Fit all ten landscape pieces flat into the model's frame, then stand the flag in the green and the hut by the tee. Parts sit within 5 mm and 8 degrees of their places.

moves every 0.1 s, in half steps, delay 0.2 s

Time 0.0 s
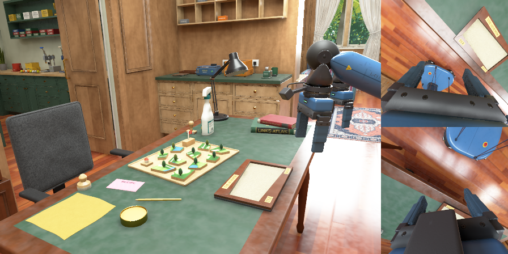C516 R639580520498600499525500403094e715542502 L578566432494600505495494600094e654533408

hold
R496498501501494502500 L497496499501500502500
R492498501503486503500 L494492496501498504500
R485496501506478504500 L492488490501498504500
R478494499507470506496 L490484489502498506500
R477492500507466508500 L487480488503496508500
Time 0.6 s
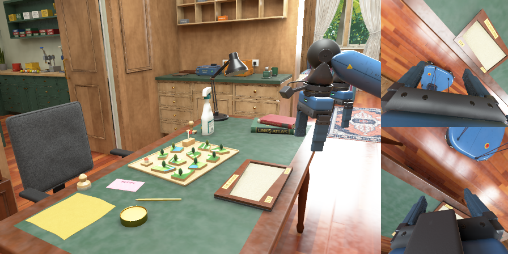C516 R638579520497600501532502405094e715542502 L577565432492600506494494600094e654533408

R477492500509464507494 L486478486501494508500
R477492500509464507500 L483476483502494510500
R477492500509464507500 L482472481502496510500
R477490500509466507500 L484472480502496510500
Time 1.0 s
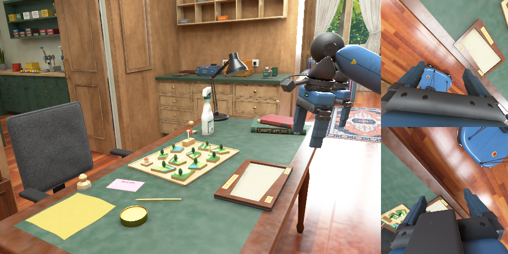C516 R632578520491599505555510417092e713542502 L574561429486599507491492599094e653533407

R477490500511466507497 L484470480504494511500
R477490500511466507500 L483470478504494511500
R476490498510466505500 L483470478502494512500
R476490498512466504500 L485470478502494512500
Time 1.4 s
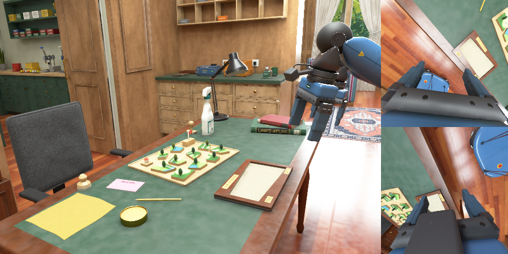C516 R627576520483598509575519436085e712542502 L570554424478597508488489599094e653533405

R478490498513466506496 L485470478502494510500
R478488498513466506500 L488470479500494511500
R478488498512466504500 L488470479500494513500
R477488496514466503500 L489470476502494512500
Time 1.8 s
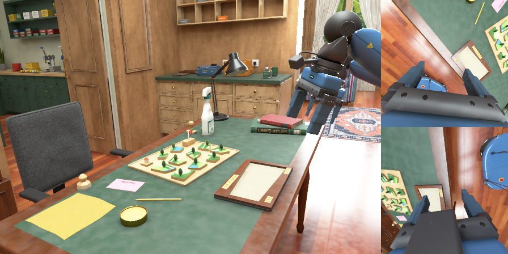C516 R622574520477596513588527460081e711541502 L566548419469595508484486598094e652533404

R477488496515466505496 L489470476502494510500
R477486496515466505500 L489468476502496510500
R477486496514466503500 L491468476502496510500
R477486496516468503500 L494468477500494513500
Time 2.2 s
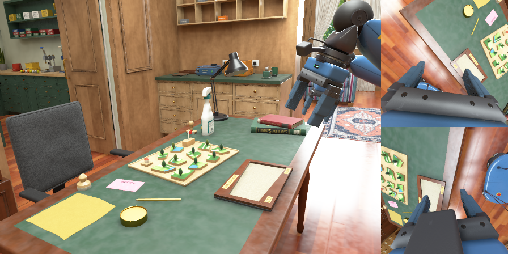C516 R617571519471594516593532484077e710541502 L564542415462592508482484597094e652533402

R477486496516468503496 L494470477500494513500
R479486495516468503500 L494470477502494510500
R479486495518468504500 L494468477502494510500
R478484493518468504500 L495468476500494511500
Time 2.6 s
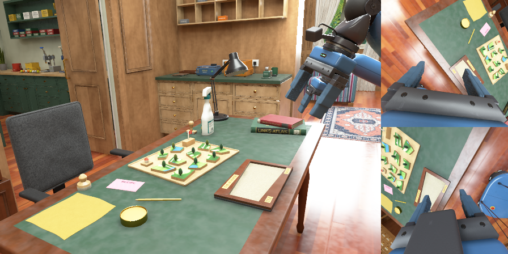C516 R612568518464591519593534512073e708541502 L563535409454588507479482596094e652533400

R478484493518468502496 L497468475500494511500
R478484493518468502500 L497468475500494511500
R478482493520468501500 L497468475500494513500
R478482493520468501500 L499468475500496513500
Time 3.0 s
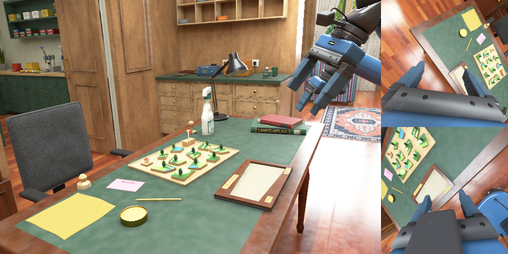C516 R607565516457588521586533539069e707541502 L562528404446584505477479595094e651533399

R478484491520470503497 L499468475500496511500
R479484491520470503500 L500468477500494511500
R481482490522470501500 L502470476500494511500
R480480492522470501500 L502472478500494511500
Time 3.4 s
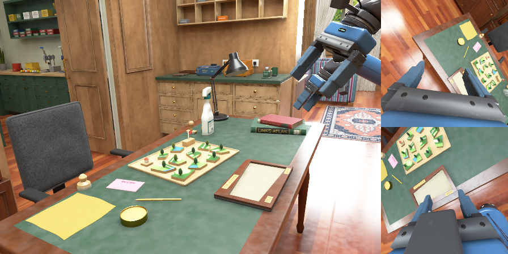C516 R602561514449583523571525566066e706541501 L561520398438578503475477594094e651533397

R479482491522470502496 L503474480499496509500
R481482490522472502500 L504476482500496506500
R481482490522472501500 L503480486500496506500
R484482491520476501500 L502482489500498506500
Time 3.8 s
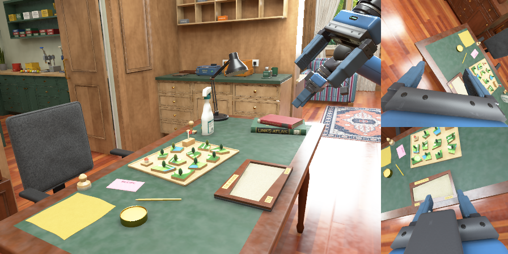C516 R597557512443578525553512584062e705541501 L562514393432574500473475593094e651533396

R487486494515482501500 L503486490500498504500
R492490496509488501500 L502492493
R497496497504494500497
R500500500500500500497 L500498500
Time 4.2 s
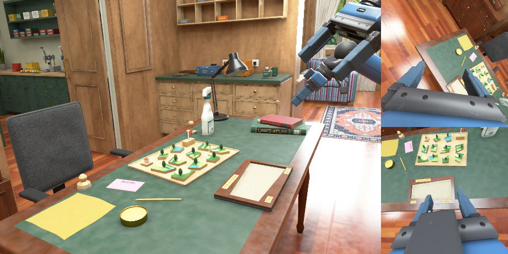C516 R594554511438575525538501592062e704540500 L562510391430571499472474592094e651533395

R500500500500500500497
hold
R502500499
hold
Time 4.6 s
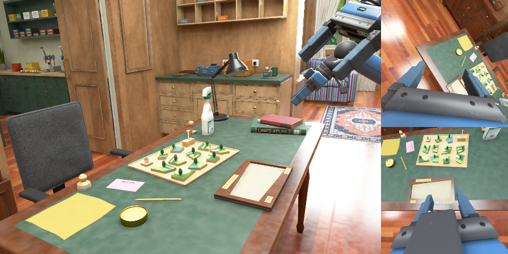C516 R593553510438574525537500593059e704540500 L562510390430571499472474592094e651533395

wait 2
B501499501
B504496504
B509492508
B513489512
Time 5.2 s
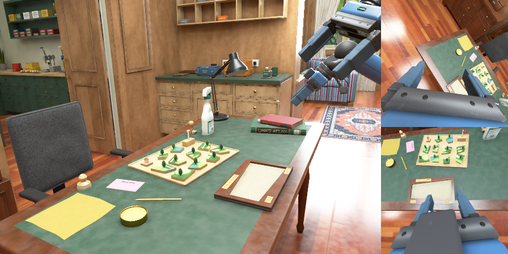C516 R593553510438574525537500593059e704540500 L562510390430571499472474592094e651533395

B517485516
B521481519
B525478523
B528477526
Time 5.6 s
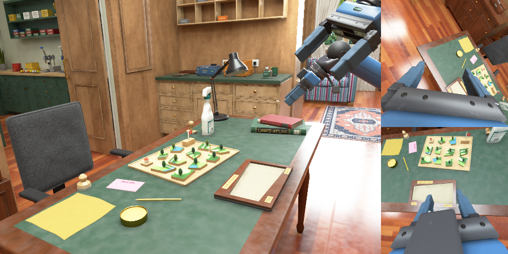C516 R586553512437574522533500594059e698540505 L560510390430571496468474591094e649533398

B531474528
B533472530
B535470532
B536469533
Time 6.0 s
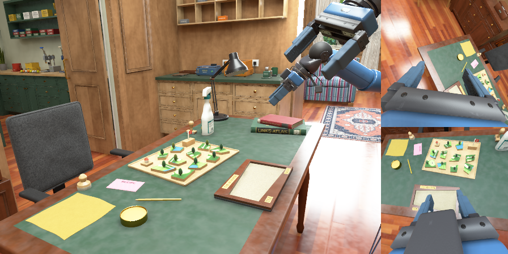C516 R574553514435574518526500596059e684540516 L556510391430571491462474589094e643533406

B537468534
B538468535
B538469535
B537469534
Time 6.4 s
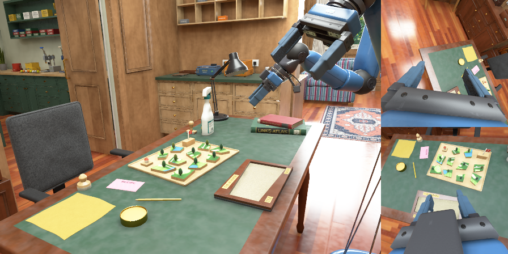C516 R553554516434574510515500599059e665540529 L549510392432571483452474584094e636533415

B535470532
B533471531
B531473529
B529475526
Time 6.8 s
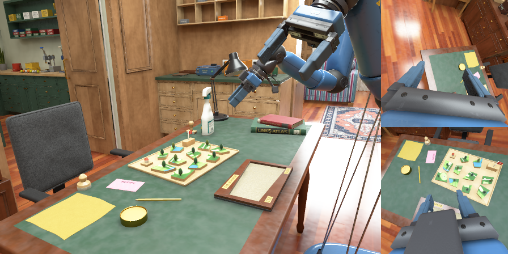C516 R534554515433574503505500600059e644540540 L543510391434571476443474578094e627533423

B526478524
B523481521
B519484517
B514487513
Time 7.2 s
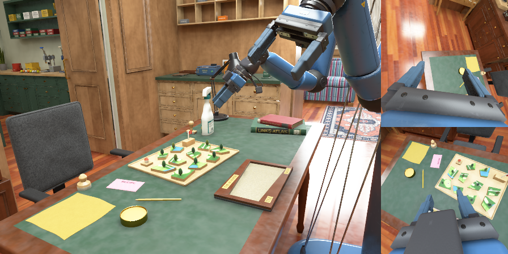C516 R521554513433574498498500600059e627540547 L539510391436571471438474574094e620533429

B510491510
B506495506
hold
hold
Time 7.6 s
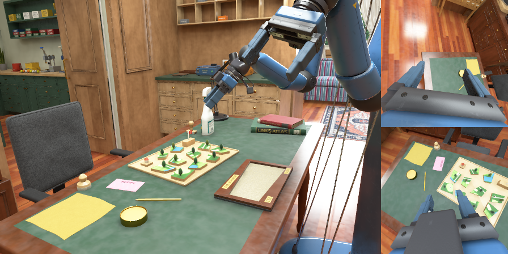C516 R513554512433575495493500600059e617540550 L536510390437571468435474571094e615533432

hold
hold
hold
hold
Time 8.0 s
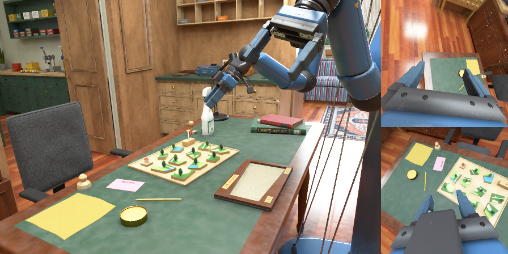C516 R513553511433574495493500600059e616540550 L537510390437571468435474571094e615533432

R500504500 L500504500
R500514500e500516500 L502514499e500516500
R502528499e500532500 L502528499e497530499
R502538499e500540500 L500540500e500540500
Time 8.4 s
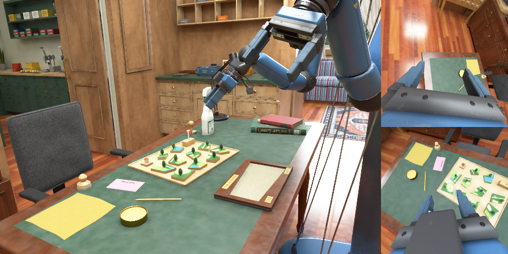C516 R513554511433574495493500600059e617540550 L537511390437571468435474571094e615533432

R500548500e503540501 L498548501e506544504
R498550501e503540501 L498548501e506544504
R498542501e500540500 L500542500e503540501
R500536500e500540500 L502538499e500540500
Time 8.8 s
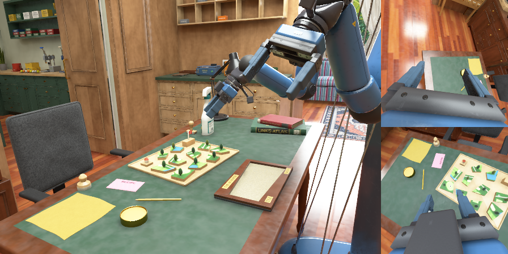C516 R513564511434575495493500600059e617548550 L537521390437571468434474571094e616541433

R502536499e500540500 L502538499e500540500
R502538499e500540500 L500538500e500540500
R500538500e500540500 L500538500e498540501
R500540500e500540500 L501540502e500540500
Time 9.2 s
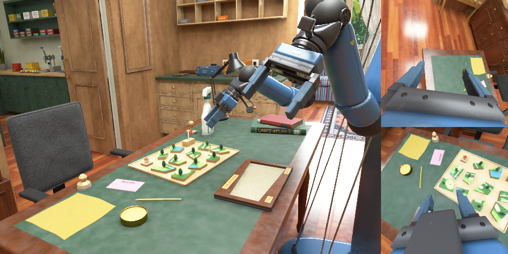C516 R513573511433574495493500600059e617557550 L537530390437571468435474571094e616550433

R500540500e500540500 L501540502e500540500
R500538500e500540500 L500538500e497540499
R500540500e500540500 L500538500e497540499
R500536500e500540500 L500536500e497538497
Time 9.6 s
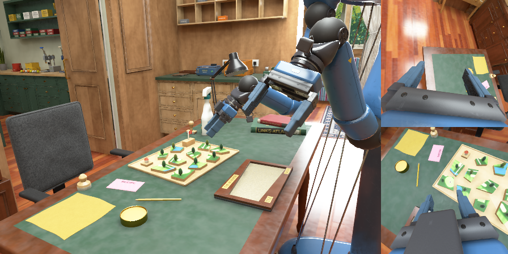C516 R513581511433574495493500600059e617566550 L537538390437571468435474571094e616559433

R501526502e495538498 L500526500e492534495
R500512500e497524497 L500512500e492520495
hold
hold
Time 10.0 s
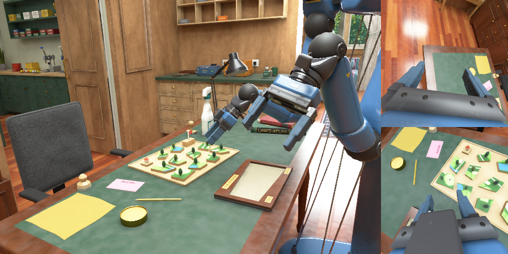C516 R513589511433574495493500600059e617575550 L537546390437571468435474571094e615567432

hold
hold
R487516499500500500477
R471534496500498500500 L500500500
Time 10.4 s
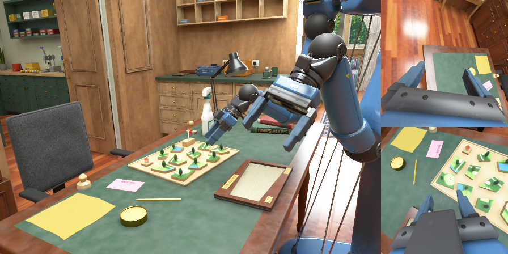C516 R513589511433574495493500600059e616576550 L537546390437571468435474571094e615568432

R454548491501496502500
R445558489499496503500
R443562489499496503500
R447560490499496503500
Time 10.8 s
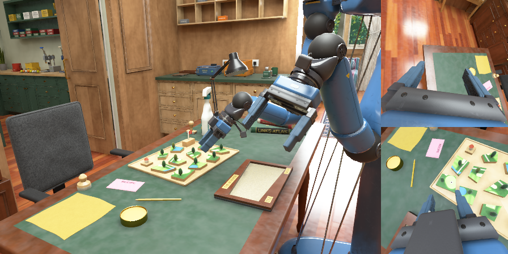C516 R505597510433574494491499600045e614575549 L537546390437571468435474571094e615568432

R456548491
R467534493500498500500
R484518497500498500500
hold
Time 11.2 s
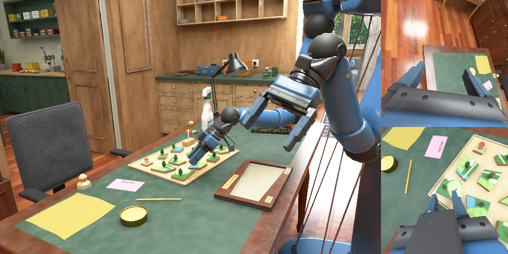C516 R494609508432573493489500599036e607573547 L537546390437571468435474571094e615568432

hold
hold
R487510499
R473522495
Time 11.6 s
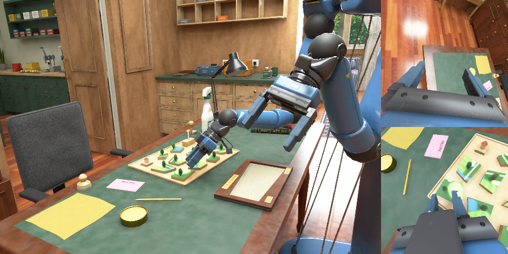C516 R493611507432573492488500599036e605573546 L537546390437571468435474571094e615568432

R464528494
R460530496
R464526496
R473520497
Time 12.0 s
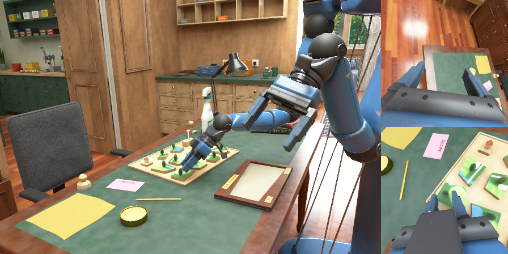C516 R487616506432573492488500599036e600571544 L537546390437571468435474571094e615568432

R487510499
hold
hold
R500498500500498500464
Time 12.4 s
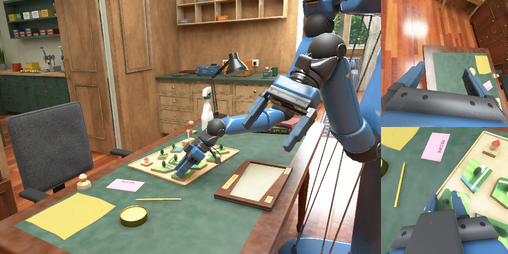C516 R482620506432573492488500599036e595568542 L537546390437571468435474571094e615568432

hold
R500500500
hold
hold
hold
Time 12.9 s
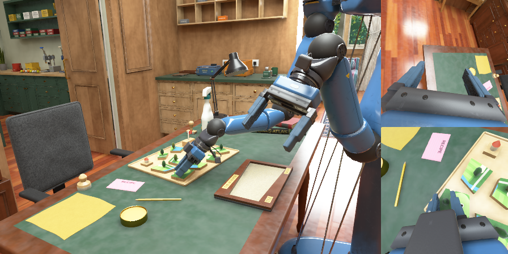C516 R482619506432573492487500599029e595568542 L537546390437571468435474571094e615568432

hold
hold
R500478500
R503454501
R515434501500494500500
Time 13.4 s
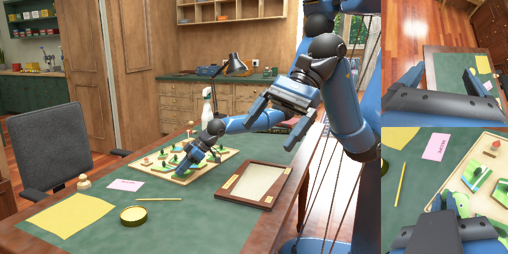C516 R482619506433573492488500599015e595568542 L537546390437571468435474571094e615568432

R534426500500486500500
R555440499500476500500
R570464500500468500500
R577482501500464500500
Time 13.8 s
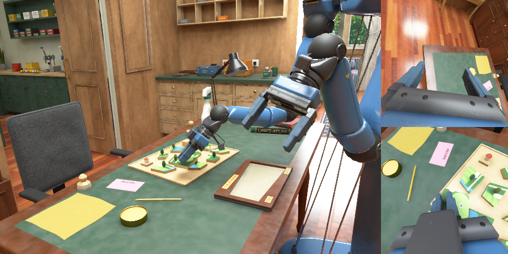C516 R487605506433573486480500598015e598570544 L537546390437571468435474571094e615568432

R581492500500462500500
R581498500500462500500
R581500500500464500500
R581500500500464500500
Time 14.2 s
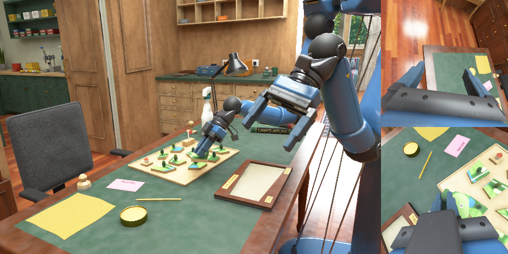C516 R505601506440573469454500589015e611575551 L537546390437571468435474571094e615568432

R582500502500464500500
R582500502500464500500
R584500501500462500500
R584500501500462500500
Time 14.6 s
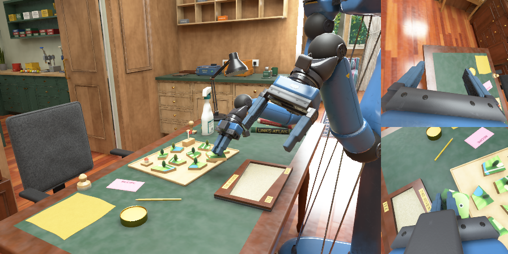C516 R522601506450573454432500574015e624577556 L537546390437571468435474571094e615568432

R584500501499464498500
R582500504499464498500
R584500503500464500500
R584500503500464500500
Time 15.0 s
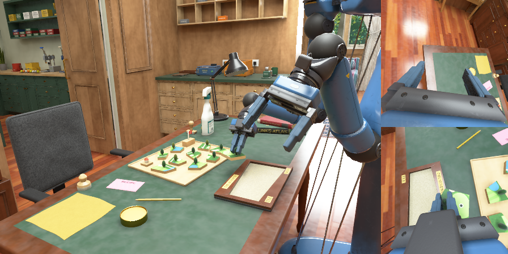C516 R539601507463573443416500555015e636577560 L537546390437571468435474571094e615568432

R584500503500462500500
R584500503499462498500
R585500505499464498500
R583506506500464500500
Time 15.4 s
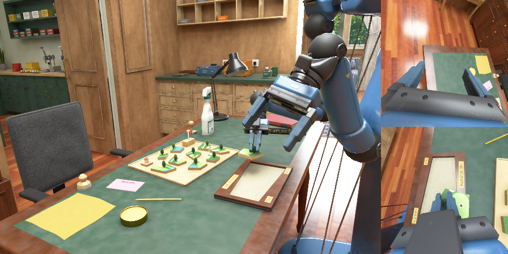C516 R560601508482573434404500526015e645576561 L537546390437571468435474571094e615568432

R581516506500464500500
R572534505499468498500
R559552504499476498500
R533554503500486500500
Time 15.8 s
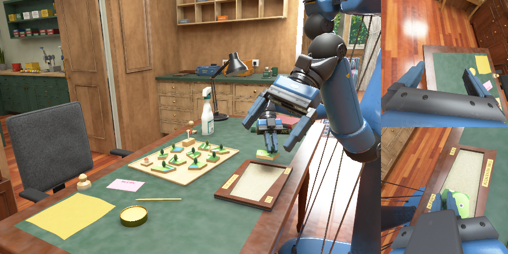C516 R576602509498573432400499503015e654574562 L537546390437571468435474571094e615568432

R509546501
R500526500
R500508500
hold
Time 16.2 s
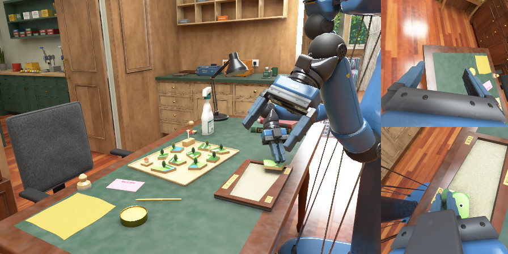C516 R584614510506573432400500491015e659573563 L537546390437571468435474571094e615568432

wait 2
R499500498
R497502499
R498506501500502500500
R500510500
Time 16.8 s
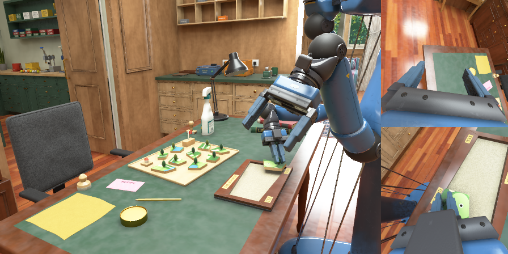C516 R584614509506573432400500491015e659573563 L537546390437571468435474571094e615568432

R502510499
R502508499
R503508501
R503508501
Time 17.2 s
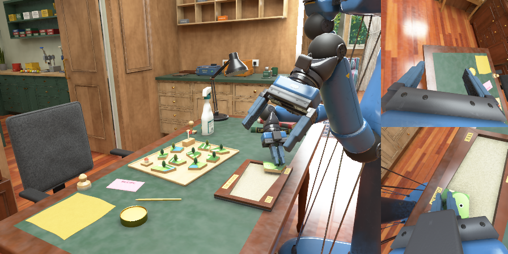C516 R583616509506573432400500492015e659573563 L537546390437571468435474571094e615568432

R503506501
R503504501
hold
hold
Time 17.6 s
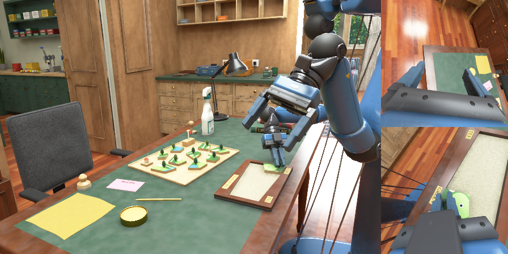C516 R584618510506573432400500492015e659573563 L537546390437571468435474571094e615568432

R500500500500500500517
hold
hold
hold
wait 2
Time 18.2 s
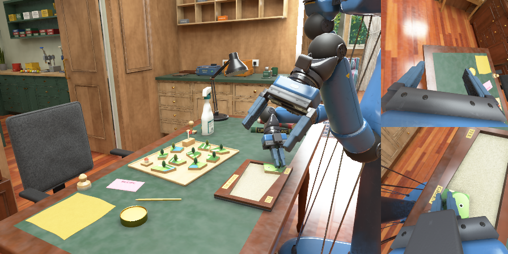C516 R584618510506573432400500491015e659573563 L537546390437571468435474571094e615568432

R500496500
R501480502
R500460504
R488444513500506500500
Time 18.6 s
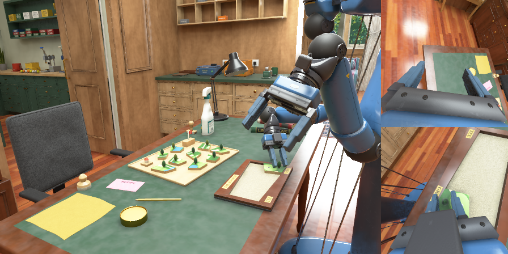C516 R584618510506573432400500492032e659573563 L537546390437571468435474571094e615568432

R474436522500514500504
R454450532502522499500
R438474540502530499500
R431490545500534500500
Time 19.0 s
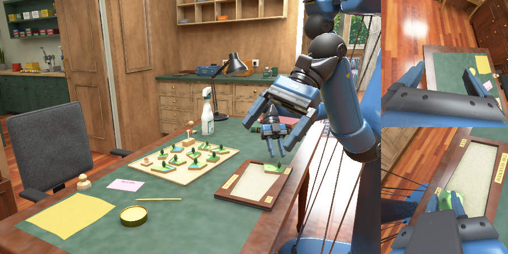C516 R581607513502573432400500497032e659573562 L537546390437571468435474571094e615568432

R434498546500536500500
R434502546502536499500
R432502547502536499500
R432502547500536500500
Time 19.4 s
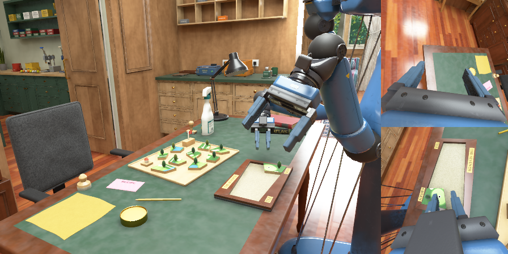C516 R567603522485574434402500522032e654575557 L537546390437571468435474571094e615568432

R434502546500534500500
R434502546502534499500
R434500546503536501500
R434502548503536501500
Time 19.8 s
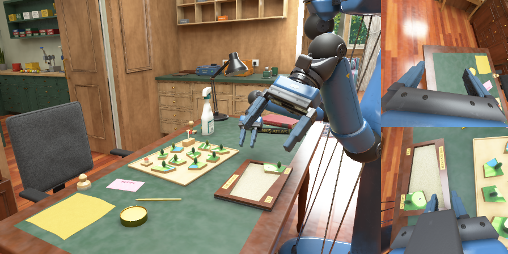C516 R554604531471574439410501544036e648576556 L537546390437571468435474571094e615568432

R435502550502536499500
R434500548500536500500
R434500548500536500500
R435502550502536499500
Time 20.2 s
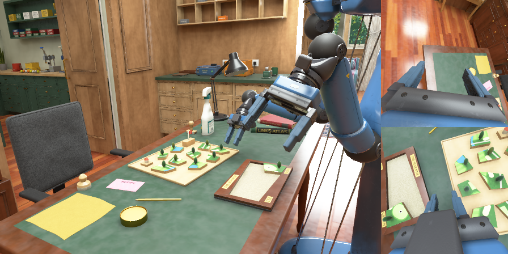C516 R537604543455575452427500569036e640577557 L537546390437571468435474571094e615568432

R435502550502534499500
R437502549502534499500
R437504549502536499500
R442508545502534499500
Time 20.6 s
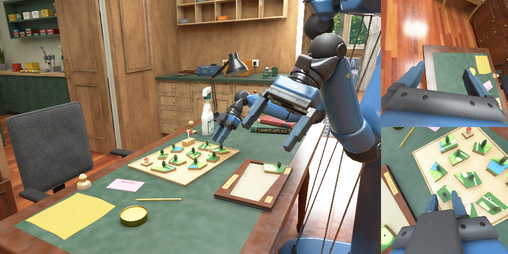C516 R522605553444575465448501586036e632577558 L537546390437571468435474571094e615568432

R451514540501528502500
R462522531501522502500
R475526520502514499500
R488518509500508500500
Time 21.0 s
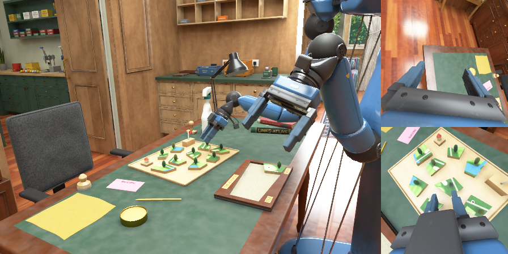C516 R509607563437575481471500596036e623577560 L537546390437571468435474571094e615568432

hold
hold
hold
hold
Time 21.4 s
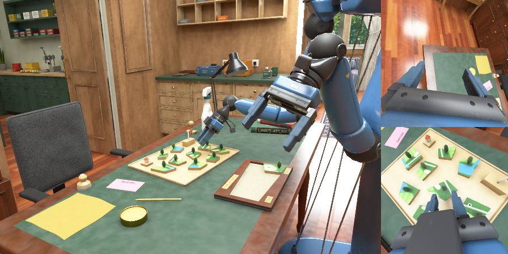C516 R506611566436575485478500598036e621577560 L537546390437571468435474571094e615568432

hold
R488510496
R475522494
R465530492502500499500
R460532491
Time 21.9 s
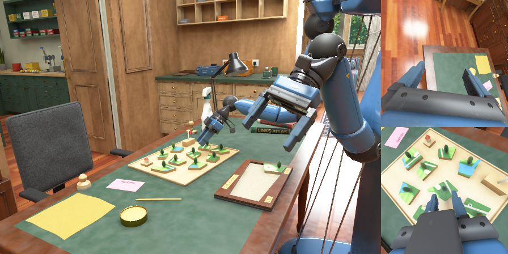C516 R505611565436575485478500598036e620577560 L537546390437571468435474571094e615568432

R465528492
R475520494
R489510498
R496502500
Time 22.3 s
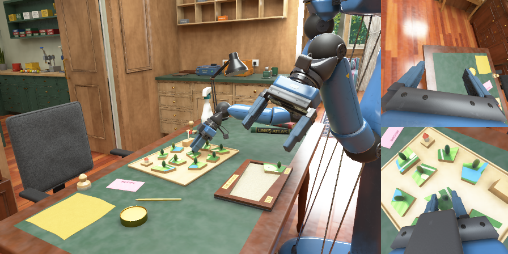C516 R497618564436576486478500598036e613576561 L537546390437571468435474571094e615568432

hold
R500498500500500500464
hold
hold
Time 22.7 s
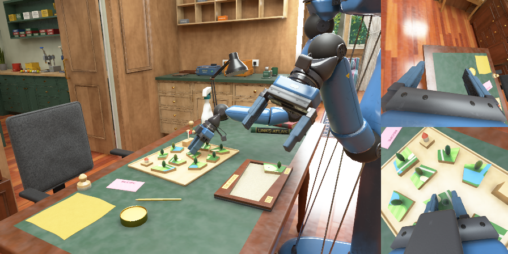C516 R495620563436576486478499598036e612575561 L537546390437571468435474571094e615568432

hold
hold
hold
hold
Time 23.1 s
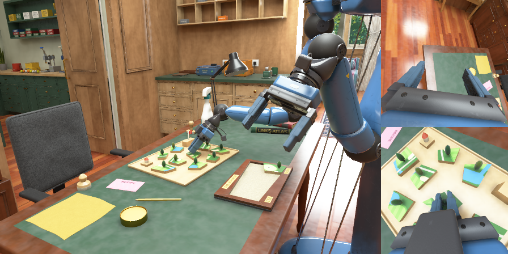C516 R495620563436576486478499598015e612575561 L537546390437571468435474571094e615568432

hold
R503478501
R504454499
R512436491500498500500
R525428482500496500500
R548440467500492500500
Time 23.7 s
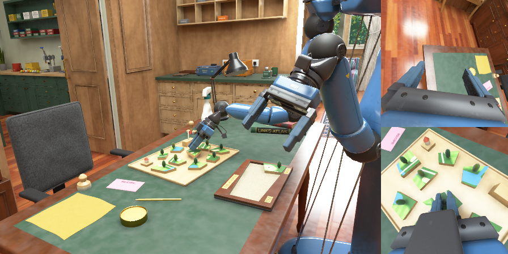C516 R495615563436576486478499598015e612575561 L537546390437571468435474571094e615568432

R570460453500490500500
R582480446500490500500
R586492445500488500500
R585498443498488501500
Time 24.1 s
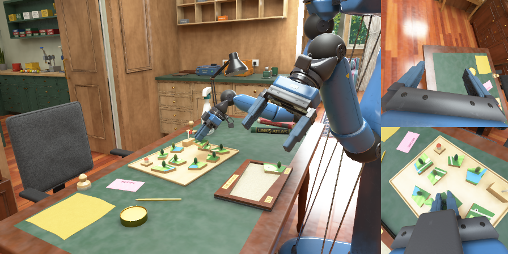C516 R503603558437576484474499597015e620577559 L537546390437571468435474571094e615568432

R587500442497488499500
R587500442499488498500
R587500442500488500500
R585500443500488500500
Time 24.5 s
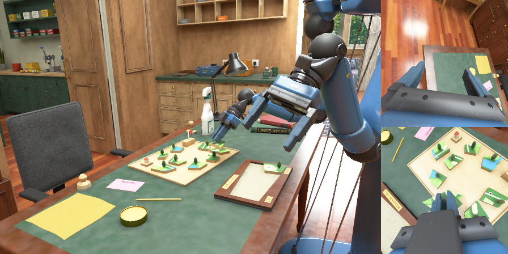C516 R524601544438576478465499594015e638577558 L537546390437571468435474571094e615568432

R585500443500486500500
R586504445500486500500
R582514446498488501500
R567536456498492501500
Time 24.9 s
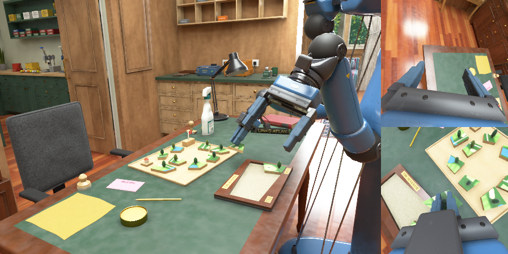C516 R543601532441576473457499590015e655574563 L537546390437571468435474571094e615568432

R548554469499494498500
R526554484499496498500
R509544495
R502526499
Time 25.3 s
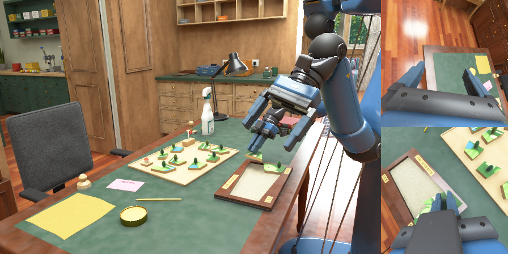C516 R558608523443576469451499587015e665570573 L537546390437571468435474571094e615568432

R500508500
hold
hold
hold
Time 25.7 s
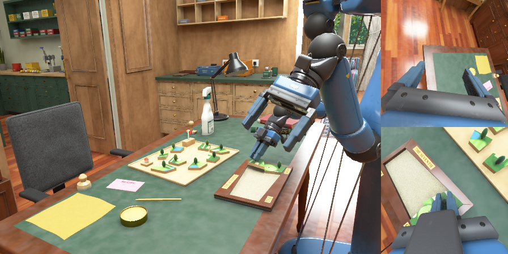C516 R559614522443576468451499587015e665569574 L537546390437571468435474571094e615568432

R498502501
R498504501499500503500
R500508500
R503510501
R501510502
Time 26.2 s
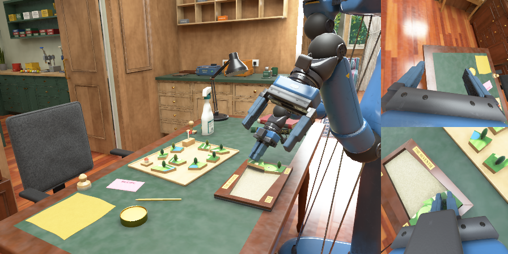C516 R559615522443575468451499587015e665569574 L537546390437571468435474571094e615568432

R501510502
R501508504
R502506506
R501506504
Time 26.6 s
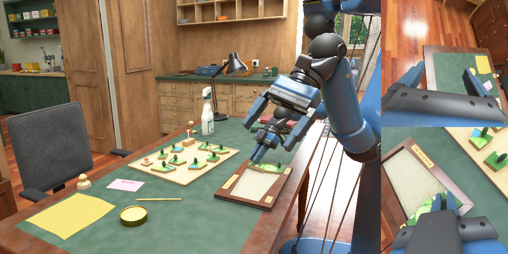C516 R559617522442575468451499587015e666569574 L537546390437571468435474571094e615568432

hold
R500502500
hold
hold
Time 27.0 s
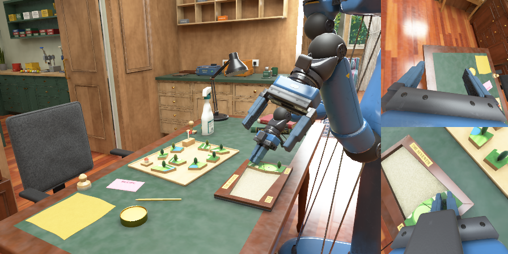C516 R560618523442575468451499587015e666569574 L537546390437571468435474571094e615568432

R500500500500500500517
hold
hold
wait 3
R500494500
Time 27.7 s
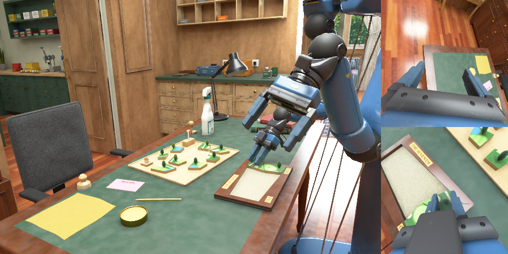C516 R559619523442575468451499587032e666569574 L537546390437571468435474571094e615568432

R503474501
R500454504
R485438510500502500500
R461436515500506500504
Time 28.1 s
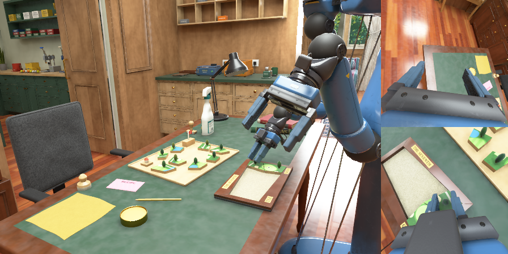C516 R560615523442575468451499587032e667569574 L537546390437571468435474571094e615568432

R431458521498510501500
R406480528498512501500
R397494532500514500500
R397500532500514500500
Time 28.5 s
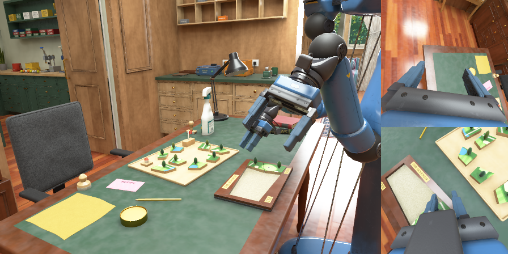C516 R549604527440575470455500590036e661572568 L537546390437571468435474571094e615568432

R398502531501514502500
R400502530501514502500
R400502530501514502500
R398502531501514502500
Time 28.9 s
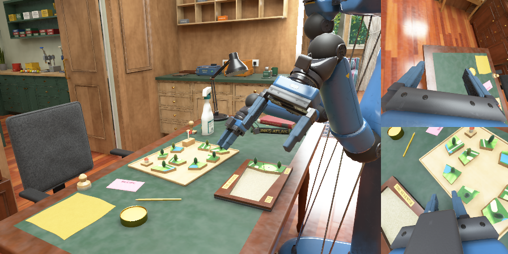C516 R525604534437574477465500594036e642577560 L537546390437571468435474571094e615568432

R398502531501514502500
R400504530499514503500
R408510528499514503500
R419516524500512500500
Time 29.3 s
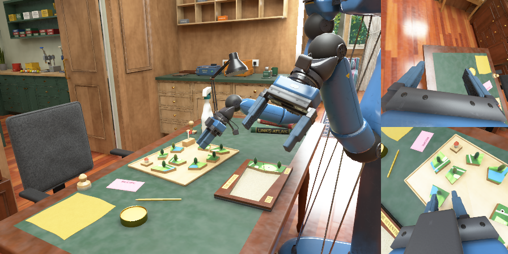C516 R503605540435574483475500597036e622577557 L537546390437571468435474571094e615568432

R444524516500508500500
R467528510501506502500
R487518505
hold
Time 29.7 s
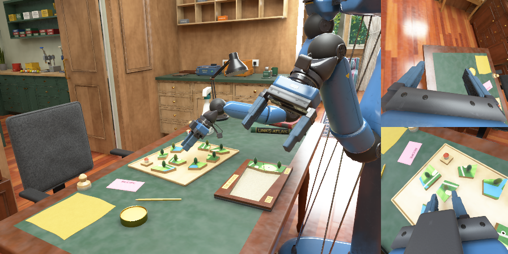C516 R488608545434574487482500598036e606574557 L537546390437571468435474571094e615568432

hold
hold
R499502498
R488510496
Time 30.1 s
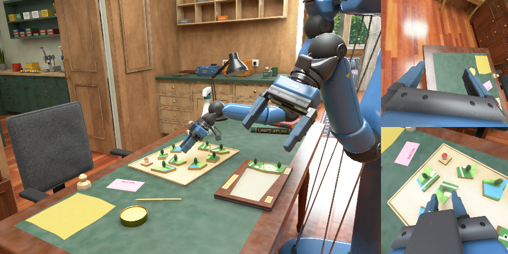C516 R486610545433573488483500599036e605574557 L537546390437571468435474571094e615568432

R475520494
R466528494
R461532493
R466528494
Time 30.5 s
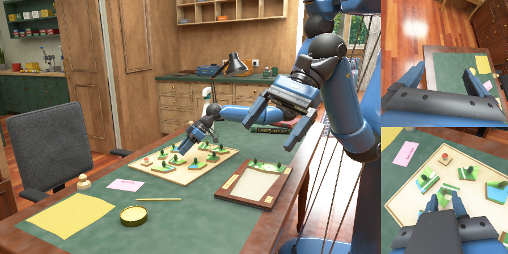C516 R482614545433573488483500599036e602573557 L537546390437571468435474571094e615568432

R475520494
R486510497
hold
hold
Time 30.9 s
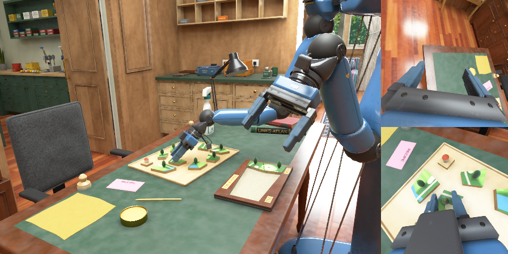C516 R476619543433573488483500599036e595570556 L537546390437571468435474571094e615568432

R502500499500500500464
hold
hold
hold
hold
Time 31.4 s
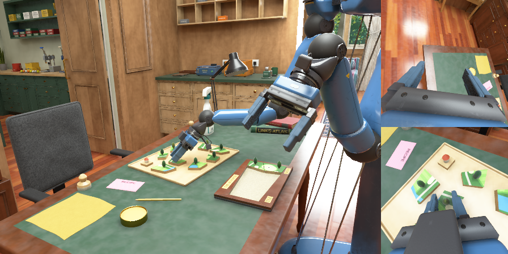C516 R475620543433573488483500599036e594570556 L537546390437571468435474571094e615568432

hold
hold
hold
R500478500
R502456499
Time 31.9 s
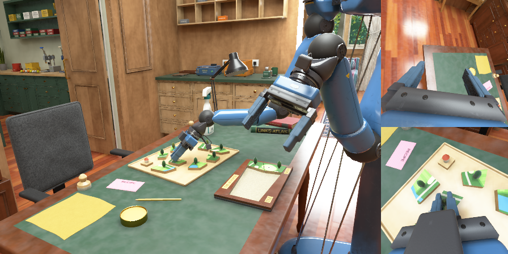C516 R475620543433573488483500599014e594570556 L537546390437571468435474571094e615568432

R511436496
R528428490
R554440478500502500500
R573460467
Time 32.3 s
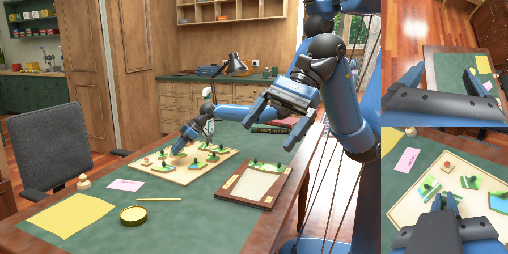C516 R477609542433573488483500599014e595570556 L537546390437571468435474571094e615568432

R584480462500502500500
R590492460500504500500
R592498460
R592500462500502500500
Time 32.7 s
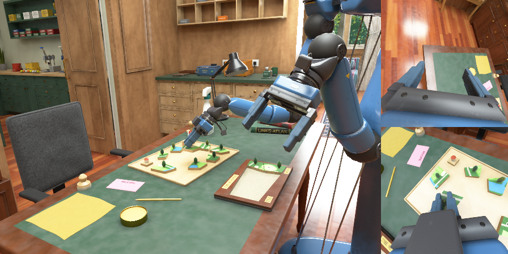C516 R494601535433573490485500599014e608574555 L537546390437571468435474571094e615568432

R592500462500504500500
R592500460
R590500460499502498500
R590500460500502500500
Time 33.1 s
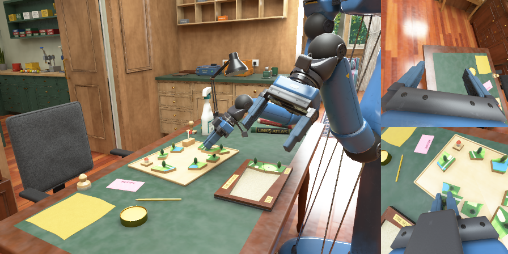C516 R514601527432573492488500599014e625577556 L537546390437571468435474571094e615568432

R592500460500504500500
R592500460
R590506460500502500500
R587516464500502500500
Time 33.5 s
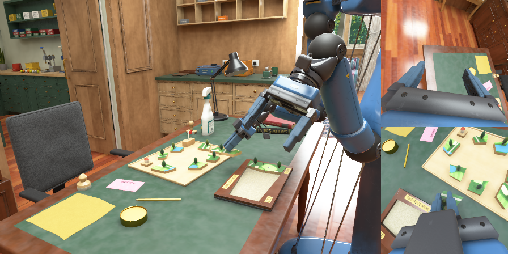C516 R534601518432573494490499600014e638577563 L537546390437571468435474571094e615568432

R570536470499502498500
R549554478
R527556488
R509546497500500500500
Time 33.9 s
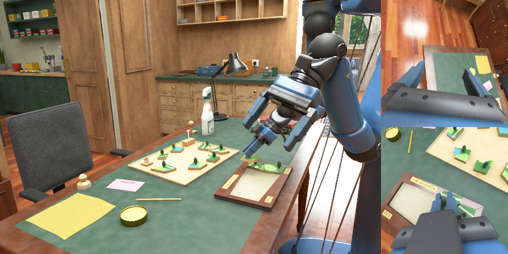C516 R551606511432573495492499600014e644576572 L537546390437571468435474571094e615568432

R502526499
hold
hold
hold
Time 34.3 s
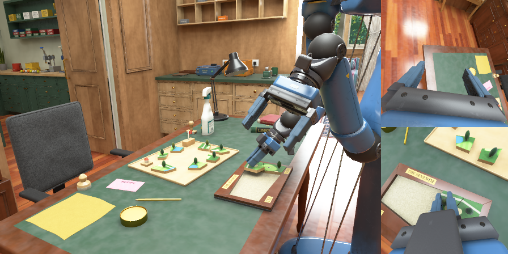C516 R553614510432573495492499600014e645575574 L537546390437571468435474571094e615568432

R500500500
R498502501498500501500
R498504501
R500508500
R500510500
R501510502
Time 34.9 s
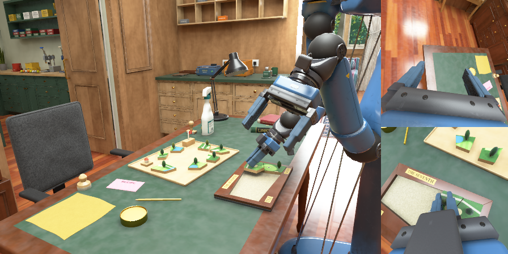C516 R553615510432573494492500600014e645575574 L537546390437571468435474571094e615568432

R501508502
R500508504
R500508504
hold
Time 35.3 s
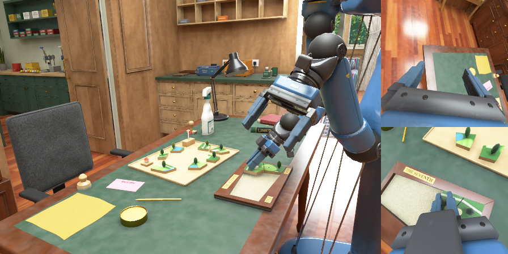C516 R553617511432573494492500600014e645575575 L537546390437571468435474571094e615568432

R500502500
R500502500
hold
hold
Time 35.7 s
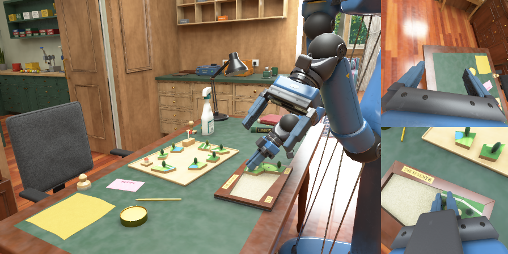C516 R553618511432573494492500600014e645575575 L537546390437571468435474571094e615568432

R500500500500500500517
hold
hold
hold
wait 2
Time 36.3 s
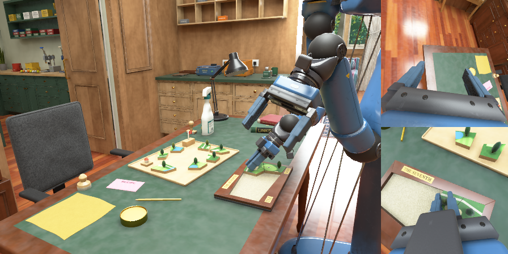C516 R553619511432573494492500600017e645575575 L537546390437571468435474571094e615568432

R501490502
R503470501
R504452505500504500500
R499440515500512500500
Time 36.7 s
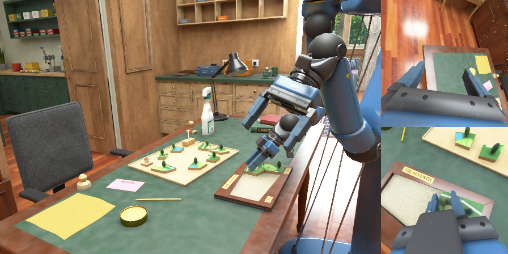C516 R553617511432573494492500600031e646575575 L537546390437571468435474571094e615568432

R493444528500522500505
R487464539500530500500
R481482546502534499500
R479492546502536499500
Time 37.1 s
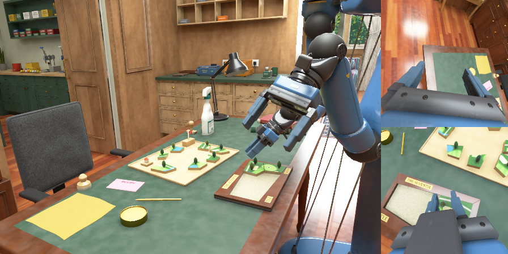C516 R553606515432573500501500600031e645575574 L537546390437571468435474571094e615568432

R481496547499538498500
R481498547499538498500
R481500547500536500500
R481500547500536500500
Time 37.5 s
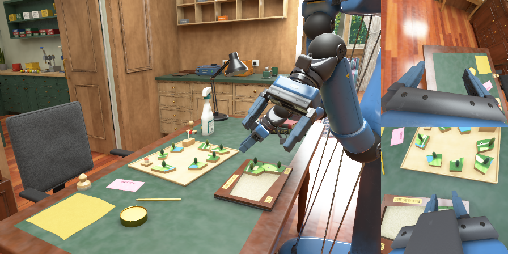C516 R548604526436574521531500595036e642576569 L537546390437571468435474571094e615568432

R483500547500536500500
R483502547502536499500
R482502545499536498500
R482500545499536498500
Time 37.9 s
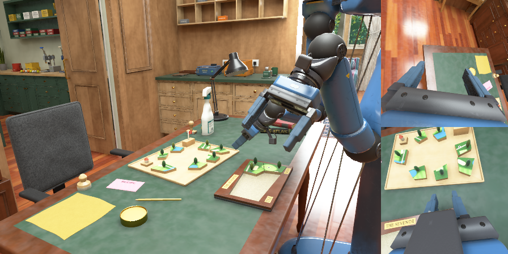C516 R544604535443574535553500585036e638577564 L537546390437571468435474571094e615568432

R485500546500536500500
R484500544500538500500
R484502544500536500500
R484502544500536500500
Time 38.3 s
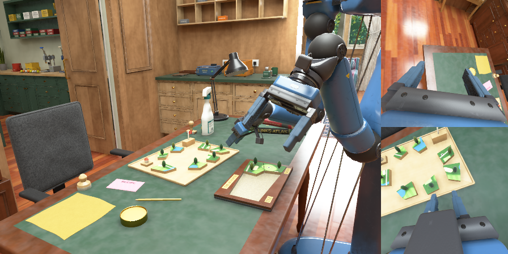C516 R540605547457575551577500564036e632577559 L537546390437571468435474571094e615568432

R484504544499536498500
R485504540499534498500
R488508536500530500500
R488510532500528500500
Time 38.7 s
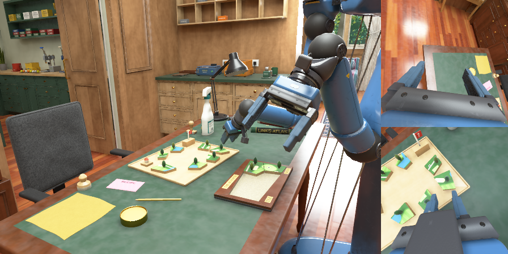C516 R536605557474575560592500540036e624577555 L537546390437571468435474571094e615568432

R491514527500524500500
R493520522500518500500
R495522515500512500500
hold
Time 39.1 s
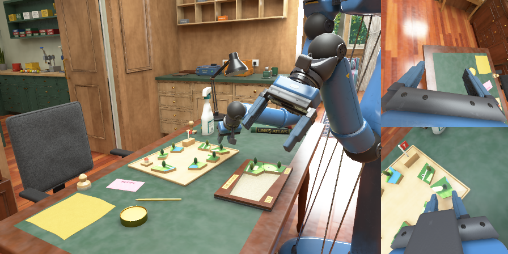C516 R534608563486575564598500521036e616576553 L537546390437571468435474571094e615568432

R501502502
hold
hold
R498510511
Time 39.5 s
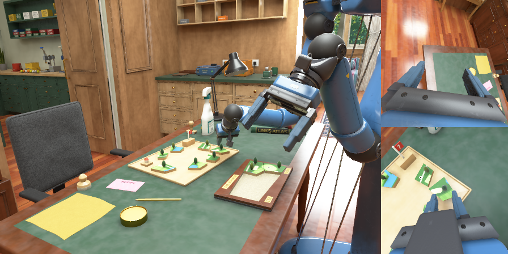C516 R533611565489575565598500517036e615576553 L537546390437571468435474571094e615568432

R495522527
R494530536500502500500
R496530540
R496526536
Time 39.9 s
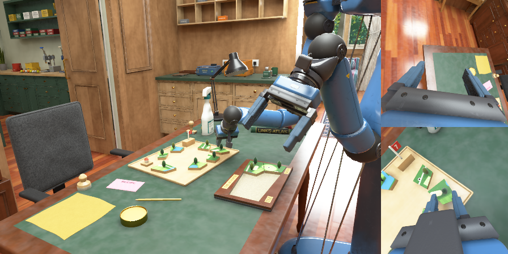C516 R532614569489575565598500517036e615576553 L537546390437571468435474571094e615568432

R497522527
R497512514
hold
hold
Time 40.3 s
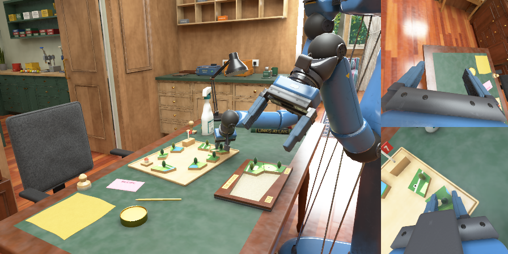C516 R532620576489575565599500517036e616576555 L537546390437571468435474571094e615568432

R502500499498500501464
hold
hold
R500498500
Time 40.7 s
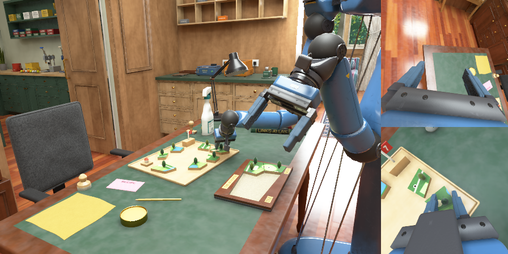C516 R531620576489576564599500517036e616576555 L537546390437571468435474571094e615568432

hold
hold
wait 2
R500476500
R500452500500498500500
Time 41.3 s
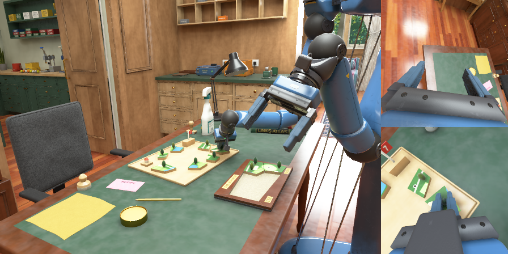C516 R531620576489576564599500517014e616576555 L537546390437571468435474571094e615568432

R503438490502488499500
R506438483502476499500
R508452476500468500500
R507470472500464500500
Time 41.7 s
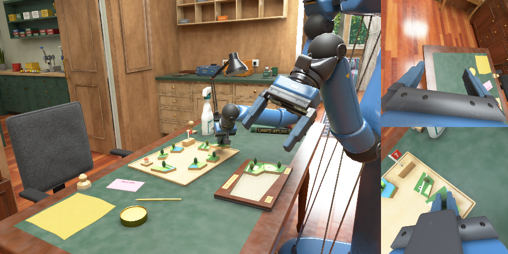C516 R531613575488576564598500519014e617576555 L537546390437571468435474571094e615568432

R507482472502464499500
R509488471500464500500
R508492469500462500500
R508494469500462500500
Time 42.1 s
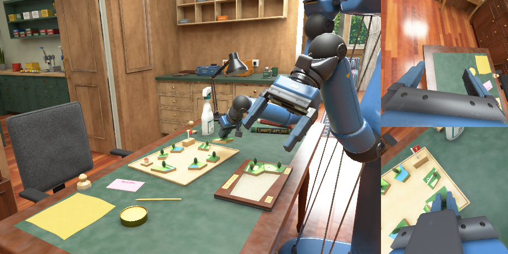C516 R533603569470575558589500546014e625577557 L537546390437571468435474571094e615568432

R508494469500464500500
R510496469500462500500
R510498469500462500500
R510500469498462501500
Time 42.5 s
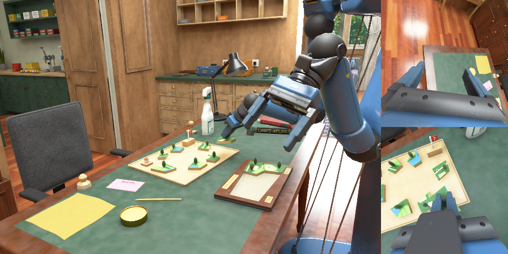C516 R535602562455576548573500569014e634577559 L537546390437571468435474571094e615568432

R510500469498462501500
R510500469500464500500
R511498466500464500500
R511500466500462500500
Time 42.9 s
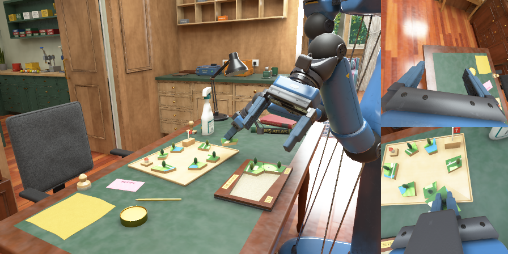C516 R537601555443576532549500587014e643577563 L537546390437571468435474571094e615568432

R512500468500462500500
R512498468498462501500
R513498467498462501500
R513500467500464500500
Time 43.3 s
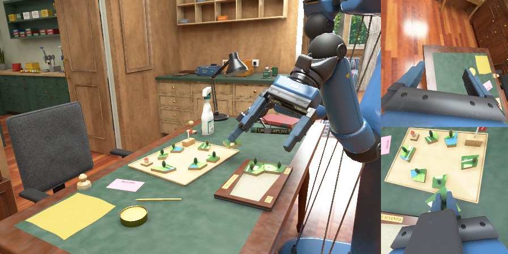C516 R540601548437576515523499597014e650575565 L537546390437571468435474571094e615568432

R513500467500464500500
R513500467500462500500
R515500467500462500500
R515498467500462500500
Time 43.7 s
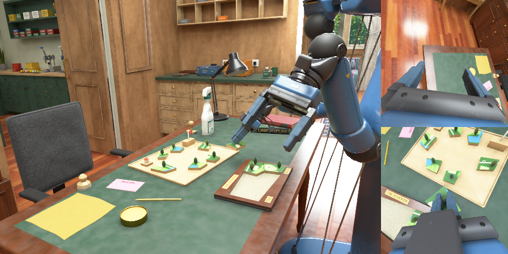C516 R542601541435576499498500600014e655574566 L537546390437571468435474571094e615568432

R515498467500462500500
R515500467500462500500
R516500468500462500500
R516500468499464498500
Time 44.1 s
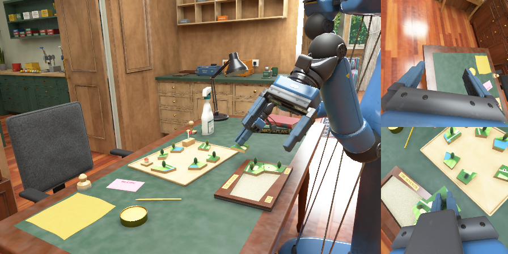C516 R546601533438576478466499594014e658573565 L537546390437571468435474571094e615568432

R516498468499464498500
R518498468500462500500
R518498468500462500500
R519500470500462500500
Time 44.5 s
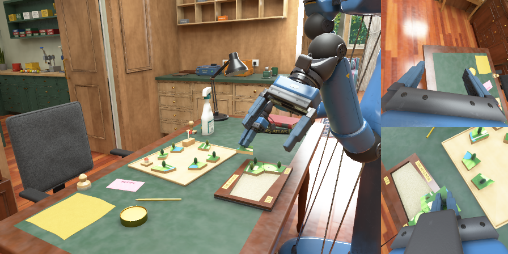C516 R550601526448576462441500581014e657574563 L537546390437571468435474571094e615568432

R519500470500462500500
R519500470500462500500
R519498470499462498500
R519498470499464498500
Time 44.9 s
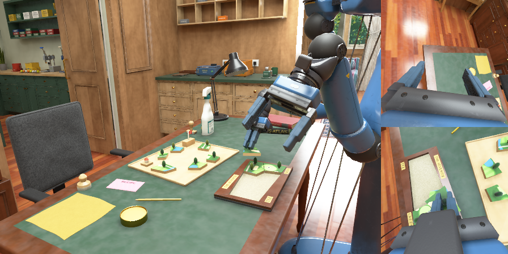C516 R554601519460576448420499560014e654575562 L537546390437571468435474571094e615568432

R519500470500464500500
R521500471500462500500
R519498472500462500500
R520500473499462498500
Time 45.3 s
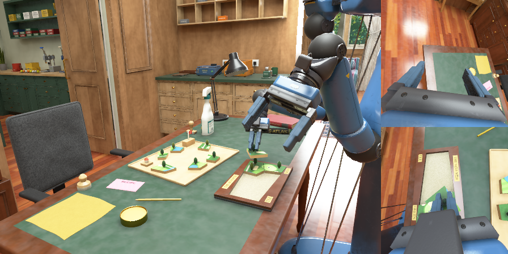C516 R558601512477576439406499535014e648576561 L537546390437571468435474571094e615568432

R520502473499462498500
R519502472500464500500
R520504473500464500500
R520506473500462500500
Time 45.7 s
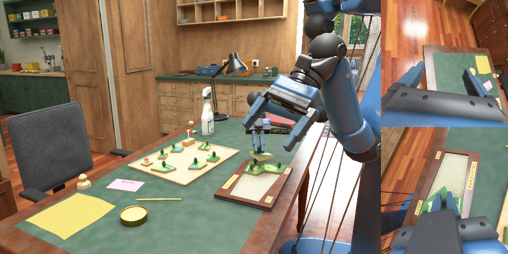C516 R562601507494576435400500510014e640577560 L537546390437571468435474571094e615568432

R518510474500462500500
R519516476500464500500
R518526479500466500500
R516538481500470500500
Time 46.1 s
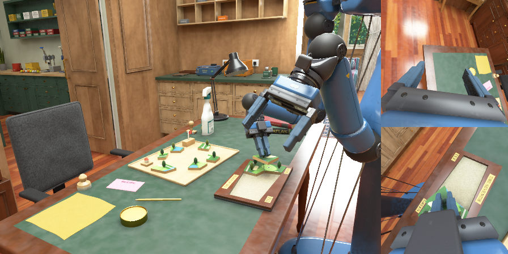C516 R567603500514576437403500478014e633577559 L537546390437571468435474571094e615568432

R511546490500482500500
R503544497
R500526500
R501508502
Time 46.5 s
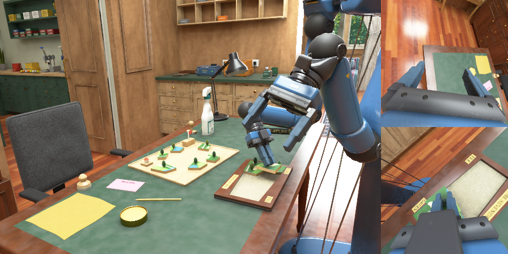C516 R570611496528576441410500457014e628577557 L537546390437571468434474571094e615568432

hold
hold
hold
R497500499
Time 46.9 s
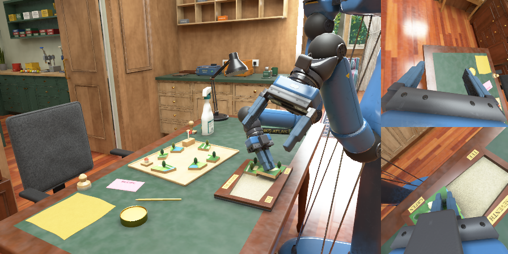C516 R570614496527576441409500457014e629577558 L537546390437571468435474571094e615568432

R497502499497502499500
R500506500
R503510501
R503510501
R503510501
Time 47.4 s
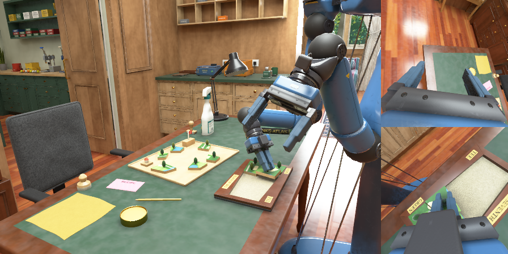C516 R570615496527575440409500458014e629577558 L537546390437571468435474571094e615568432

R503508501
R503508503
R503506503
R503504503
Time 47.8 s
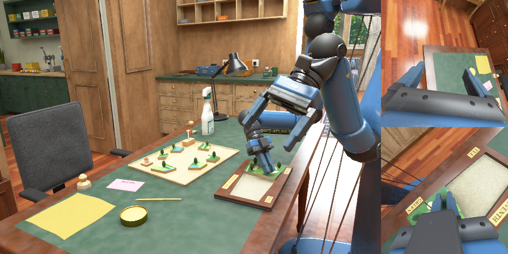C516 R570617496527575440409500458014e630577558 L537546390437571468435474571094e615568432

R503502501
hold
hold
R500500500500500500517
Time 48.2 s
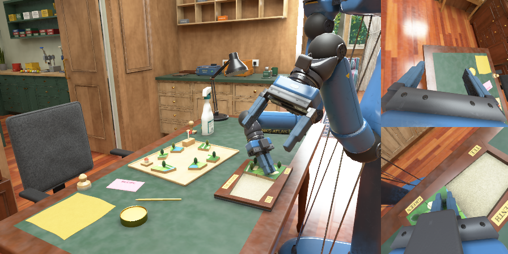C516 R571619497527575440409500458014e630577558 L537546390437571468435474571094e615568432

hold
hold
hold
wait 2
R500492500
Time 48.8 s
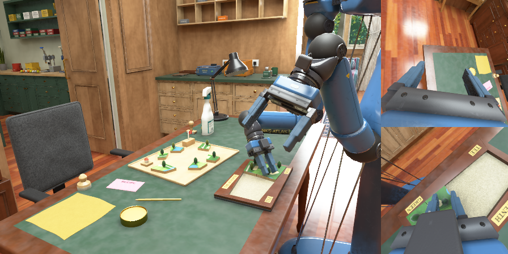C516 R571619497527575440409500458031e630577558 L537546390437571468435474571094e615568432

R501470502
R495450508500502500500
R480438522500508500500
R463440537500516500505
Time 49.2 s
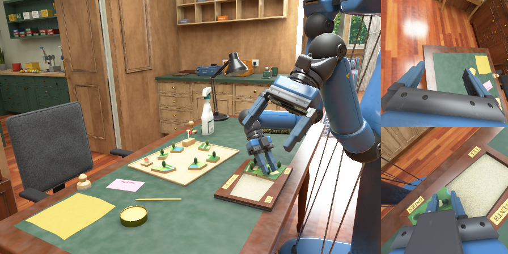C516 R571616497527575440409500458031e630577558 L537546390437571468435474571094e615568432

R442460556499526498500
R428482569499532498500
R425496575500534500500
R423500575501536502500
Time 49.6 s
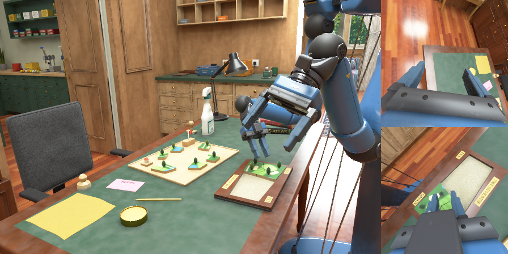C516 R565605503521575438406499467031e627577558 L537546390437571468435474571094e615568432

R421502574502536499500
R421504574502536499500
R421502576501538502500
R421502576501538502500
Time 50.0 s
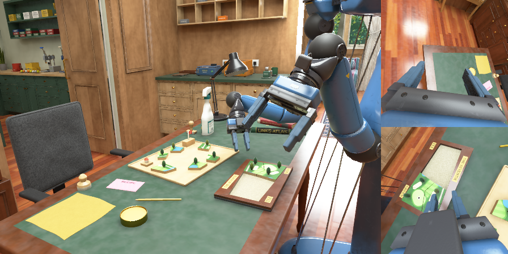C516 R546603521503575434400500496036e622577559 L537546390437571468435474571094e615568432

R422504578502536499500
R422502578502536499500
R422502578501536502500
R420502579501538502500
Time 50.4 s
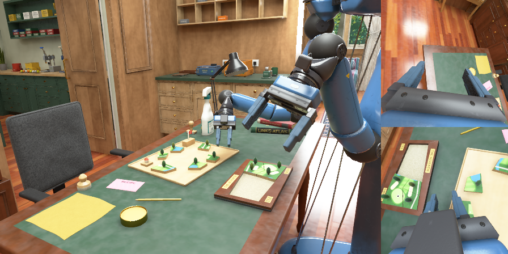C516 R528604538484575436403500524036e614576561 L537546390437571468435474571094e615568432

R422502578502538499500
R422502578502538499500
R423504580501538502500
R423504580501536502500
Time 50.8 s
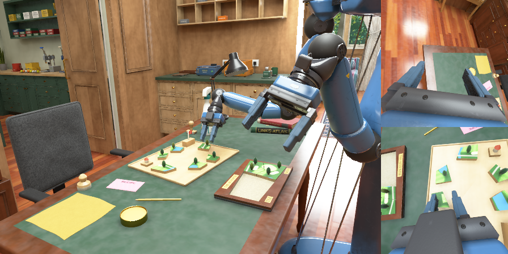C516 R511604555468575443413501550036e605573566 L537546390437571468435474571094e615568432

R423502580502536499500
R427504578502536499500
R432510574503534501500
R442518562501530502500
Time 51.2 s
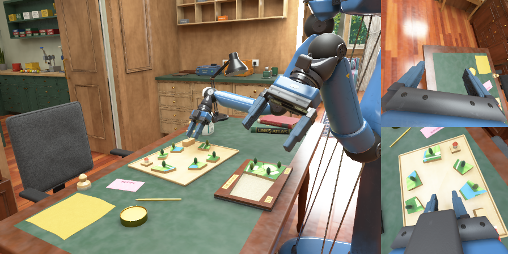C516 R496605571455575452428500569036e596569572 L537546390437571468435474571094e615568432

R458526543500522500500
R477528524502512499500
R490516508
R498504501
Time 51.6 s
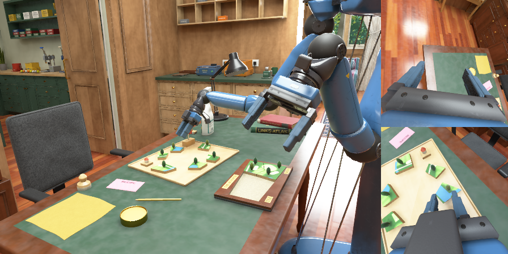C516 R482608585445575464446501584036e588564576 L537546390437571468435474571094e615568432

hold
hold
R489510493
R477522485
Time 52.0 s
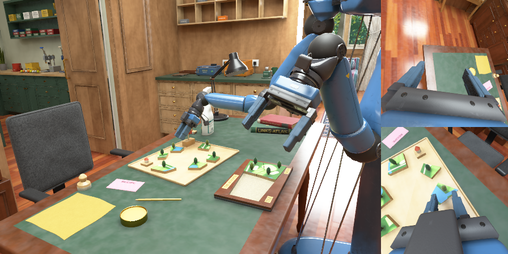C516 R480611587444576466448500586036e587564577 L537546390437571468435474571094e615568432

R469528479
R469532479
R470526481
R478520487
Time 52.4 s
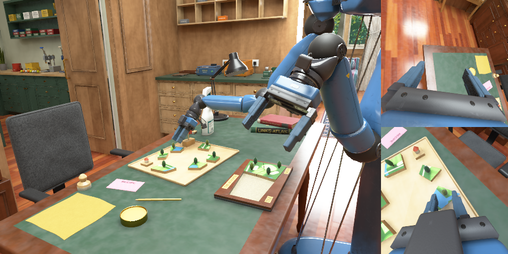C516 R477614585444576466448500586036e583562576 L537546390437571468435474571094e615568432

R489510493
R497502499
R502500499
R502500499500502500464
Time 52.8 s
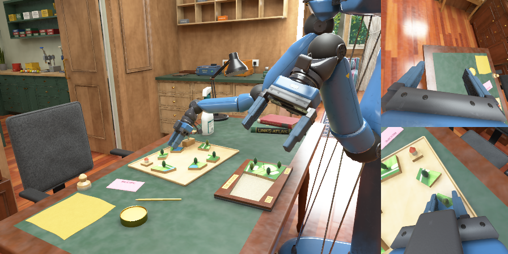C516 R471619581444576466448500586036e578558576 L537546390437571468435474571094e615568432

hold
hold
hold
hold
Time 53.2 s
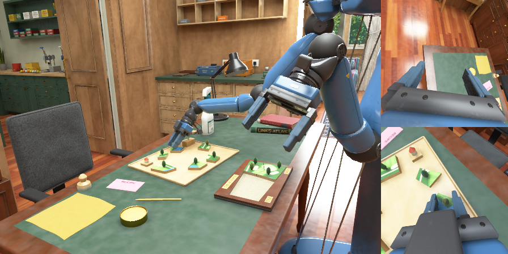C516 R471620581444576467449500586036e578558576 L537546390437571468435474571094e615568432

hold
hold
hold
hold
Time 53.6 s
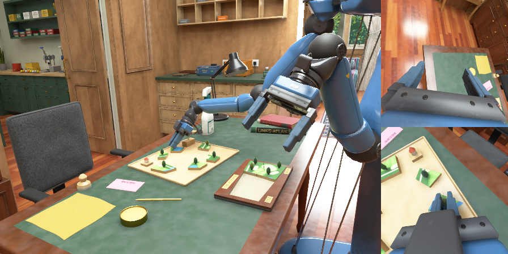C516 R471620581444576467449500586015e578558576 L537546390437571468435474571094e615568432

hold
R500476500
R501452497
R512432487
R526426473
R544442452498502501500
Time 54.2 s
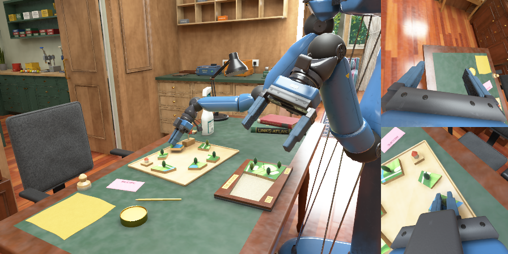C516 R471614581444576467449500586015e579559576 L537546390437571468435474571094e615568432

R560464433498504501500
R568484424500504500500
R569494421500504500500
R571500420500504500500
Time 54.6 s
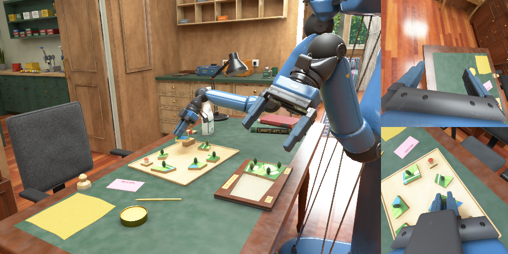C516 R480602572443575468451500587015e590567569 L537546390437571468434474571094e615568432

R572502422500504500500
R572500422498504501500
R572498422497504499500
R570500423499504498500
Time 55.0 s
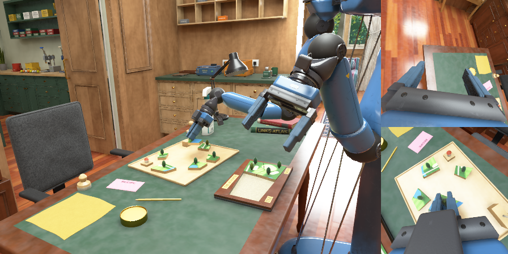C516 R496601555441576471454499589015e608574562 L537546390437571468434474571094e615568432

R570500423500504500500
R570500423500506500500
R570500423
R570498423500504500500
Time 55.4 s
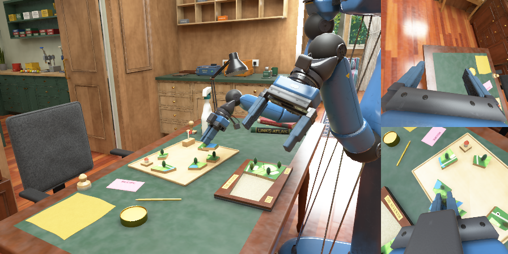C516 R512601538441576473458500591015e624577558 L537546390437571468434474571094e615568432

R572498424498504501500
R572500424498504501500
R570500423500504500500
R570498423499504498500
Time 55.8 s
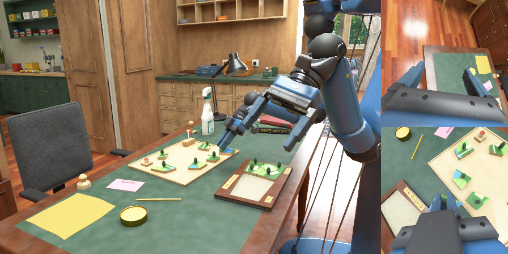C516 R528601521439576475462499592015e636577560 L537546390437571468434474571094e615568432

R570500423499504498500
R570506423499504498500
R568514426499504498500
R556534439500504500500
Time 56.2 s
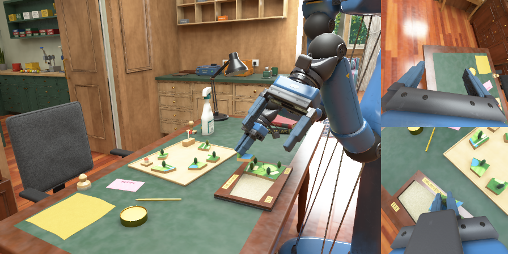C516 R543601504438576478465499594015e640577565 L537546390437571468434474571094e615568432

R543552454
R523556475
R508548493499500498500
R502528499
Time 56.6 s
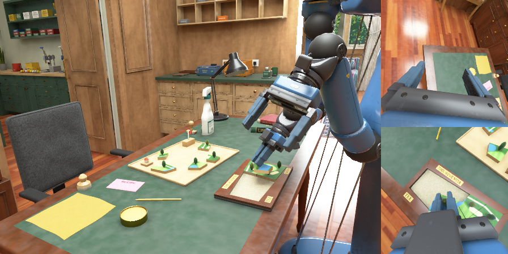C516 R556608490437575480468499595015e637577567 L537546390437571468434474571094e615568432

R501510502
hold
hold
hold
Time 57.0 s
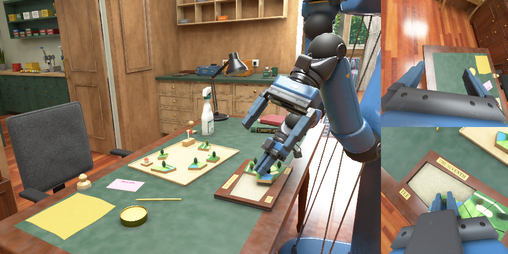C516 R557614489438576480468500595015e637577568 L537546390437571468435474571094e615568432

R497500499498500501500
R497502499
R500506500
R500508500
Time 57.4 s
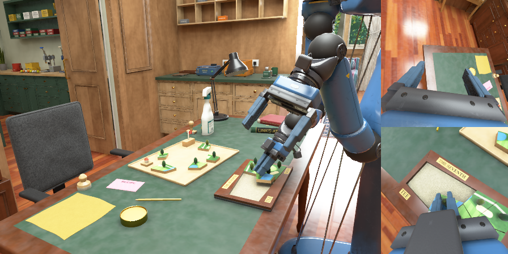C516 R557615489438576479468500595015e637577568 L537546390437571468435474571094e615568432

R500510500
R502510499
R504508500
R504508500
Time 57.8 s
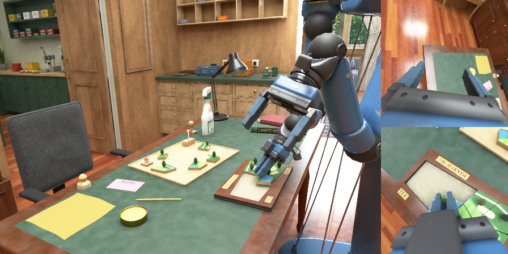C516 R557617489438575479468500595015e638577568 L537546390437571468435474571094e615568432

R503506501
R502504499
hold
hold
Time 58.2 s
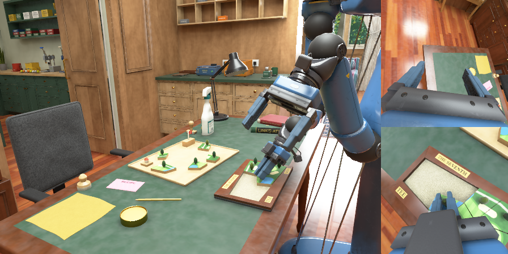C516 R557618489438575479468500595015e638577568 L537546390437571468435474571094e615568432

R500500500500500500517
hold
hold
hold
hold
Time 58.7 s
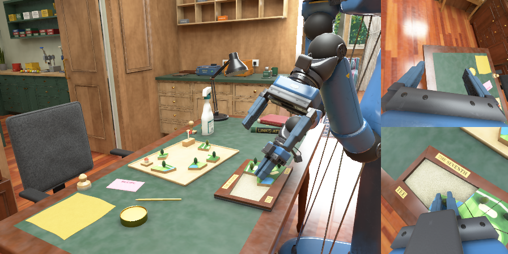C516 R558619489438576479468500595022e638577568 L537546390437571468435474571094e615568432

hold
R500498500
R503480501
R503458503
R488442509500504500500
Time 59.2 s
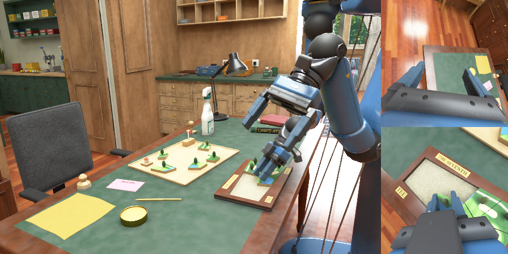C516 R558618489438576479468500595032e638577568 L537546390437571468435474571094e615568432

R468434516500508500504
R440450529500514500500
R414474538501518502500
R402492541501520502500
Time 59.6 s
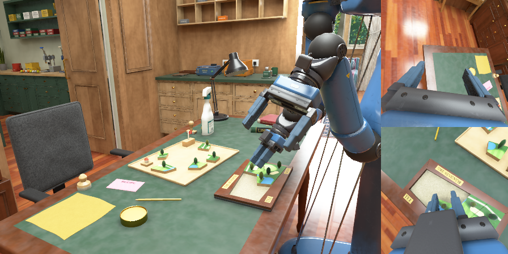C516 R555607491437575481471500596032e637577567 L537546390437571468435474571094e615568432

R400500541501522502500
R401502543501522502500
R399502544501522502500
R398502542501522502500
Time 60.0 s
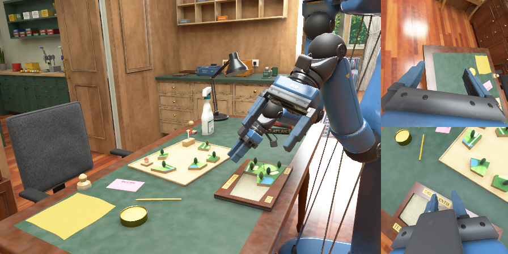C516 R534604500435575490485500599036e630577558 L537546390437571468435474571094e615568432

R400502541501522502500
R403502542501522502500
R401502543501522502500
R400502541501522502500
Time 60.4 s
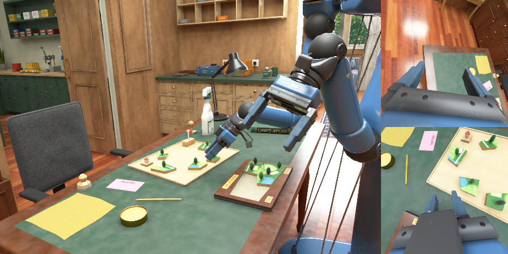C516 R509604510433574503504500600036e617576550 L537546390437571468435474571094e615568432

R402502541501522502500
R408508538501520502500
R413514536501518502500
R436522528501514502500
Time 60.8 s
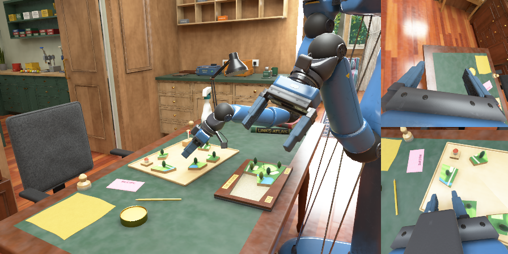C516 R487605519434574514520500598036e601571544 L537546390437571468435474571094e615568432

R461528516498510501500
R483522506
R494508502
hold
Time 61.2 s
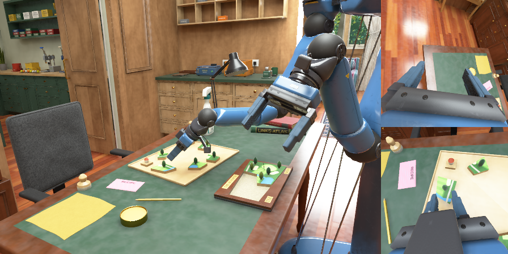C516 R475610524435574520529500596036e588565542 L537546390437571468435474571094e615568432

hold
hold
hold
R489510504
R476520509503500501500
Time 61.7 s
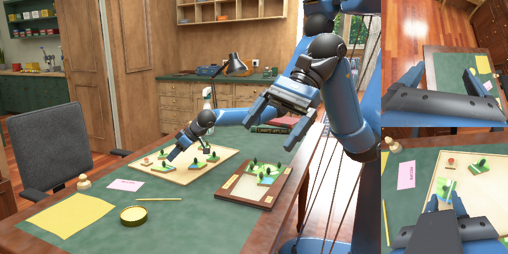C516 R474610524435573520529500596036e587564541 L537546390437571468435474571094e615568432

R464528511
R462532512
R466528512
R474520510
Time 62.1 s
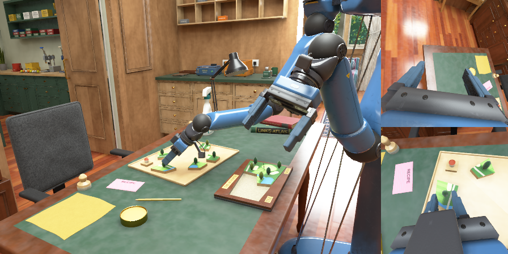C516 R468616526435573521529499596036e582561541 L537546390437571468435474571094e615568432

R487510505
hold
hold
R500498500500500500464
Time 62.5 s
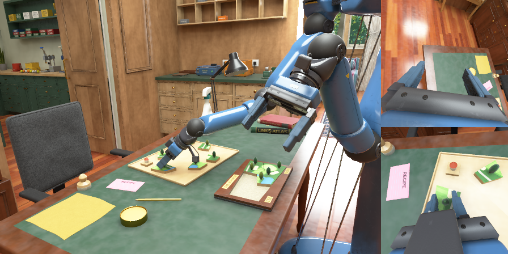C516 R464620528435573521529499596036e575556540 L537546390437571468435474571094e615568432

hold
R500500500
hold
hold
hold
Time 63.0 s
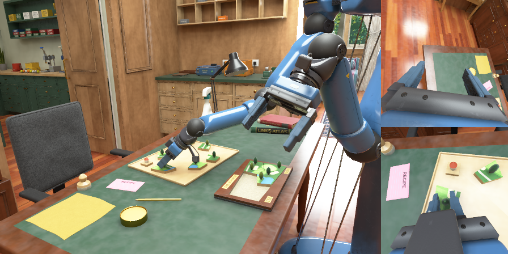C516 R464619528435573521529499596020e575556540 L537546390437571468435474571094e615568432

hold
hold
R500476500
R502452499
R514434493500492500500
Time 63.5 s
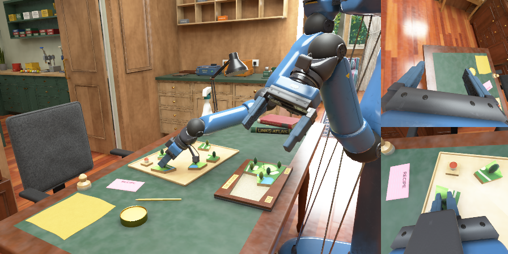C516 R464619528435573521529499596015e575556540 L537546390437571468435474571094e615568432

R527426486500480500500
R542442480500472500500
R549464478500466500500
R553484476500464500500
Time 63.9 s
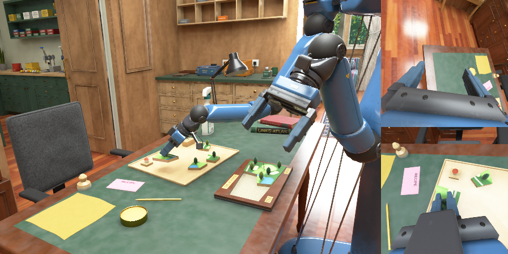C516 R467606526434573516522499597015e582561542 L537546390437571468435474571094e615568432

R553492476500462500500
R555496475500462500500
R554498474500464500500
R554500474500464500500
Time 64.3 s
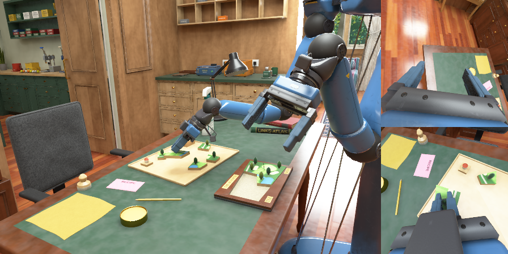C516 R478601521432573497495499600015e594569547 L537546390437571468435474571094e615568432

R557500475500462500500
R557500475500462500500
R557500475500464500500
R557500475500464500500
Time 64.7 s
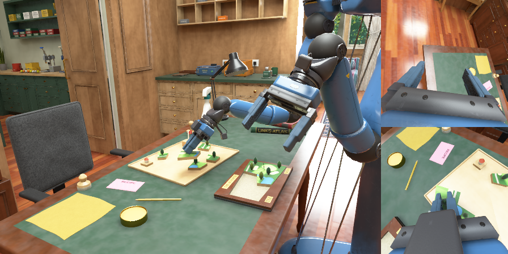C516 R492601515436573476464499593015e604573550 L537546390437571468435474571094e615568432

R557500477500462500500
R557498477500462500500
R557500477499464498500
R559500476499464498500
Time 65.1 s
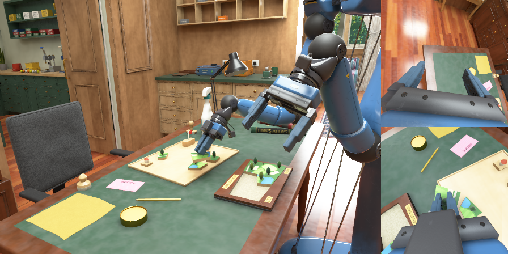C516 R505601510445573459439499580015e612575553 L537546390437571468435474571094e615568432

R559500476500462500500
R559498476500462500500
R560498478500464500500
R560498478500464500500
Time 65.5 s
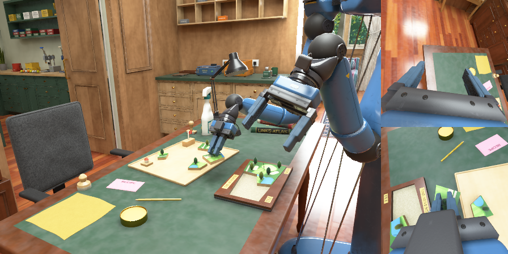C516 R517601505457573447422499562015e617576555 L537546390437571468435474571094e615568432

R560500478499464498500
R560502478499462498500
R561502480500462500500
R561506480500464500500
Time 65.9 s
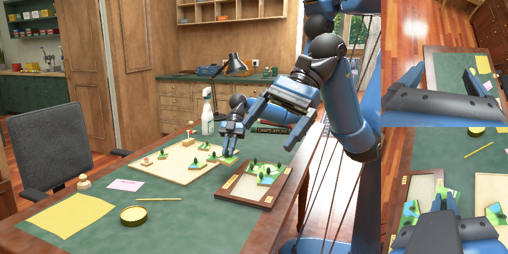C516 R532601499475573436406499535015e621577556 L537546390437571468435474571094e615568432

R559514480499464498500
R555532482499466498500
R546548485500472500500
R525552493500484500500
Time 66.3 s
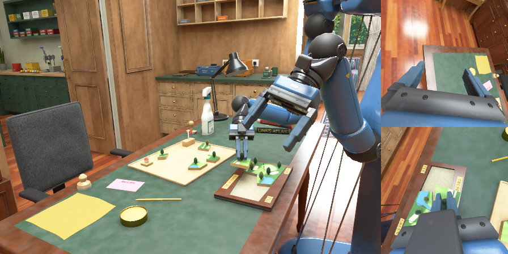C516 R544602495492573432401499511015e623577556 L537546390437571468435474571094e615568432

R508546499
R503528501
hold
hold
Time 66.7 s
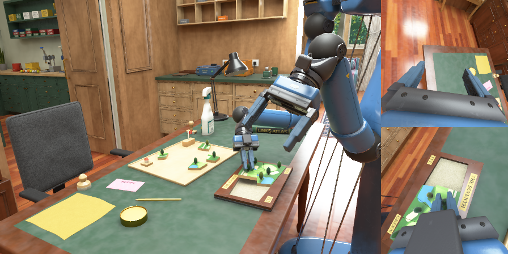C516 R550613494501573432400499497015e625577557 L537546390437571468435474571094e615568432

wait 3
R500500500
R500502500498500501500
R500506500
R500510500
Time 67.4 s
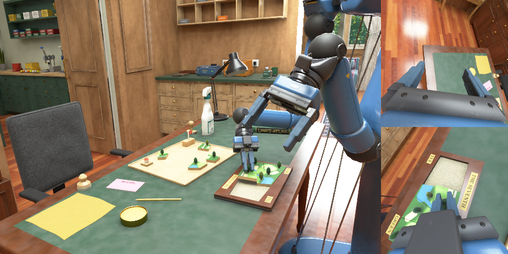C516 R550614494501573432400499497015e626577557 L537546390437571468435474571094e615568432

R500510500
R500510500
R501508502
R499506503
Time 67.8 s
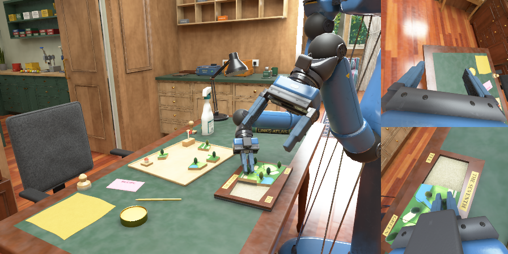C516 R550616494501573431400499497015e626577557 L537546390437571468435474571094e615568432

R499506503
R500504500
R500502500
hold
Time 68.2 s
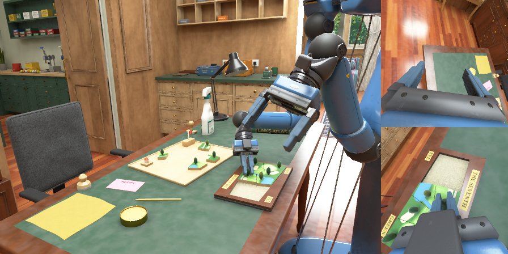C516 R550618494501573431400499497015e626577557 L537546390437571468435474571094e615568432

hold
R500500500500500500517
hold
hold
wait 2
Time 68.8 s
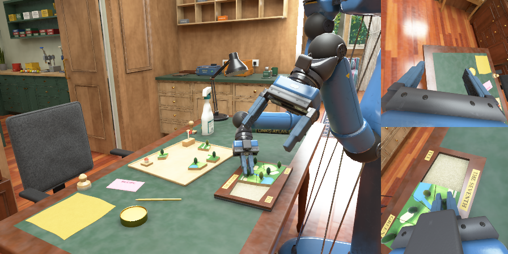C516 R550618494501573431400499497016e626577557 L537546390437571468435474571094e615568432

hold
R500498500
R501482502
R500462504
R492444514499504498500
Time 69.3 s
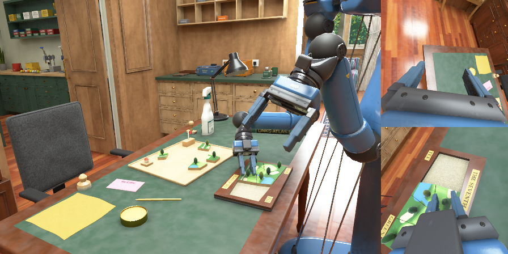C516 R550618494501573431400499497032e626577557 L537546390437571468435474571094e615568432

R479434525499508498504
R458448541499514498500
R436472558499522498500
R422488567500526500500
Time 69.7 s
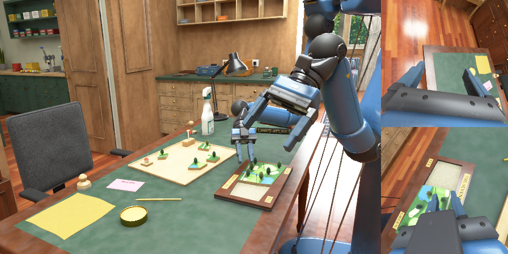C516 R547607497499572431400499501032e624577557 L537546390437571468435474571094e615568432

R421498570500528500500
R421502570500528500500
R423502569500528500500
R422502567501528502500
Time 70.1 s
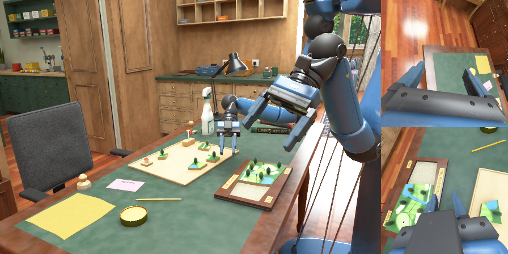C516 R532603511487572432402500519036e618576557 L537546390437571468435474571094e615568432

R421502568501528502500
R421502570500528500500
R422502572500528500500
R424502571501530502500
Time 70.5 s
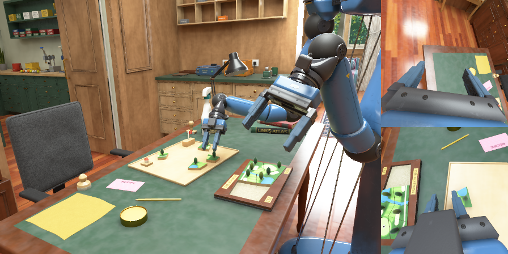C516 R512604528471572437409500542036e609575559 L537546390437571468435474571094e615568432

R424500571501530502500
R423500569500528500500
R423502569501528502500
R424502571501528502500
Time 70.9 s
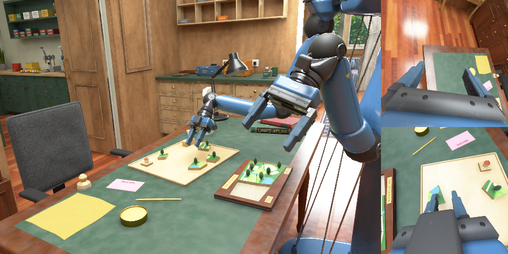C516 R495604543458571444420500560036e599572563 L537546390437571468435474571094e615568432

R424502571500528500500
R429506567500526500500
R437514560501524502500
R453522545501520502500
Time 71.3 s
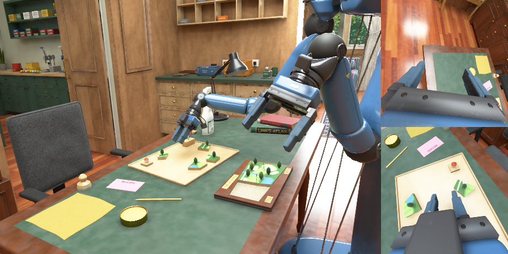C516 R477605559447571453435501576036e588566568 L537546390437571468435474571094e615568432

R472528527503512501500
R487520511502506499500
R497506503500502500500
hold
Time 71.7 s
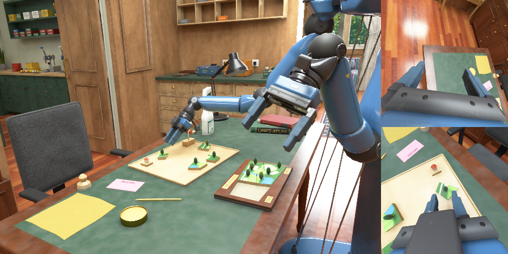C516 R469609567442571460444500583036e580561571 L537546390437571468435474571094e615568432

hold
hold
hold
R490510491
R479522482
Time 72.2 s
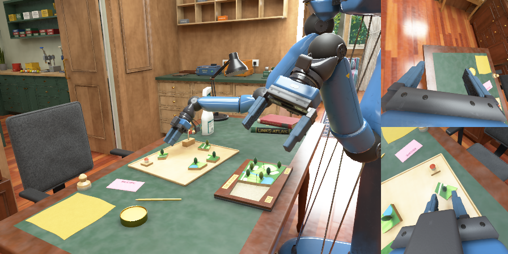C516 R468610568441571461444500583036e580560571 L537546390437571468435474571094e615568432

R469530479
R466532478
R471528479
R479522484
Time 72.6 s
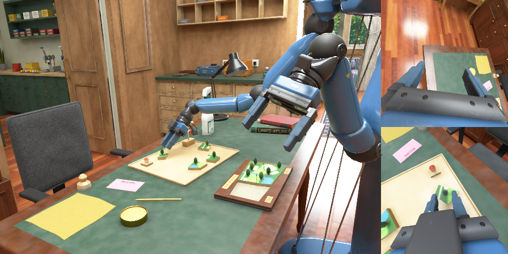C516 R464615564441571461444500583036e575557571 L537546390437571468435474571094e615568432

R489510493
R497502499
hold
R500498500500500500464
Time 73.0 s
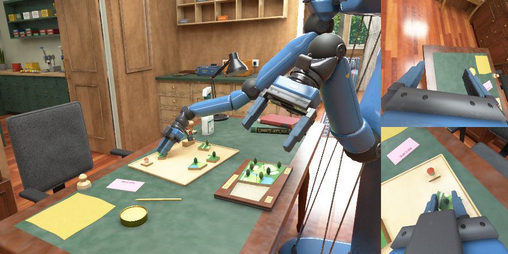C516 R459620561441571461444500583036e567550570 L537546390437571468435474571094e615568432

hold
hold
hold
hold
hold
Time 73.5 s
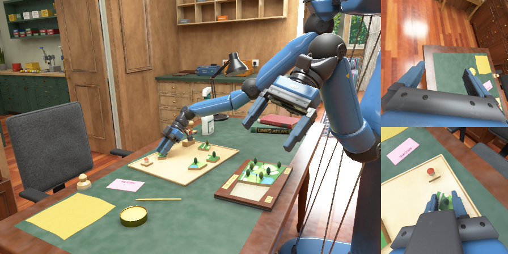C516 R459619561441571461444500583036e567550570 L537546390437571468435474571094e615568432

hold
hold
R500476500
R502454499
R515442501500506500500
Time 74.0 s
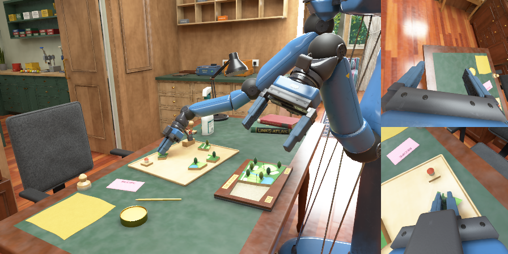C516 R459619561441571461444500583015e567550570 L537546390437571468435474571094e615568432

R526434501500514500500
R537444503500522500500
R551460505500530500500
R560478506498536501500
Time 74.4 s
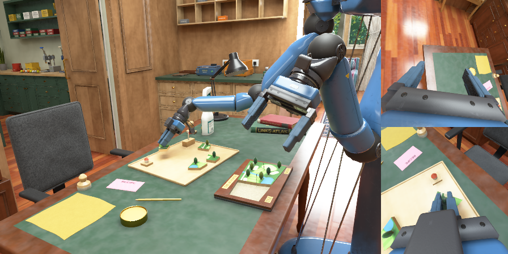C516 R462607561439571464449500586015e576558568 L537546390437571468435474571094e615568432

R562490507498538501500
R565496508500538500500
R565498508500536500500
R562500507500536500500
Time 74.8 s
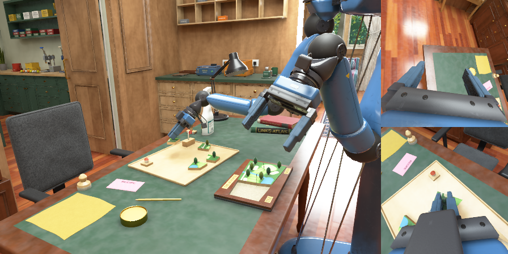C516 R474601563432571480472500596015e593569564 L537546390437571468435474571094e615568432

R564500506500538500500
R565500508500538500500
R565500508500536500500
R565500508500536500500
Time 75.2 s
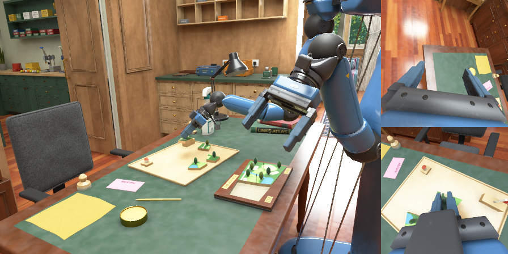C516 R488601565429571500500500600015e608575560 L537546390437571468435474571094e615568432

R565500508500536500500
R565500508502536499500
R567500507502536499500
R567500507500538500500
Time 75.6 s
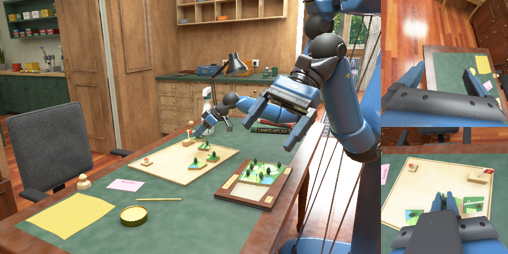C516 R501601566431571517525500597015e621577558 L537546390437571468435474571094e615568432

R567500507500538500500
R569500507500536500500
R569502507500536500500
R569502507499538498500
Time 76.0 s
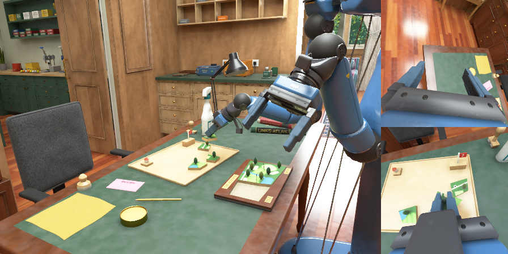C516 R516601568439570536551500586015e630577558 L537546390437571468435474571094e615568432

R568500505499538498500
R568500505500536500500
R566502505499534498500
R561500503499532498500
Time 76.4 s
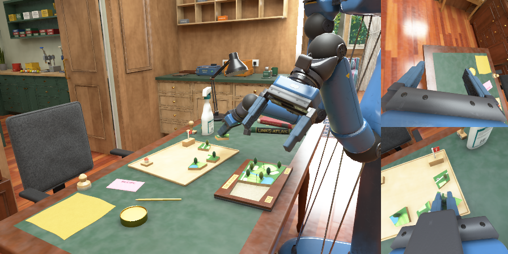C516 R533600570453570553575500566015e636577560 L537546390437571468435474571094e615568432

R554500501499528498500
R544502503499524498500
R535502502500520500500
R523500500502512499500
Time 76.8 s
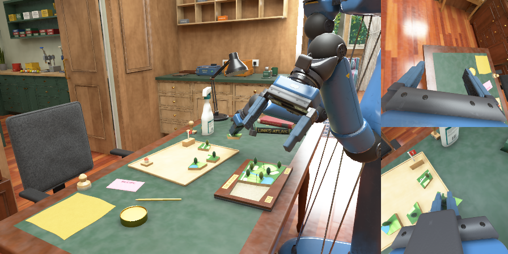C516 R547600571467571563589501546015e639577561 L537546390437571468435474571094e615568432

hold
hold
hold
B501502499
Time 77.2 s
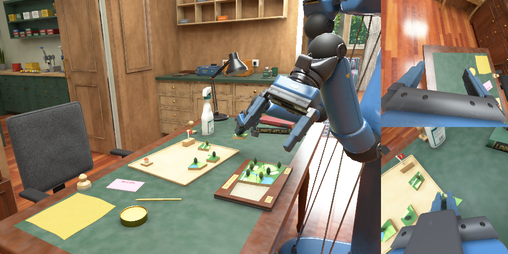C516 R552600571474570566593500537015e640577562 L537546390437571468435474571094e615568432

B502508497
R500498500 B505517494
R501498497500500500500 B508525490
R500498494 B510532487
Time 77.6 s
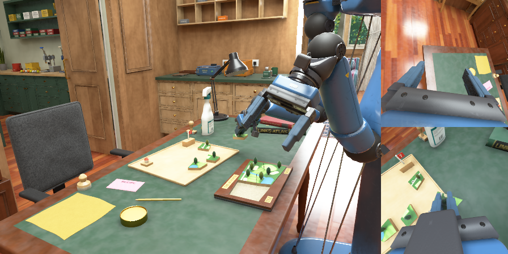C516 R552601570474571566593500536015e639577560 L536545389437571468435474572094e614568431

B512539484
B514546482
B516551479
B518555477
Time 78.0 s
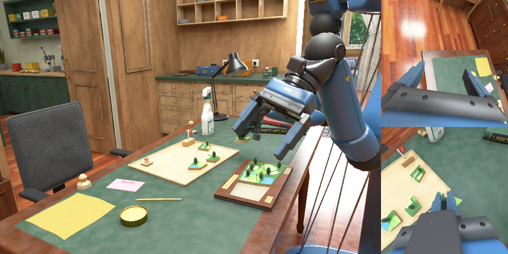C516 R553600558477571567595500532015e640577547 L529546378436571471438474574094e610568418

B519559476
B520562475
B521565473
B522566473
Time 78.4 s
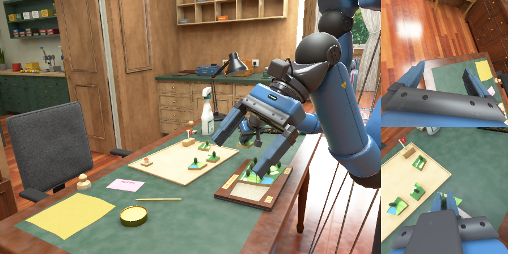C516 R553600542481571568596500527015e639577523 L518545364434571475443474578094e600568397

B521565473
B521564474
B520562475
B519559476
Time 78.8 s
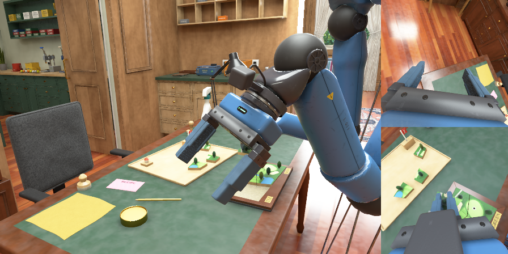C516 R551600518488570570598500517015e635577495 L499546343432571482450474583094e586568372

B517555477
B516550479
B514544482
B512538485
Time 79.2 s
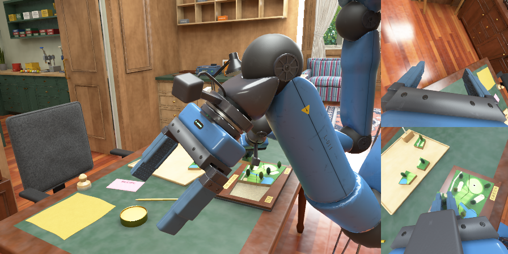C516 R548600499493570571599500510015e630577469 L483546329431571487456474586094e572568351

B510531487
B507523490
B504515494
B502508497
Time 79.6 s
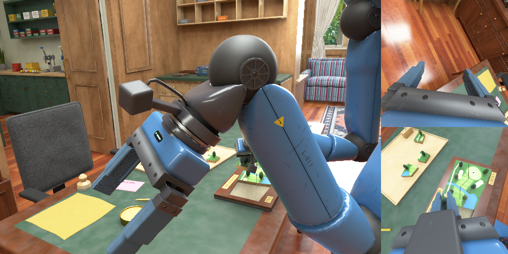C516 R545600488496570571600500506015e625577453 L473546321430571490460474588094e561568338

hold
hold
hold
hold
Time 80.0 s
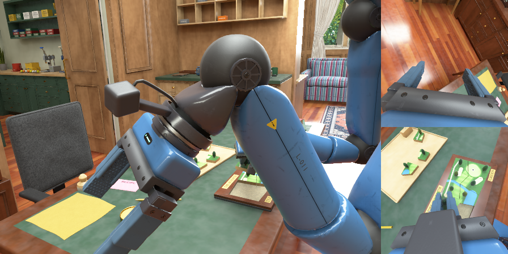C516 R544600486497570571600500505015e624577449 L471546319430571490461474588094e559568334

hold
R499512496
R498528494
R499542496
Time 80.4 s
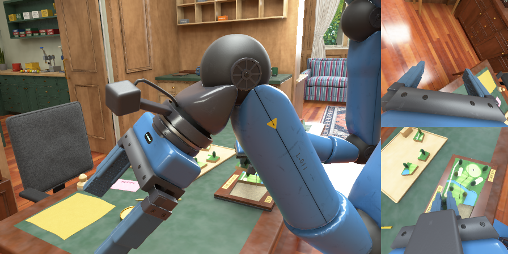C516 R544601486497570571600500505015e624577449 L471546320430571490461474588094e559568334

R499550498
R499546498
R501536497
R502520499
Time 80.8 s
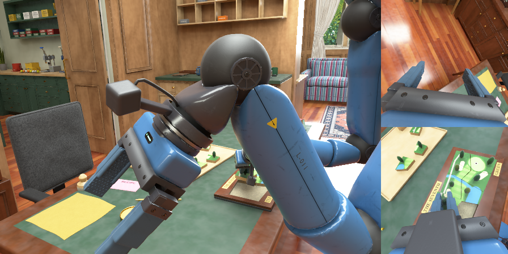C516 R544610485497570571600500505015e625577449 L471546320430571490461474588094e559568334

hold
hold
hold
hold
hold
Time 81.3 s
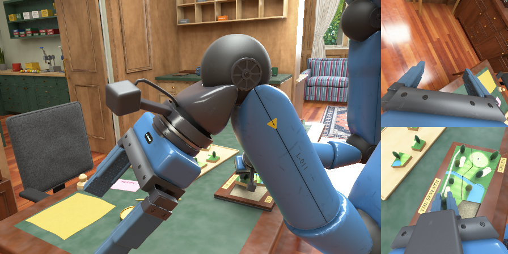C516 R544614485497571571600500505015e626577449 L471546320430571490461474588094e559568334

R501500502500502500500
R499502503
R499506503
R500510500
R500510500
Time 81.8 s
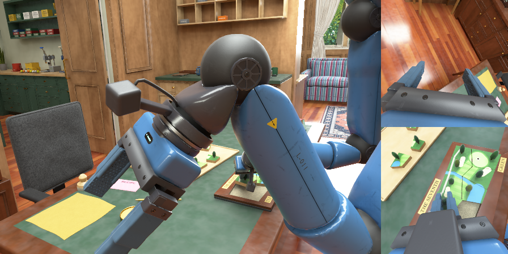C516 R544614486497571571600500504015e625577449 L471546320430571490461474588094e559568334

R500510500498500501500
R501508502
R500508504
R499506503
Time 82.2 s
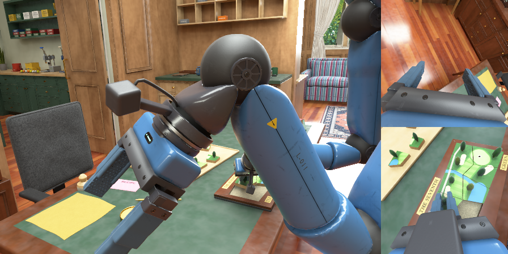C516 R544617486497571571600500504015e625577449 L471546320430571490461474588094e559568334

R500504500
R500502500
hold
R500500500
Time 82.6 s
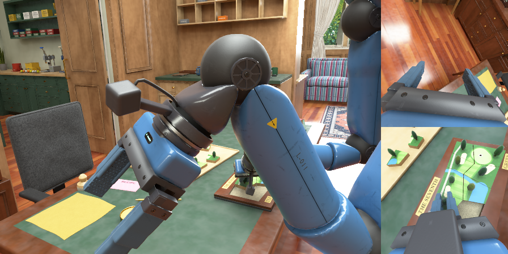C516 R544618486497571570600500504015e625577449 L471546320430571490461474588094e559568334

hold
R500500500500500500517
hold
hold
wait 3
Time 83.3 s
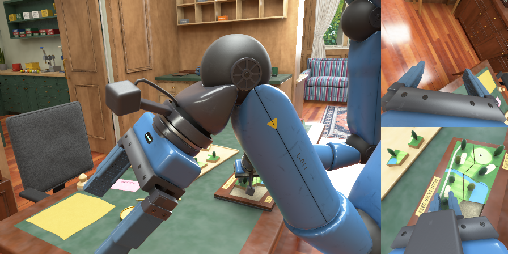C516 R544618486497571570600500504022e625577449 L471546320430571490461474588094e559568334

hold
R501484497
R501464497
R492446503
R481436511500500500504
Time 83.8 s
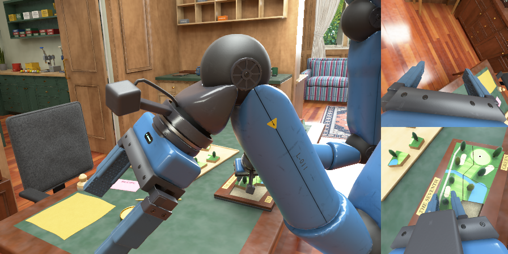C516 R544616486497571570600500504032e625577449 L471546320430571490461474588094e559568334

R461446532
R440470552497500499500
R429488562
R428498565497500499500
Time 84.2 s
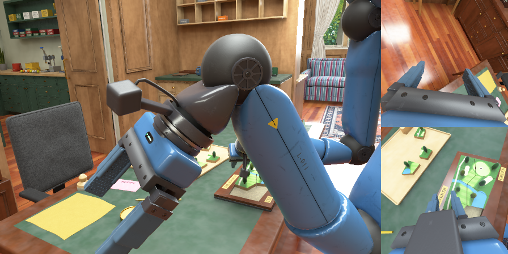C516 R538604491497572570600500504032e620577448 L471546320430571490461474588094e559568334

R429502567
R429502567496498501500
R428504565
R428504565498498501500
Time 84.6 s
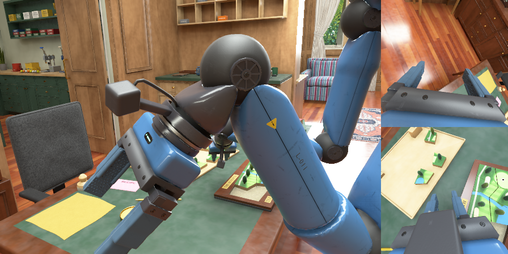C516 R521604505498573568600499504036e602577451 L471546320430571490461474588094e559568334

R431508562498498501500
R438516557496498501500
R453524541
R470528524
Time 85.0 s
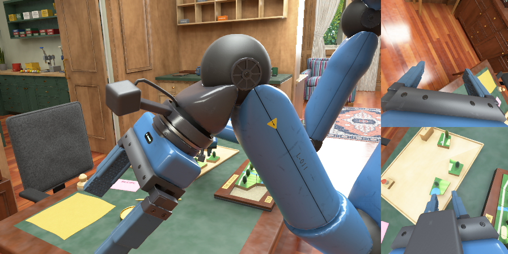C516 R506606520497575567600500505036e586572457 L471546320430571490461474588094e559568334

R487522511
hold
hold
hold
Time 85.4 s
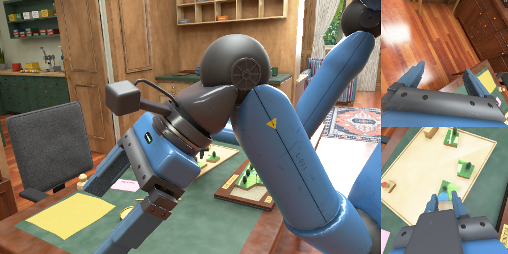C516 R500610525497575566600500505036e578569461 L471546320430571490461474588094e559568334

R499512513
R497522527
R499530537497502499500
R500534540
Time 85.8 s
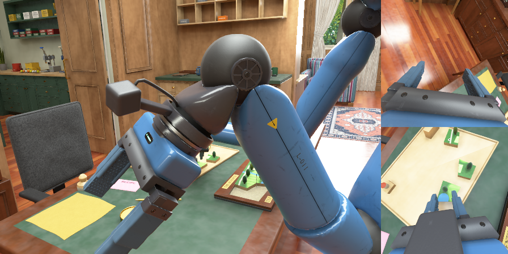C516 R500612527496575566600500505036e578569461 L471546320430571490461474588094e559568334

R501528536
R502522527
R499510513
hold
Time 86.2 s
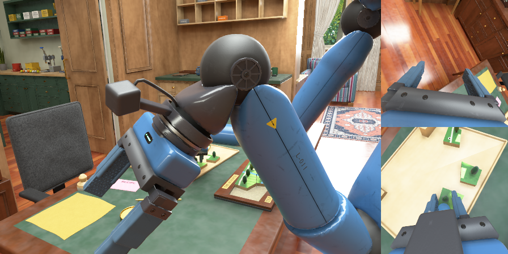C516 R500618534498576565600499504036e575566465 L471546320430571490461474588094e559568334

hold
R502500499500498500464
hold
hold
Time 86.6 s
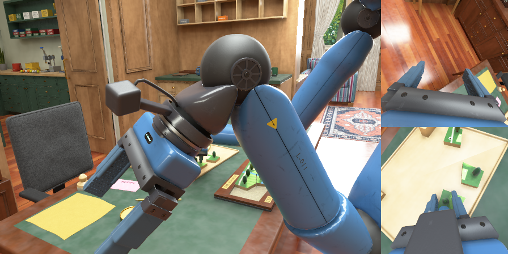C516 R500620536497576565600500505036e574566466 L471546320430571490461474588094e559568334

hold
hold
hold
hold
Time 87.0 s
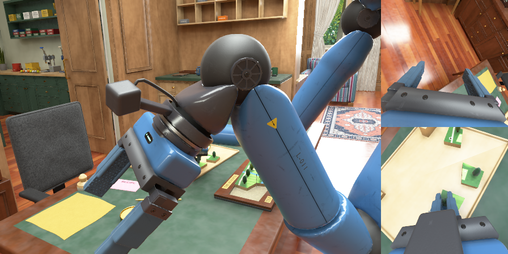C516 R500620536497576565600500505015e575566466 L471546320430571490461474588094e559568334

hold
R500476500
R499450498
R501434485500492500500
R503428469500480500500
R506444457500470500500
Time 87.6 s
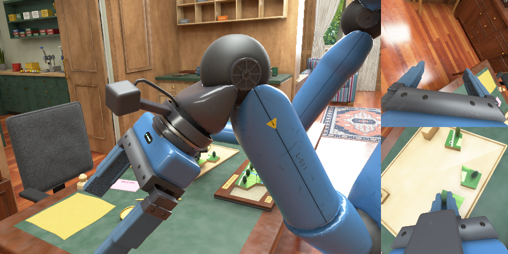C516 R500615536497576565600500505014e575566466 L471546320430571490461474588094e559568334

R507466449502466499500
R505482445502464499500
R504492443500464500500
R504498443500462500500
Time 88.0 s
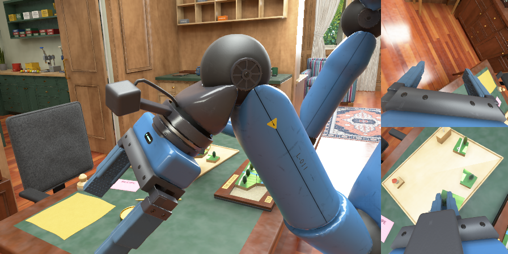C516 R501603526483576563597500526014e584571461 L471546320430571490461474588094e559568334

R504498443500462500500
R506498442500464500500
R506500442500464500500
R508500442498462501500
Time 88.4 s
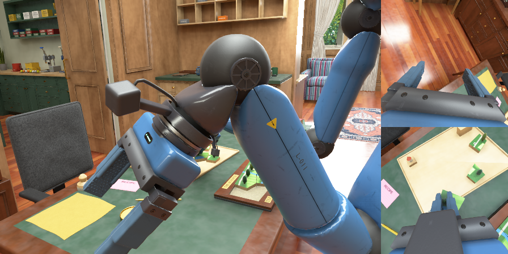C516 R502602515468576557587499549014e595575455 L471546320430571490461474588094e559568334

R508500440498462501500
R506500440500464500500
R506500442500464500500
R508500442500462500500
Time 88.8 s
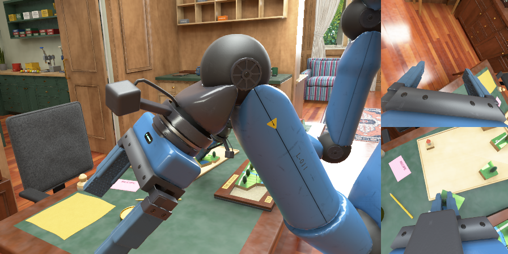C516 R504601500452576544567500574014e606577451 L471546320430571490461474588094e559568334

R509500439500462500500
R509498439500462500500
R509498439498462501500
R509500439498464501500
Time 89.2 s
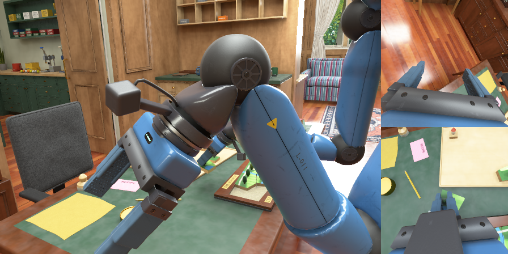C516 R506601487441576529544499590014e614577449 L471546320430571490461474588094e559568334

R509500439500464500500
R509500439500462500500
R511500438499462498500
R511498438499462498500
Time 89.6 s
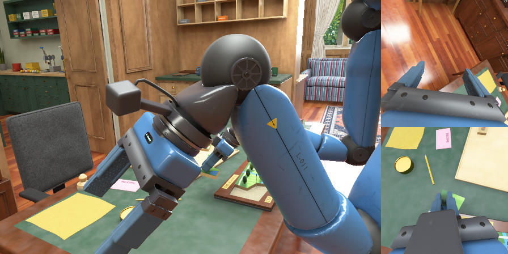C516 R508601474436576511517500599014e620577447 L471546320430571490461474588094e559568334

R511498438500464500500
R512500440498464501500
R514500439498462501500
R514498439500462500500
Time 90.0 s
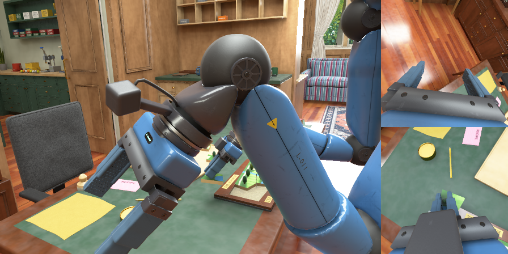C516 R510601460436576493488499599014e623577446 L471546320430571490461474588094e559568334

R513498438500462500500
R512500440500462500500
R514500439499462498500
R514498439497464499500
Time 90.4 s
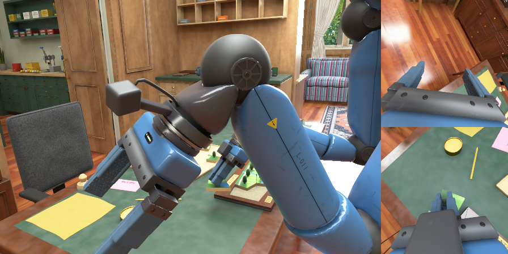C516 R513601446440576475460499592014e624577447 L471546320430571490461474588094e559568334

R516498439498464501500
R516500441500462500500
R516500441500462500500
R515498441500464500500
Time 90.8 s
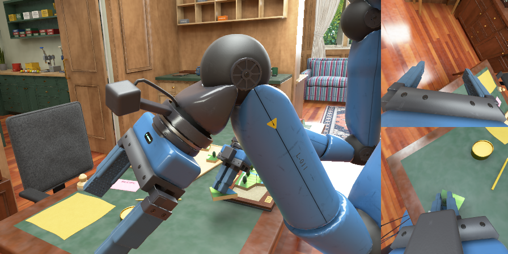C516 R516601433450576458436500577014e623577447 L471546320430571490461474588094e559568334

R516498441499464498500
R517498442499462498500
R518498444500462500500
R517498447498464501500
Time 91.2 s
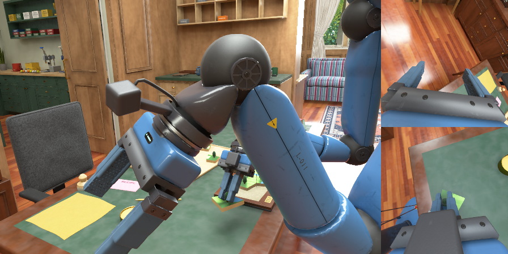C516 R520601421462576448419500559014e618577448 L471546320430571490461474588094e559568334

R515498450498468501500
R513500455500472500500
R511500462500474500500
R510498471500478500500
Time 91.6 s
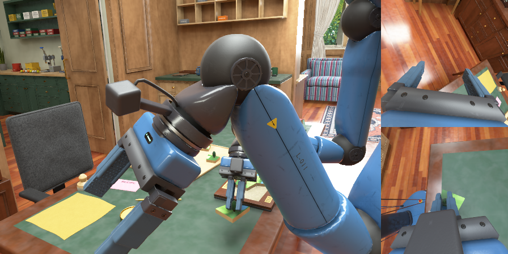C516 R524601407480576438405500531014e613577448 L471546320430571490461474588094e559568334

R509498478500484500500
R504500488
hold
R500498500
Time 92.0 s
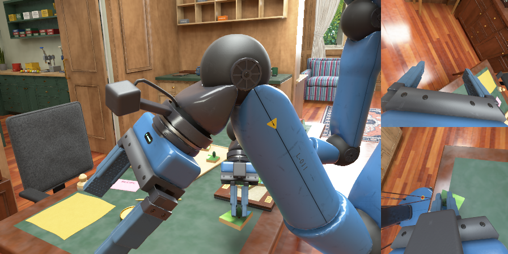C516 R526601400490576436401500515014e608577448 L471546320430571490461474588094e559568334

hold
hold
B499495500
B497487500
B495479500
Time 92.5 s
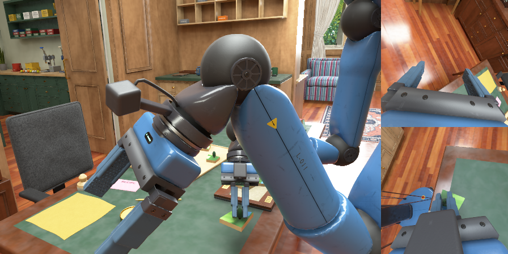C516 R526601400490576436401500514014e608577447 L471546320430571490461474588094e559568334

B492471499
B490463499
B489457500
B489453500
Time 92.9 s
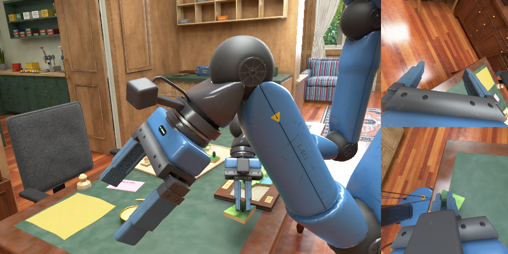C516 R530601410490576436401500515014e612577456 L475546330430571491461474588094e562568342

B488449499
B487447499
B486446499
B486447499
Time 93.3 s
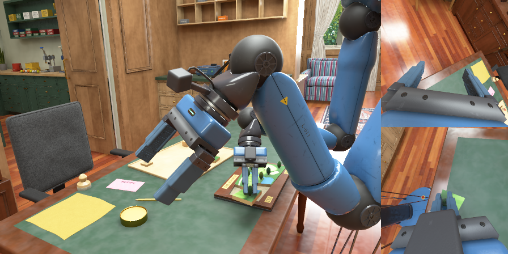C516 R539601431490576436401500515014e620577475 L484546350430571491461474589094e570568362

B487449500
B488453500
B490458499
B491464499
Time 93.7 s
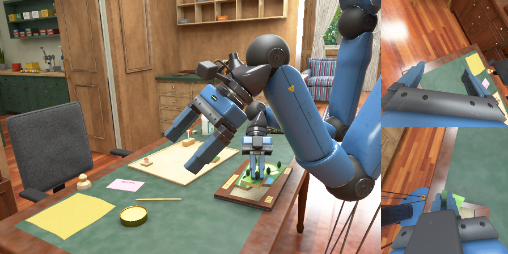C516 R548601451490576436401500515014e630577497 L493545371430571490462474589094e580568385

B493471500
B495479500
B497488500
hold
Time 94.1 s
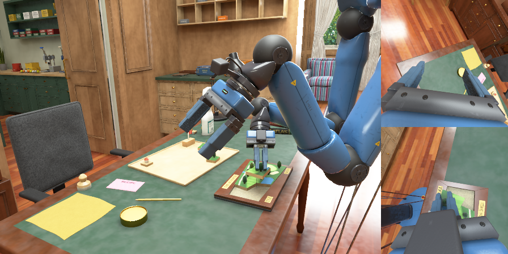C516 R555601466490576436401500515014e637577513 L499545387430571490462474589094e587568400

hold
hold
hold
hold
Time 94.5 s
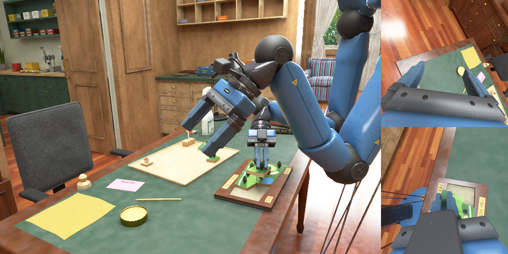C516 R556601469490576436401500515014e638577516 L500546389430571491462474589094e588568403

R504512505
R507528506
R505544502
R502552499
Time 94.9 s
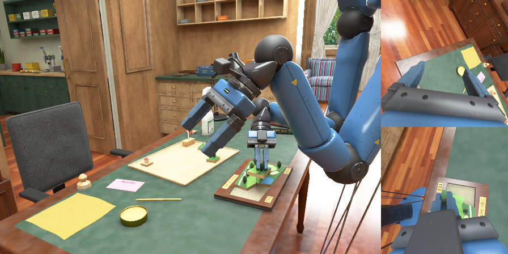C516 R556603469490576436401500515014e638577516 L500546389430571491462474589094e588568403

R500546500
R501534502
R501518502
hold
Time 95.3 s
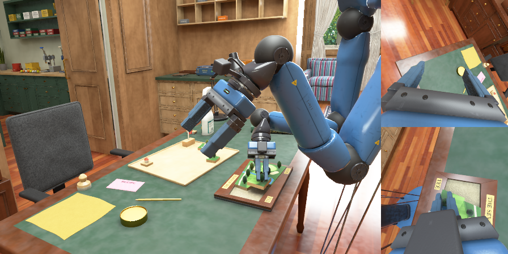C516 R556612469490576436401500515014e641577516 L500546389430571491462474589094e588568403

R500500500
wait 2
R499502498
R499504498498500501500
R499506498
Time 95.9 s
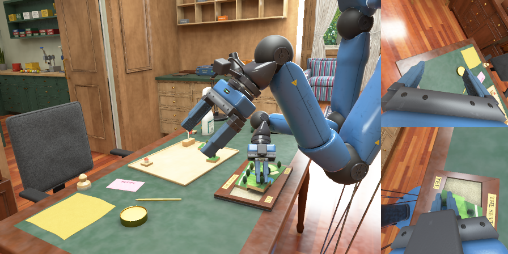C516 R556614469490576436401500515014e641577516 L500546389430571491462474589094e588568403

R499508498
R500510500
R503510501
R505510502
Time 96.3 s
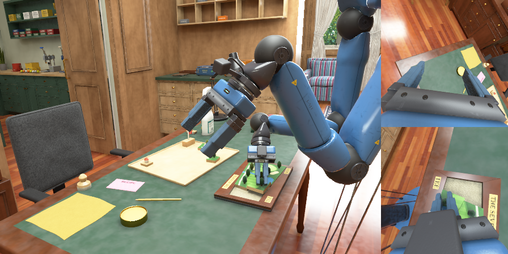C516 R556616469490575435401500515014e641577516 L500546389430571491462474589094e588568403

R506508504
R506506504
R503504503
hold
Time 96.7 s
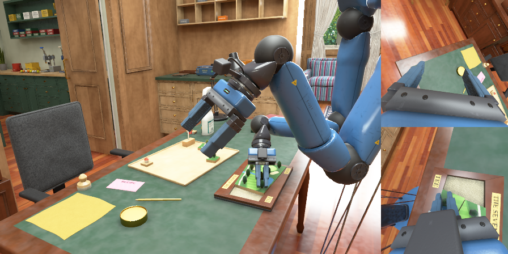C516 R557618470490575435401500515014e642577516 L500546389430571491462474589094e588568403

hold
R500502500500500500517
hold
hold
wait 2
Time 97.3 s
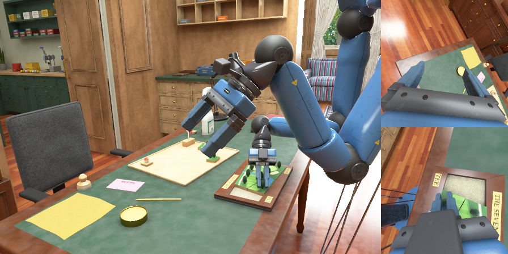C516 R557619470490576435401500515014e643577516 L500546389430571491462474589094e588568403

hold
R500488500
R501468502
R498450511500502500500
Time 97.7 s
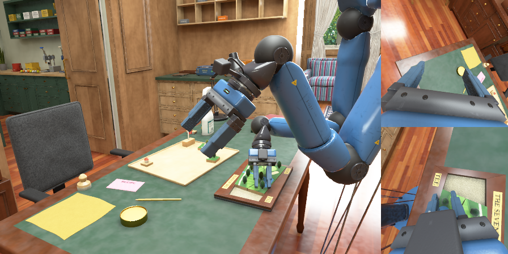C516 R557619470490576435401500515031e643577516 L500546389430571491462474589094e588568403

R493436528500508500500
R486442548500514500505
R476464573501522497500
R468482591501528497500
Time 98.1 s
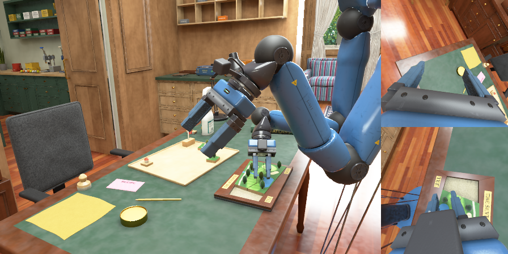C516 R557611472489576435401499517031e642577517 L500546389430571491462474589094e588568403

R466496598500532500500
R466502598500532500500
R466504598502532499500
R464504599502532499500
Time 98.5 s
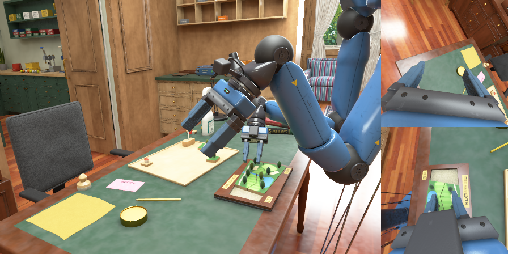C516 R550604492476576439407500537036e641577517 L500546389430571491462474589094e588568403

R465504600502532499500
R465502600502532499500
R465504600502532499500
R465504600502532499500
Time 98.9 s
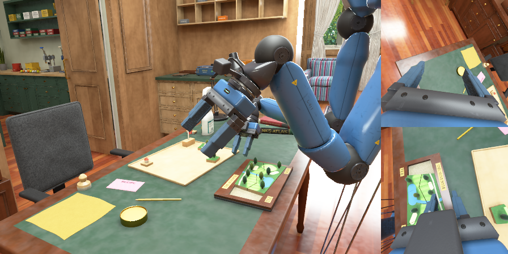C516 R542604513463576447419501558036e638577519 L500546389430571491462474589094e588568403

R465504602502532499500
R468506597504532499500
R469512590504530499500
R476520573502524499500
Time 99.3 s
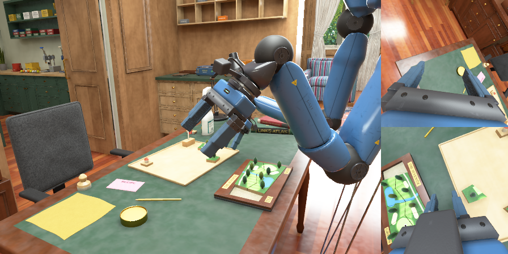C516 R535605533453577456433501574036e632576524 L500546389430571491462474589094e588568403

R486528550500516500500
R493524526500508500500
R497512510502504499500
hold
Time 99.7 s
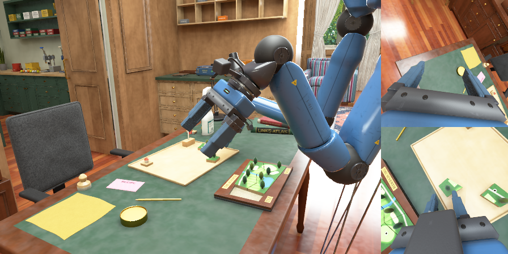C516 R529609552446577467449501586036e628575528 L500546389430571491462474589094e588568403

hold
hold
R500500500
R500502500
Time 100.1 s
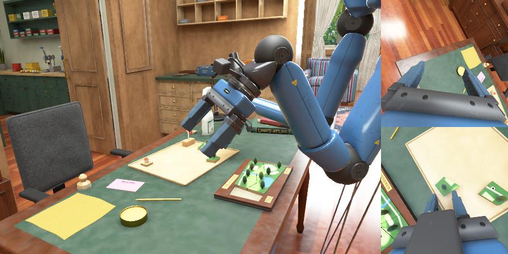C516 R529611553445578469451500587036e627575528 L500546389430571491462474589094e588568403

R489510493
R478518487
R468526482
R465530479
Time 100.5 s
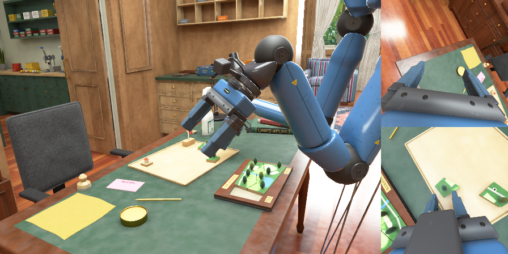C516 R527612552445578469451500587036e627575528 L500546389430571491462474589094e588568403

R468528482
R475522486
R486512492
hold
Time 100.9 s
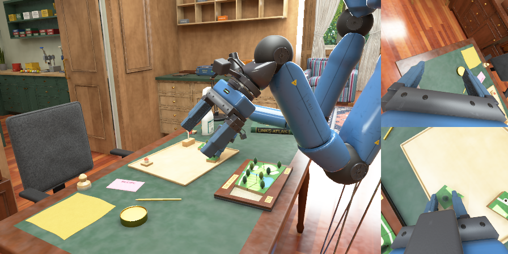C516 R520619548445578469451500587036e623574529 L500546389430571491462474589094e588568403

hold
R500498500500500500464
R500500500
hold
hold
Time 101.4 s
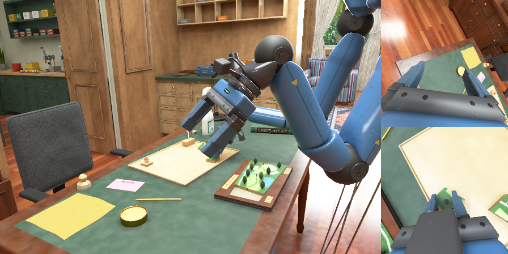C516 R519620547445578469451500587036e622574529 L500546389430571491462474589094e588568403

hold
hold
hold
hold
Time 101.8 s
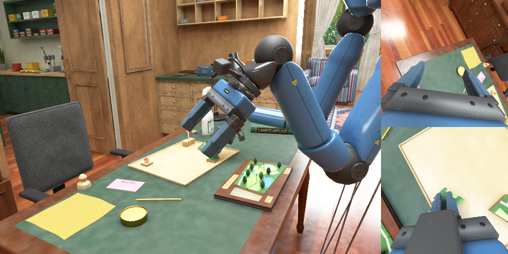C516 R518620547445578469451500587015e622574529 L500546389430571491462474589094e588568403

R500476500
R501452497
R505434485
R511426466
R520440439
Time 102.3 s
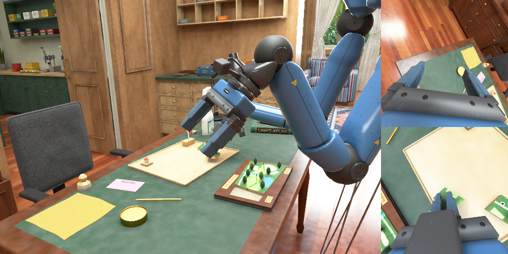C516 R519615547445578469451500587014e622574529 L500546389430571491462474589094e588568403

R526462416498502501500
R530482403
R532494401
R532498403500502500500
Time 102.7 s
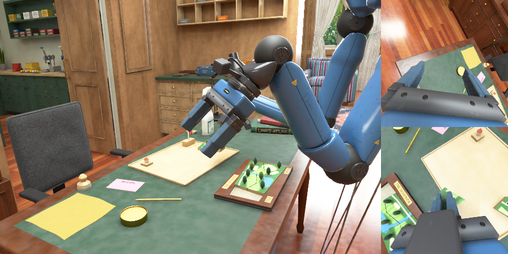C516 R524602532445578470452500588014e627576524 L500546389430571491462474589094e588568403

R532498403
R533498400
R532498401498502501500
R532498403
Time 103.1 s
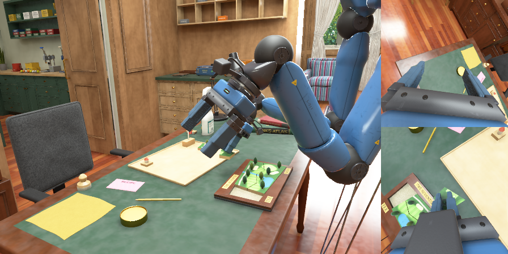C516 R530601513444578471453500588014e639577518 L500546389430571491462474589094e588568403

R532498403
R532500403500500500500
R532500403500502500500
R532504403
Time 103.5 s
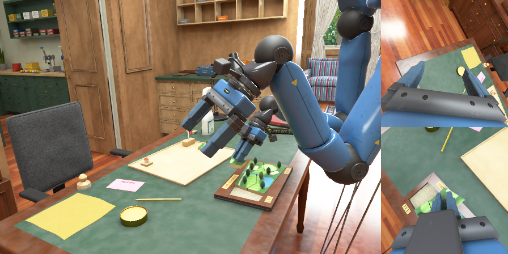C516 R538601491444578471454500589014e647577517 L500546389430571491462474589094e588568403

R531512405
R526532420497502499500
R519552442
R510554471500500500500
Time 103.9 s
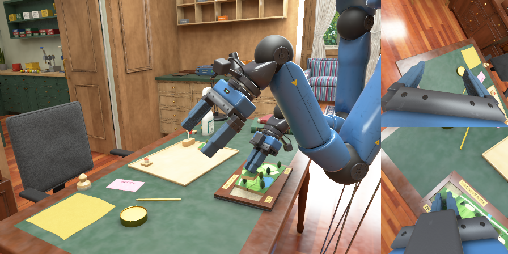C516 R545603467443578472456500590014e648577518 L500546389430571491462474589094e588568403

R504546492
R500528500
hold
hold
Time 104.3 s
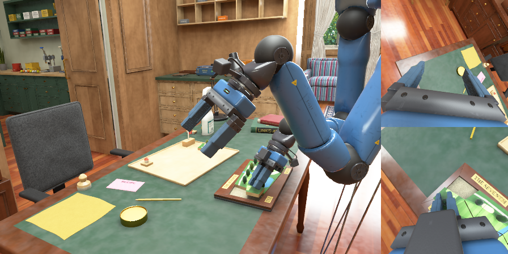C516 R547614461443578473456500590014e648577519 L500546389430571491462474589094e588568403

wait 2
R498500501
R498504501
R498508501
R500510500
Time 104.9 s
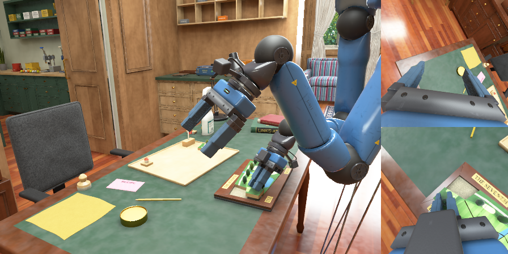C516 R547615461443578473456500590014e648577519 L500546389430571491462474589094e588568403

R500510500
R500510500
R502510499
R502510499
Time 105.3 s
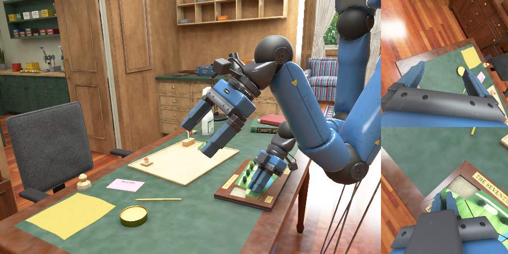C516 R547617461443578473456500590014e648577519 L500546389430571491462474589094e588568403

hold
hold
hold
R500500500500500500517
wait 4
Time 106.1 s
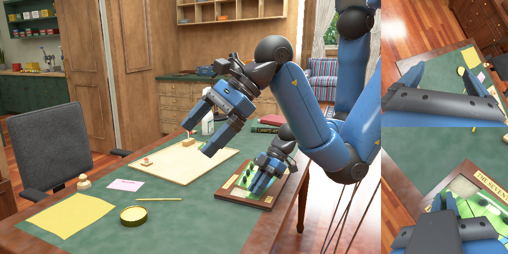C516 R547619461443578473456500590014e649577519 L500546389430571491462474589094e588568403

hold
hold
hold
R503486501
R503464503
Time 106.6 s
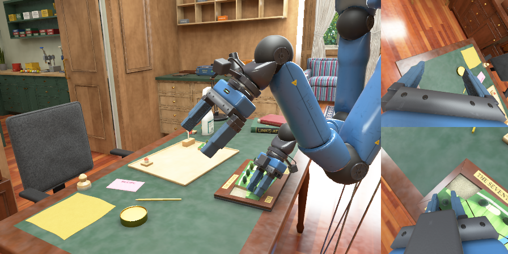C516 R547619461443578473456500590031e649577519 L500546389430571491462474589094e588568403

R503446514
R499434532500504500500
R494444560498508501505
R487468586499512503500
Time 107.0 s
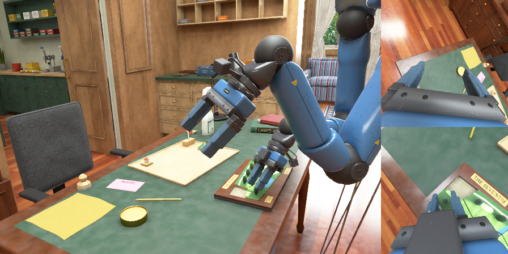C516 R548612463443578472456500590031e649577519 L500546389430571491462474589094e588568403

R482488602501516502500
R480498608501516502500
R478502608501516502500
R478502608501516502500
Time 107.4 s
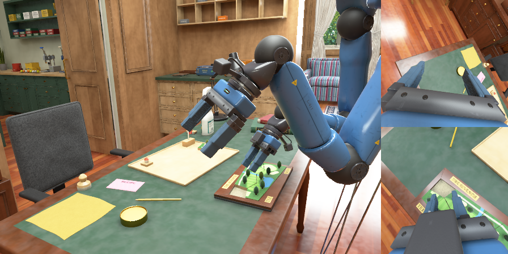C516 R545604477441577476463500593036e653577520 L500546389430571491462474589094e588568403

R478502608501516502500
R478502608501516502500
R478502608501516502500
R478502608501516502500
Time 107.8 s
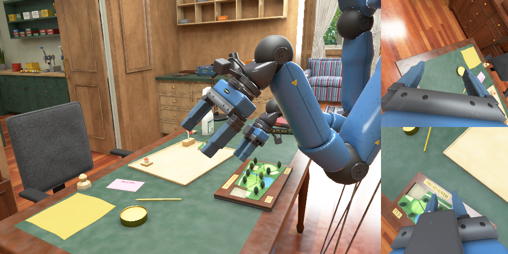C516 R540604504437576483475500597036e655577517 L500546389430571491462474589094e588568403

R480502608501518502500
R481502609501518502500
R479502610501516502500
R478500608501516502500
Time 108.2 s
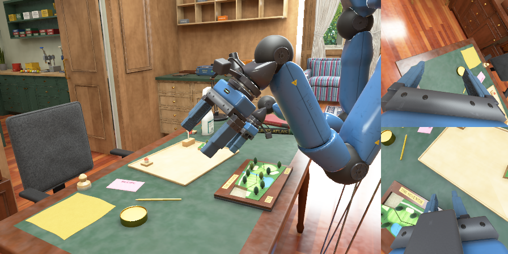C516 R535604527435575491487501599036e650577516 L500546389430571491462474589094e588568403

R480502608501516502500
R480502608501516502500
R480502608503516501500
R480502608503516501500
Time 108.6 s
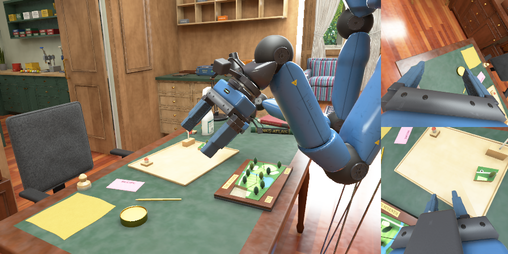C516 R531605551433574498498501600036e641577519 L500546389430571491462474589094e588568403

R481504603501516502500
R483510598501516502500
R487518580500512500500
R492526552500508500500
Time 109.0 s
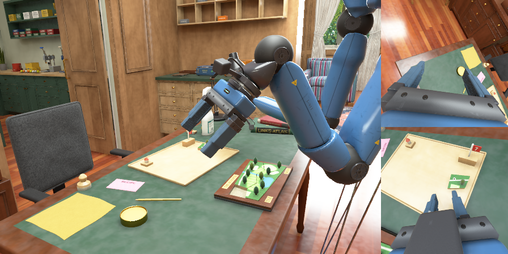C516 R526605575432573506510501600036e631576527 L500546389430571491462474589094e588568403

R495524527
R499512509502502499500
hold
hold
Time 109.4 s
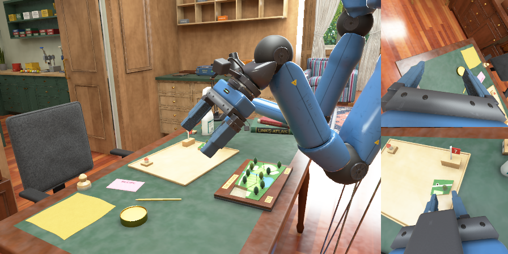C516 R524610588433573510516501599036e626574532 L500546389430571491462474589094e588568403

R499500498
hold
R497500499
hold
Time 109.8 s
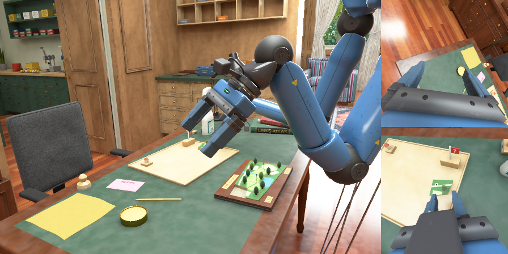C516 R524611588433573511516500599036e626574532 L500546389430571491462474589094e588568403

hold
hold
R487510500
R474520503
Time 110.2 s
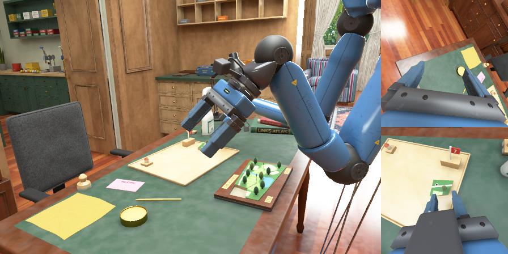C516 R523611588433573511516500599036e626574532 L500546389430571491462474589094e588568403

R464528507
R462532508
R466528506
R474520503
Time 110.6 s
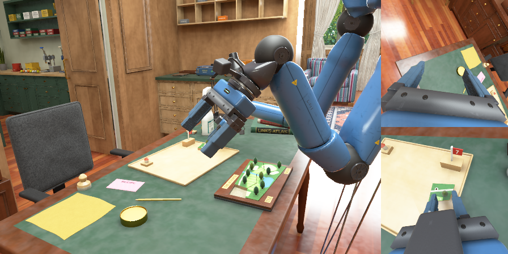C516 R517616589433573511516500599036e622573534 L500546389430571491462474589094e588568403

R487510500
hold
hold
R501498502501500502464
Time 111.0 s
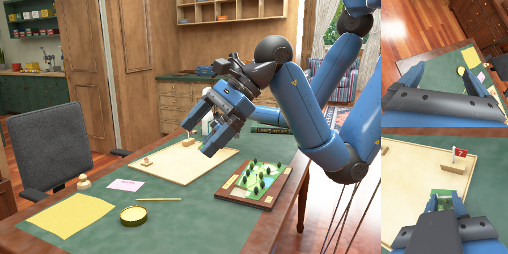C516 R512620589433573511516500599036e617571537 L500546389430571491462474589094e588568403

hold
R500500500
hold
hold
hold
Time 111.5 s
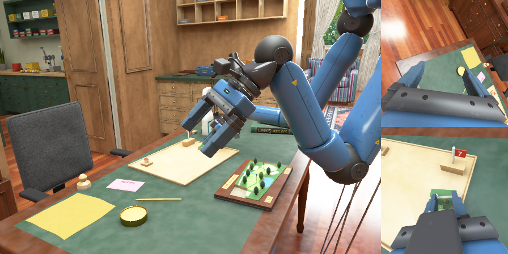C516 R513619589432573511516500599036e617571537 L500546389430571491462474589094e588568403

hold
hold
hold
hold
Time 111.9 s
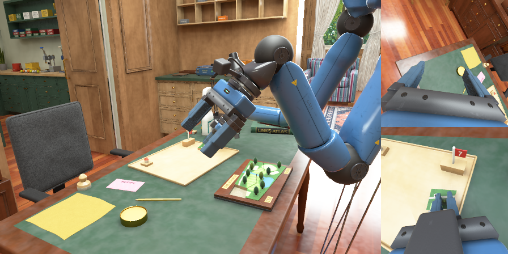C516 R513619589432573511516500599015e617571536 L500546389430571491462474589094e588568403

hold
hold
R503500501
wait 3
R500476500
R501450497
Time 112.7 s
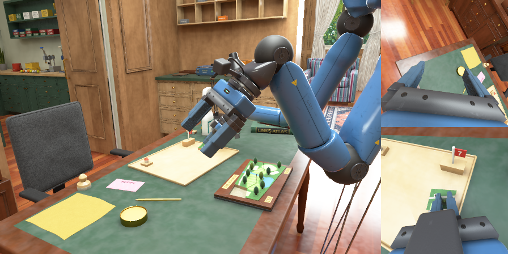C516 R513619589432573511516500599014e617571536 L500546389430571491462474589094e588568403

R504430482
R507424461
R514440433
R517466408
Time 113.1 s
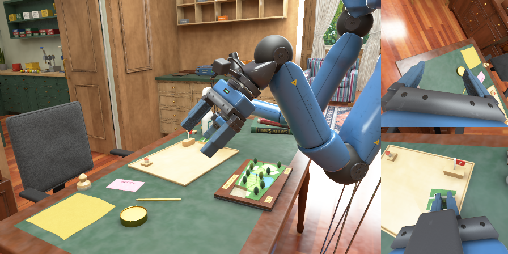C516 R514608587432573511517500599014e618572535 L500546389430571491462474589094e588568403

R519484397
R521494394498500501500
R521498394
R521500394500500500500
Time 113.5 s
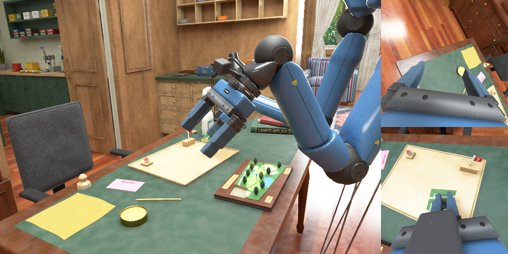C516 R518601567432573512517500599014e626575527 L500546389430571491462474589094e588568403

R521500394
R521498396
R521498396498500501500
R521498394
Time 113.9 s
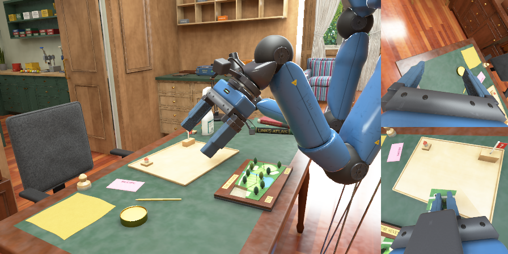C516 R523601543432573512517500598014e637577519 L500546389430571491462474589094e588568403

R519498395
R521500396
R521500396499500498500
R521500394
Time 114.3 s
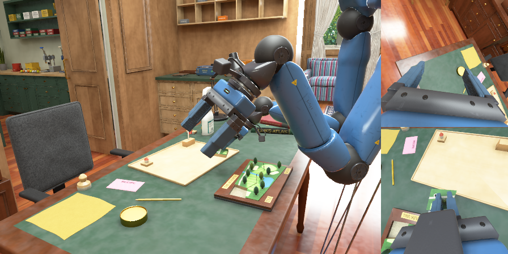C516 R527600520432573512518500598014e644577517 L500546389430571491462474589094e588568403

R521498394
R521498396498500501500
R519504395
R520512399
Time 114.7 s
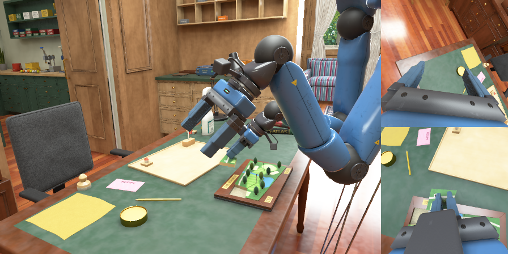C516 R532600497433573512518500598014e645577517 L500546389430571491462474589094e588568403

R517532415
R512552434
R506556464500500500500
R502548489
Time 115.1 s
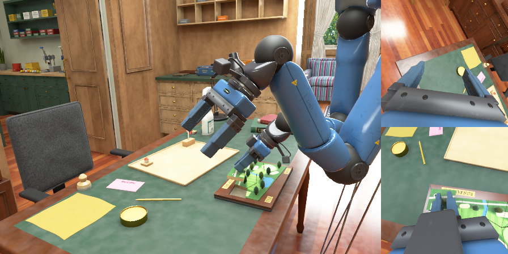C516 R537605477432573512519500598014e641577514 L500546389430571491462474589094e588568403

R502528499
R501508502
hold
hold
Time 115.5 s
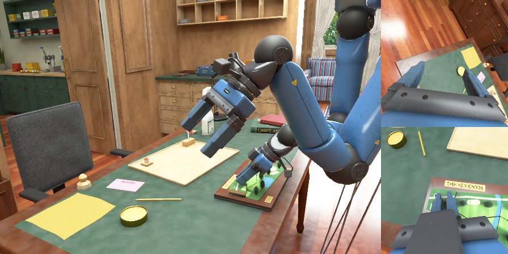C516 R537614474432573513519500598014e641577514 L500546389430571491462474589094e588568403

hold
R501502502
R501506502
R500508500
R500508500
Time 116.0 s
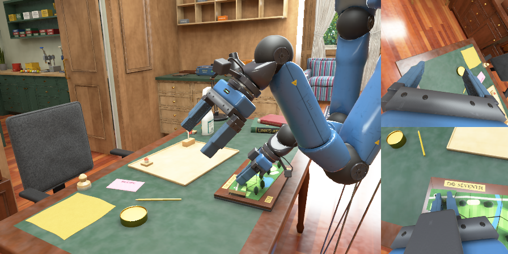C516 R537614474432573512519500598014e641577514 L500546389430571491462474589094e588568403

R500510500
R500510500
R500510500
R502510499
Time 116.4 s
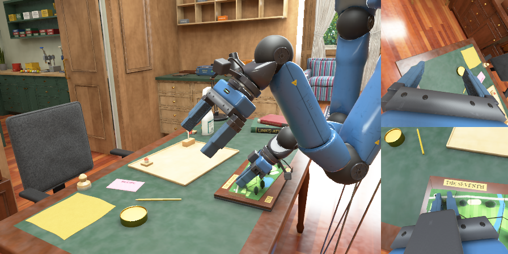C516 R537617474432573513519500598014e641577514 L500546389430571491462474589094e588568403

R502508499
hold
R500500500
hold
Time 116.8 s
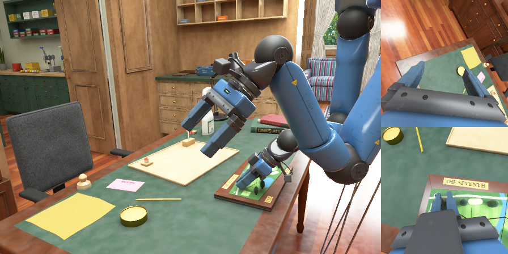C516 R537618474432573513519500598014e641577514 L500546389430571491462474589094e588568403

hold
R500500500499500498517
hold
hold
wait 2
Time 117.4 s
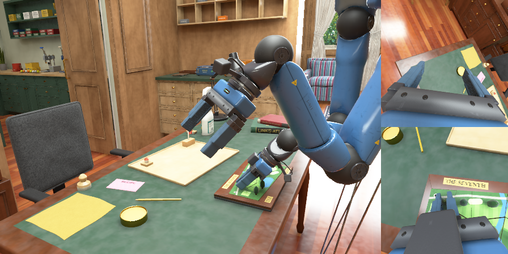C516 R537618474433573512519500598014e641577514 L500546389430571491462474589094e588568403

hold
R500490500
R502468499
R503446509
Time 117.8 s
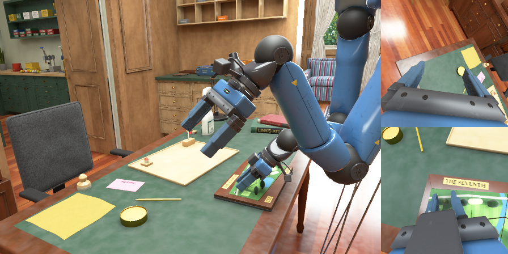C516 R537618474433573512519500598031e641577514 L500546389430571491462474589094e588568403

R500432528500504500500
R490440553500506500500
R480462578500508500500
R472484598500512500500
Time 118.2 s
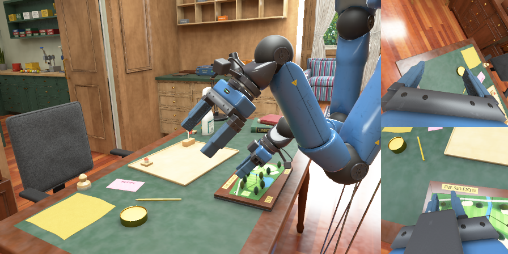C516 R537606478433573513520501598031e641577514 L500546389430571491462474589094e588568403

R470494605500512500500
R470498605502512499500
R470498603502512499500
R470496603500512500500
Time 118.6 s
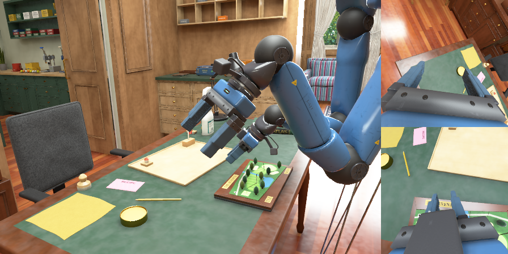C516 R531603499435574518528501596031e642577516 L500546389430571491462474589094e588568403

R470498603500512500500
R470498603500512500500
R470498603502510499500
R470498603502510499500
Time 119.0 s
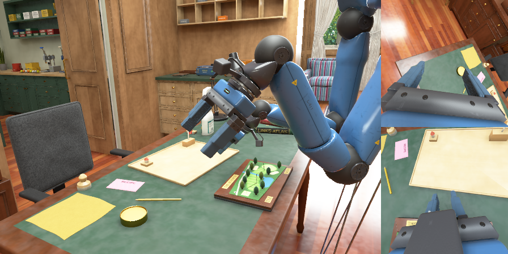C516 R524602522437574524536501593031e639577516 L500546389430571491462474589094e588568403

R470498603500512500500
R472498602499512498500
R472498604499512498500
R470498603500512500500
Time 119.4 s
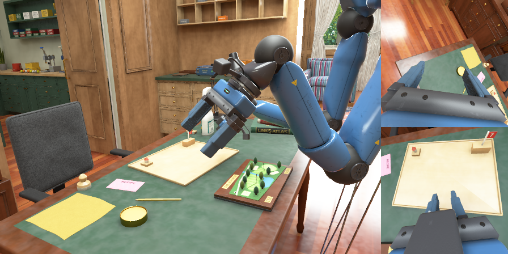C516 R517602545440574529543501590031e631576518 L500546389430571491462474589094e588568403

R470498603500512500500
R470496603500512500500
R472496602502512499500
R472500598502510499500
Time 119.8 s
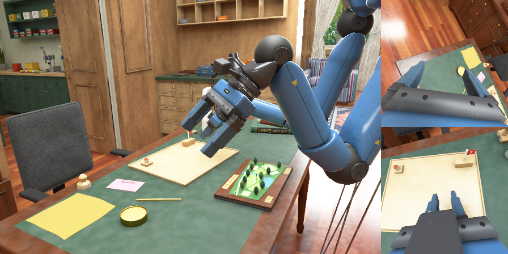C516 R510602568443575533551501586031e620574524 L500546389430571491462474589094e588568403

R473508593499510498500
R477514577500508500500
R485524550500506500500
R493524526
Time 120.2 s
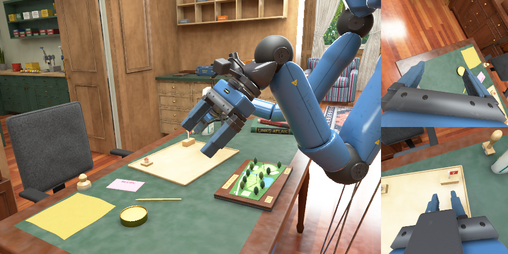C516 R504603590446576538558500582031e609568533 L500546389430571491462474589094e588568403

R497512510
hold
hold
hold
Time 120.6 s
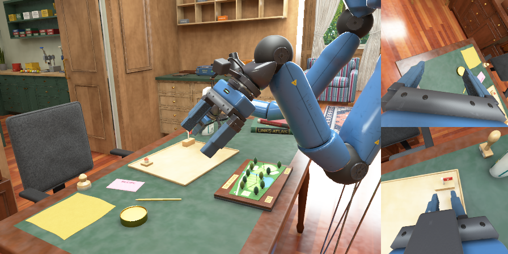C516 R502607595447576538559500581031e605566537 L500546389430571491462474589094e588568403

hold
R489510506
R478520515
R470526522
R469532524502502499500
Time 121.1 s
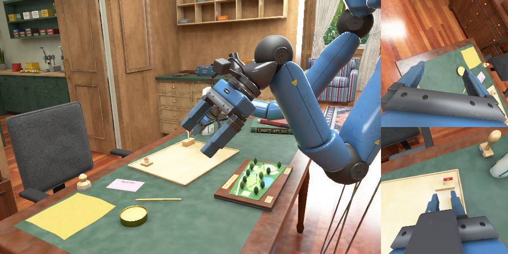C516 R502607595447576538559500581031e604565537 L500546389430571491462474589094e588568403

R472528523
R480520516
R490508508
hold
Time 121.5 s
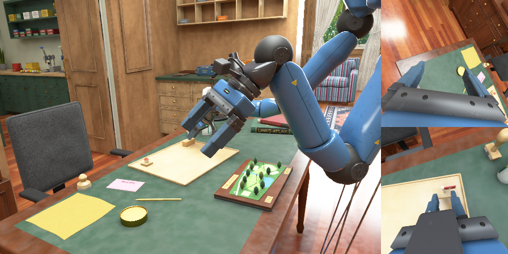C516 R495614600448576539560500580031e596559541 L500546389430571491462474589094e588568403

hold
R500500500500500500468
hold
hold
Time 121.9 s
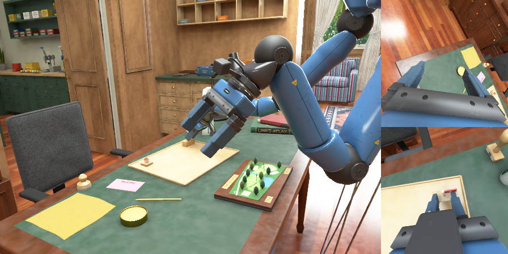C516 R493616601448575540560500580031e594558542 L500546389430571491462474589094e588568403

hold
hold
hold
hold
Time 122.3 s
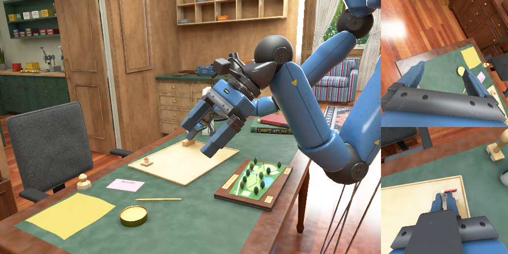C516 R493616601448575540560499580014e594557543 L500546389430571491462474589094e588568403

hold
R500476500
R503452497
R514434486
R528430471498498501500
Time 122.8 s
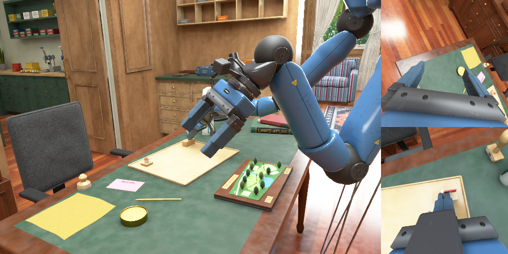C516 R493614601448575540560499580004e594558542 L500546389430571491462474589094e588568403

R547448448
R564474431500498500500
R570490425500496500500
R572498422500496500500
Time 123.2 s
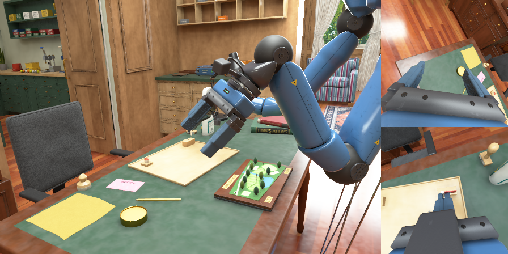C516 R499600595447576538559501581004e602564538 L500546389430571491462474589094e588568403

R573502422
R573502422500498500500
R573500422500496500500
R573500422500496500500
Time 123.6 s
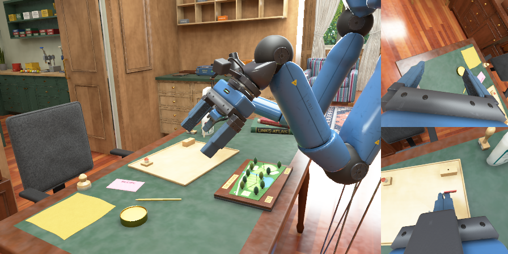C516 R515599578446575538557500582004e619573527 L500546389430571491462474589094e588568403

R573500422
R572502422499496498500
R573502422
R573500422500498500500
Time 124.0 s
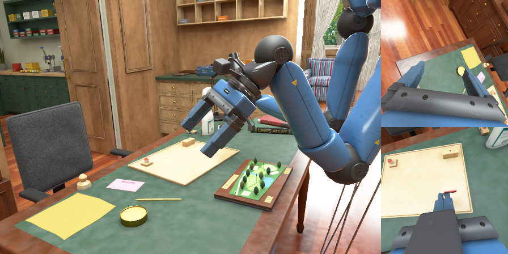C516 R532599561445575536555500583004e638577519 L500546389430571491462474589094e588568403

R573500422500496500500
R573502422
R573502422500496500500
R572500422
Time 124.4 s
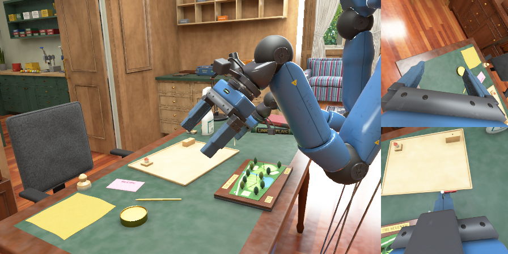C516 R548598544444575535553500585004e657577515 L500546389430571491462474589094e588568403

R571502420497496499500
R572508422
R565526433500498500500
R550544445500498500500
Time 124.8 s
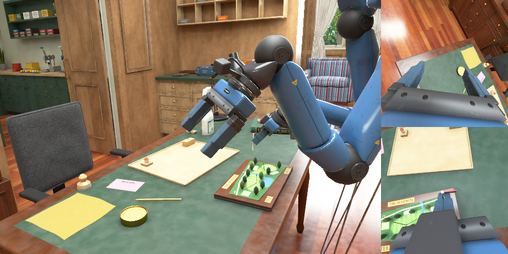C516 R562598529444575534552500586004e673573523 L500546389430571491462474589094e588568403

R529552468
R510548488
R503528497
R501510497500498500500
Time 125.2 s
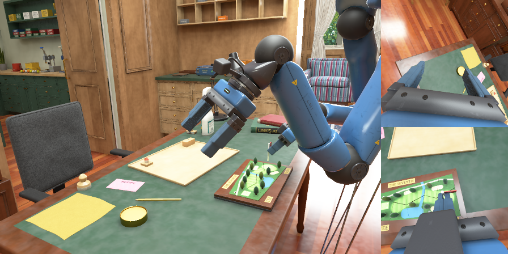C516 R575605516443575533550500586004e678569535 L500546389430571491462474589094e588568403

hold
hold
hold
R502504499
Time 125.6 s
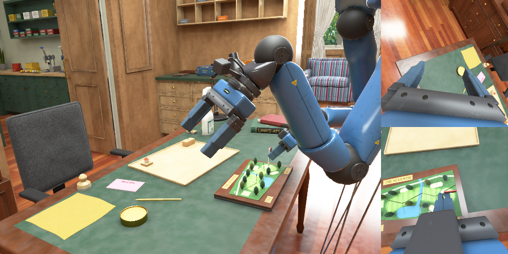C516 R575610515443575533550500587004e678569536 L500546389430571491462474589094e588568403

R504508499
R502508499
R502508499
R500510500
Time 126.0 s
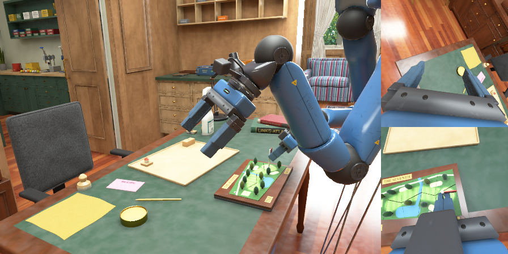C516 R576611515443575533550500587004e678569536 L500546389430571491462474589094e588568403

R500510500
R500510500
R500510500
R500508500
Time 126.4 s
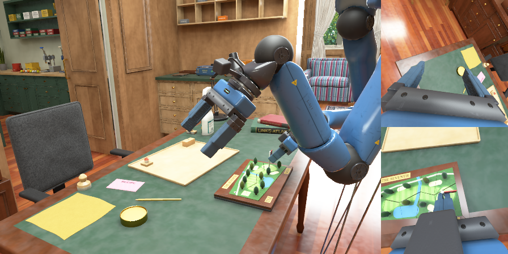C516 R576613515443575533550500587004e678569536 L500546389430571491462474589094e588568403

hold
hold
R500500500500500500528
hold
hold
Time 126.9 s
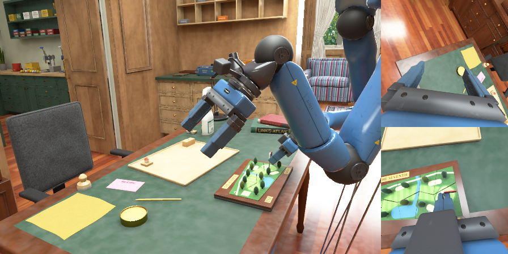C516 R576615515443575533550500587004e678569536 L500546389430571491462474589094e588568403

hold
hold
hold
R502498499
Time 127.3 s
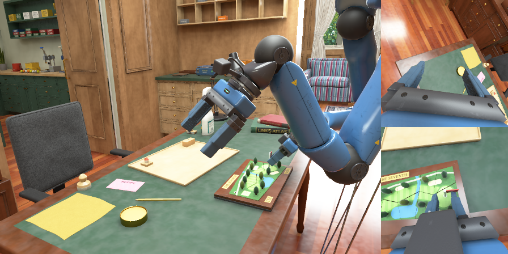C516 R576615515443575533550500587032e678569536 L500546389430571491462474589094e588568403

R511488494
R525472487
R534452481
R532434482500498500512
R499444503500492500500
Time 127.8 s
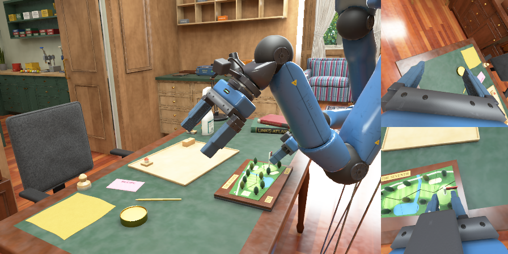C516 R579612513443575532550500587032e678568539 L500546389430571491462474589094e588568403

R455466529500484500500
R429484545500482500500
R421492551501482502500
R417500552501480502500
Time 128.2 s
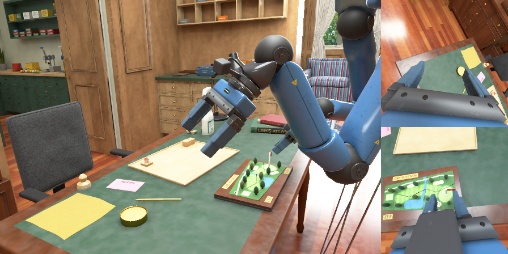C516 R580601513442576530546500589041e680568538 L500546389430571491462474589094e588568403

R414502555501480502500
R411502559501480502500
R411502559501478502500
R411502559501478502500
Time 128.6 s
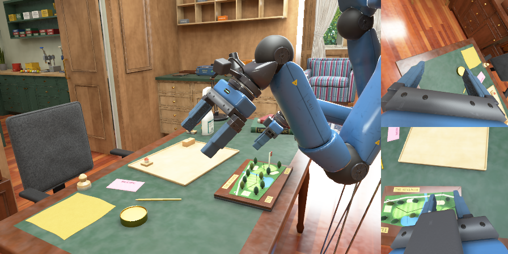C516 R560600525437575520530501595044e675572518 L500546389430571491462474589094e588568403

R411502559501480502500
R413502558501480502500
R413504558501478502500
R413504558501478502500
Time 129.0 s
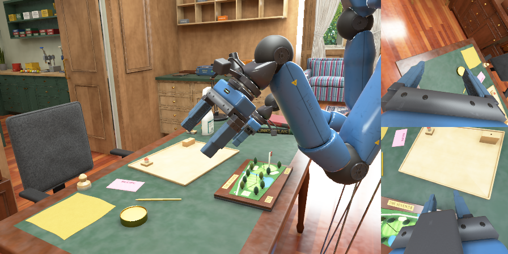C516 R542601536434575510516501599044e654577515 L500546389430571491462474589094e588568403

R414502555500480500500
R414502555500480500500
R414502555501480502500
R415502557501480502500
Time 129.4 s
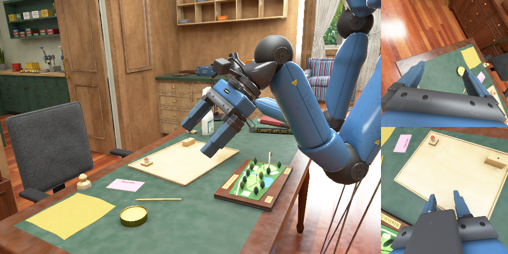C516 R520602551433574498498501600044e632576522 L500546389430571491462474589094e588568403

R418502554500480500500
R428502548500482500500
R444502538500488500500
R462500525500492500500
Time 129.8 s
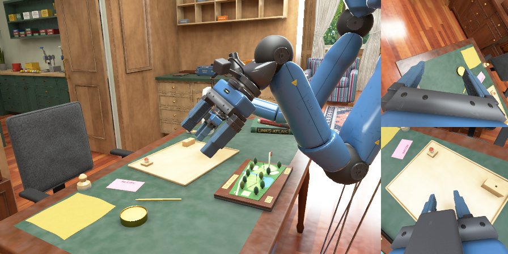C516 R501603563433573487482501598044e611569534 L500546389430571491462474589094e588568403

R483498511
hold
hold
hold
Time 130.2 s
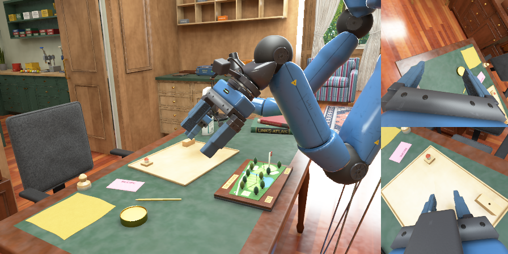C516 R492603569434573482475501597044e601562541 L500546389430571491462474589094e588568403

B501500501
B505499505
B512498512
B520497520
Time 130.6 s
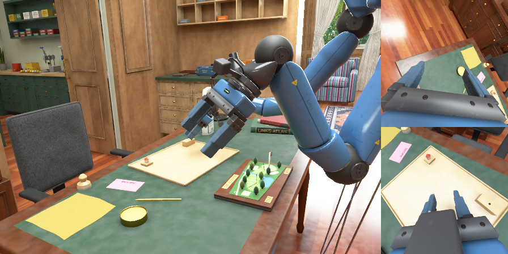C516 R492603569434573483475501597044e601562541 L500546389430571491462474589094e588568403

B525496525
B528495529
B529495530
B528495529
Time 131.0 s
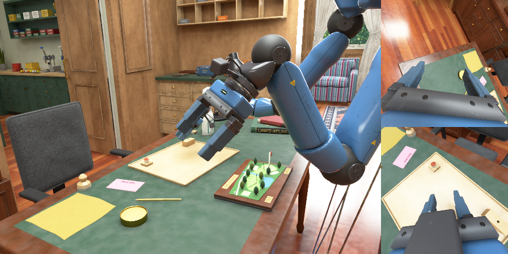C516 R479603562435573479470501595044e589562540 L497545383431571487457474586094e584568402

B525495525
B520496520
B513498514
R503498501501500502500 B506499507
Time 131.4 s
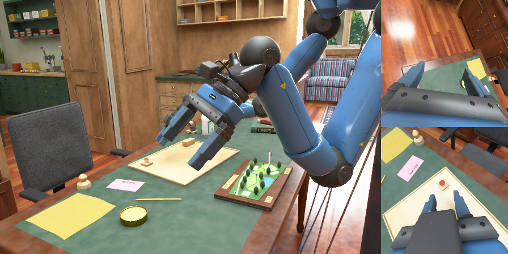C516 R460603551437573474462501593044e570562538 L493546374432571481450474583094e577568400

hold
hold
hold
hold
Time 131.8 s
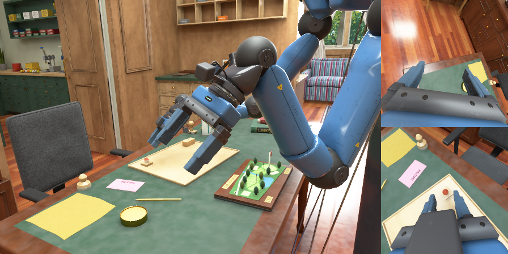C516 R453603546438573472459500591044e565563537 L491546370433571479447474581094e575568399

R497502499
hold
hold
hold
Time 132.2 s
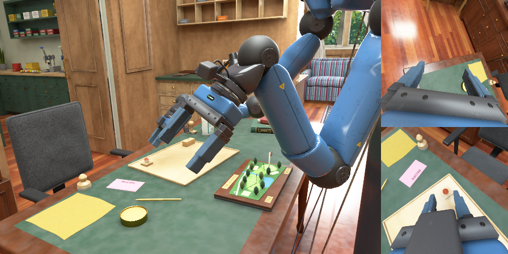C516 R453603546438573472459500591044e565563537 L492546370433571479447474581094e575568399

R503516501
R500536500
R492546496
R479548491
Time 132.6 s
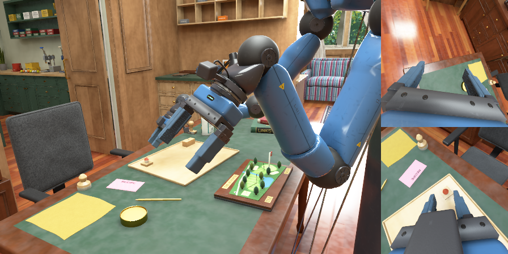C516 R453604546438573472459500591044e565563537 L491546370433571479447474581094e575568399

R469544486
R464536483
R467528485
R474522488
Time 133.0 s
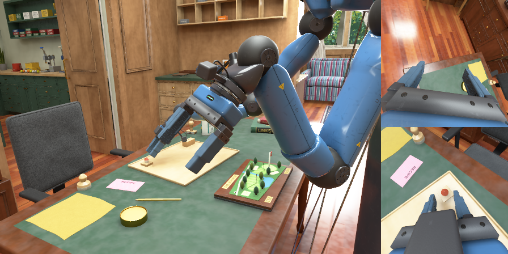C516 R449615544438573472459500591044e561560537 L491546370433571479447474581094e575568399

R486510492
hold
hold
R501500502500498500460
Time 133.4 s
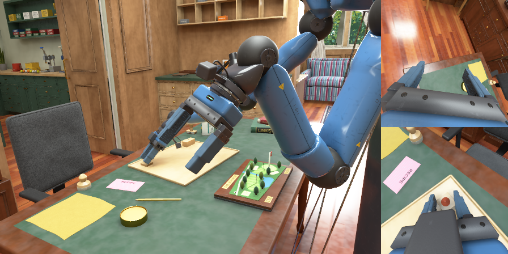C516 R443620542438573472459500591044e554554537 L491546370433571479447474581094e575568399

R500500500500498500460
R500500500500500500460
R500500500500500500460
hold
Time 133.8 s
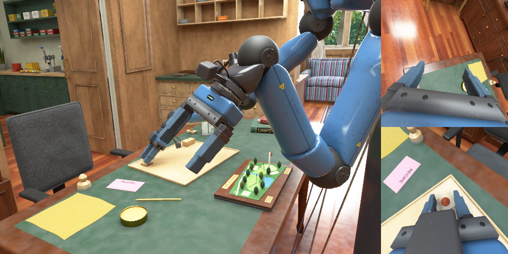C516 R443620542438573472459500591044e553554538 L491546370433571479447474581094e575568399

hold
hold
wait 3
R502478499
R503454497
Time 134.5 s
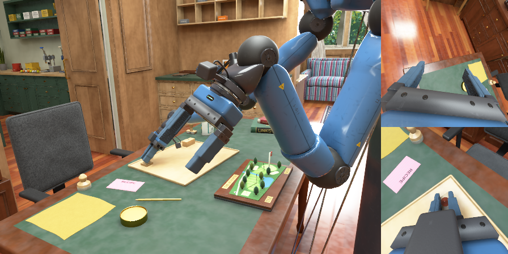C516 R443620542438573472459500591020e553553538 L491546370433571479447474581094e575568399

R516436486
R532432471
R554450455500498500500
R570472440500496500500
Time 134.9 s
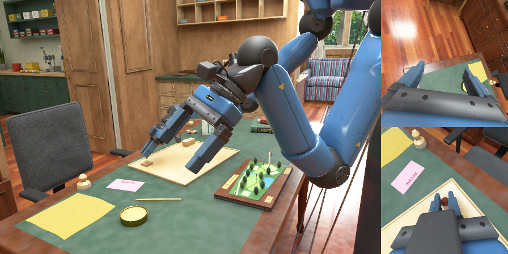C516 R445611540438573472459500591020e558557536 L491546370433571479447474581094e575568399

R577488431500494500500
R577496431
R579500430498496501500
R579502430498496501500
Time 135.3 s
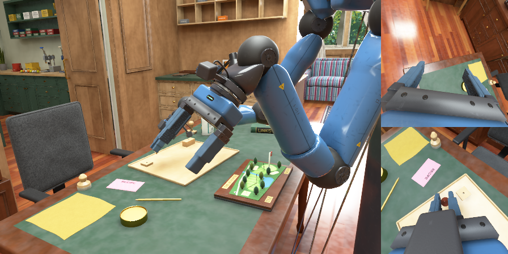C516 R457604530438573471457499590020e573568529 L491546370433571479447474581094e575568399

R579502430499496498500
R579500430499496498500
R577500431500494500500
R577500431
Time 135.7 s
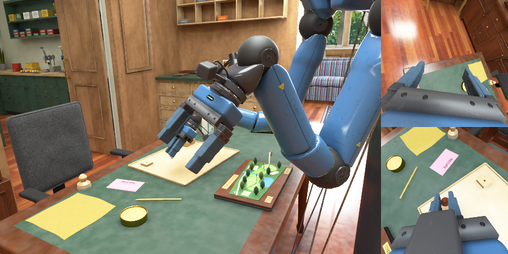C516 R474603515439573469455500589020e590575523 L491546370433571479447474581094e575568399

R577500431498496501500
R579500430498496501500
R578500433500496500500
R578500433500496500500
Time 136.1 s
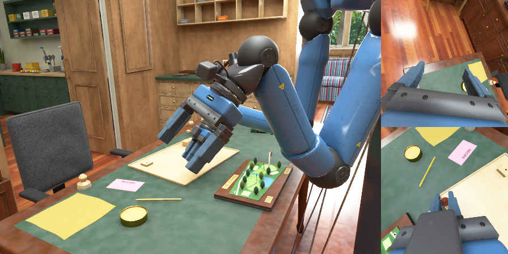C516 R494603498440573468452500588020e607577520 L491546370433571479447474581094e575568399

R577500431498496501500
R577500431497494499500
R578502433
R576508436500496500500
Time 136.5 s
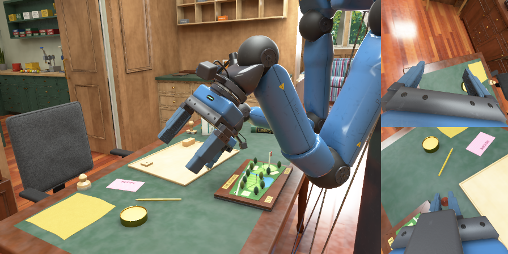C516 R509603485440573467450499587020e622577523 L491546370433571479447474581094e575568399

R566524442500496500500
R553540453
R531548474
R512546491500498500500
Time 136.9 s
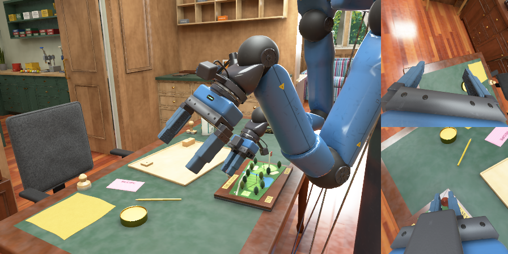C516 R526605471441573465448499585020e629575531 L491546370433571479447474581094e575568399

R502528499
hold
hold
hold
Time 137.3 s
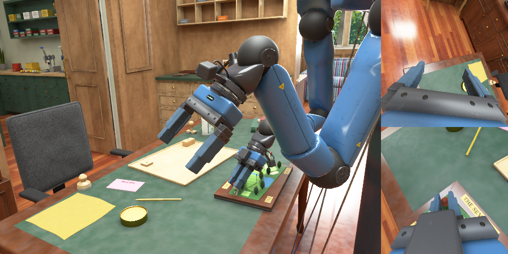C516 R531615466442573464447500585020e631575534 L491546370433571479447474581094e575568399

R498502501
R497506503497500499500
R497508503
R499508503
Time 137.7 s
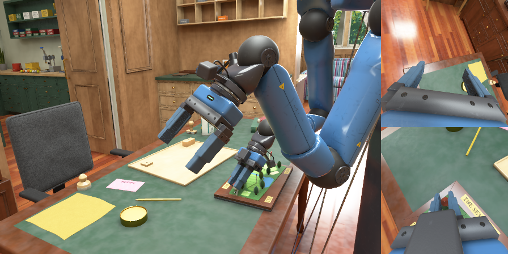C516 R531615466442573464447500585020e631575533 L491546370433571479447474581094e575568399

R500508500
R502508499
R502506499
R500508500
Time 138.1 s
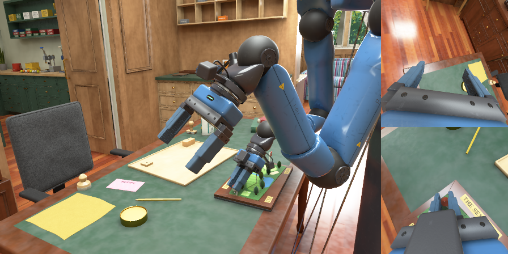C516 R531617467442573463447501585020e631575533 L491546370433571479447474581094e575568399

R500508500
hold
hold
hold
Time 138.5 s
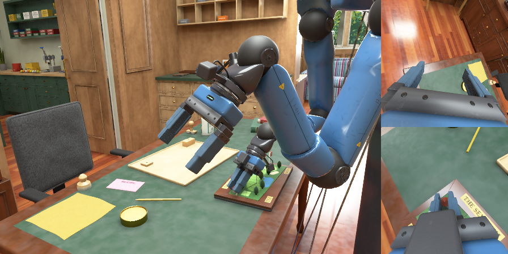C516 R531618466442573463447501585020e631575533 L491546370433571479447474581094e575568399

R500500500500500500512
hold
hold
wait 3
R503490501
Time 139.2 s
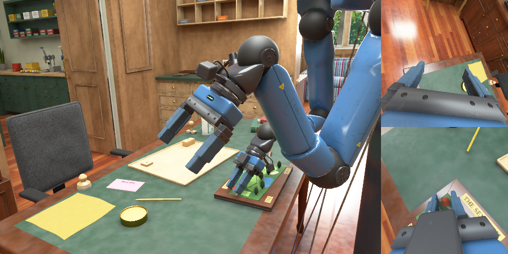C516 R531619466442573463447501585032e631575533 L491546370433571479447474581094e575568399

R503470503
R505448502
R503426503
R503412501503500501518
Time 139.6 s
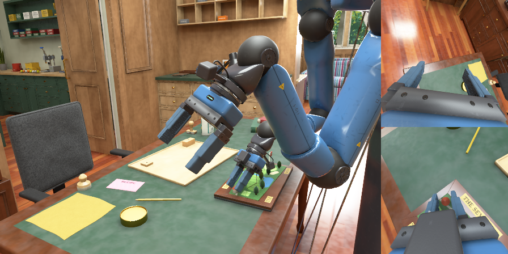C516 R531617467442573463447501585032e631575533 L491546370433571479447474581094e575568399

R497408499
R494418496
R494434496
R497456499
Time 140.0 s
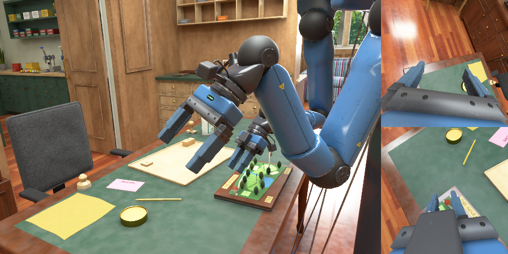C516 R532597467442573464447500585032e629575532 L491546370433571479447474581094e575568399

R498478501
R500494500
hold
hold
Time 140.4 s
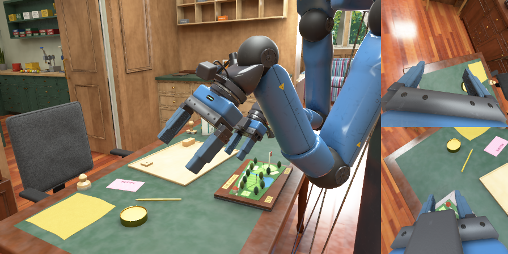C516 R531587467442573464447500585050e625576530 L491546370433571479447474581094e575568399

hold
hold
hold
hold
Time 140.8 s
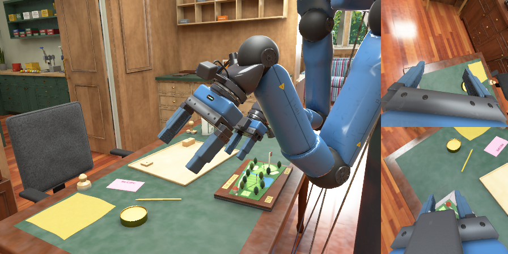C516 R531587467442573464447500585050e625576530 L491546370433571479447474581094e575568399

hold
hold
hold
hold
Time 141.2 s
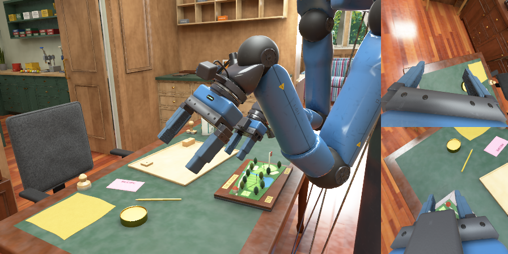C516 R531587467442573464447500585050e625576530 L491546370433571479447474581094e575568399

done
